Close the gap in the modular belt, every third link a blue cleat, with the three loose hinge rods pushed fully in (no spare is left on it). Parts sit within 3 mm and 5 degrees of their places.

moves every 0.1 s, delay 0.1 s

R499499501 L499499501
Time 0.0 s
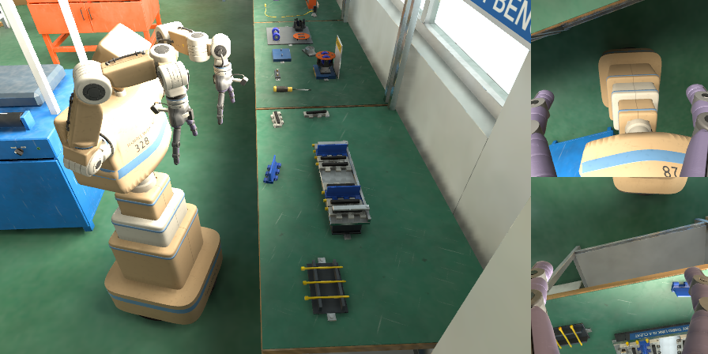C542 R435682485500600500523500597126t500426646i500574647e379626482 L461689548500600500477500403126t500575646i500426647e412635585

R499497501 L499497501
R498493501e502495501 L498493501e500492505
R498487501e501489499 L498487502e500483509
R498481501e502483499 L498481502e500478508
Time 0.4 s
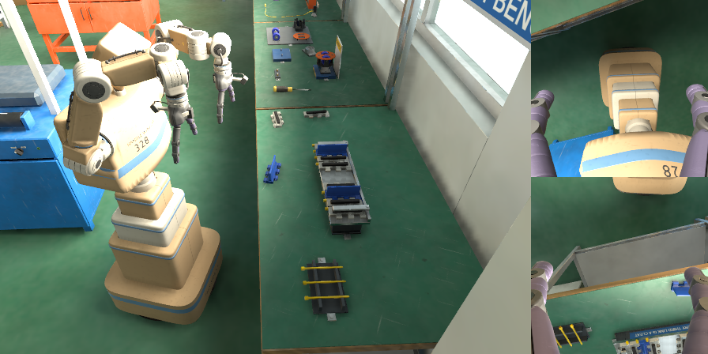C542 R435680485500600500523500597126t500426646i500574647e379625483 L461687548500600500477500403126t500575646i500426647e411634586

R499477501e502480504 L499477501e500477506
R499473501e501480510 L499473501e500478502
R499473501e500480509 L499473501e500481498
R499474501e500479503 L499475501e501482496
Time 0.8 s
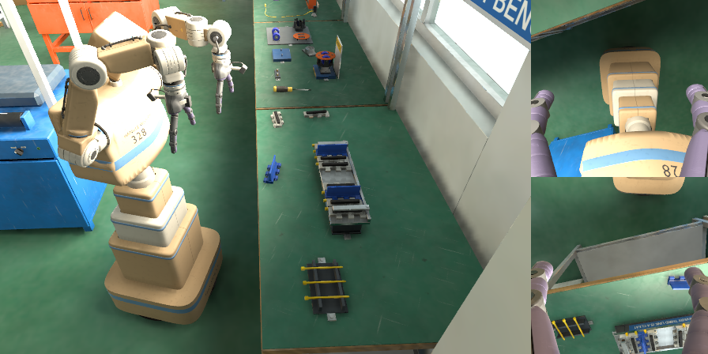C542 R435670485500600500523500597126t500426646i500574647e378616485 L461676548500600500477500403126t500575646i500426647e410623589

R499477501e501479500 L498477501e501481497
R499476500e501479500 L498476500e501480499
R499476500e501479500 L498477500e501480499
R499477501e502479500 L499477501e501480499
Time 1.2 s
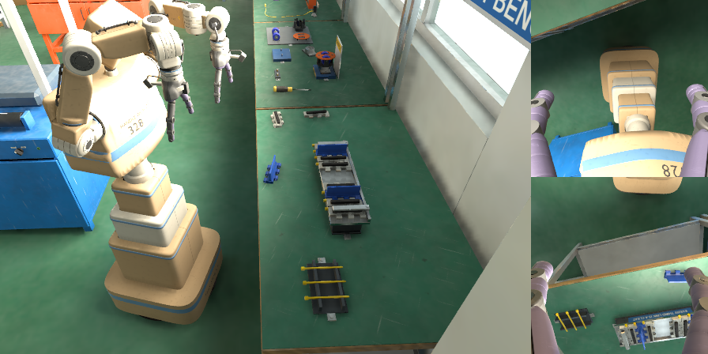C542 R435660485501600500523500597126t500426646i500574647e378606486 L460666548500600500477500403126t500575646i500426647e410614588

R499476501e501479501 L498475501499500499500e500479500
R499476501e502479501 L498474501e500479500
R499476501e502479500 L497474501e500479499
R499477501e502479500 L498476502e500479499
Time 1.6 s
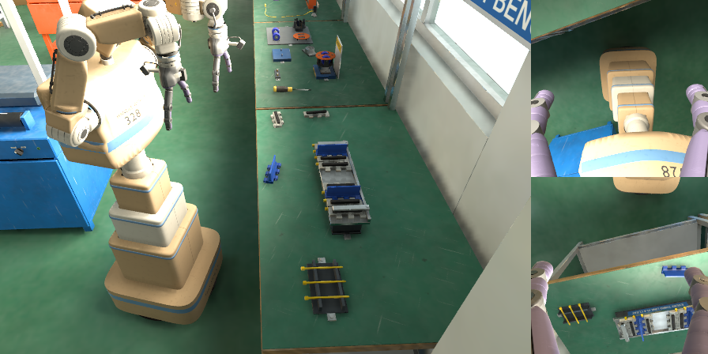C542 R435650485501600500523500597126t500426646i500574647e377596485 L460656547501600499477499403126t500575646i500426647e409604588

R499476501e502479500 L498475502e500478499
R499476501e502479500 L498475501e500479499
R499477501e502480500 L498476501500500499500e500479499
R499479501e504480501 L498479501e501478501
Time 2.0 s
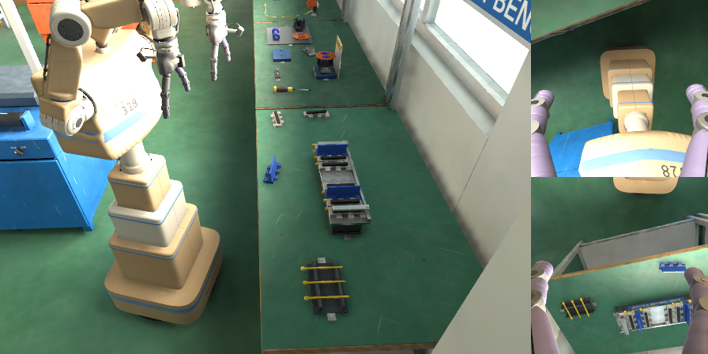C542 R435640485501600500523500597126t500426646i500574647e377586485 L460645548501600499477500403126t500575646i500426647e409594588

R499486501e505484497 L498485501e502482501
R499491501e503491497 L499491501e502490500
Le502498499
L498498502
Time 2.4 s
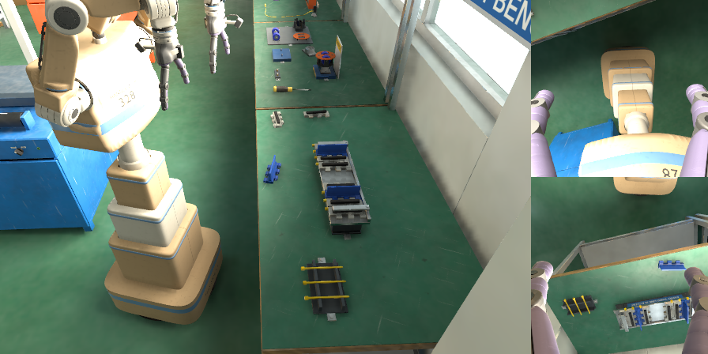C542 R435635485500600500523500597126t500426646i500574647e378579484 L460640548502600499477500403126t500575646i500426647e409586589

hold
hold
hold
B501500502
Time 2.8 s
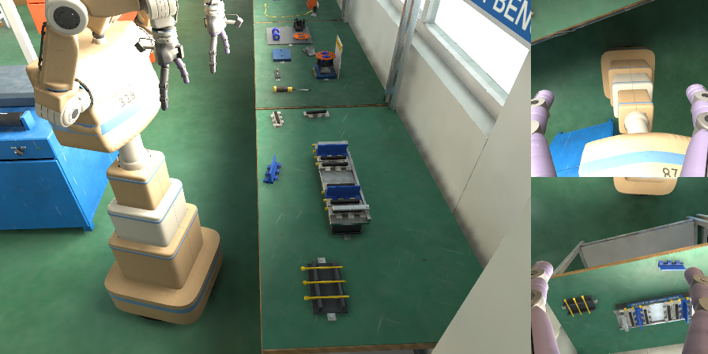C542 R435635485500600500523500597126t500426646i500574647e378579484 L460640548502600499477500403126t500575646i500426647e408586589

B504502509
B509506519
B515510531
B519513542
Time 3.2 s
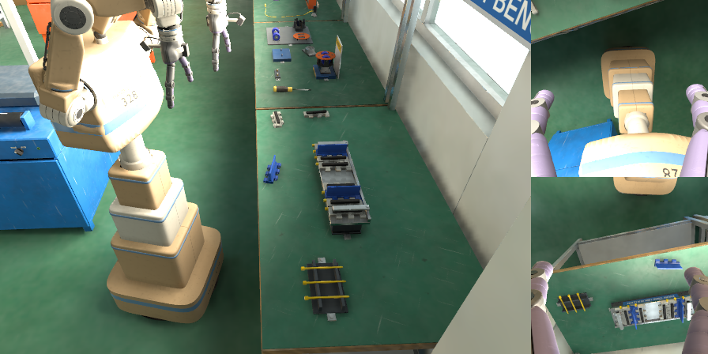C542 R440635488500600500519500598126t500426646i500574647e382579486 L462640552502600500481500402126t500575646i500426647e410586591

B523515551
B528518560
B531521568
B533523572
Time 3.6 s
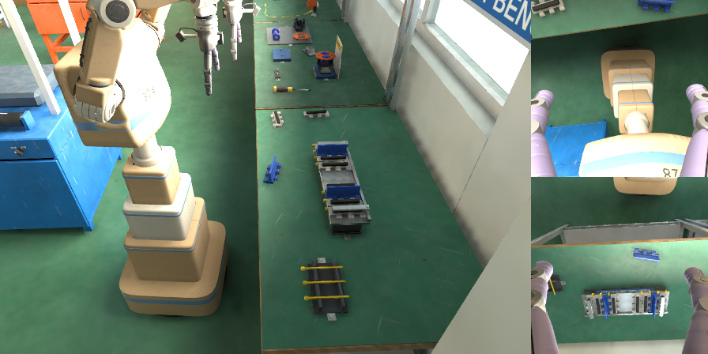C542 R462635508500600500503500600126t500426646i500574647e403579495 L474640574502600500497500400126t500575646i500426647e415586603

B535524577
B535525579
R498499501 L498499501 B535525578
B535524576
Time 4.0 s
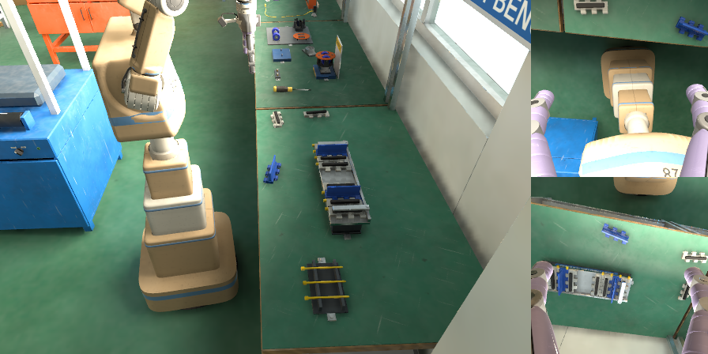C542 R487635541500600500480500598126t500426646i500574647e431579514 L483640608502600500520500402126t500575646i500426647e418586622

B533522572
B530521568
B527519561
B524516552
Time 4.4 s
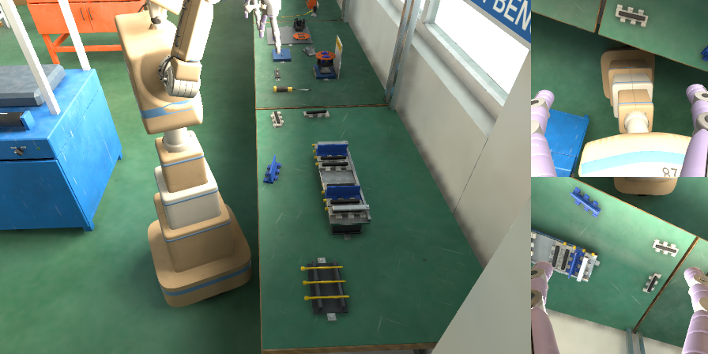C542 R502635575500600500460500591126t500426646i500574647e454579537 L484640640502600500540500409126t500575646i500426647e417586640

B520513543
B515510533
B510506521
B505503509
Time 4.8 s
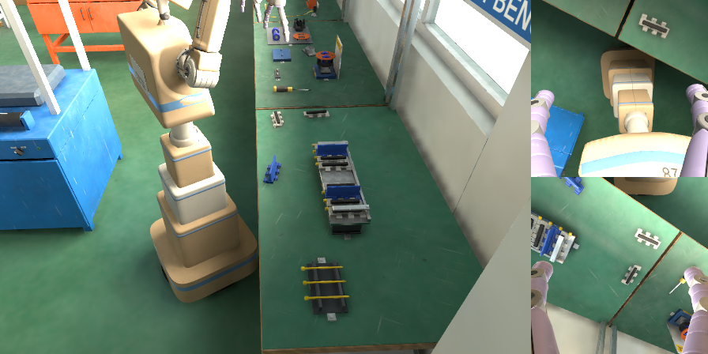C542 R507635595500600500449500586126t500426646i500574647e465579553 L481640658502600500551500414126t500575646i500426647e415586651

hold
hold
hold
hold
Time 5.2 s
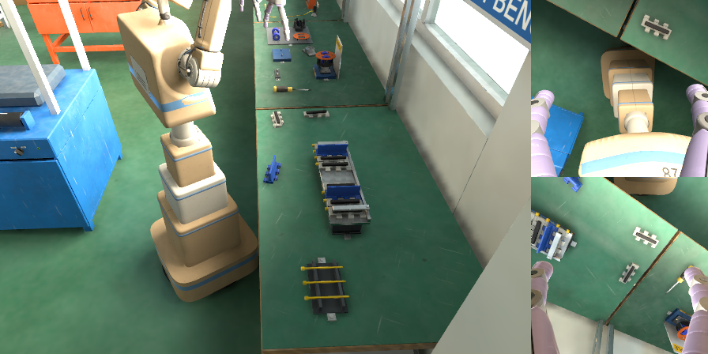C542 R507635596500600500448500586126t500426646i500574647e467579556 L480640658502600501552500414126t500575646i500426647e415586652

hold
hold
hold
hold
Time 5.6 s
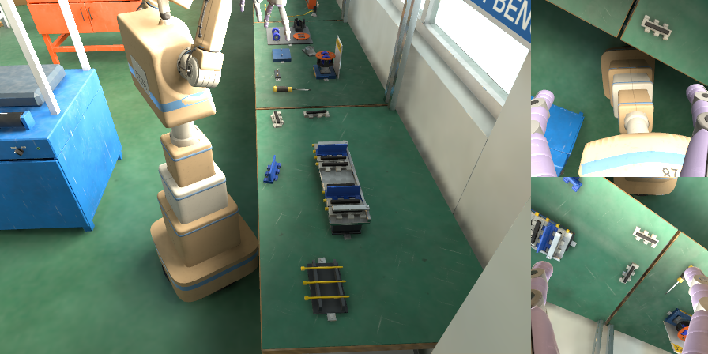C542 R507635596500600500448500586126t500426646i500574647e467579556 L481640659501600501552500414126t500575646i500426647e415586652

R498510503500501500500t500505500i500495500
R499523507500502500500e524506489
R499534512500504500500t500504500i500496500e530509486
R498542515500505500500t500504500i500496500e535514490
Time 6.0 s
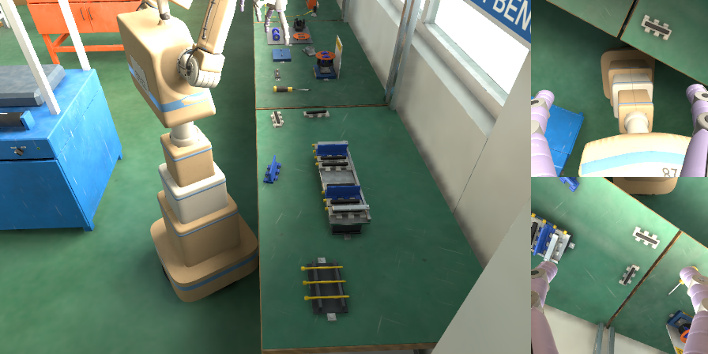C542 R507642598500600499450501587122t500430646i500569647e472580553 L481640659502600501552500414126t500575646i500426647e415586652

R498545517501505500500i500496500e537519497
R498546517501505500500t500503500e533522503
R498549517501506500500t500502501i500495501
R498548517501506499500t500513503i500479503
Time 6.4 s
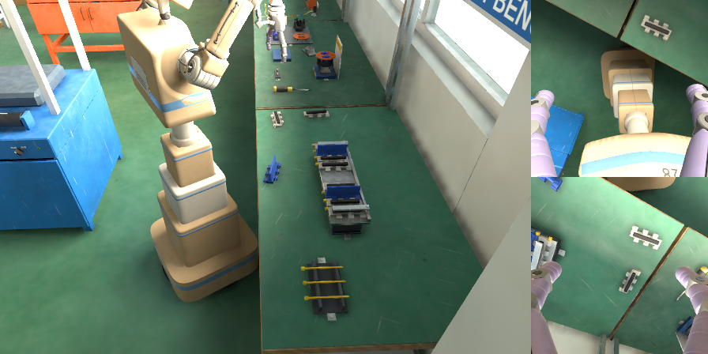C542 R507663606500600499457500590113t500434646i500564647e486587552 L481640658502600501552500414126t500575646i500426647e415586652

R498548517501505499500t500503501i500494501
R498549517500505500500t500511501i500483501
R498548517500505500500t500493497i500512497
R498547517501505500500t500493498
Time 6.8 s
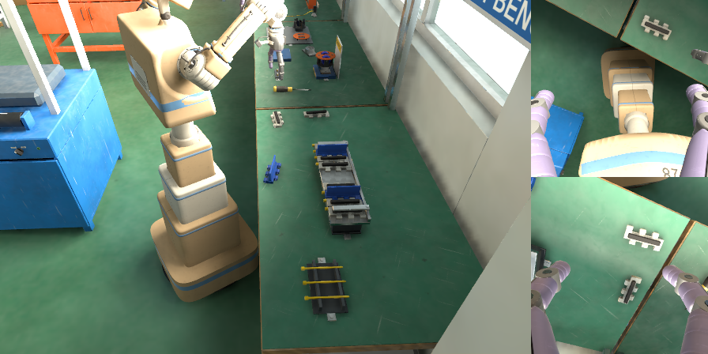C542 R507684613500600499465501594089t500444648i500549649e496599559 L481640658502600501552500414126t500575646i500426647e415586652

R499547517501505499500
R499549516501506499500i500506499
R499547516501506499500
R498549516500505500500
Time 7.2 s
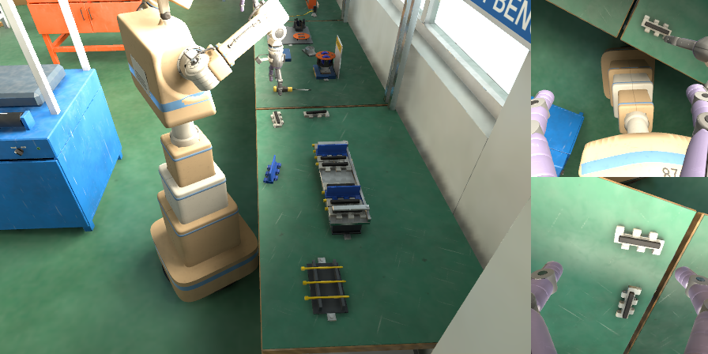C542 R507706621500600500473500596112t500435646i500564647e501612568 L481640658502600501552500414126t500575646i500426647e415586652

R499547517500505500500
R499547516501505499500
R499545516501505499500e493534522
R499540514501504499500
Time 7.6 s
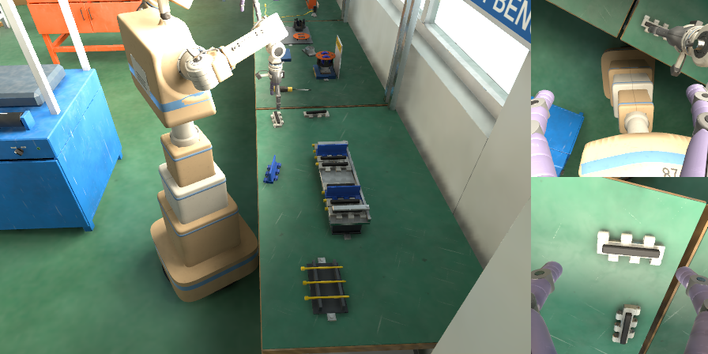C542 R507727628500600499480501598113t500435646i500565647e502629579 L481640659502600501552500414126t500575646i500426647e415586652

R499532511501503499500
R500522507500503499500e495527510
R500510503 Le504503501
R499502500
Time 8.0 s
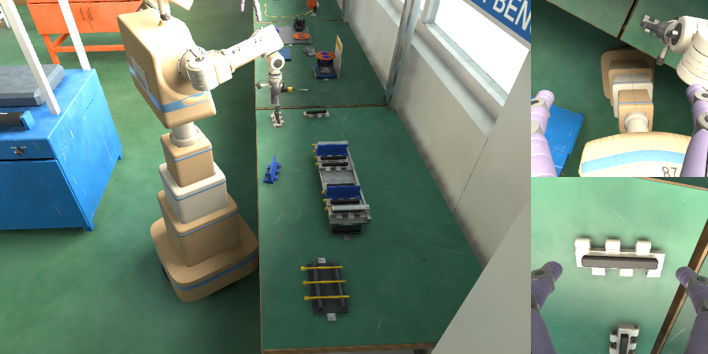C542 R507740632500600499485501599113t500435646i500565647e498641585 L481640659501600501552500414126t500575646i500426647e415587652

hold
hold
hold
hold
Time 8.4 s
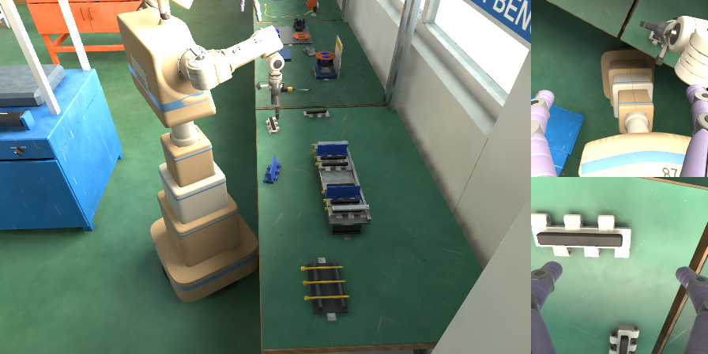C542 R507740633500600499485501599113t500435646i500565647e498642586 L481640659502600501552500414126t500575646i500426647e415586652

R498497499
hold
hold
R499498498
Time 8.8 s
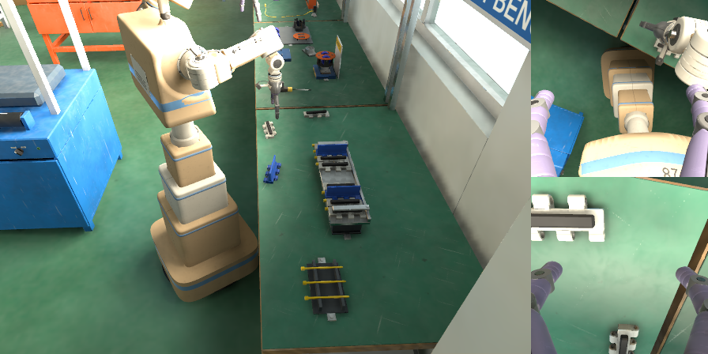C542 R507740633500600500485500599113t500435646i500565647e498642586 L481640659502600501552500414126t500575646i500426647e415586652

hold
hold
R495499492
R491498483500499500500
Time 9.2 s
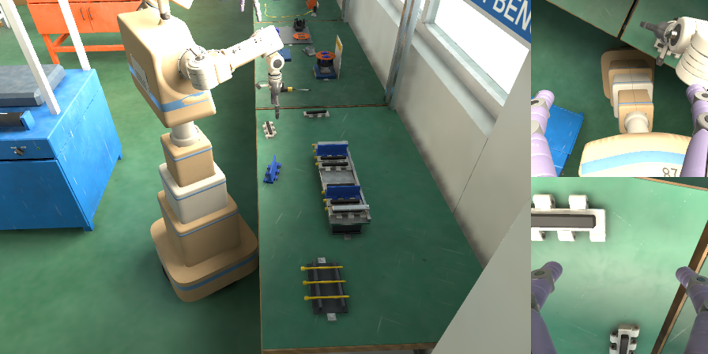C542 R506740632501600500485501599113t500435646i500565647e498641585 L481640659502600501552500414126t500575646i500426647e415586652

R487498473
R485498466500499500500
R485498466
R485498469500499501500
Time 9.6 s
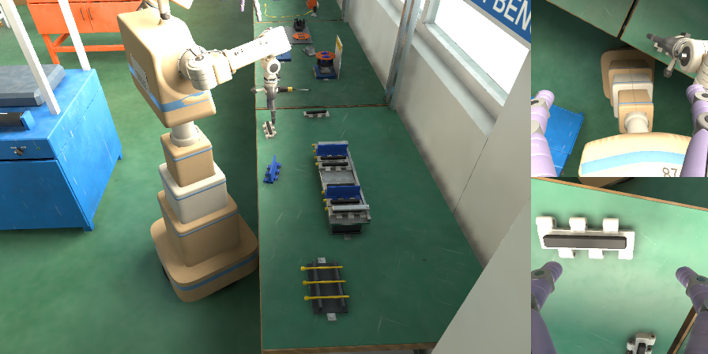C542 R501739620501600500484500599113t500435646i500565647e505639577 L481640659502600501552500414126t500575646i500426647e415586652

R487498476500499501500
R491498482
R495499490
hold
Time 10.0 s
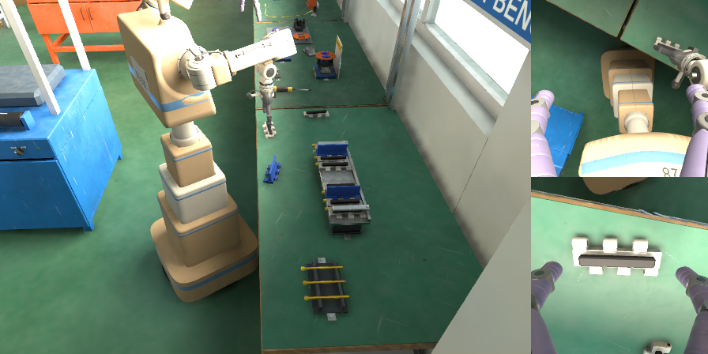C542 R497739611500600501483500599113t500435646i500565647e510638569 L481640658502600501552500414126t500575646i500426647e415586652

hold
hold
hold
R502507500
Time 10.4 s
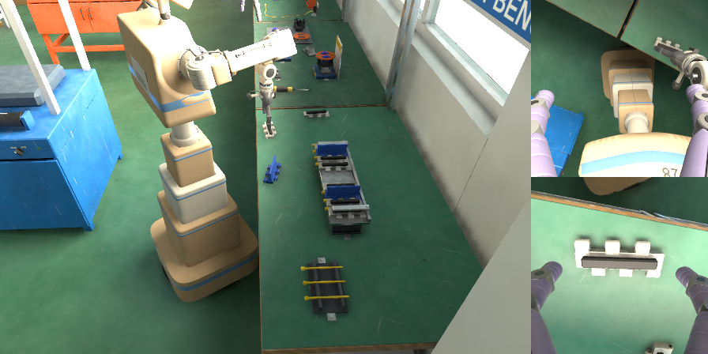C542 R497739611500600500483500599113t500435646i500565647e510638569 L481640659501600501552500414126t500575646i500426647e415586652

R505515501
R505518501
R504517501500499500500
R501514501
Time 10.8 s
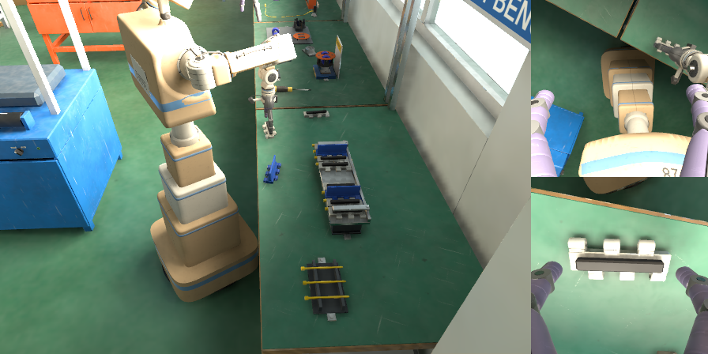C542 R499746611500600500483500599113t500435646i500565647e510642569 L481640658502600501552500414126t500575646i500426647e415586652

R499510500
R499505500
hold
hold
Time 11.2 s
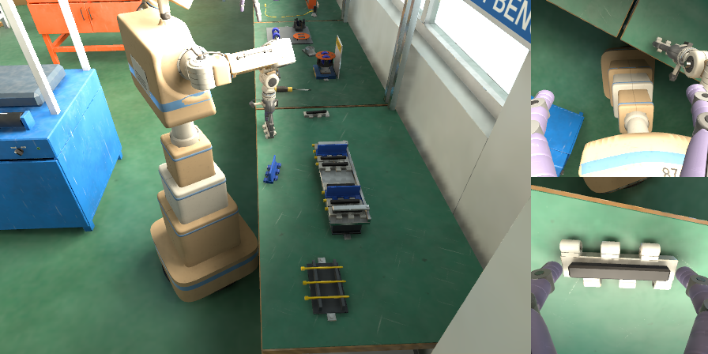C542 R500750611500600500482500598113t500435646i500565647e509646570 L481640658502600501552500414126t500575646i500426647e415586652

Rt500507500i500494500
Rt500513500i500488500
Ri500488500
Rt500503500i500492501
Rt500512501i500476501
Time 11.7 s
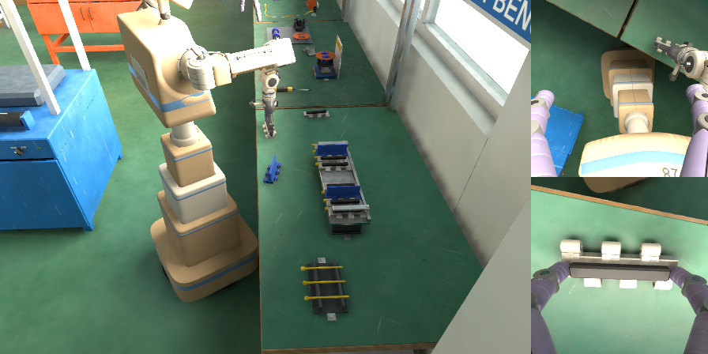C542 R500750611500600500482500598097t500444646i500557646e509646570 L481640658502600501552500414126t500575646i500426647e415586652

Rt500525500i500460498
Rt500529499i500457496
Rt500533497i500455493
Rt500532497i500454493
hold
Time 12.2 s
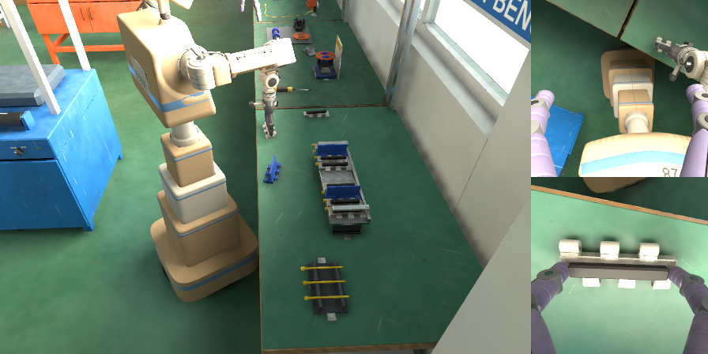C542 R500750611500600500482500598095t500444646i500556647e510646570 L481640658502600501552500414126t500575646i500426647e415586652

hold
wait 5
R498495500
R499491499
R503485493499497500500
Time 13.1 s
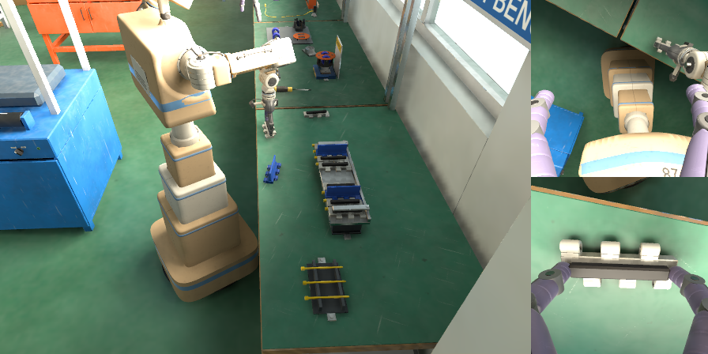C542 R499749611500600500482500598095t500445646i500556647e510645570 L481640658501600501552500414126t500575646i500426647e415586652

R507480485500494500500
R514476475500490500500e510476475
R520474466500486500500e510474468
R522473461500484500500e509474461
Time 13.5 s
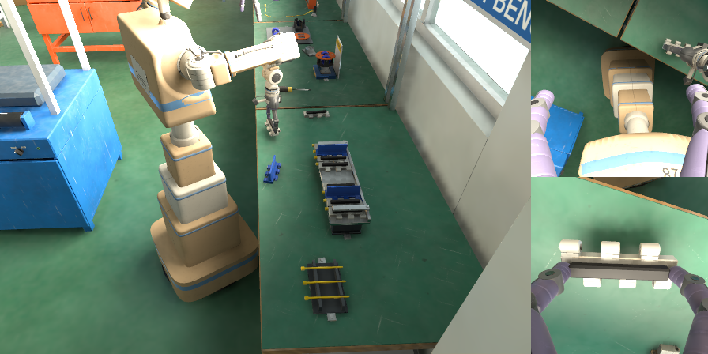C542 R504741603500600500471500596095t500445646i500556647e513638563 L481640659502600501552500414126t500575646i500426647e415586652

R521473460500484500500e508481456
R522473460499484500500e506487454
R522473461499484500500e502488457
R522473461499484500500e500491455
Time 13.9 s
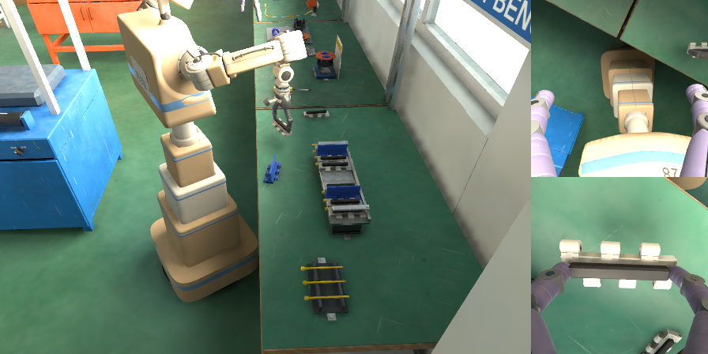C542 R515730586500600500448500586095t500445646i500556647e516629544 L481640658502600501552500414126t500575646i500426647e415586652

R522473461500484500500
R522474461500483500500
R522475459499483499500
R523480459499483499500
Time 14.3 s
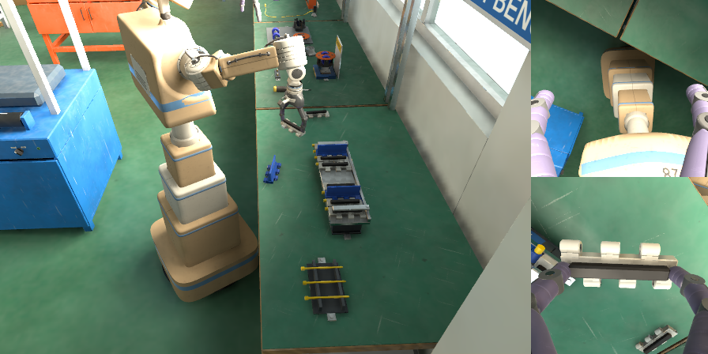C542 R525719569500600501429499570095t500445646i500556647e515625523 L481640658501600501552500414126t500575646i500426647e415586652

R524486458499483500500
R525494457499483500500
R526500455499482499500
R525506455499483499500
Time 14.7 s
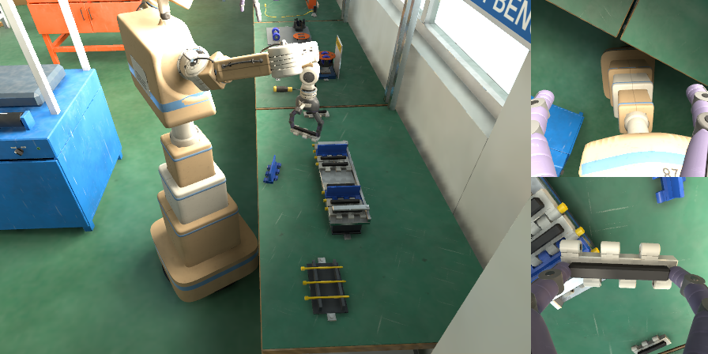C542 R536715550499600501414499550095t500445646i500556647e511624509 L481640658502600501552500414126t500575646i500426647e415586652

R525508455499483499500
R525509456499483499500e497516486
R525510457499484499500
R525510456499484499500
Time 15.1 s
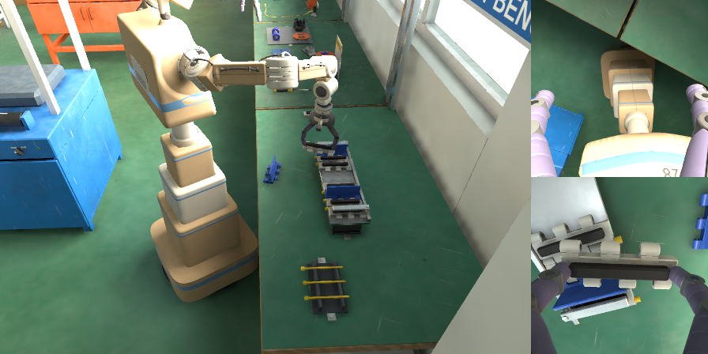C542 R548719531499600500404499527095t500445646i500556647e508629500 L481640658502600501552500414126t500575646i500426647e415586652

R526510456499483499500e504514502
R525509458499484499500e506517505
R522510462499485499500e509516511
R515512474499489499500e509513512
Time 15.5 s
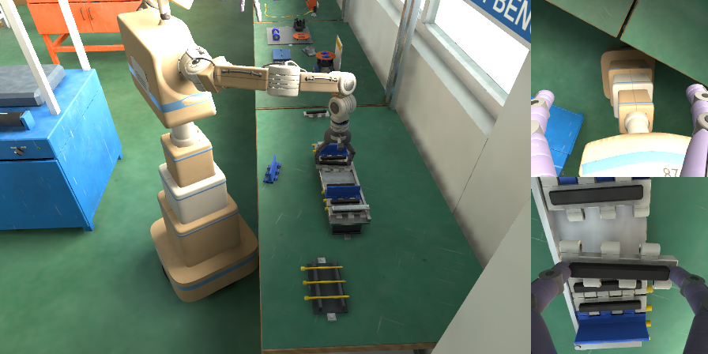C542 R559724512499600500400499504095t500445646i500556647e509635500 L481640658502600501552500414126t500575646i500426647e415586652

R508513486499494499500e508514512
R502508495
hold
hold
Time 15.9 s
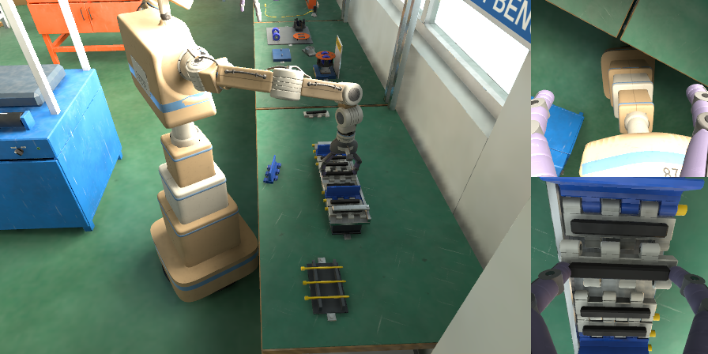C542 R563729506499600500400499496095t500445646i500556647e512640504 L481640658502600501552500414126t500575646i500426647e415586652

R498498501500500499500
hold
hold
hold
hold
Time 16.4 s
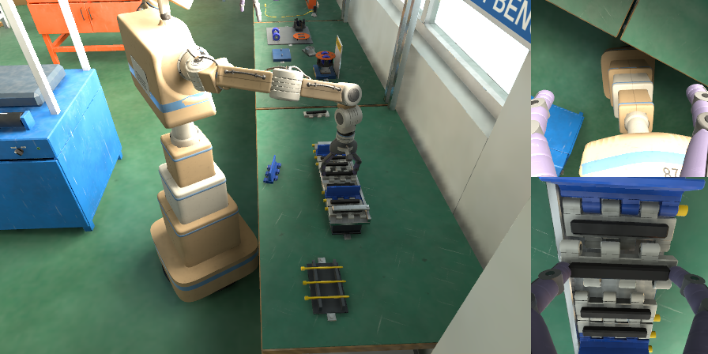C542 R563729506500600500400500496095t500445646i500556647e511640503 L481640658501600501552500414126t500575646i500426647e415586652

R497497502
hold
R497497502
hold
hold
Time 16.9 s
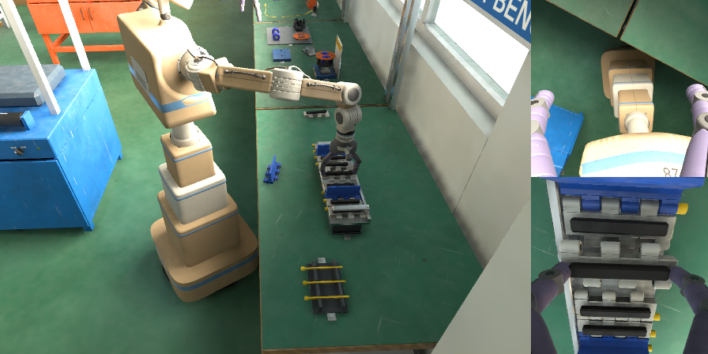C542 R563729506500600500400500496095t500445646i500556647e511640503 L481640658501600501552500414126t500575646i500426647e415586652

hold
R499503500
R499507500
R499508501499500500500
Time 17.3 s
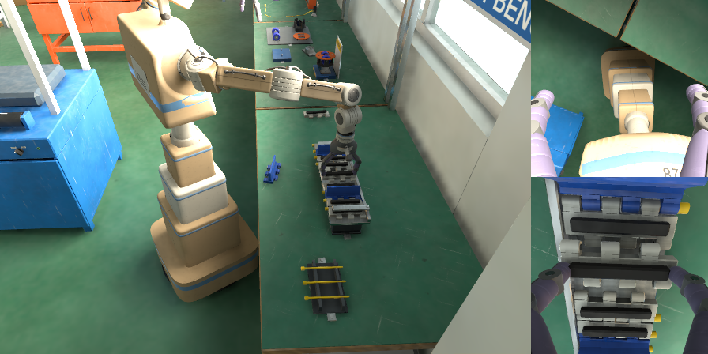C542 R563730506500600500400500496095t500445646i500556647e511640503 L481640658502600501552500414126t500575646i500426647e415586652

R498507501
R497507500
R498505500
R498502500
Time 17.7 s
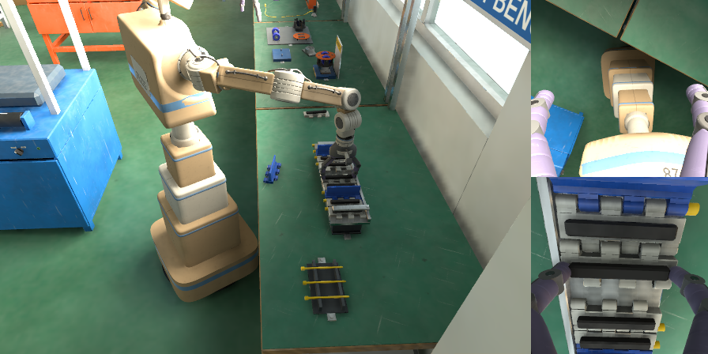C542 R563734506500600499400500496095t500445646i500556647e512643504 L481640658501600501552500414126t500575646i500426647e415586652

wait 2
Rt500523499i500464497
Rt500508501i500488501
Rt500499500i500501500
Rt500496500i500503500
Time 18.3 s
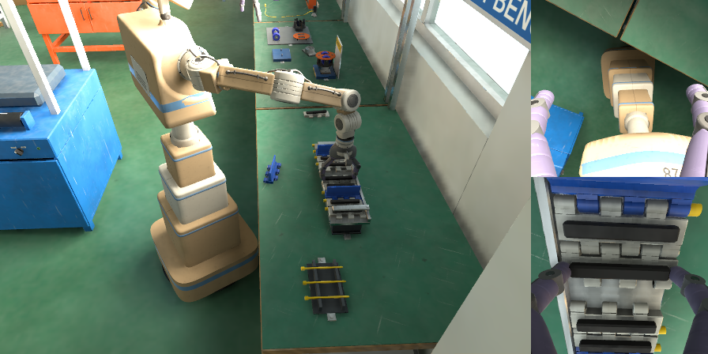C542 R563735506500600499400500496095t500445646i500557647e512643505 L481640658501600501552500414126t500575646i500426647e415586652

Rt500496500i500503500
hold
R498497500t500499499i500495499
R498489500i500490499
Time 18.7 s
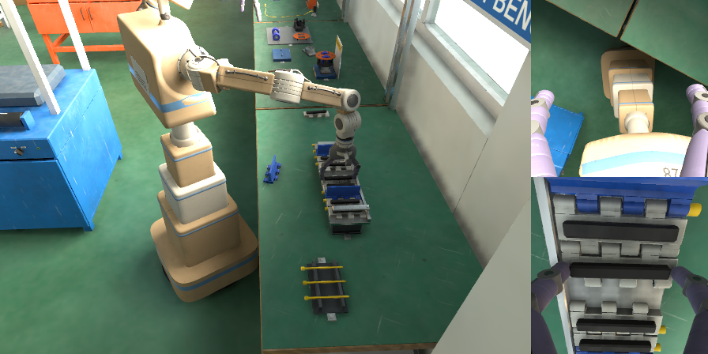C542 R563735506500600499400500496099t500444647i500560647e512643505 L481640658502600501552500414126t500575646i500426647e415586652

R498478501i500489500
R497466501t500512501i500488502
R497459500t500523500i500472500
R497463501t500534496i500458492
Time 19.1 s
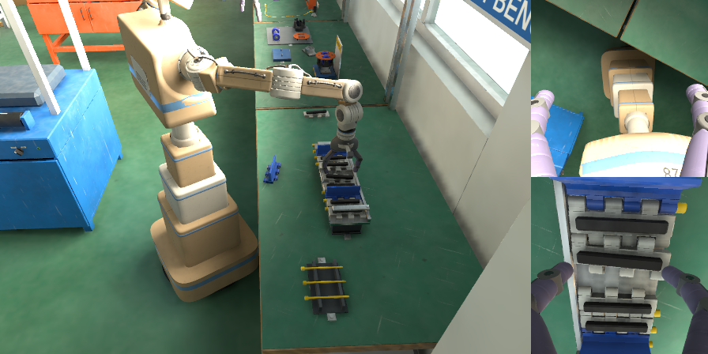C542 R563724506500600499400500496081t500450646i500548648e511639503 L481640658501600501552500414126t500575646i500426647e415586652

R497473501t500528495i500462490
R497486501t500485501i500500501
Rt500487503i500504505
R497498500t500502502
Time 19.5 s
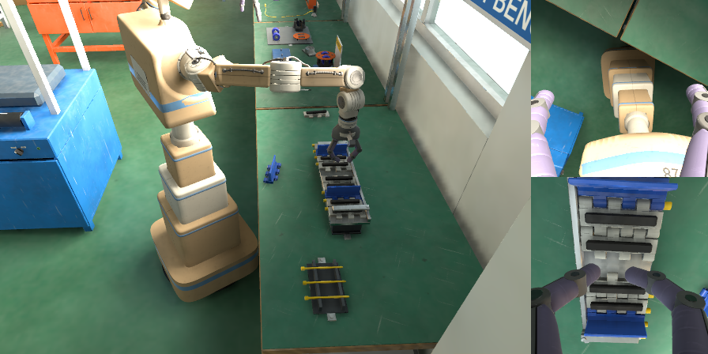C542 R563715506500600499400500496035t500465646i500517644e511634503 L481640658501600501552500414126t500575646i500426647e415586652

Rt500512500
Rt500513499
Rt500505498i500492497
Rt500503500i500499500
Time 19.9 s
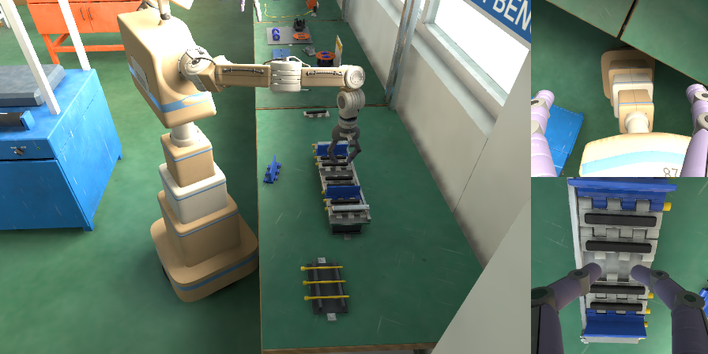C542 R563715506500600499400500496026t500476646i500519647e511634504 L481640658501600501552500414126t500575646i500426647e415586652

Rt500504501i500501501 B497496493
Rt500503501 B493487480
Rt500503499i500496499 B487478465
Rt500502500i500501500 B482471453
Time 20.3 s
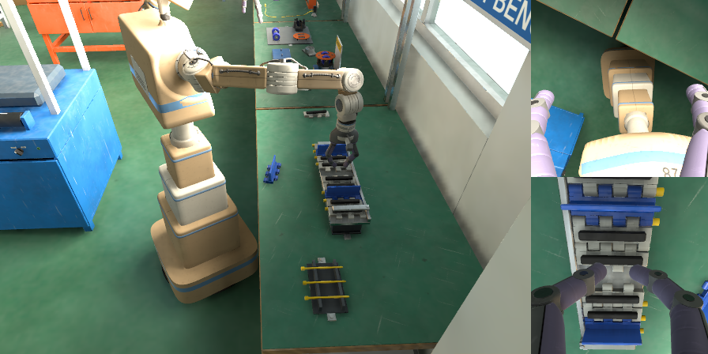C542 R560715497500600498400500500021t500480646i500518647e508634498 L484640652502600500548499412126t500575646i500426647e417586649

Rt500501500 B478466444
B475462438
B476462440
B478465444
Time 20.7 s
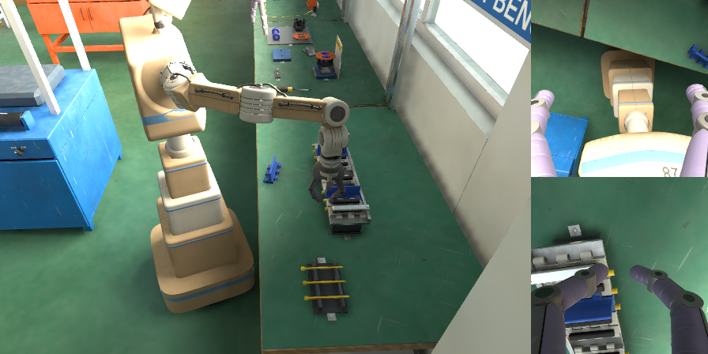C542 R540716452500600499401500517020t500481646i500518647e491634466 L491640618502600501533500405126t500575646i500426647e424586630

R499497504500500500500 B481470451
R498497504 B486477464
B491486477
hold
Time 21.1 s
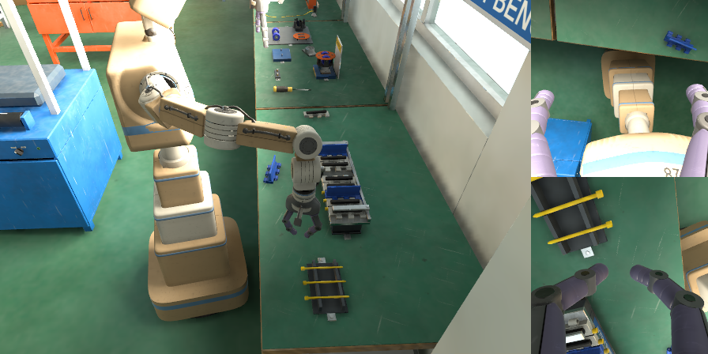C542 R521715423500600500404500529020t500481646i500518647e472634440 L493640593502600500520500402126t500575646i500426647e429586612

hold
hold
hold
hold
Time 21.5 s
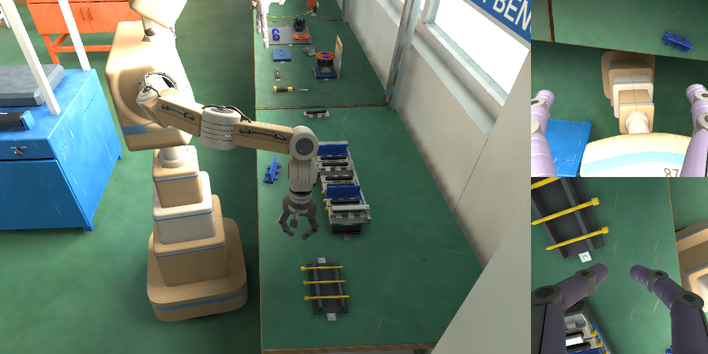C542 R520715423499600499405500530021t500481646i500518647e469634437 L494640594501600500519500402126t500575646i500426647e430586610

hold
hold
hold
hold
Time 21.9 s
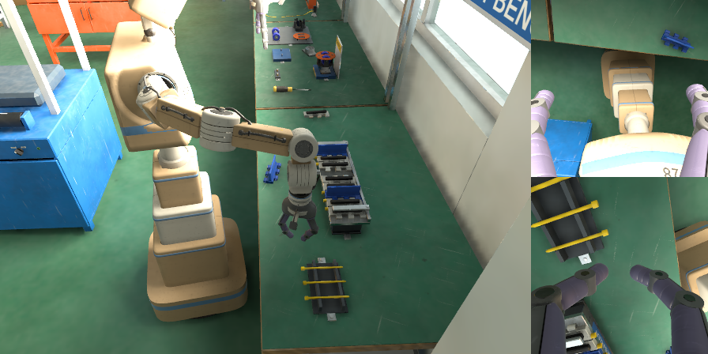C542 R519715422499600500405500530021t500481646i500518647e469634437 L494640593502600500519500402126t500575646i500426647e430586609

hold
R496501512501500500500
R494503524502499499500
R492504537503499499500
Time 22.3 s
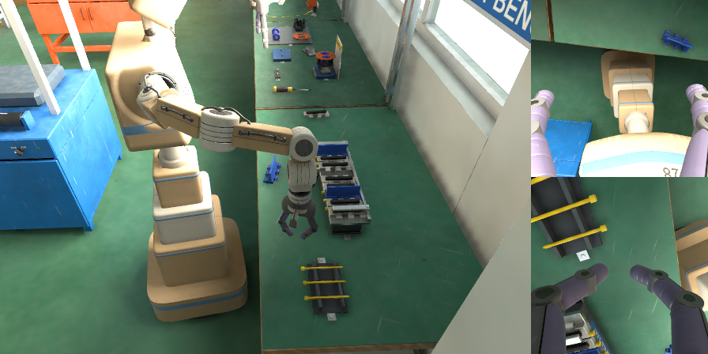C542 R519716425499600500405499530021t500481646i500518647e469634437 L494640593502600500519500402126t500575646i500426647e430586610

R490506546504499499500
R490507551504498499500
R490508553505498499500
R490508553505498499500
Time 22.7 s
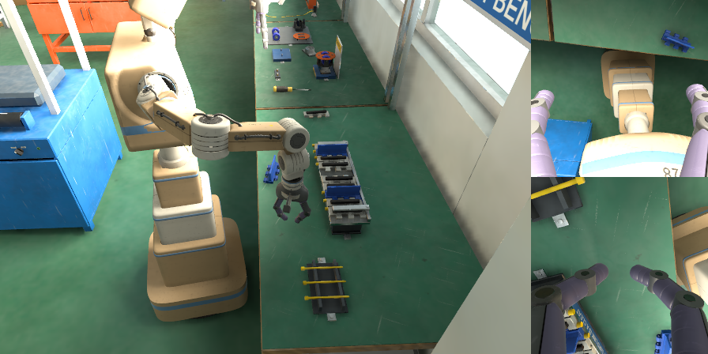C542 R516719444501600505404500527021t500481646i500518647e464636432 L494640593502600500520500402126t500575646i500426647e430586610

R490508552505499499500
R490508552505499499500e507503505
R490508553506498499500e509502507
R490508554506498499500e512502510
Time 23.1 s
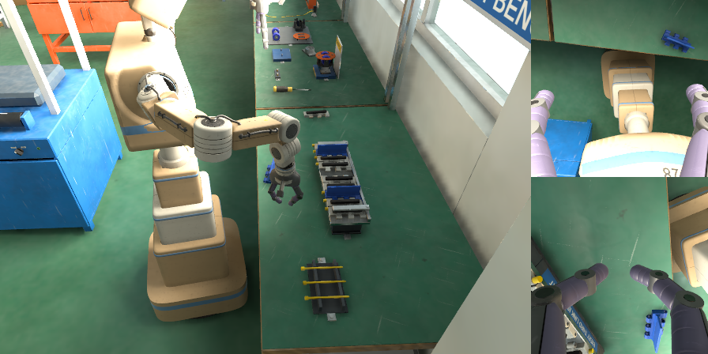C542 R512723466503599511403500525021t500481646i500518647e465638433 L494640593502600500519500402126t500575646i500426647e430586609

R490508553505498499500
R490508552505498499500
R490508552505498499500
R491508552505498499500
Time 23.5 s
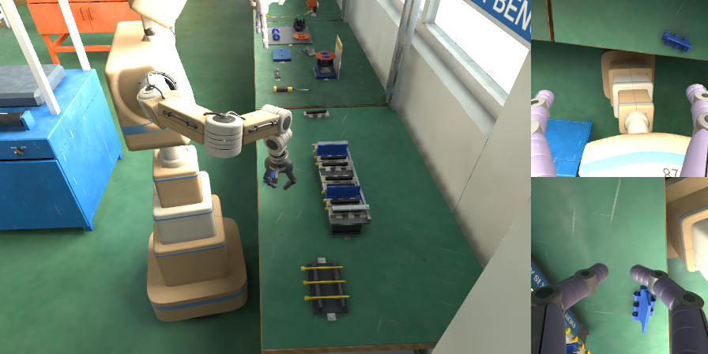C542 R508728489504598518403500522021t500481646i500518647e471639438 L494640593502600500519500402126t500575646i500426647e430586610

R491508551505499499500
R490508551505499498500e518507524
R490508552505498498500e519505526
R491507549505498499500
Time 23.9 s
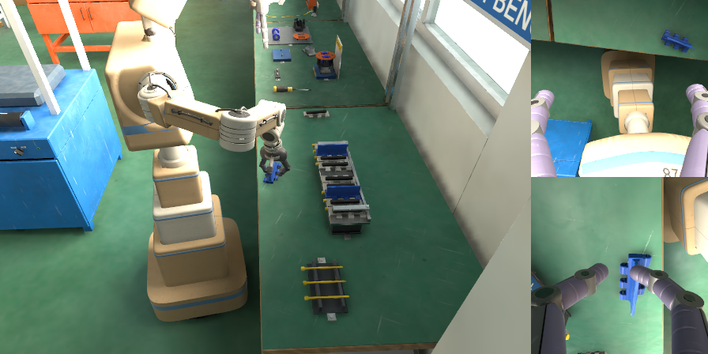C542 R504732511505597524402500520021t500481646i500518647e479642448 L494640593502600500519500402126t500575646i500426647e430586609

R492506544504499499500
R493505535503499499500
R494503524503499499500
R496501513
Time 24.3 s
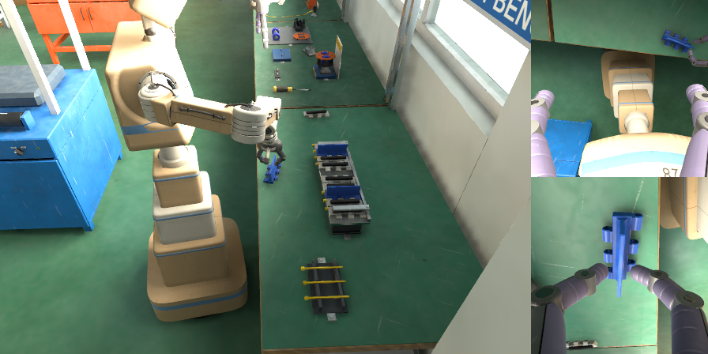C542 R501735528506595529402500518021t500481646i500518647e485645459 L494640593502600500519500402126t500575646i500426647e430586609

hold
hold
hold
hold
hold
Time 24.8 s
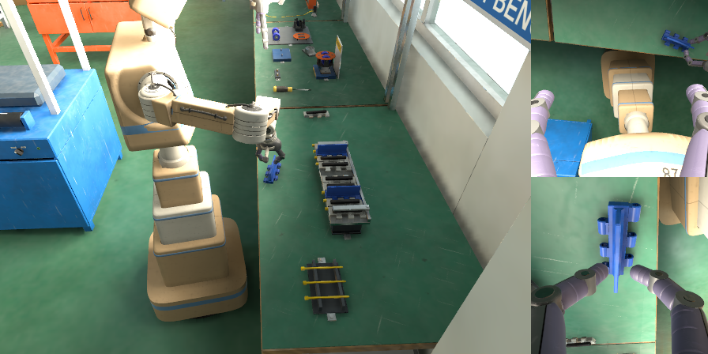C542 R501735530506595530402500518021t500481646i500518647e486646461 L494640593502600500519500402126t500575646i500426647e430586609

R499499499
hold
hold
hold
R501506506
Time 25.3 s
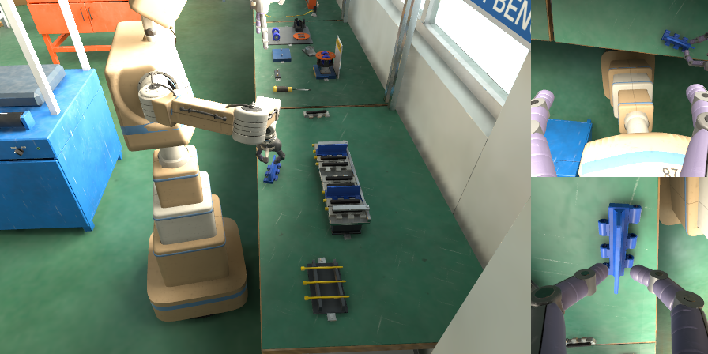C542 R501735530506595531402500518021t500481646i500518647e486646460 L494640593502600500519500402126t500575646i500426647e430586609

R503513511
R503515512499500500500
R501514510
R500512507
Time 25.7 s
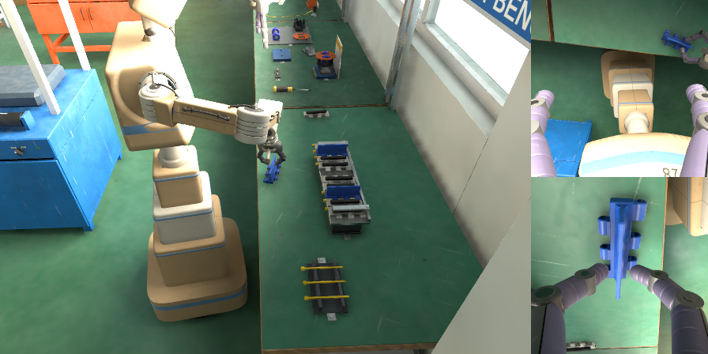C542 R502740533505595530402500518021t500481646i500518647e487649465 L494640593502600500519500402126t500575646i500426647e430586609

R499510504
R499504503
hold
hold
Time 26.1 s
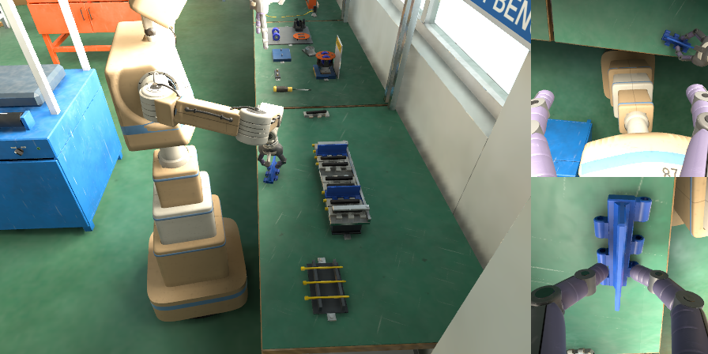C542 R503745535505595530402500518021t500481646i500518647e488653467 L494640593502600500519500402126t500575646i500426647e430586609

Rt500505500i500495500
R499499500
Rt500505500i500495500
Rt500505500i500495500
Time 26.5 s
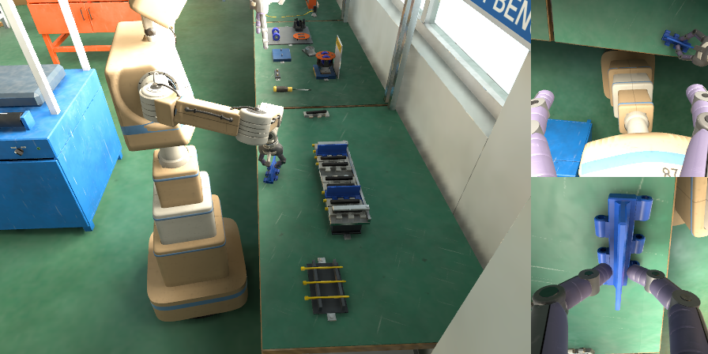C542 R503745535506595530402500518012t500485646i500514647e488653467 L494640593502600500519500402126t500575646i500426647e430586609

Rt500505500i500495500
Rt500505500i500495500
Rt500505500i500494500
Rt500504498i500493497
Rt500513493i500480489
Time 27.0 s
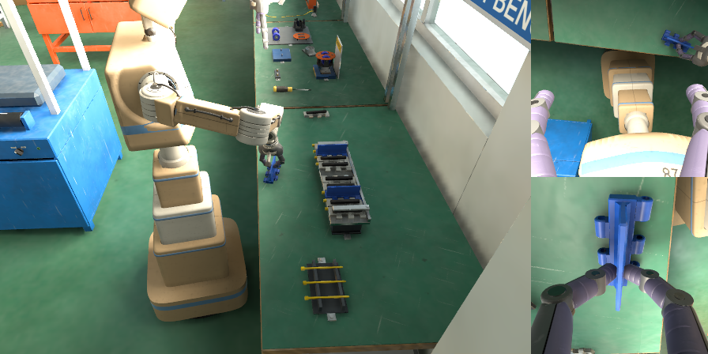C542 R503745535506595530402500518003t500490647i500510648e488653467 L494640593502600500519500402126t500575646i500426647e430586609

Rt500521488i500469480
Rt500523486i500467478
Rt500523487
Ri500467479
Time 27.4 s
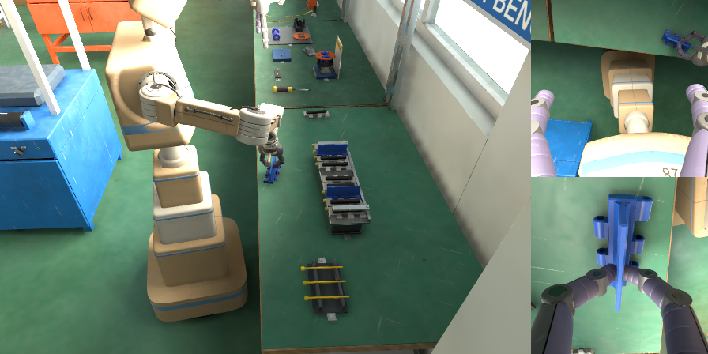C542 R503745535506595530402500518000t500492645i500508646e488653467 L494640593502600500519500402126t500575646i500426647e430586609

hold
hold
R501489500500502500500
R504481499500504500500
R512478497499509500500
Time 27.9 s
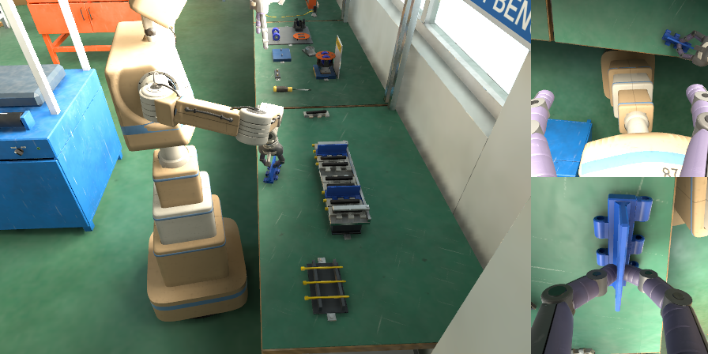C542 R503744535506595530402500519000t500492645i500508646e488652467 L494640593502600500519500402126t500575646i500426647e430586609

R518479494499515501500
R523478493499518501500e502485503
R525478492498519500500
R525477492498519500500
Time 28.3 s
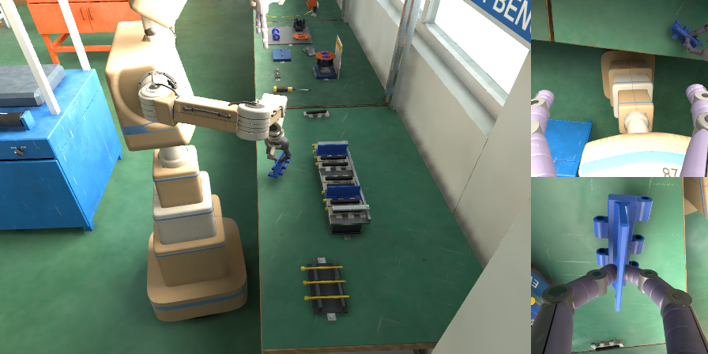C542 R511735532510596527407499538000t500492645i500508646e488646466 L494640593502600500519500402126t500575646i500426647e430586609

R524478492499519500500
R525477492499519500500
R525477492500519500500
R525481492500519500500
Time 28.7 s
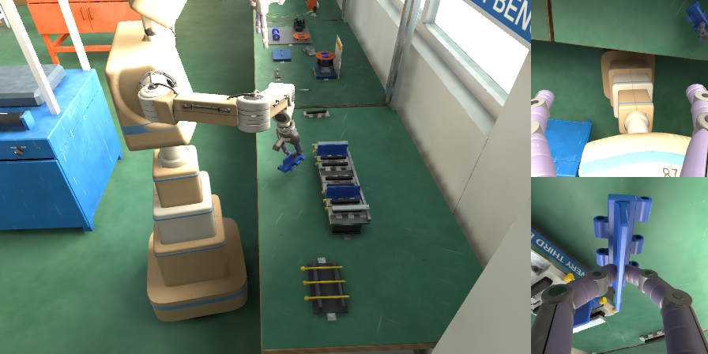C542 R522726529517596522422500562000t500492645i500508646e488641468 L494640593502600500519500402126t500575646i500426647e430586609

R527484492500520499500
R527488492500519499500
R529492491500519499500
R530496490501519499500
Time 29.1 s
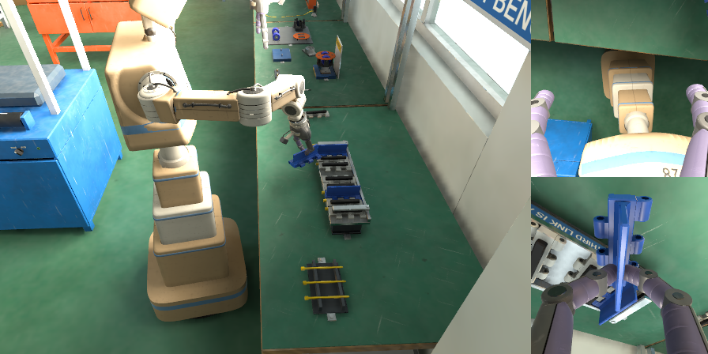C542 R535720525523596517443499582000t500492645i500508646e489638471 L494640593502600500519500402126t500575646i500426647e430586609

R530499490501519499500
R530501491501519499500
R531501490501519498500
R529501490500518498500
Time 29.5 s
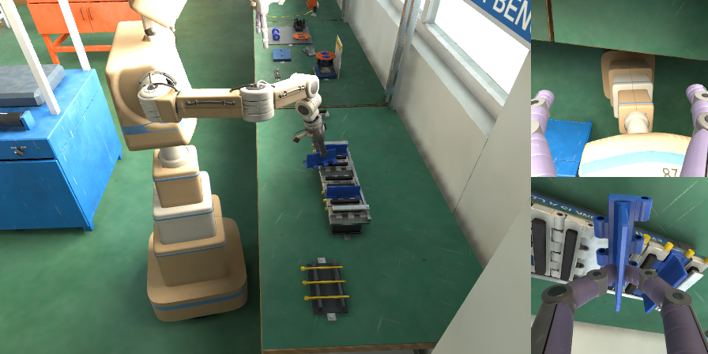C542 R549720520527596511469498595000t500492645i500508646e491640478 L494640593502600500519500402126t500575646i500426647e429586609

R528502491500518499500
R519507495501513499500
R511510497500507498500
R503507498500503498500
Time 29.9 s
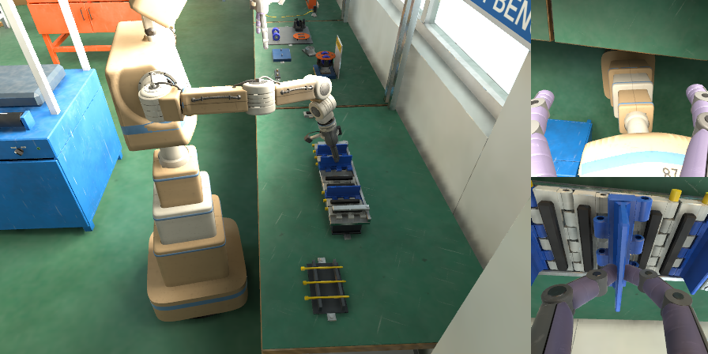C542 R561722517529595505493497600000t500492645i500508646e491643491 L494640593502600500519500402126t500575646i500426647e429586609

R499501500500501499500
hold
hold
R497503501
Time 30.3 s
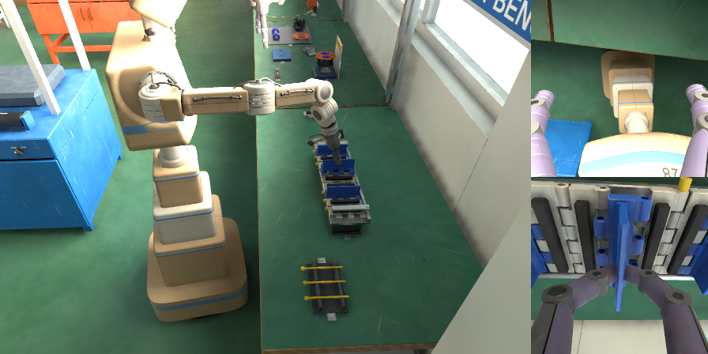C542 R563724516531595505495497600000t500492645i500508646e491645493 L494640593502600500519500402126t500575646i500426647e429586609

R497507502
R497508501
R497507501
R496508500
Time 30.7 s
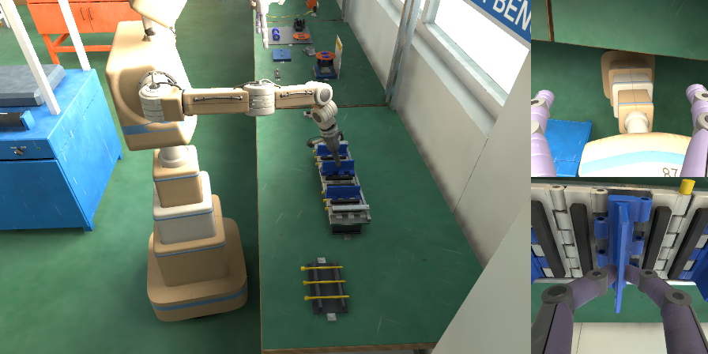C542 R563727516531595505495497600000t500492645i500508646e491647495 L494640593502600500519500402126t500575646i500426647e429586609

R496511500
R497511500
hold
hold
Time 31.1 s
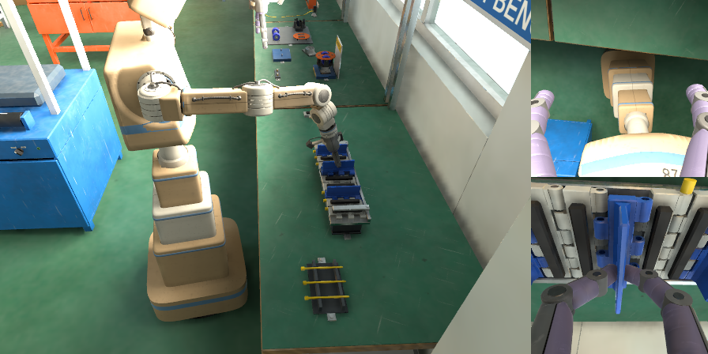C542 R563727516532595505495497600000t500493645i500508646e491648496 L493640593502600500519500402126t500575646i500426647e430586609

hold
R496504500
R496499500
R495495500
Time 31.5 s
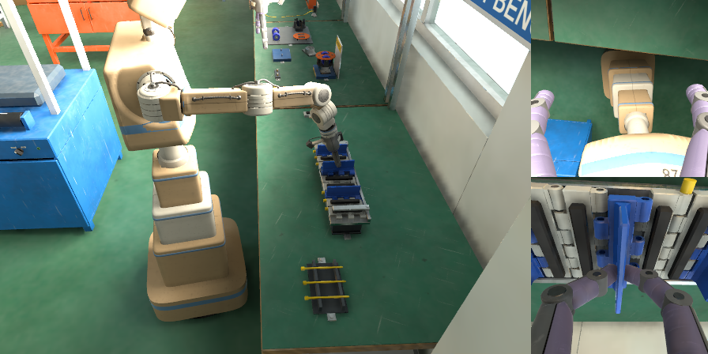C542 R563727516531595505495497600000t500492645i500508646e491648496 L493640593502600500520500402126t500575646i500426647e430586609

R494493500
R494493500
hold
R496496500
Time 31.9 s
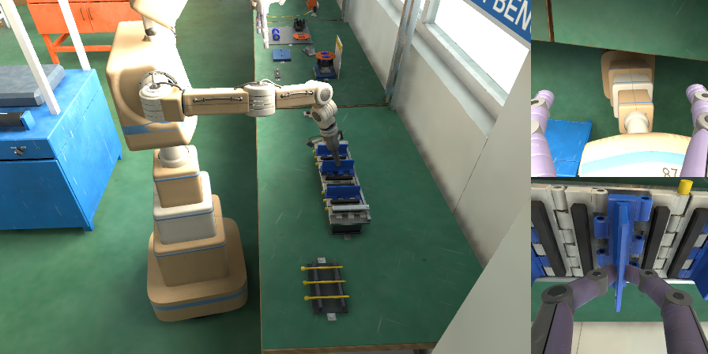C542 R562726516531595504495497600000t500492645i500508646e491646493 L494640593502600500519500402126t500575646i500426647e429586609

hold
R497498500
hold
R495498500
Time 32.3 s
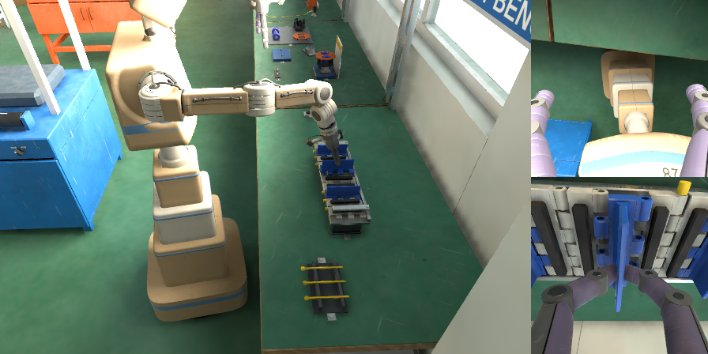C542 R562725516531595505495497600000t500492645i500508646e491646493 L494640593502600500519500402126t500575646i500426647e429586609

R494498500
hold
hold
hold
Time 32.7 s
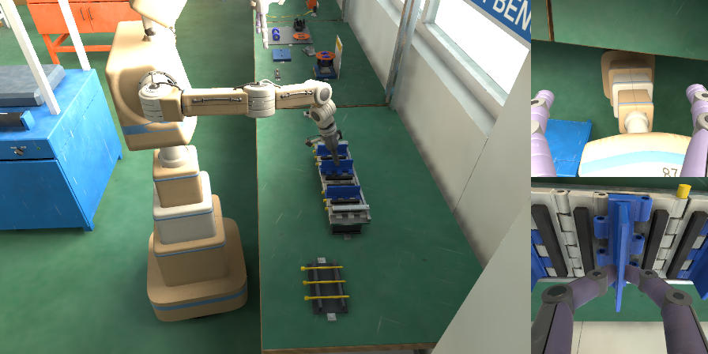C542 R561725516531595505495497600000t500492645i500508646e491646491 L494640593502600500519500402126t500575646i500426647e429586609

R499500501
R500501501499500501500
R499500501
hold
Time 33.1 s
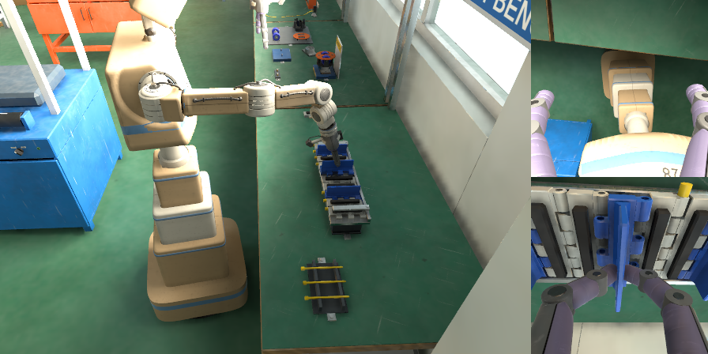C542 R562726516530595504495497600000t500492645i500508646e491647494 L494640593502600500519500402126t500575646i500426647e429586609

hold
hold
R496500500
R496503500
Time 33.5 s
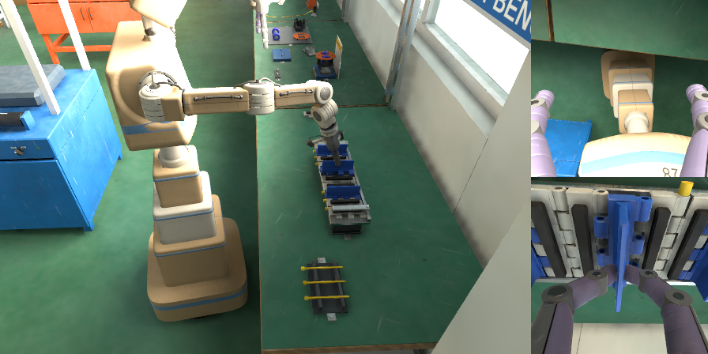C542 R562726516530595504495498600000t500492645i500508646e491647496 L494640593502600500519500402126t500575646i500426647e429586609

R496505500
R496505500
R496504500
R496503500
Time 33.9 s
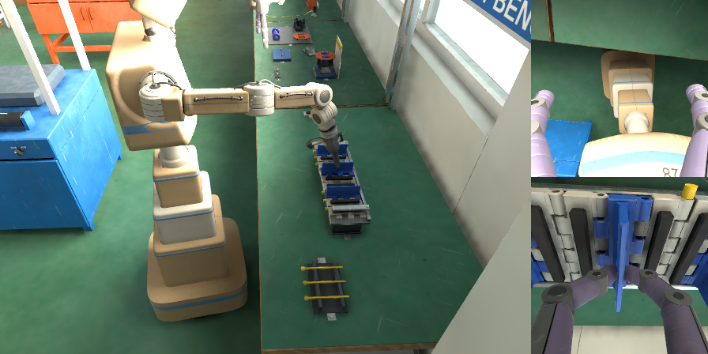C542 R562729516530595504495498600000t500492645i500508646e491649496 L494640593502600500519500402126t500575646i500426647e429586609

R496501500
hold
hold
hold
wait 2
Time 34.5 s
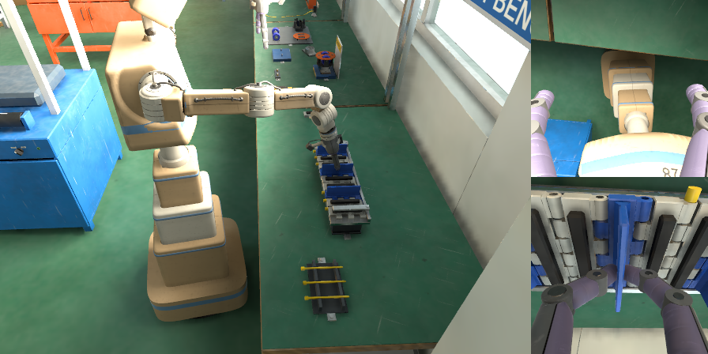C542 R562730516530595504495498600000t500492645i500508646e491649496 L494640593502600500519500402126t500575646i500426647e429586609

hold
R496497501
R496498501t500517491i500474485
R496498501t500506497i500490496
Rt500499500i500501500
Rt500497500i500503500
Rt500496500i500505500
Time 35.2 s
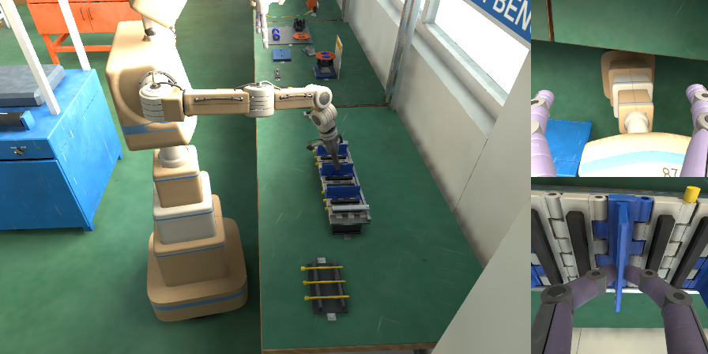C542 R562730516530595504495498600002t500491645i500509647e491649497 L494640593502600500519500402126t500575646i500426647e429586609

Rt500493500i500507500
hold
hold
R496497500i500501500
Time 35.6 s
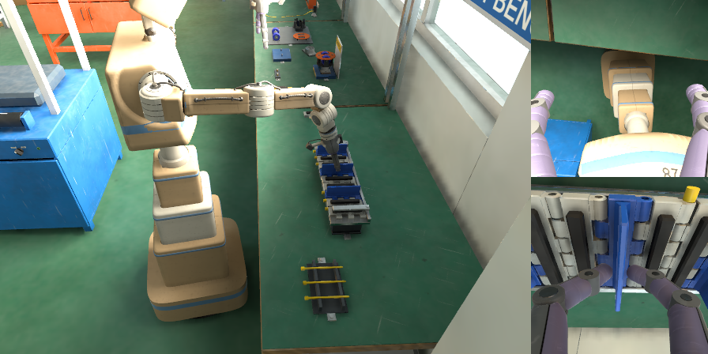C542 R562730516530595504495498600015t500484646i500516647e491649497 L494640593502600500519500402126t500575646i500426647e429586609

R496491500
R496484500
R497480501
R496483501
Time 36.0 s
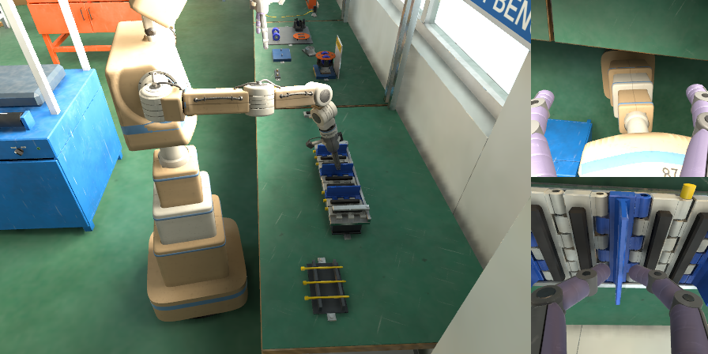C542 R562727516530595504495498600017t500483646i500517647e491647495 L494640593502600500519500402126t500575646i500426647e429586609

R496488500
hold
hold
hold
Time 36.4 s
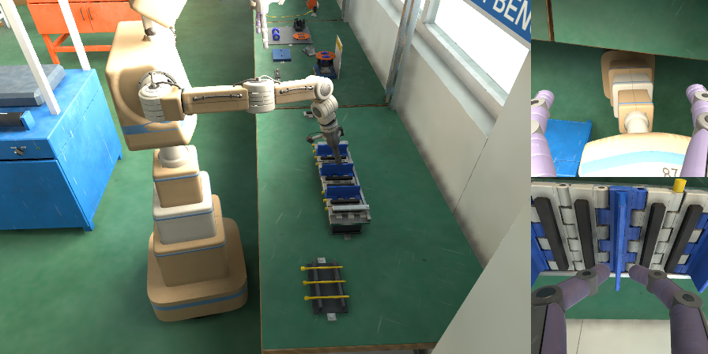C542 R562722516530595504495498600017t500483646i500517647e491645495 L494640593502600500519500402126t500575646i500426647e429586609

R492498490500500499500t500498500i500502500
R486497478500500497500e500493451
R481495465500500496500
R478495458500500496500
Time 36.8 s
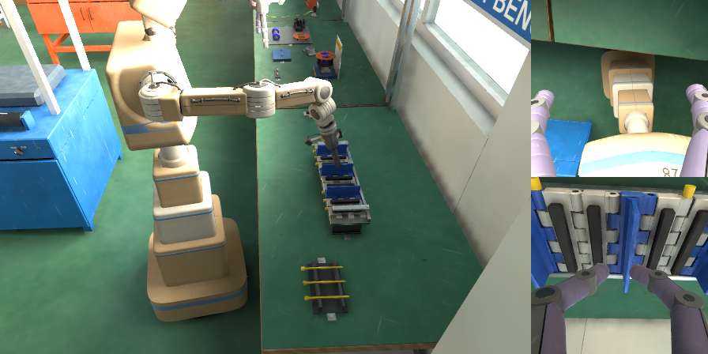C542 R560722512532595503495498600020t500481646i500518647e491643484 L494640593502600500519500402126t500575646i500426647e429585609

R476494454500500495500
R476493453500500495500
R476494453500500495500
R476496453500500495500
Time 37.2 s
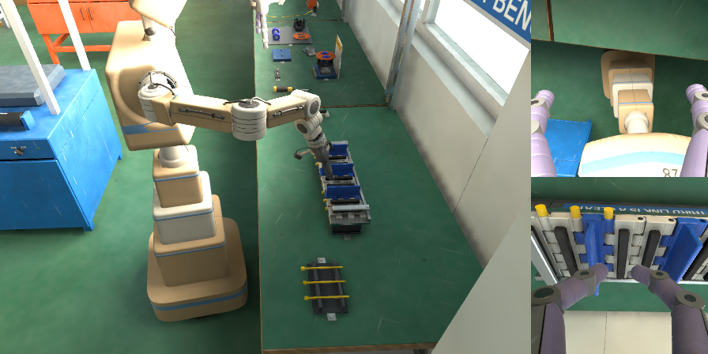C542 R551720492539592503496498600021t500481646i500519647e484642456 L494640593502600500519500402126t500575646i500426647e430585610

R476499451500500495500
R477502452500500495500
R477506453500500495500
R477509453500500495500
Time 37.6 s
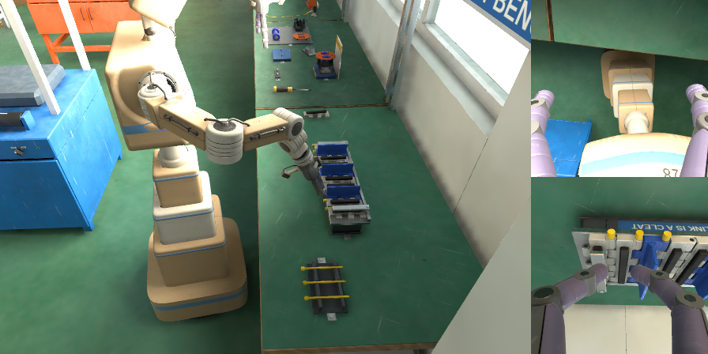C542 R542720471546589503496498600021t500481646i500519647e469644436 L494640593502600500519500402126t500575646i500426647e430585610

R477513453499500495500
R478515455499500494500
R478518456500500494500
R479519457500500495500
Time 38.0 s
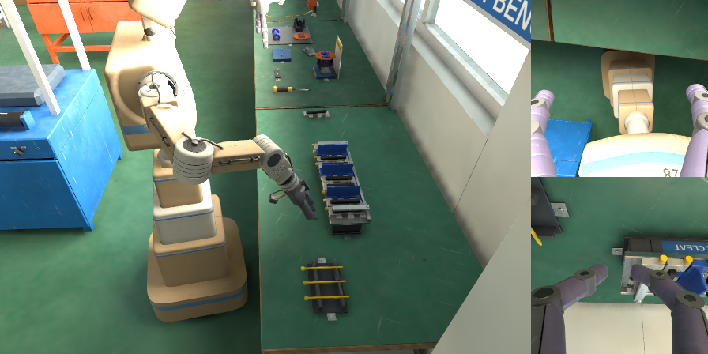C542 R533726450553585503496499600021t500481646i500519647e451647423 L494640593502600500519500402126t500575646i500426647e430585610

R479521455500500495500
R479521456500500494500
R479519459500500494500
R481516463500501495500e485503498
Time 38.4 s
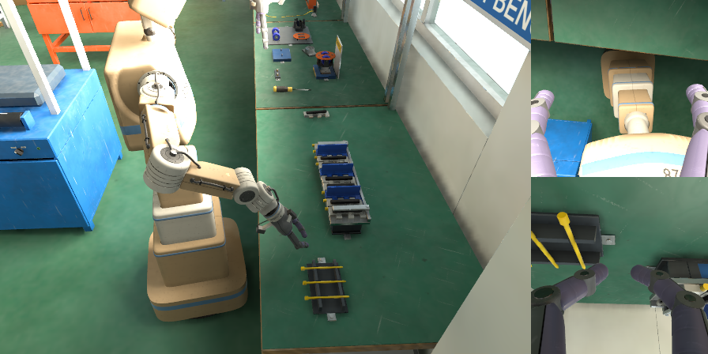C542 R525736431559581503496500600021t500481646i500519647e437648418 L494640593502600500519500402126t500575646i500426647e430585610

R485513470499501496500e491503499
R490508480499500497500e498503500
R494503490500500498500e501501500
Re501501501
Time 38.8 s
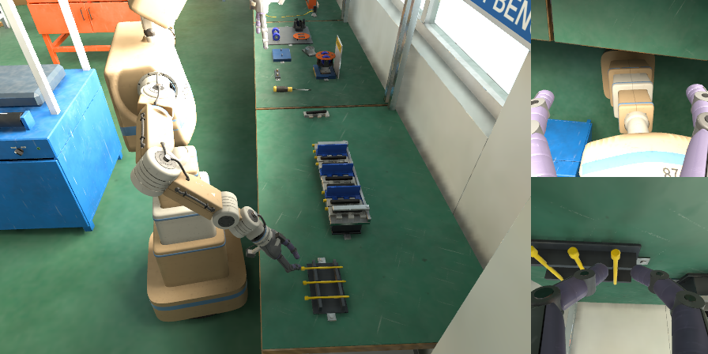C542 R519742418564577502496500600021t500481646i500519647e432649417 L494640593502600500520500402126t500575646i500426647e430586610

hold
hold
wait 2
R500498501
R502498502
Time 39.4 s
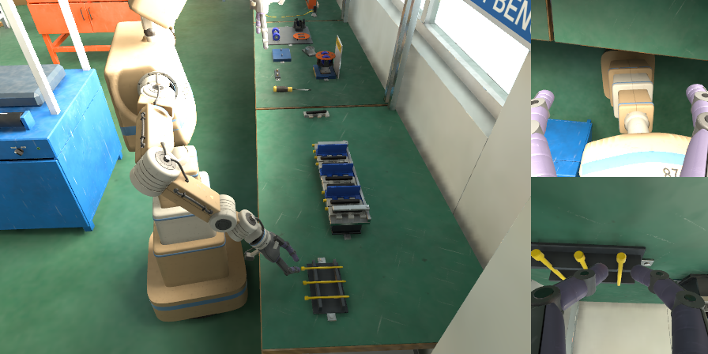C542 R519742417564577502496500600021t500481646i500519647e432649417 L494640593502600500519500402126t500575646i500426647e430586610

hold
hold
hold
R502504502
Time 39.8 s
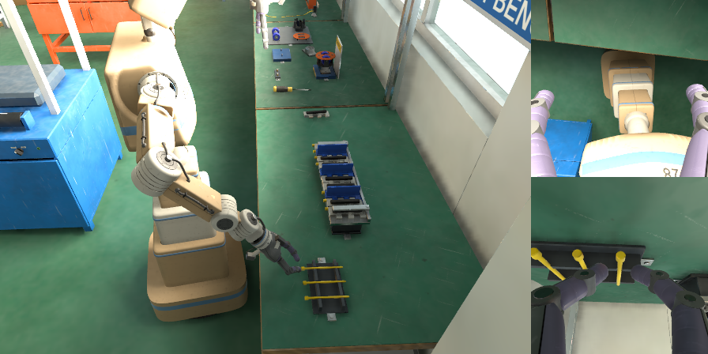C542 R520742417564577502496500600021t500481646i500519647e433649417 L494640593502600500519500402126t500575646i500426647e430586610

R505509502
R507509502
R506508502
R505506501
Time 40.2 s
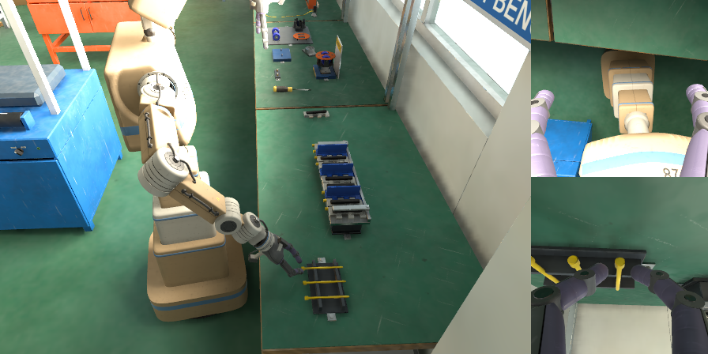C542 R522746418564577503496500600021t500481646i500519647e437651418 L494640593502600500519500402126t500575646i500426647e430586610

R504504501
R502502501
hold
hold
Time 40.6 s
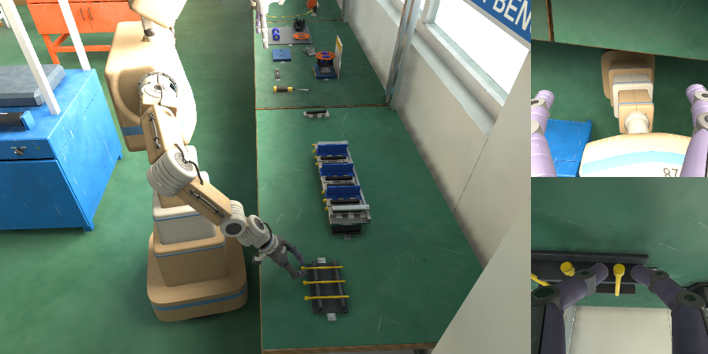C542 R524749418564577502496500600021t500481646i500519647e441652419 L494640593502600500519500402126t500575646i500426647e430586610

hold
Rt500504500i500495500
hold
Rt500504501i500495500
Rt500504501i500495500
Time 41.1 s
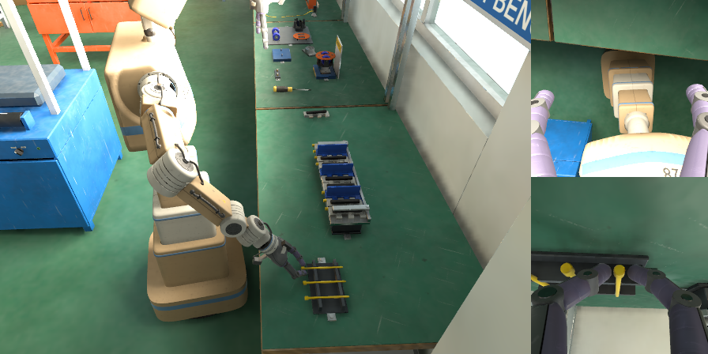C542 R524749418564577502496500600014t500484646i500515647e441652419 L494640593502600500519500402126t500575646i500426647e430586610

Rt500505500i500495500
Rt500506500i500495500
Rt500503498i500496498
Rt500508496i500486494
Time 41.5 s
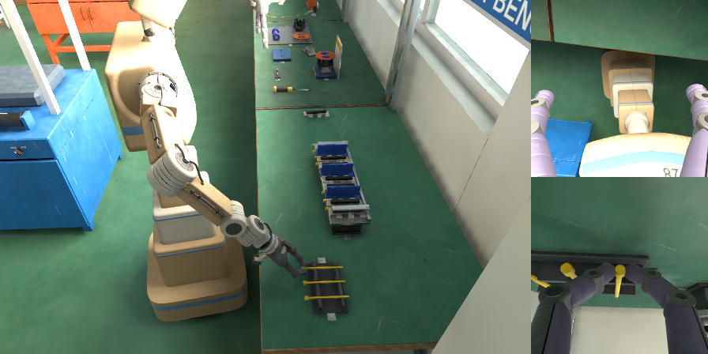C542 R524749418564577502496500600007t500488647i500512648e441652419 L494640593502600500519500402126t500575646i500426647e430586610

Rt500514493i500478489
Rt500516492i500476487
Ri500477488
hold
hold
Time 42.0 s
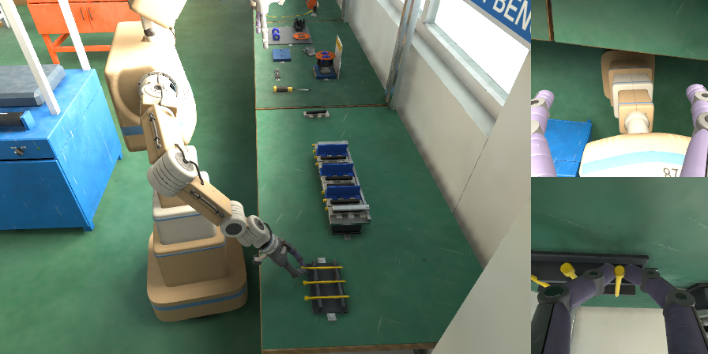C542 R524749418564577502496500600004t500489645i500510646e441652419 L494640593502600500519500402126t500575646i500426647e430586610

R498489502
R497481506
R491481519
R485486534
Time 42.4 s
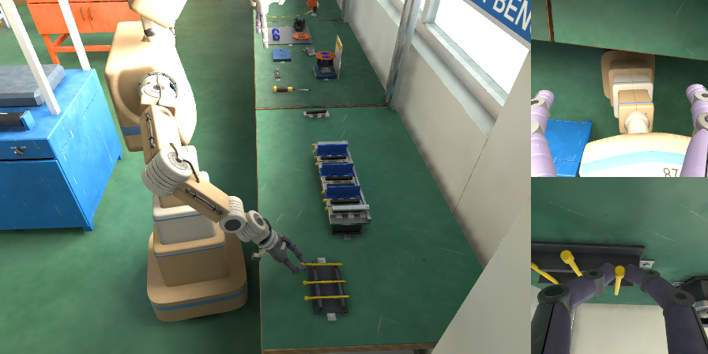C542 R523744419564577502496500600004t500489645i500510646e438651418 L494640593502600500519500402126t500575646i500426647e430586610

R481488544
R481489548
R482490551
R484492552
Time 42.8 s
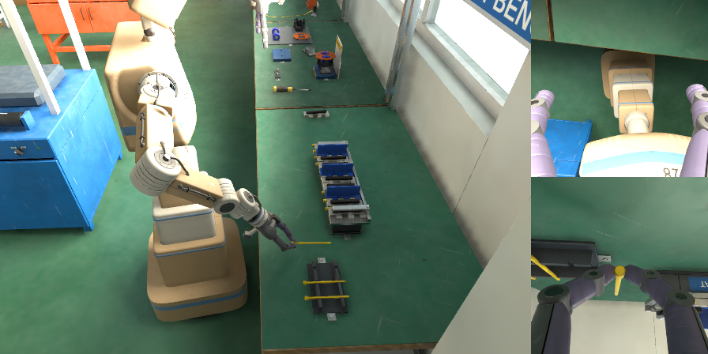C542 R516740438564577502496500600004t500489645i500510646e432649417 L494640593502600500520500402126t500575646i500426647e430586610

R488494554501499499500
R491496553
R494497553
R496498554
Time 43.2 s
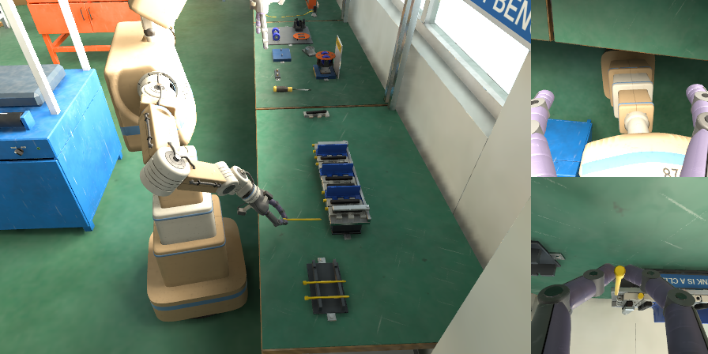C542 R511738461565576503496500600004t500489645i500510646e437650418 L494640593502600500520500402126t500575646i500426647e430586609

R497499553
R497500554e551511527
R497500551e554509535
R497499547499500500500e558508546
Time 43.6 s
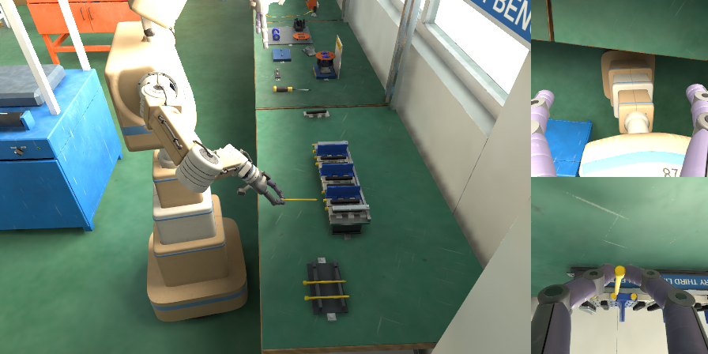C542 R510739484565576503495500600004t500489645i500510646e456656426 L494640593502600500520500402126t500575646i500426647e430586609

R496500545e560511562
R498499543e557513576
R498499545500501500500e552501591
R499499545e543478602
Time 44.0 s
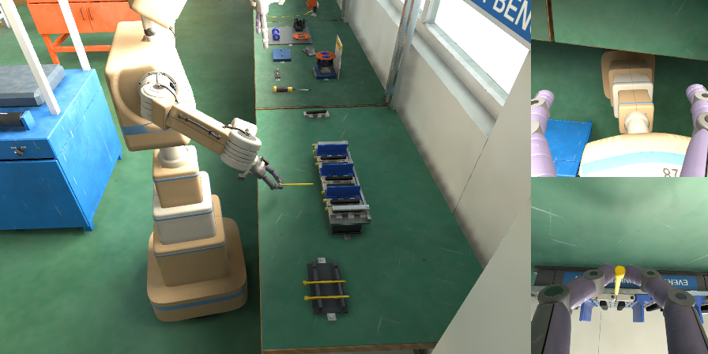C542 R509739504565576505494499600004t500489645i500510646e480660451 L494640593502600500519500402126t500575646i500426647e430586609

R501498540e526469591
R506499529498502499500e512478558
R509501518499501500500e503485523
R506500508
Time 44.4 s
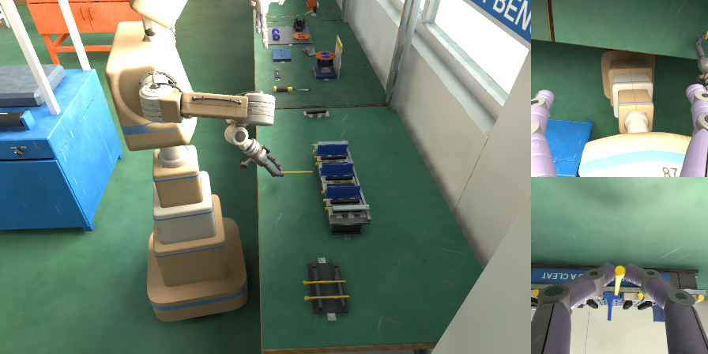C542 R511739519566575503495500600004t500489645i500510646e491652487 L494640593502600500519500402126t500575646i500426647e430586609

R501499502
hold
hold
hold
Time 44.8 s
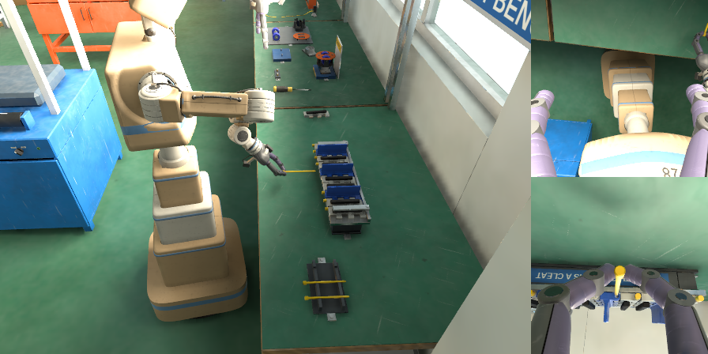C542 R513739520566575503495500600004t500489645i500510646e491650488 L494640593502600500519500402126t500575646i500426647e430586609

hold
R497499500
R496499500
hold
hold
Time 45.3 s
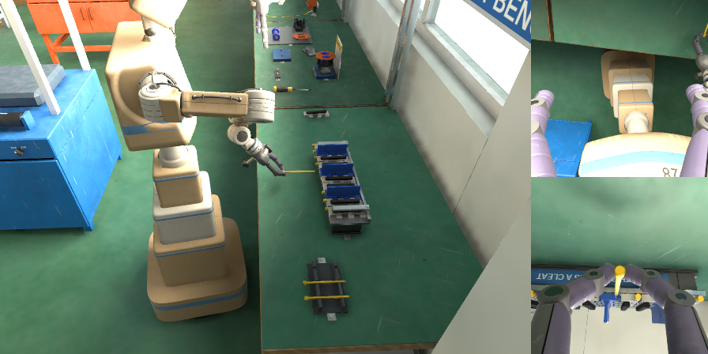C542 R512739520566575503495500600004t500489645i500510646e491650488 L494640593502600500519500402126t500575646i500426647e430586609

hold
R502498501
R506497502
R508497502
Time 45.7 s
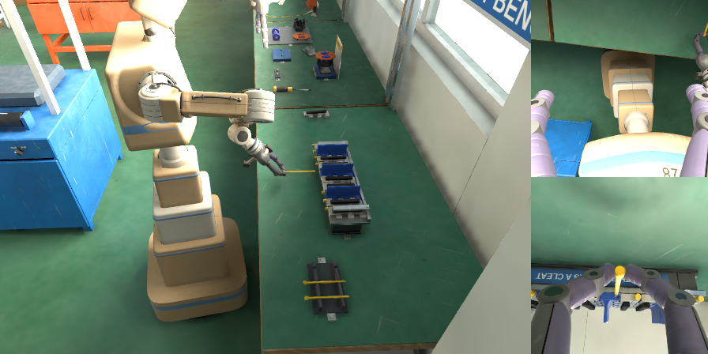C542 R513739520566575503495500600004t500489645i500510646e491650488 L494640593502600500519500402126t500575646i500426647e430586609

R508498502
R508498502
R507497501
R503497501
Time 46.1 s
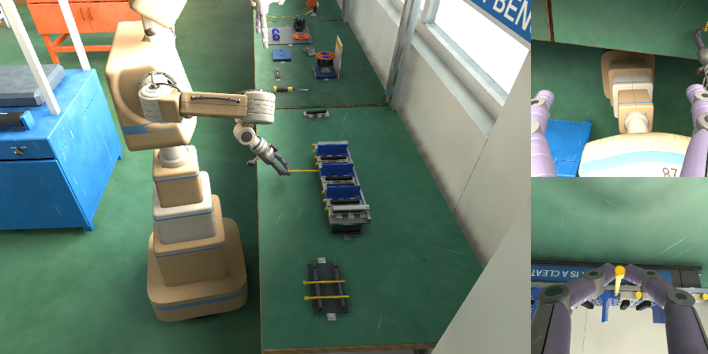C542 R517739520566575503495500600004t500489645i500510646e491649484 L494640593502600500519500402126t500575646i500426647e430586609

R500498501
Rt500515493i500476487
hold
hold
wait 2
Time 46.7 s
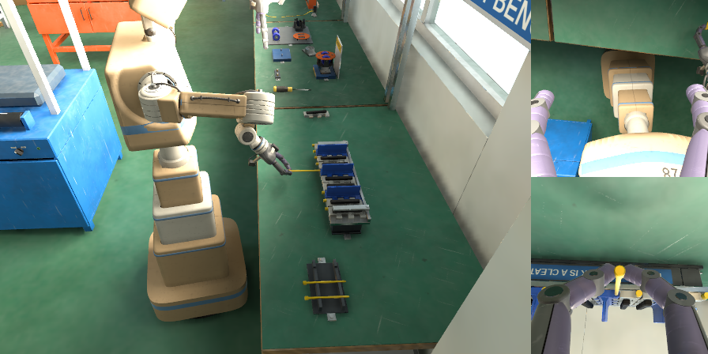C542 R518739520566575503495500600004t500489645i500510646e491648483 L494640593502600500519500402126t500575646i500426647e430586609

R499499501
hold
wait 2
R504499500t500522488i500467479
R509499500500499499500t500527485i500461473e498502488
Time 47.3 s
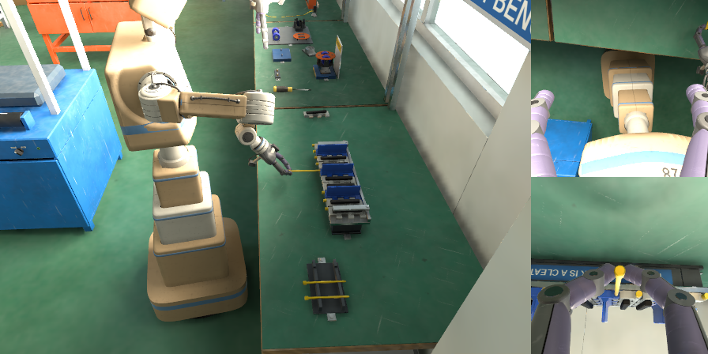C542 R518739520566575503495500600004t500489645i500510646e491648483 L494640593502600500519500402126t500575646i500426647e430586609

R516498500t500527484i500461472e497504482
R523498500
R528498501
R530498502e498504487
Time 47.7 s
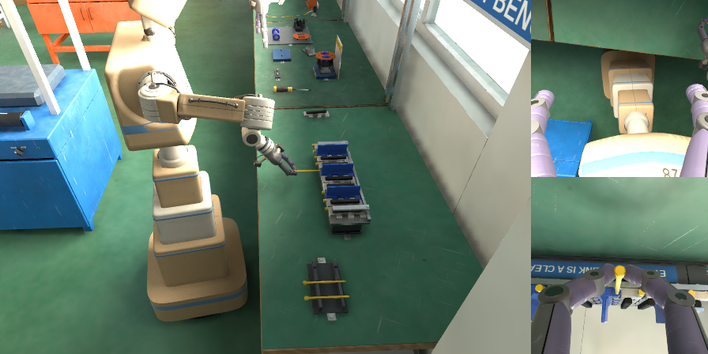C542 R524740520566575503494500600003t500490645i500510646e491649478 L493640593502600500519500402126t500575646i500426647e430586609

R530497502e497506490
R530497501e498502497
R527497502
R522498502t500520489i500469481
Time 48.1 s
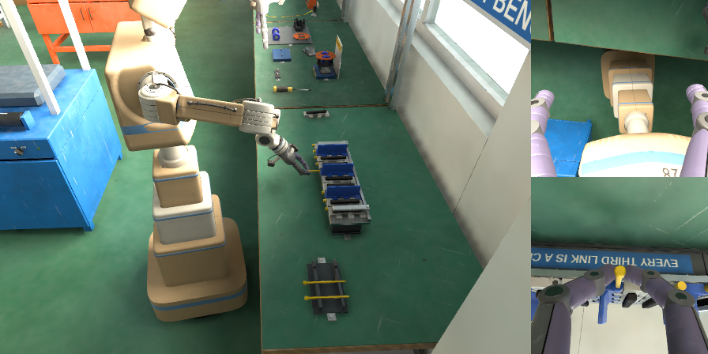C542 R537740520566575503495500600003t500490645i500510646e490650475 L494640593502600500519500402126t500575646i500426647e430586609

R514498501t500507497i500488495
Rt500499500i500501500
Rt500497500i500503500
hold
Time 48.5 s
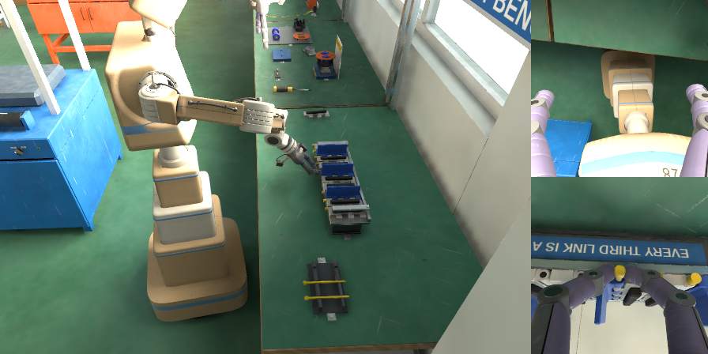C542 R543740521566575504494500600006t500488645i500511646e490650475 L494640593502600500519500402126t500575646i500426647e430586609

hold
R498498501
R493498501
R489498500i500501500
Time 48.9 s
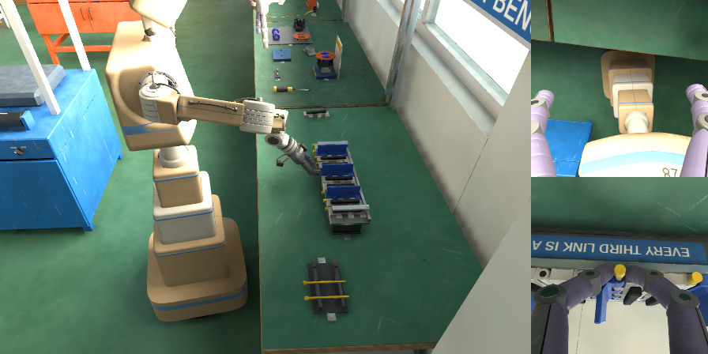C542 R544739521566575504494500600010t500486645i500513646e490650475 L494640593502600500519500402126t500575646i500426647e430586609

R487498500t500499500
R488498500
R492499501i500501500
Rt500499500
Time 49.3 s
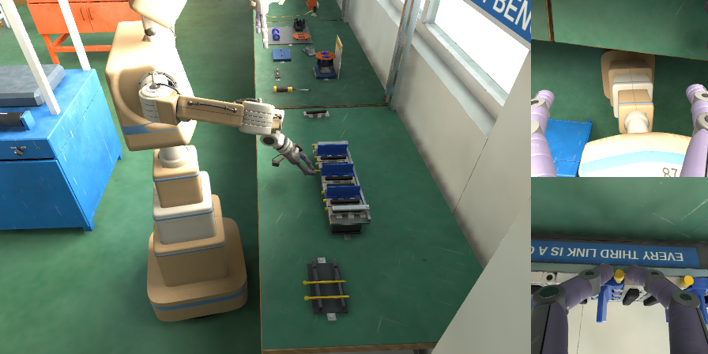C542 R539739521566575504494500600012t500485645i500514646e490650474 L494640593502600500519500402126t500575646i500426647e430586609

Rt500499501
Rt500503501i500496501
hold
Rt500505500i500495500
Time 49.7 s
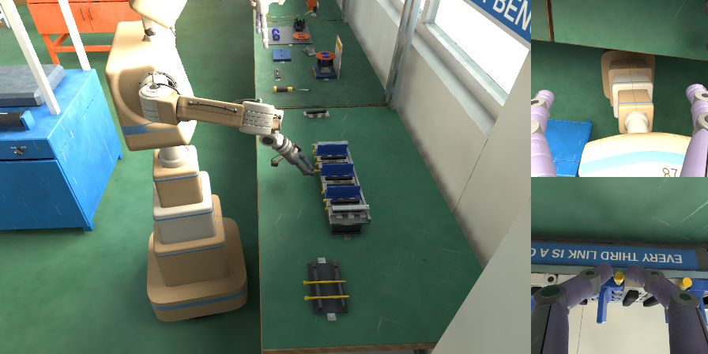C542 R539739521566575504494500600010t500486646i500513647e490651474 L494640593502600500519500402126t500575646i500426647e430586609

Rt500506500i500494500
Rt500506500i500494500
Rt500505500i500495500
R499498501t500508497i500488495
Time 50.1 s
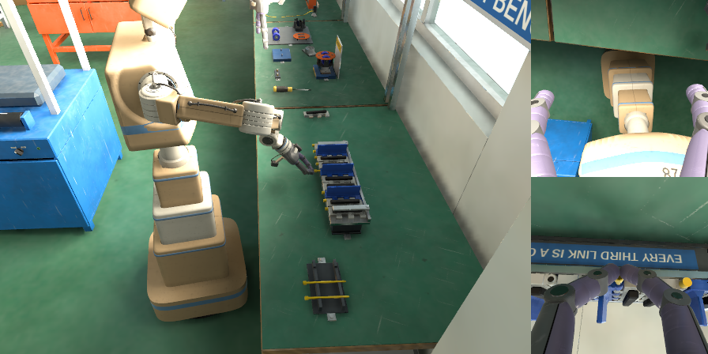C542 R539739521566575504494500600000t500493647i500507647e490651474 L494640593502600500519500402126t500575646i500426647e430586609

R502498501t500518490i500474485
R506498501t500512494i500482491
R508498501t500505498i500492497
R509498501t500514493i500478488
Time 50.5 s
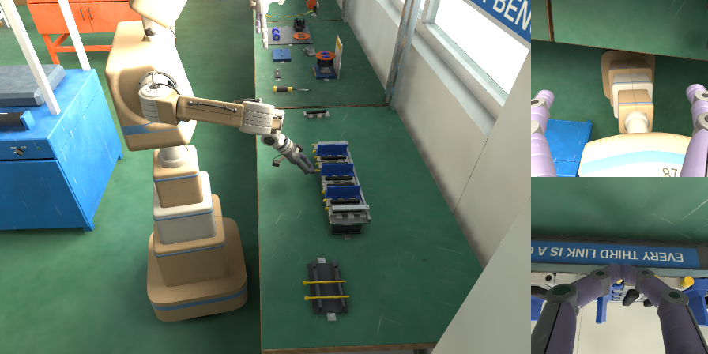C542 R540739521566575504494500600000t500495646i500506647e490651474 L494640593502600500519500402126t500575646i500426647e430586609

R509498501t500524485i500465476
R509498501t500528481i500460469
R506498501
Ri500460470
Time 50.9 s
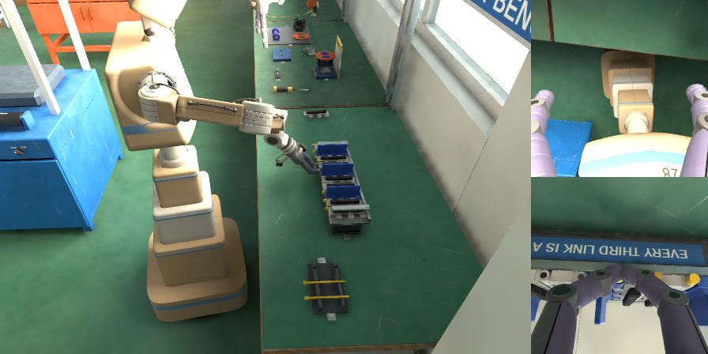C542 R543740521566575504494500600000t500496645i500505646e490651475 L493640593502600500519500402126t500575646i500426647e430586609

hold
R505498500
R503498500
R495498499e500498501
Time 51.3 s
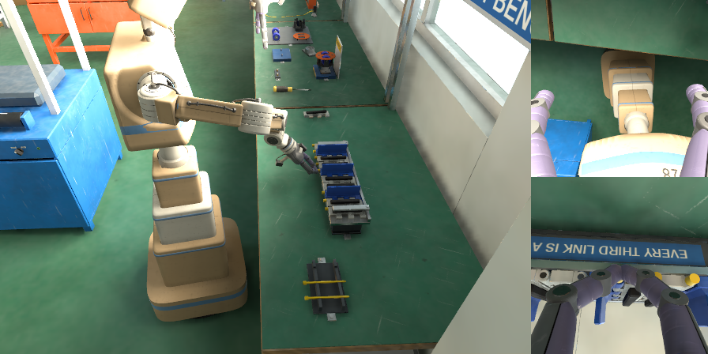C542 R543740521566575504494500600000t500496645i500505646e490651475 L493640593502600500520500402126t500575646i500426647e430586609

R485497496t500526483i500461471e499497497
R481496482t500517489i500471480e496495482
R483493466t500500497i500493494e490496463
R486492454t500487501i500511500e482499448
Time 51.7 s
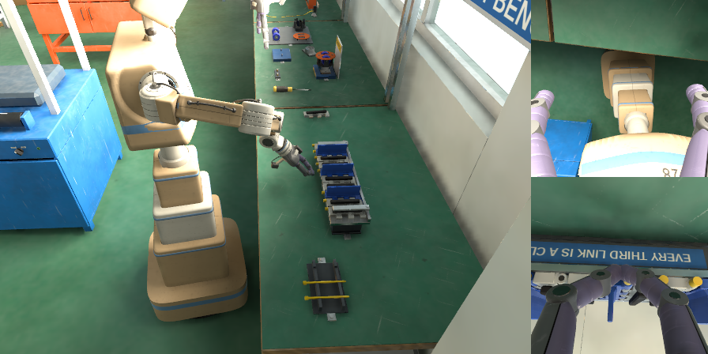C542 R538739515566575504494500600000t500495645i500505646e489649471 L494640593502600500519500402126t500575646i500426647e430586609

R489492450500500501500t500487501i500513501e475501443
R490492448i500512502e468501444
R490492449e462503448
R490492449e458502453
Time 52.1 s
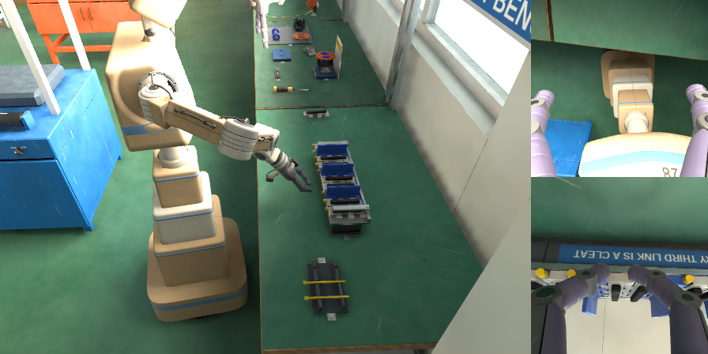C542 R534736493565576504494500600018t500482646i500517646e479649447 L494640593502600500519500402126t500575646i500426647e430586609

R490492448e456500459
R490494447500501500500
R490497448
R491498448
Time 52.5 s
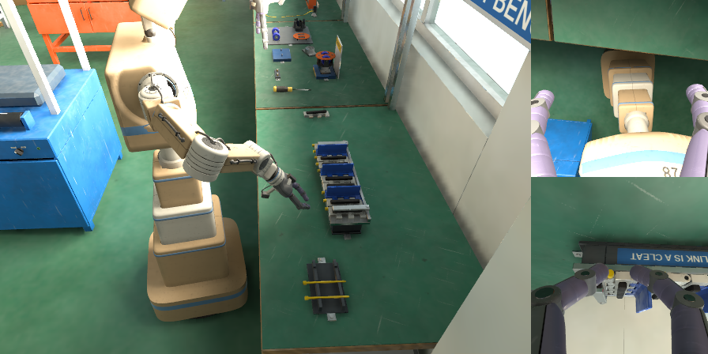C542 R530734470565576503495500600020t500481646i500518647e460649428 L494640593502600500520500402126t500575646i500426647e430586609

R490500448
R490503448
R490505449499500500500
R491506448
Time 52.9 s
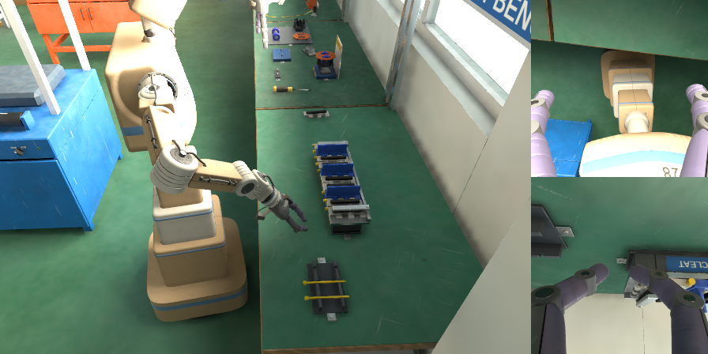C542 R526735447565576503495500600020t500481646i500518647e442650419 L494640593502600500520500402126t500575646i500426647e430586609

R491507449
R490508448500501501500
R489508448
R490506452
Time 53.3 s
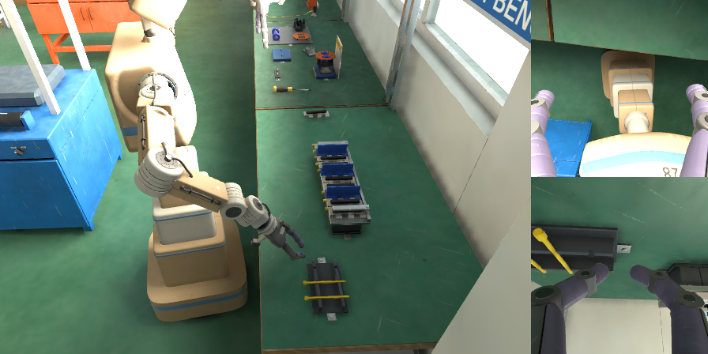C542 R523739424564577503496500600020t500481646i500518647e434650417 L494640593502600500520500402126t500575646i500426647e430587609

R491506456
R493504465
R495502475
R496501488
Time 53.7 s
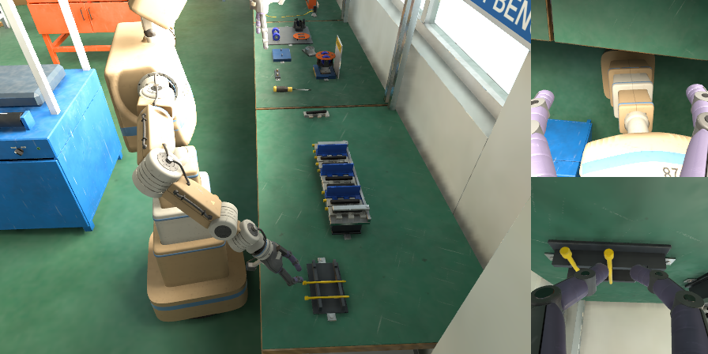C542 R520742407564577503496500600020t500481646i500518647e433650417 L494640593502600500519500402126t500575646i500426647e430587609

R498499497
hold
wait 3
R500497501
hold
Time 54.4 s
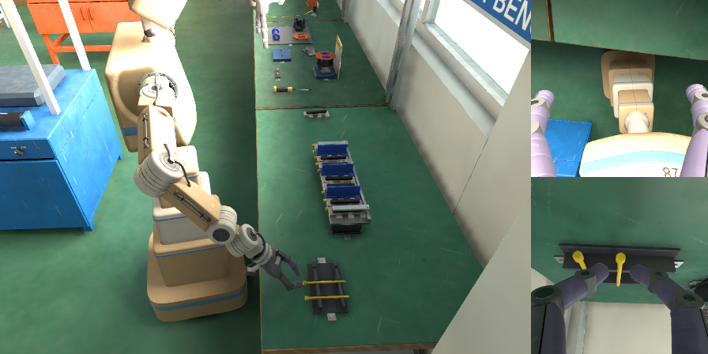C542 R520743405564577503496500600020t500481646i500518647e434651417 L494640593502600500519500402126t500575646i500426647e430586609

hold
hold
R502503502
R505508502
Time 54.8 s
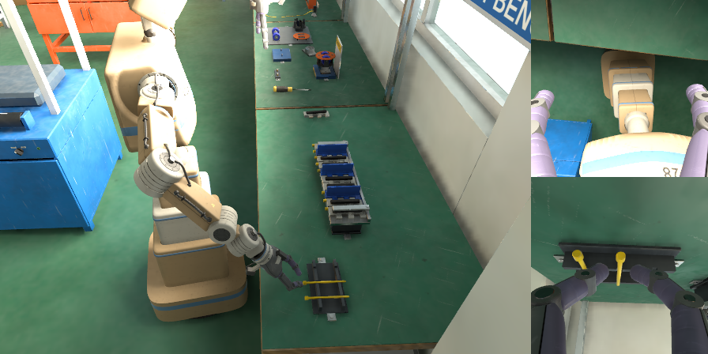C542 R520743405564577503496500600020t500481646i500518647e434651417 L494640593502600500519500402126t500575646i500426647e430587609

R506509502
R506507502
R505506502
R504504502
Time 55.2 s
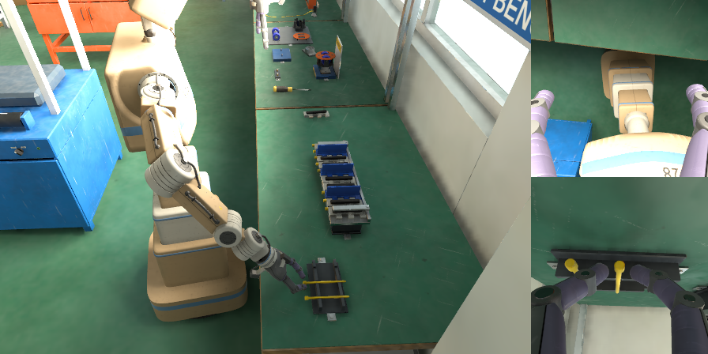C542 R523747405564577503496500600020t500481646i500518647e440652419 L494640593502600500519500402126t500575646i500426647e430587609

R501502501
R500499501
hold
hold
Rt500504500i500495500
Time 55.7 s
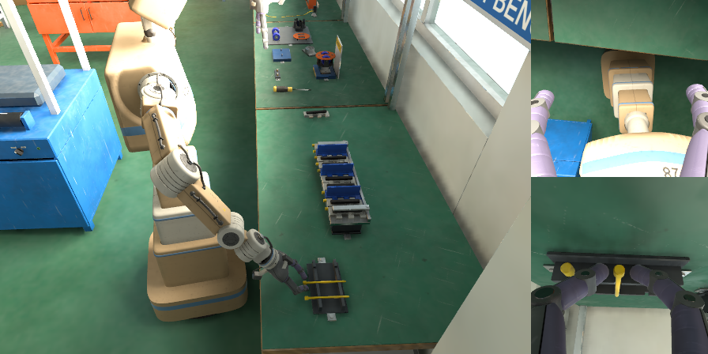C542 R525749405564577503496500600020t500481646i500518647e443653420 L494640593502600500519500402126t500575646i500426647e430586609

hold
Rt500504500i500495500
Rt500504500i500495500
Rt500504500i500495500
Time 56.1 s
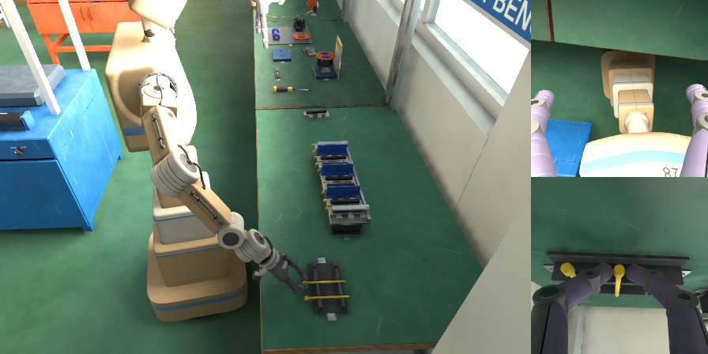C542 R525749405564577503496500600011t500486646i500513647e443653420 L494640593502600500519500402126t500575646i500426647e430586609

Rt500504500i500495500
Rt500503499i500494498
Rt500508496i500486493
Rt500514493i500478488
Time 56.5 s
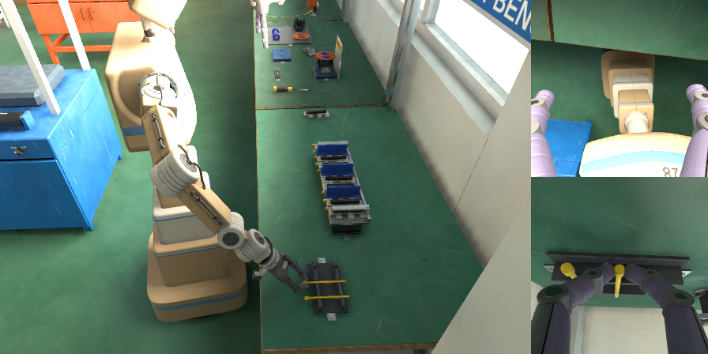C542 R525749405564577503496500600007t500488646i500511647e443653420 L494640593502600500519500402126t500575646i500426647e430586609

Rt500515492i500477487
Rt500516493i500477488
hold
Rt500515493
hold
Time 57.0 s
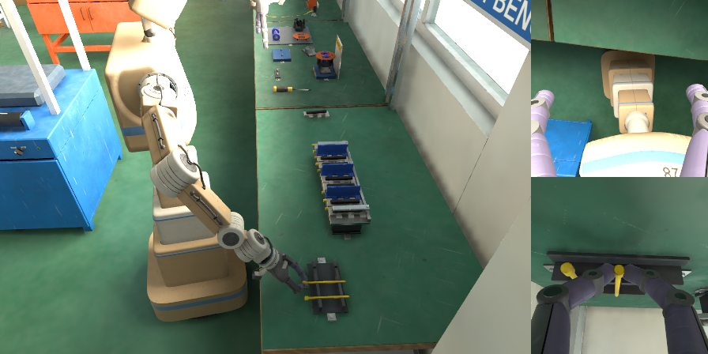C542 R525749405564577503496500600005t500488645i500510646e443653420 L494640593502600500519500402126t500575646i500426647e430586609

hold
R498489502
R497481507
R492481522
R487487537
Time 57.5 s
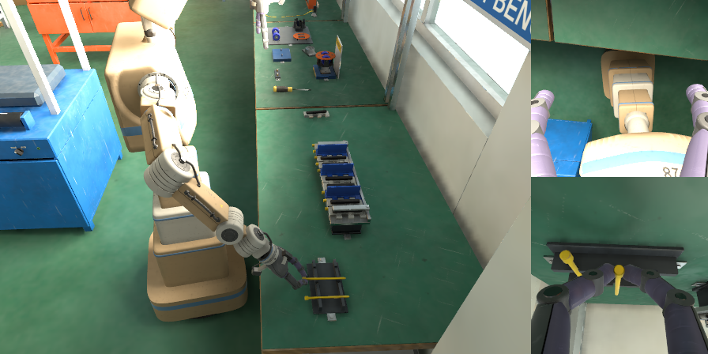C542 R524744407564577502496500600005t500488645i500510646e439652419 L494640593502600500519500402126t500575646i500426647e430586609

R484490548
R484491552e490495497
R485492553e495495499
R485493554
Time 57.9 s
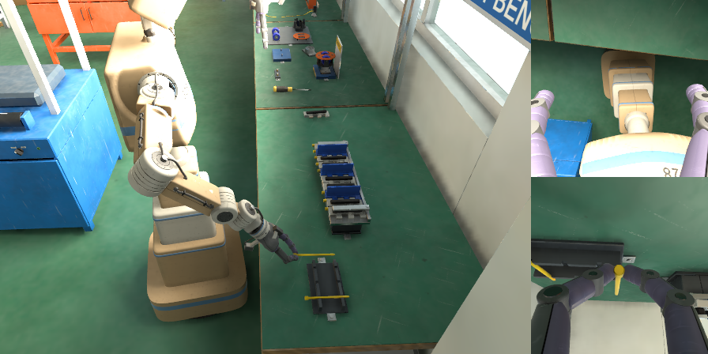C542 R517741427564577502496501600005t500488645i500510646e431649416 L494640593502600500519500402126t500575646i500426647e430586609

R486493554
R488494555
R491495554500499499500
R492496556
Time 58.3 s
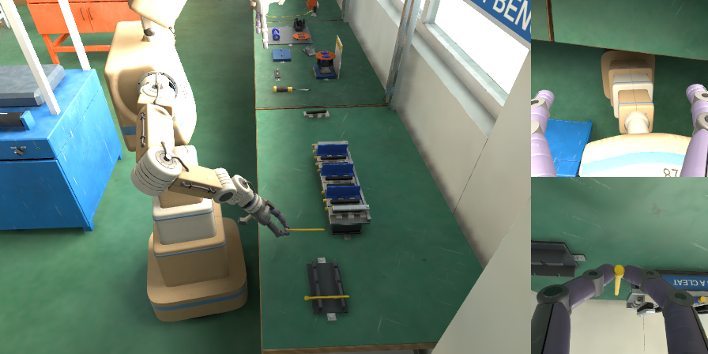C542 R512739450564576502496500600005t500488645i500510646e433649417 L494640593502600500519500402126t500575646i500426647e430586609

R494498556
R496498557
R497499556
R497500555
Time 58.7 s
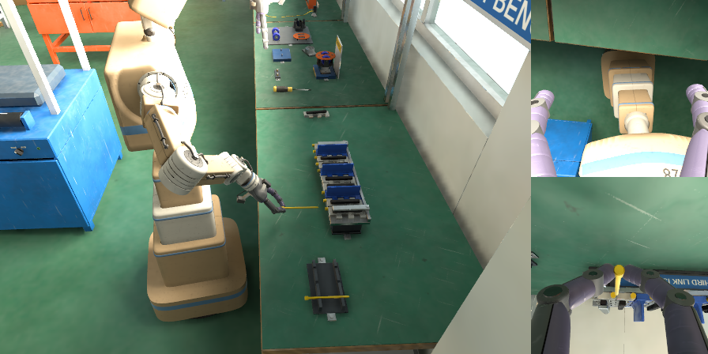C542 R510738474565576503495501600005t500488645i500510646e447653422 L494640593502600500519500402126t500575646i500426647e430586609

R497500550e555511539
R497499545e558508551
R502499534e547506549
R510500522500501499500e528503534
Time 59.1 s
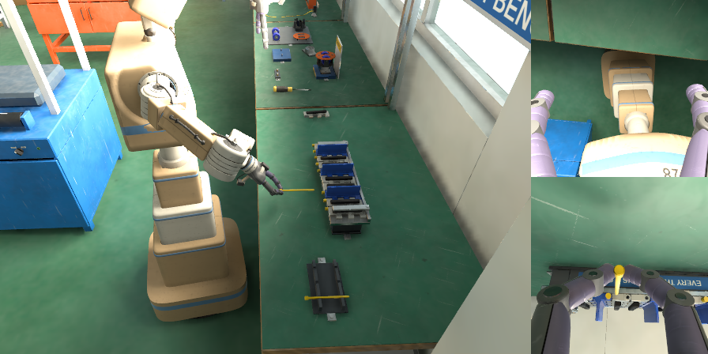C542 R509738495565575504494500600004t500488645i500510646e470658438 L494640593502600500519500402126t500575646i500426647e430586609

R509501512500501500500e513502518
R504500505e505501507
hold
hold
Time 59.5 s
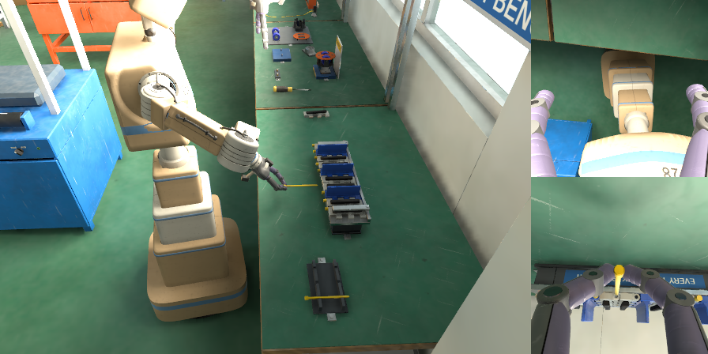C542 R512739500566575503495500600004t500488645i500510646e478659448 L494640593502600500519500402126t500575646i500426647e430586609

hold
R503498501
R507497501
R508497501
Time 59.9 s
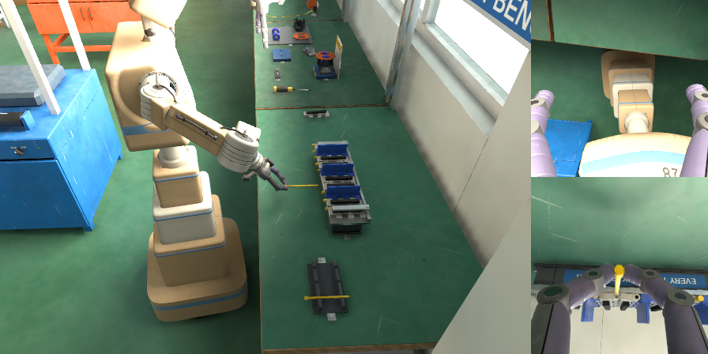C542 R514739500565576503495500600004t500488645i500510646e478659448 L494640593502600500520500402126t500575646i500426647e430586609

R508497502
R508497502
R506498502
R503498501
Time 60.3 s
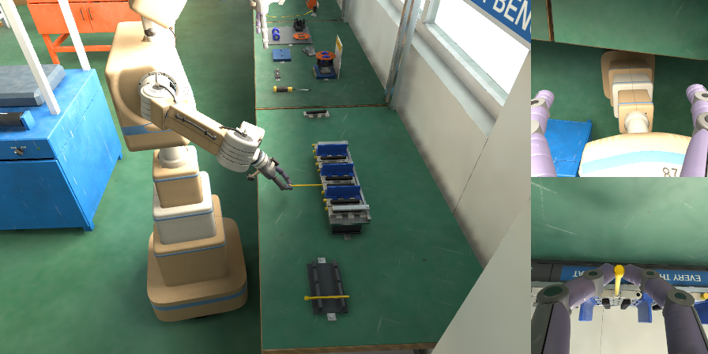C542 R518739500565576503495500600004t500488645i500510646e478658447 L494640593502600500519500402126t500575646i500426647e430586609

hold
hold
hold
R504499501t500523488i500468481
R510499502500500499500t500527484i500462475
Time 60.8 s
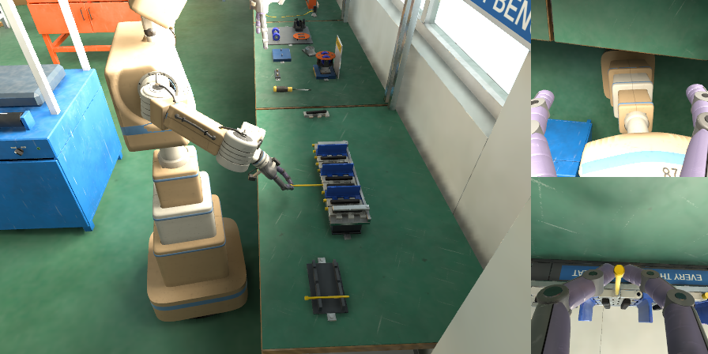C542 R518739500565576503495500600004t500488645i500510646e477658447 L494640593502600500519500402126t500575646i500426647e430586609

R517498502i500462474
R523498502t500527484
R527498502e504495507
R529498502
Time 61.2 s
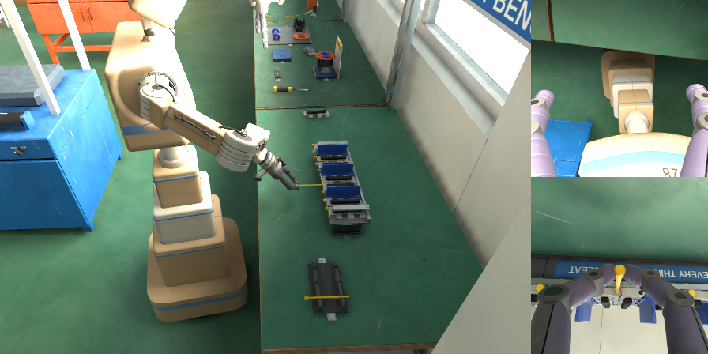C542 R525739500566575503495500600003t500490645i500510646e478658447 L493640593502600500519500402126t500575646i500426647e430586609

R531497502
R530497502500501499500
R528497502
R524497502t500520489i500469482
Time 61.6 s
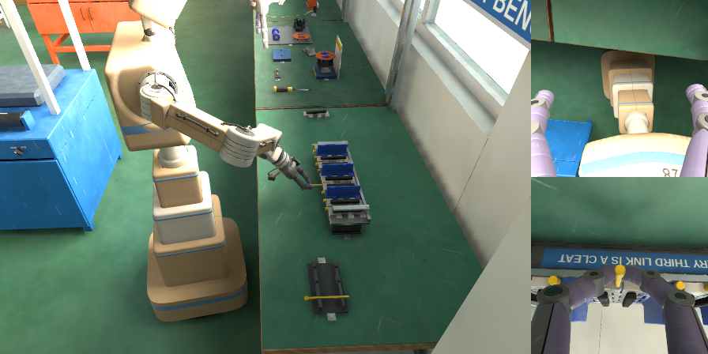C542 R537739501566575503496500600003t500490645i500510646e480657450 L494640593502600500519500402126t500575646i500426647e430586609

R514497501t500507497i500488495
Rt500499500i500501500
R501498501t500497500i500503500
R500498501
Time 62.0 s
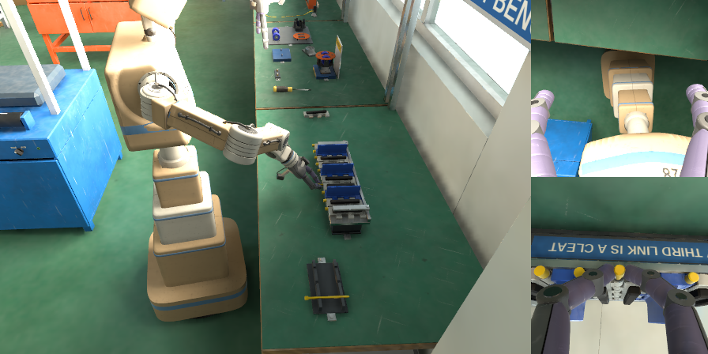C542 R544739501566575503496500600006t500488645i500511646e481657452 L494640593502600500519500402126t500575646i500426647e430586609

hold
hold
R493498500
R489499500
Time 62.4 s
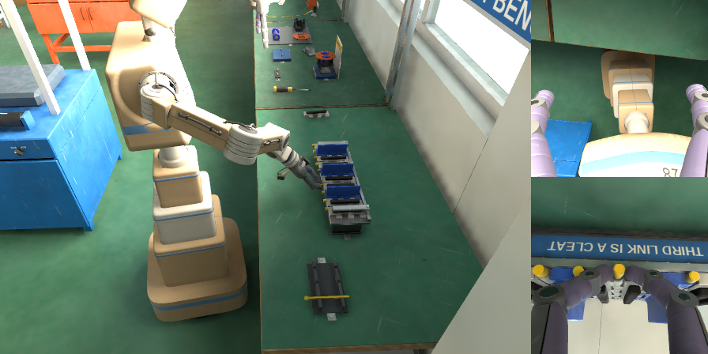C542 R544739501566575503496500600010t500486645i500513646e481657453 L494640593502600500519500402126t500575646i500426647e430586609

R488499500i500502500
R489499500t500501500
R493499501t500499500
Rt500499501
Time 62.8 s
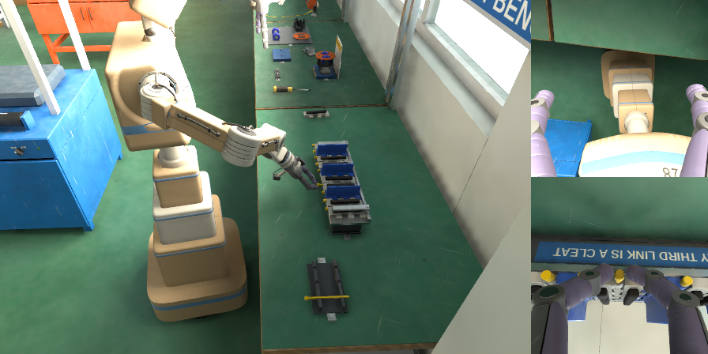C542 R540739501566575503496500600011t500486645i500514646e480657451 L494640593502600500519500402126t500575646i500426647e430586609

R498498501t500498501
Rt500503501i500496500
Rt500504500
Rt500505500i500496500
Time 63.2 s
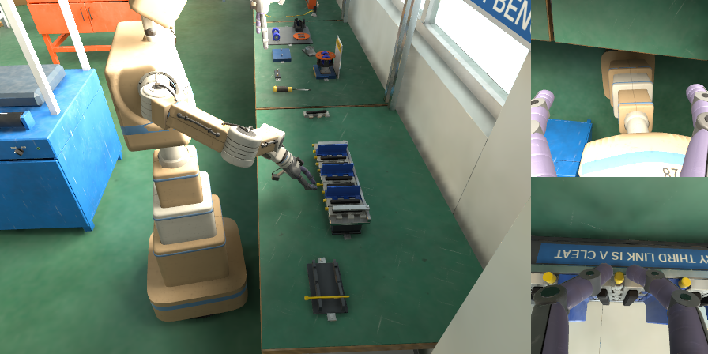C542 R539739501566575502496500600010t500487646i500513646e480657451 L494640593502600500519500402126t500575646i500426647e430586609

Rt500505500i500496500
Rt500505500i500496500
Rt500505500i500496500
R500498501i500495500
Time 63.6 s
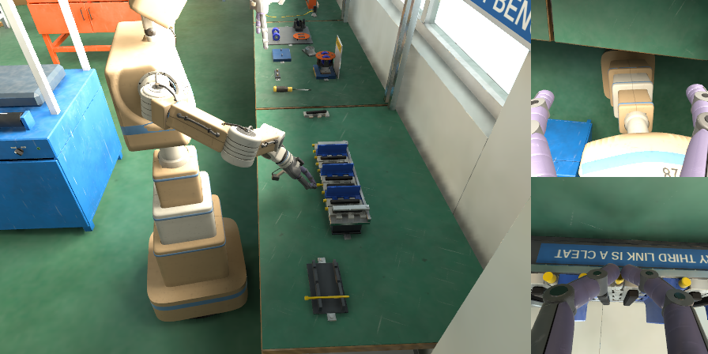C542 R539739501566575502496500600000t500493646i500509646e480657451 L494640593502600500519500402126t500575646i500426647e430586609

R503498501t500503498i500495498
R506498501t500513494i500481491
R508498501t500514493i500480489e504497505
R509498501t500523487i500468480
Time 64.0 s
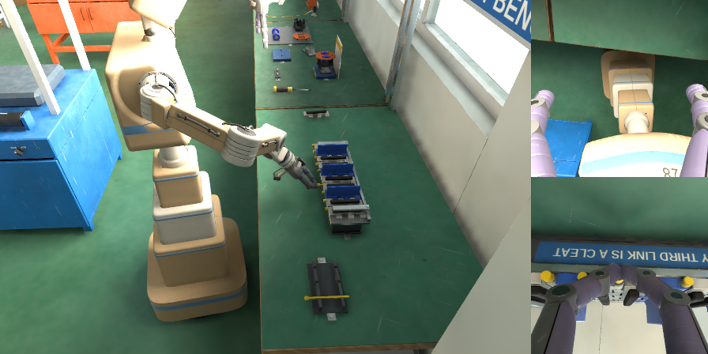C542 R541739501566575503496500600000t500495646i500506646e480657451 L494640593502600500519500402126t500575646i500426647e430586609

R509498501t500528482i500461471
R509497501t500527482
R506497501
hold
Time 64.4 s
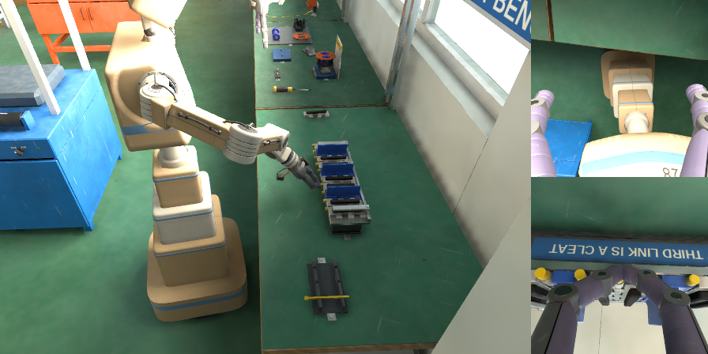C542 R543740501566575503496500600000t500497645i500507646e481656453 L493640593502600500519500402126t500575646i500426647e430586609

hold
hold
R494497501
R484496497t500525483i500461472
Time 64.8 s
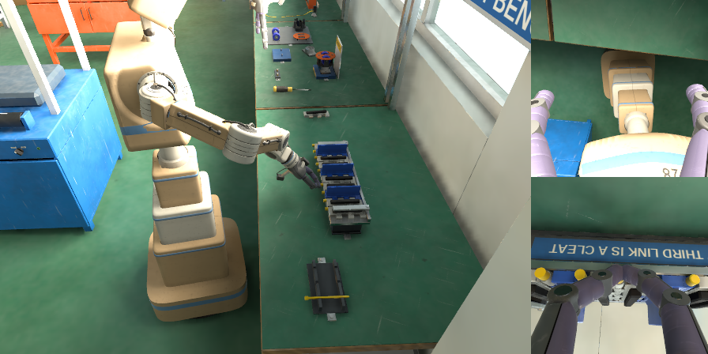C542 R543740501566575502496500600000t500497645i500507646e481656453 L493640593502600500520500402126t500575646i500426647e430586609

R480496481t500517489i500471481
R482493463t500499498i500493495
R486491452500500500500t500486501i500510500
R488490446t500486501i500513501e464489461
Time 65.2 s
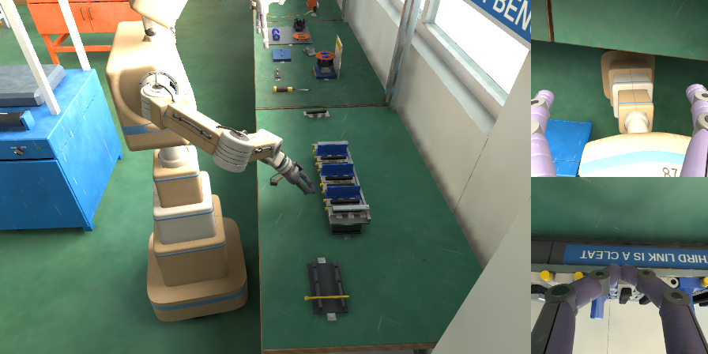C542 R537738490566575502496500600000t500494645i500506645e475655443 L494640593502600500519500402126t500575646i500426647e430586609

R490490446e462489465
R490491446i500506501
R489492446500500501500
R489494445
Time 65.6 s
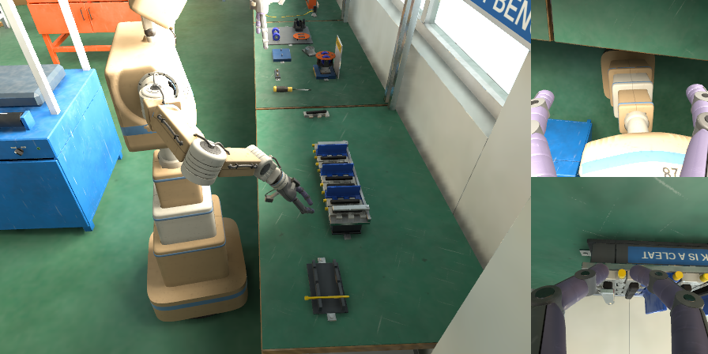C542 R533735466566575502496500600020t500481646i500518647e459651428 L494640593502600500520500402126t500575646i500426647e430586609

R489496445
R489498445
R490501446
R490503447
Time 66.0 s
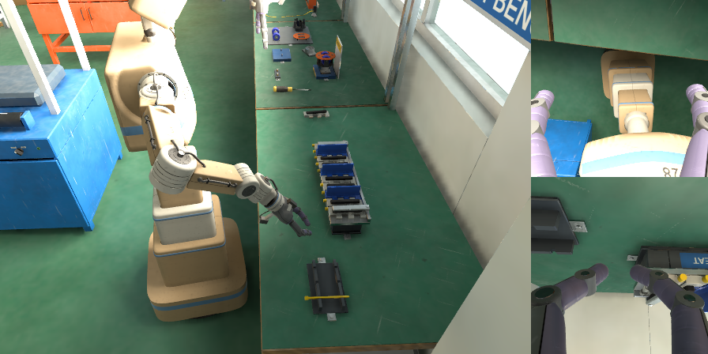C542 R529734442565576503496500600020t500481646i500518647e442650419 L494640593502600500520500402126t500575646i500426647e430586609

R489506446
R489508445
R489509446499501501500
R489508447
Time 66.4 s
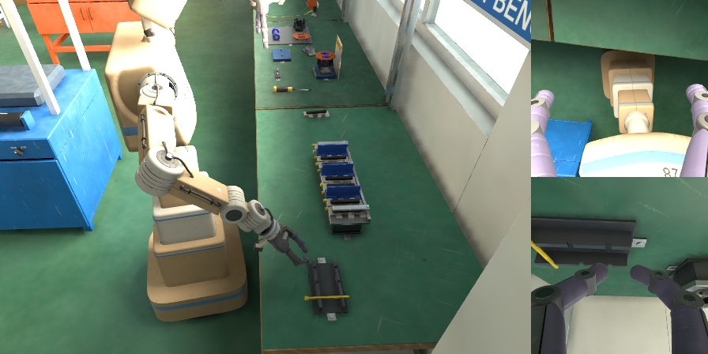C542 R525738418565576503496500600020t500481646i500518647e434649417 L494640593502600500519500402126t500575646i500426647e430586609

R490508450
R490507454
R492505465500500500500
R494503475
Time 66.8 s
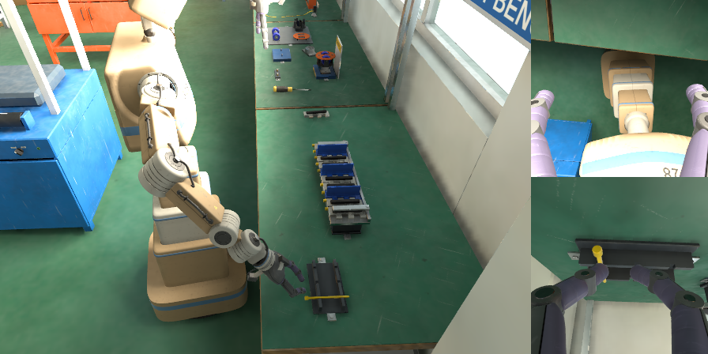C542 R521742397564577502497500600020t500481646i500518647e437651418 L494640593502600500519500402126t500575646i500426647e430586609

R497501487
hold
hold
R498497502
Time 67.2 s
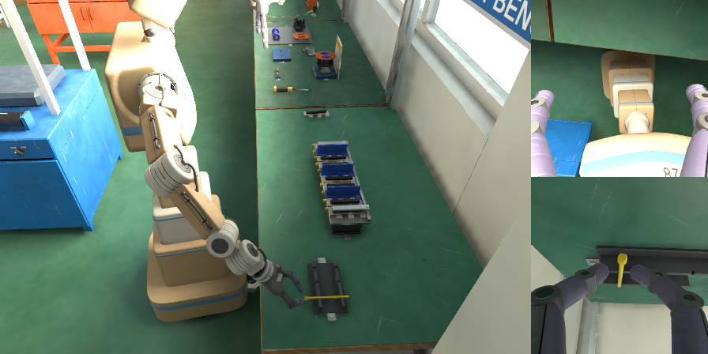C542 R521743392564577502496500600020t500481646i500518647e440653419 L494640593502600500519500402126t500575646i500426647e430586609

hold
hold
R503502502
R506507503
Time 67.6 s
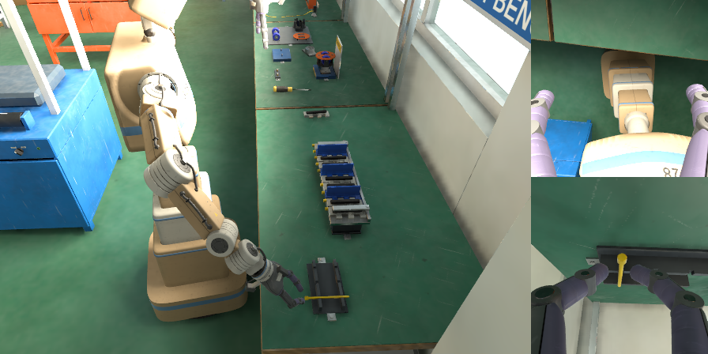C542 R521743392564577502497500600020t500481646i500518647e439652419 L494640593502600500519500402126t500575646i500426647e430586609

R507508503
R506507503
R505506502
R504504501
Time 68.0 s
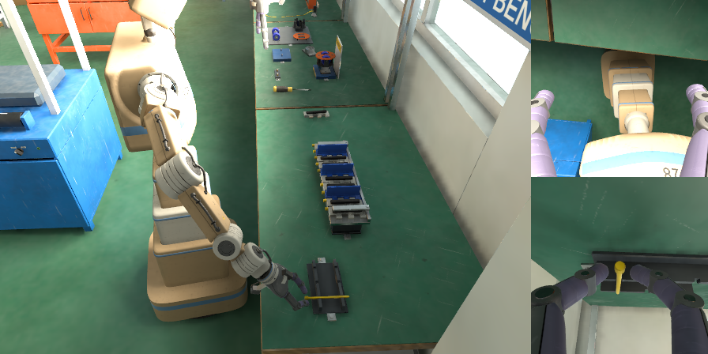C542 R524748392564577502496500600020t500481646i500518647e444656421 L494640593502600500519500402126t500575646i500426647e430586609

hold
hold
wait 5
R498497502
hold
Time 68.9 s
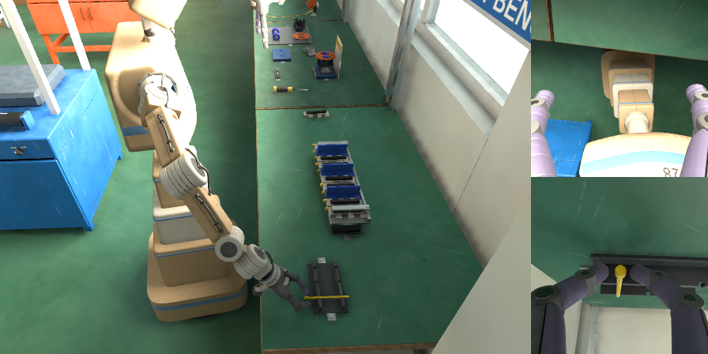C542 R525749392564577502497500600020t500481646i500518647e446658422 L494640593502600500519500402126t500575646i500426647e430586609

hold
hold
Rt500505500i500495500
hold
Rt500505500i500495500
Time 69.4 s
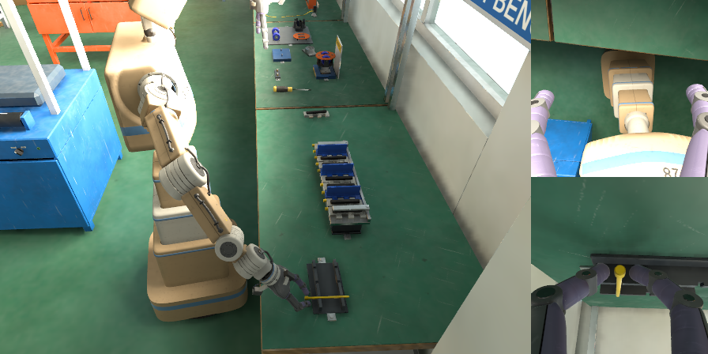C542 R525749392564577502497500600016t500484646i500516647e446658422 L494640593502600500519500402126t500575646i500426647e430586609

Rt500505500i500495500
Rt500505500i500495500
R499497501t500501500i500499500
Rt500505498i500490496
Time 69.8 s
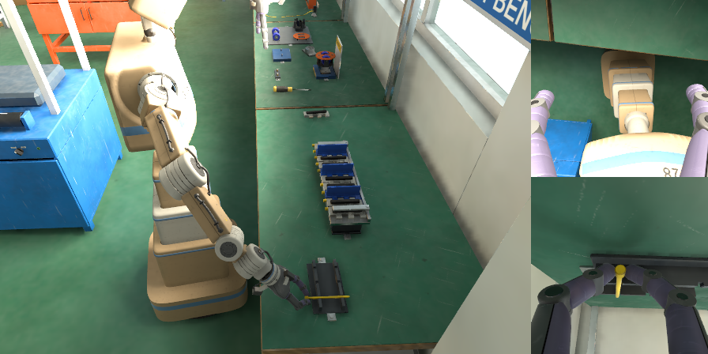C542 R525749393564577502497500600008t500488646i500513647e446658422 L494640593502600500519500402126t500575646i500426647e430586609

Rt500511495i500482491
Rt500515492i500476487
Rt500515492i500478488
Rt500516493i500477489
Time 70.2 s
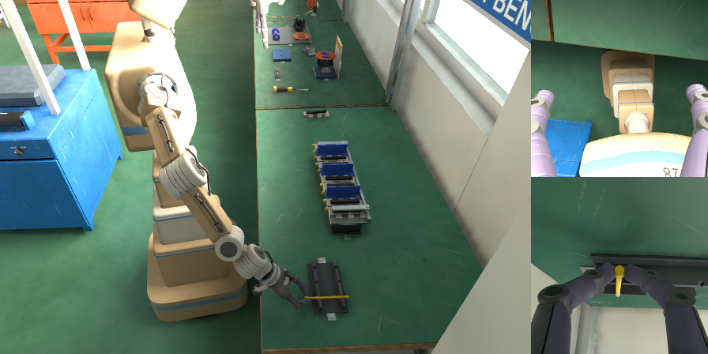C542 R525749392564577502497500600005t500489645i500510646e446658422 L494640593502600500519500402126t500575646i500426647e430586609

hold
hold
R498488502
R497480506
R494482522
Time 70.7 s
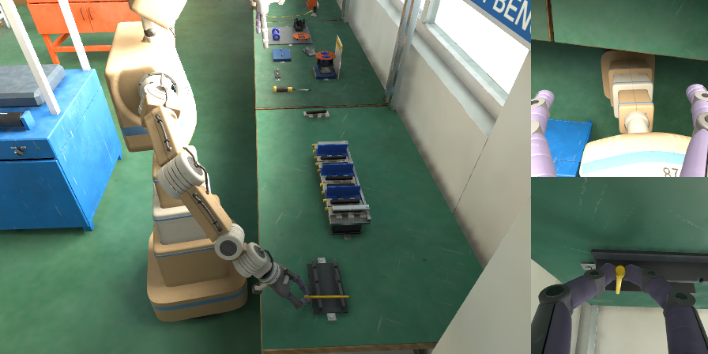C542 R525746393564577502497500600005t500490646i500511646e445656421 L494640593502600500519500402126t500575646i500426647e430586609

R490488538
R487491547
R486492552
R486492555
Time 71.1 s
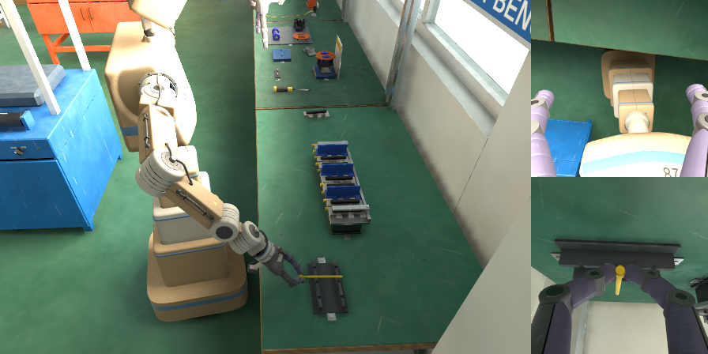C542 R521742409564577501497501600005t500490646i500511646e435650417 L494640593502600500520500402126t500575646i500426647e430586609

R486493554
R487494553501499499500
R487494555
R489494555
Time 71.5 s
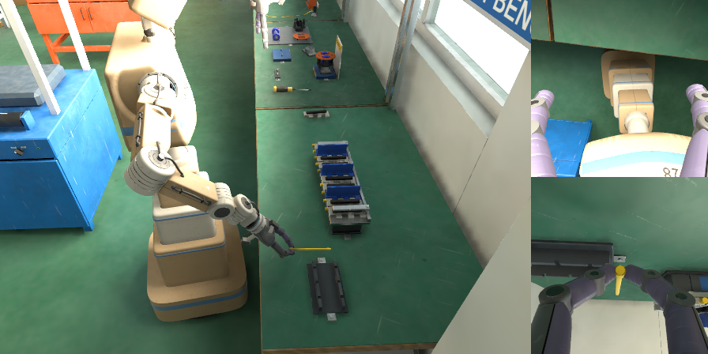C542 R515740431565576502497501600005t500490646i500511646e429648416 L494640593502600500520500402126t500575646i500426647e430586609

R490495555
R492496555
R493497555500500499500
R495498554
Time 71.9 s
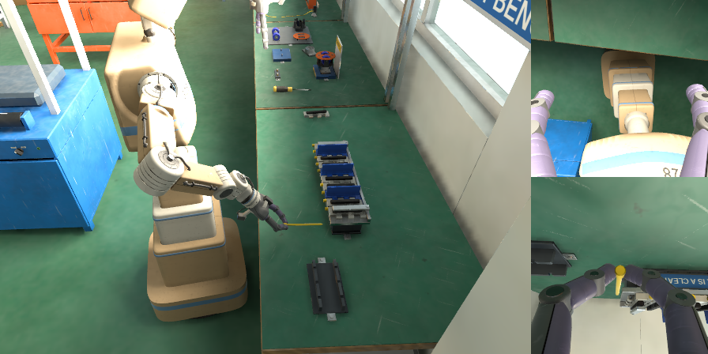C542 R511738455565576502496500600005t500490646i500511646e434649417 L494640593502600500520500402126t500575646i500426647e430586609

R496498554e540511514
R496499555e548510521
R497499553e552510528
R497500547e551509534
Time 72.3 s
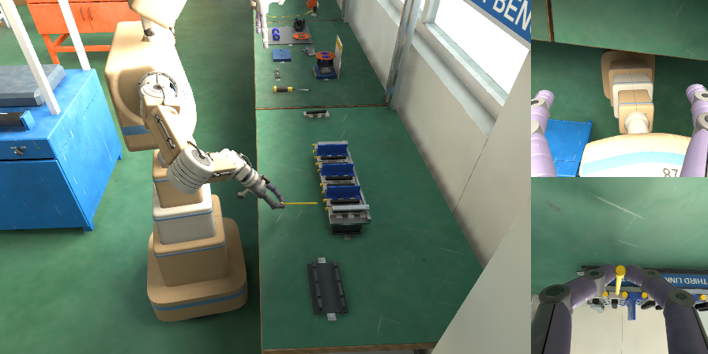C542 R509738479565576502496500600005t500490646i500511646e451654424 L494640593502600500519500402126t500575646i500426647e430586609

R497499541e551508541
R497499537e553509554
R497500537e555512570
R498500538500501501500e550500584
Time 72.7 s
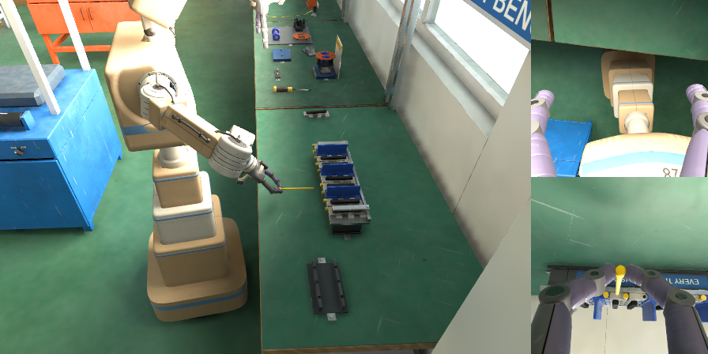C542 R508738497566575503495500600004t500490646i500511646e473658442 L494640593502600500519500402126t500575646i500426647e430586609

R503499532499502500500e540482580
R510499521e522478551
R510500512e508486519
R505500505e502494505
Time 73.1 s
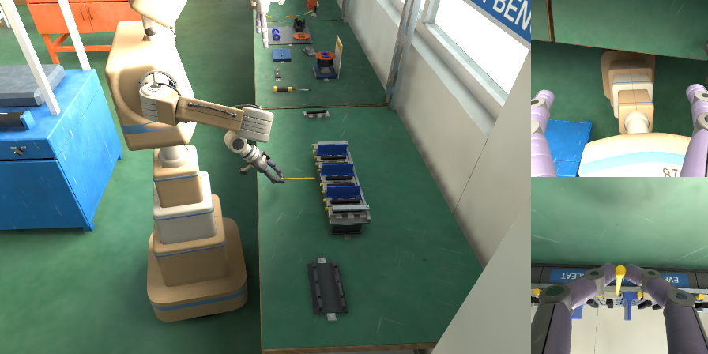C542 R511739509566575502496500600004t500490646i500511646e489654471 L494640593502600500519500402126t500575646i500426647e430586609

Re501497501
hold
hold
hold
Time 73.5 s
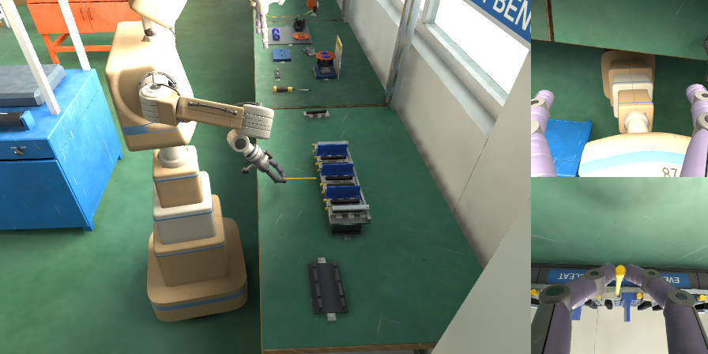C542 R512739509566575502497500600004t500490646i500511646e490653473 L494640593502600500519500402126t500575646i500426647e430586609

hold
R496499500
R496500500
hold
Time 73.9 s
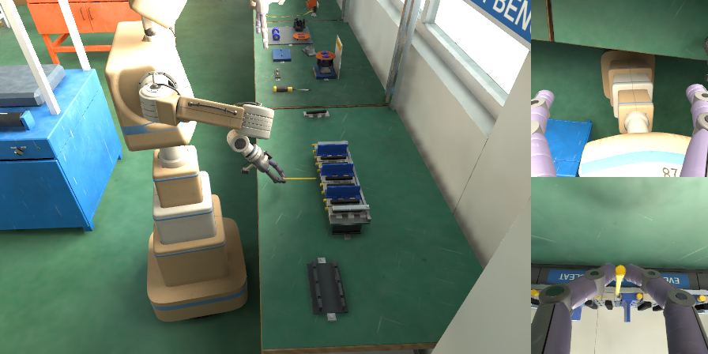C542 R512739509566575502497500600004t500490646i500511646e490653473 L494640593502600500520500402126t500575646i500426647e430586609

hold
hold
R502497503
R507496504
R508497503
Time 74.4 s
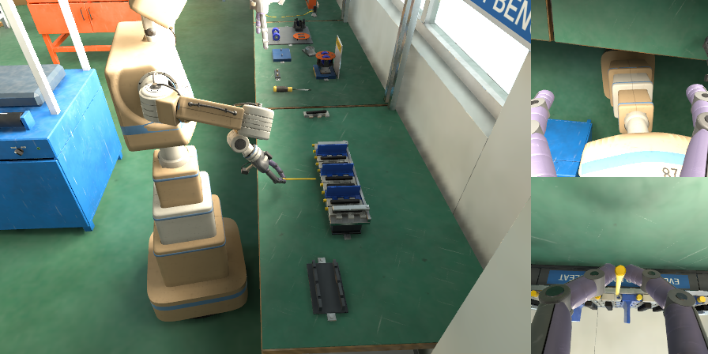C542 R512739509566575502497500600004t500490646i500511646e489653473 L494640593502600500519500402126t500575646i500426647e430586609

R508497503
R508497502
R507498501
R503498502
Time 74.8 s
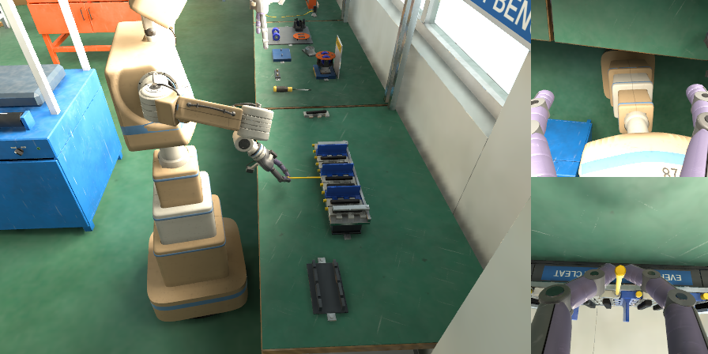C542 R517739510566575502497501600004t500490646i500511646e489652470 L494640593502600500519500402126t500575646i500426647e430586609

hold
hold
R499498501
hold
R500498500t500518491i500472485
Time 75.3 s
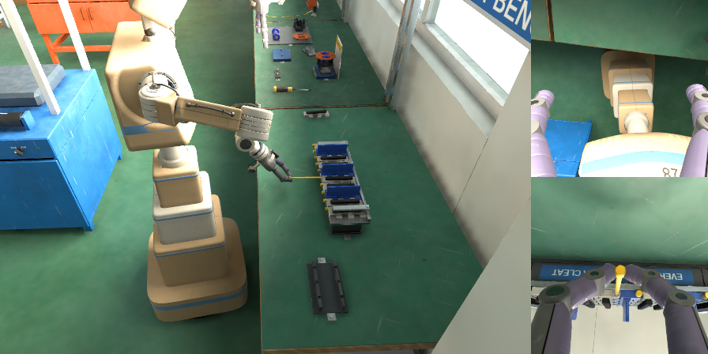C542 R518739510566575502497500600004t500490646i500511646e489652469 L494640593502600500519500402126t500575646i500426647e430586609

R503499500500499499500t500526485i500462475
R508499500500498499500t500527483i500461473
R516499500500498499500i500461473
R523499500e494502485
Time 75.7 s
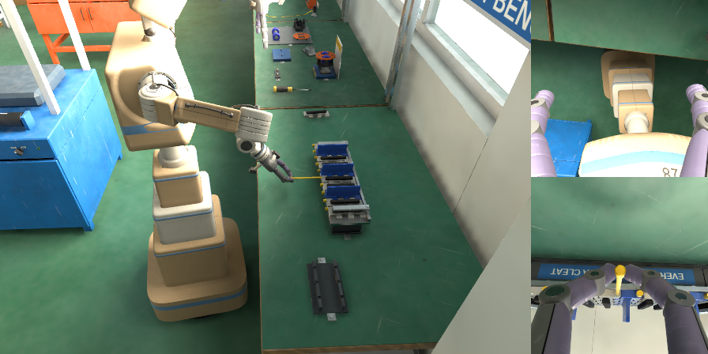C542 R520739510566575503495501600004t500490645i500511646e488651467 L494640593502600500519500402126t500575646i500426647e430586609

R528498501
R530497502
R531497502
R531498502
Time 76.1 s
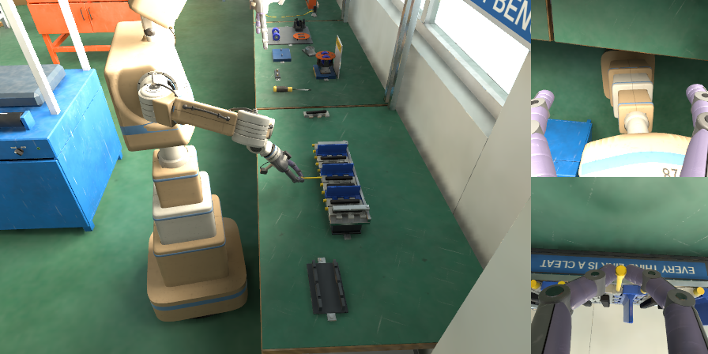C542 R530739510566575503495501600003t500491645i500511646e487651463 L494640593502600500519500402126t500575646i500426647e430586609

R528497502501499499500
R524497502t500520489i500468481
R515498501500500499500t500507497i500488495
R506498502t500499500i500501500
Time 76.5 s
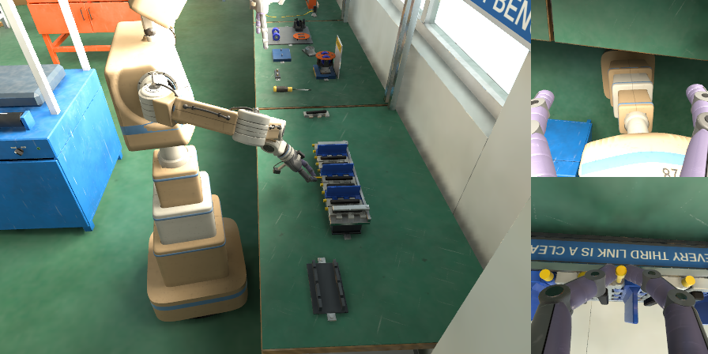C542 R542739511566575504494500600004t500491645i500511646e487651463 L494640593502600500519500402126t500575646i500426647e430586609

Rt500497500i500503500
hold
hold
Ri500501500
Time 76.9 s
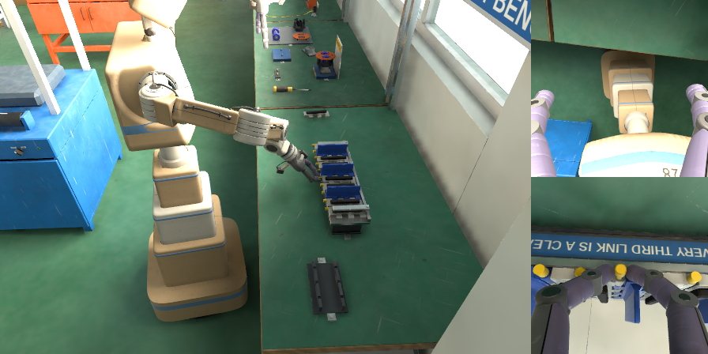C542 R544739511567574504494500600010t500487645i500514647e487651464 L494640593502600500519500402126t500575646i500426647e430586609

R493498501
R489499500
R487499501e501498500
R489499501
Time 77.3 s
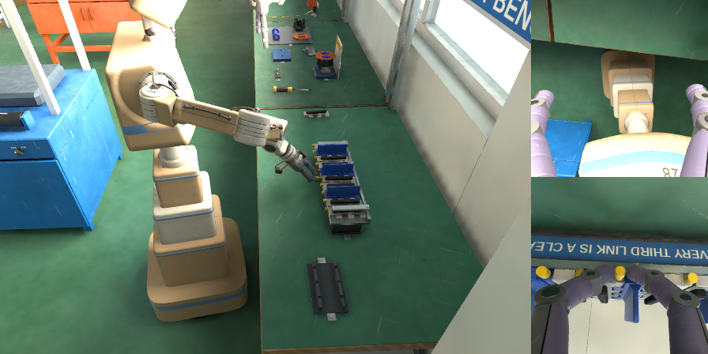C542 R542739511567574504494500600011t500487645i500515647e487651463 L494640593502600500519500402126t500575646i500426647e430586609

R493498501t500498501i500501500
hold
Rt500498501
Rt500504500i500495500
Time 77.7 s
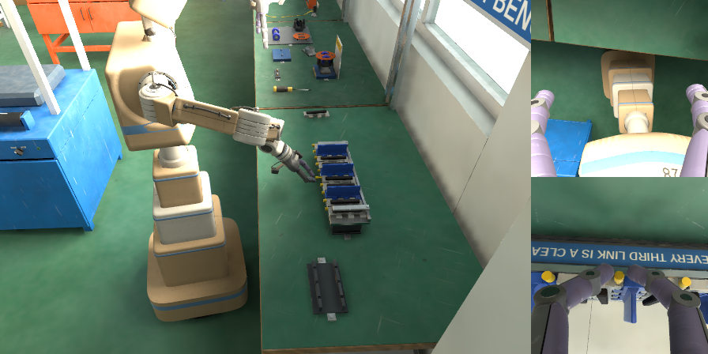C542 R539739511567574504494500600013t500485646i500515647e487651463 L494640593502600500519500402126t500575646i500426647e430586609

hold
Rt500505500i500495500
Rt500504500i500495500
Rt500504500i500495500
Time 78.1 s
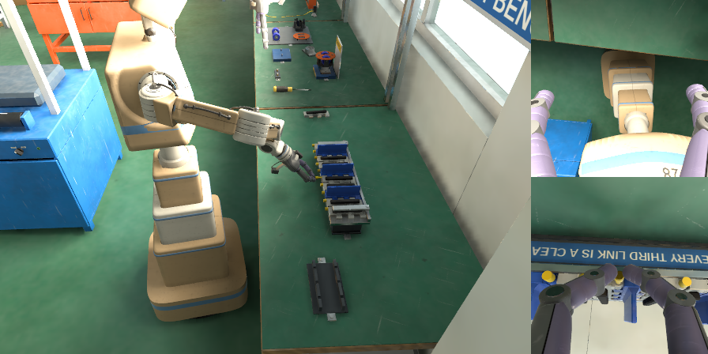C542 R539739511567574504494500600003t500490646i500510647e487651463 L494640593502600500519500402126t500575646i500426647e430586609

Rt500505500i500495500
R499499501t500503499i500495498
R502499501t500513494i500481490
R506498501t500508496i500488494
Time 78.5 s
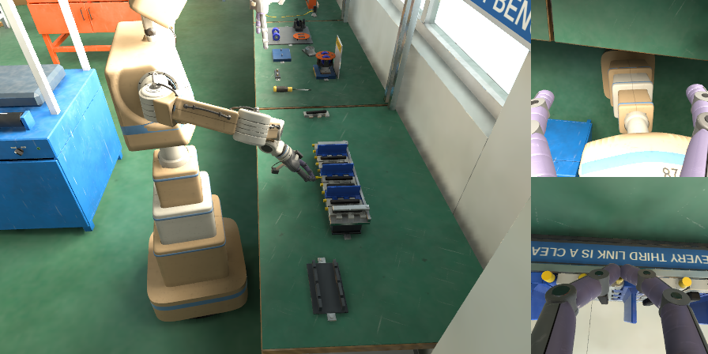C542 R539739511567574504494500600000t500494646i500507647e487651463 L494640593502600500519500402126t500575646i500426647e430586609

R508498501t500503499i500495498
R510497501t500513494i500481490
R510498501t500523487i500467479
R510498501t500528482i500461471
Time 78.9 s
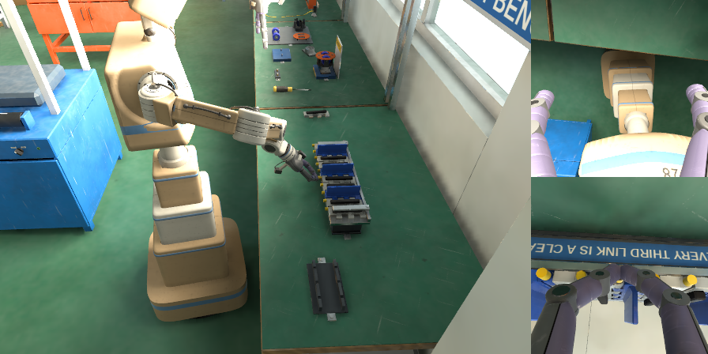C542 R542739511567574504494500600000t500495646i500506646e487651464 L493640593502600500519500402126t500575646i500426647e430586609

Ri500461471
hold
hold
Rt500525483
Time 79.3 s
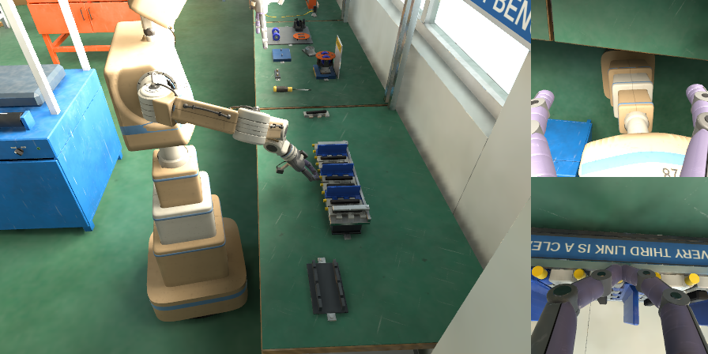C542 R543740511566575504494501600000t500496645i500506646e487651465 L493640593502600500519500402126t500575646i500426647e430586609

hold
hold
R496497500
R488496500t500525484i500461472
R479488499t500509496i500477488
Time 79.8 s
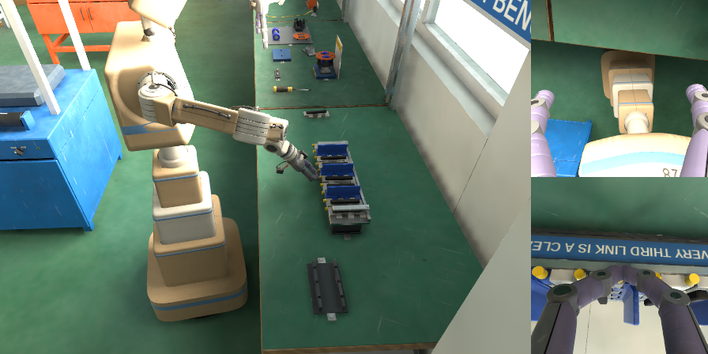C542 R543739511567574504494500600000t500496645i500506646e487651464 L494640593502600500519500402126t500575646i500426647e430586609

R476477500t500469508i500523507e499487495
R476468500t500438504i500558503e499481497
R478465500t500437500i500566500e500479499
R484469500t500460493i500548494
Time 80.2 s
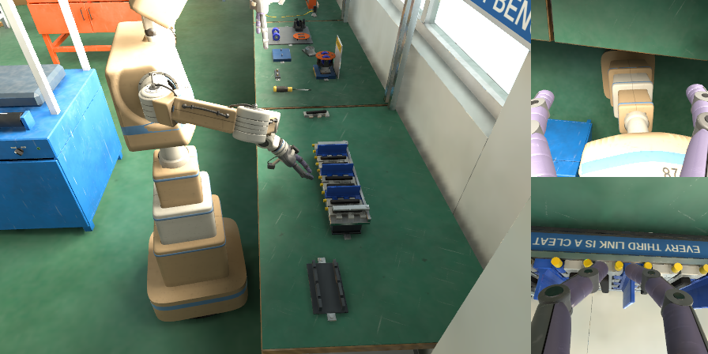C542 R534732510567574504494500600043t500466653i500526652e486646462 L494640593502600500519500402126t500575646i500426647e430586609

R489476501t500483494
R494487501
R497495501t500498499
hold
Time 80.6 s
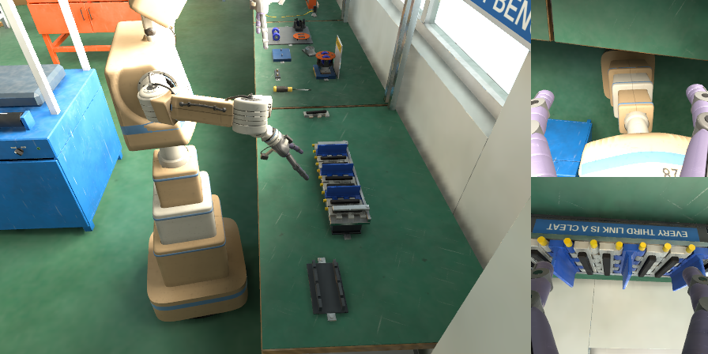C542 R530722510567574504494500600126t500426646i500573647e486640462 L494640593502600500519500402126t500575646i500426647e430586609

hold
hold
hold
hold
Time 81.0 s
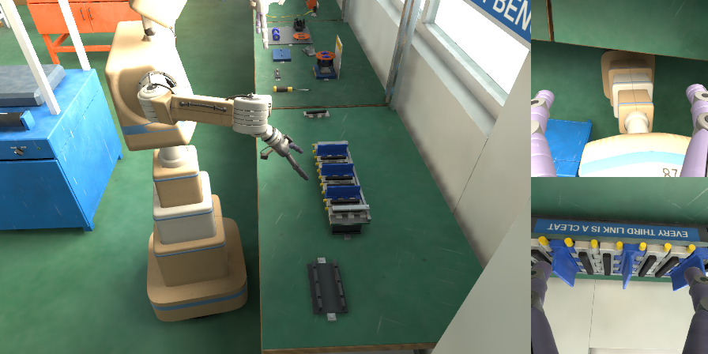C542 R530722510567574504494500600126t500425646i500573647e486640462 L494640593502600500519500402126t500575646i500426647e430586609

R499498501
hold
hold
hold
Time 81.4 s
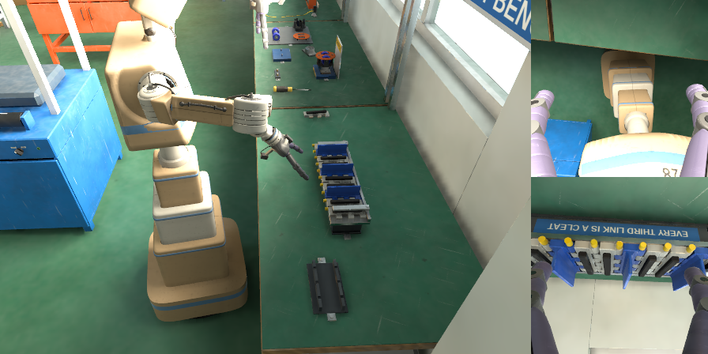C542 R530722510567574504494500600126t500425646i500573647e486640462 L494640593502600500519500402126t500575646i500426647e430586609

hold
hold
hold
hold
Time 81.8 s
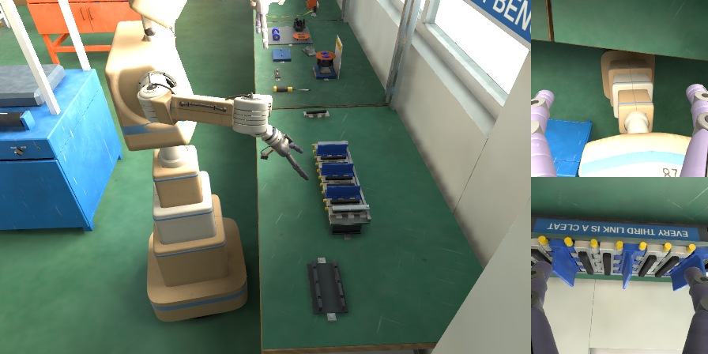C542 R530722510567574504494500600126t500425646i500573647e486640462 L494640593502600500519500402126t500575646i500426647e430586609

done
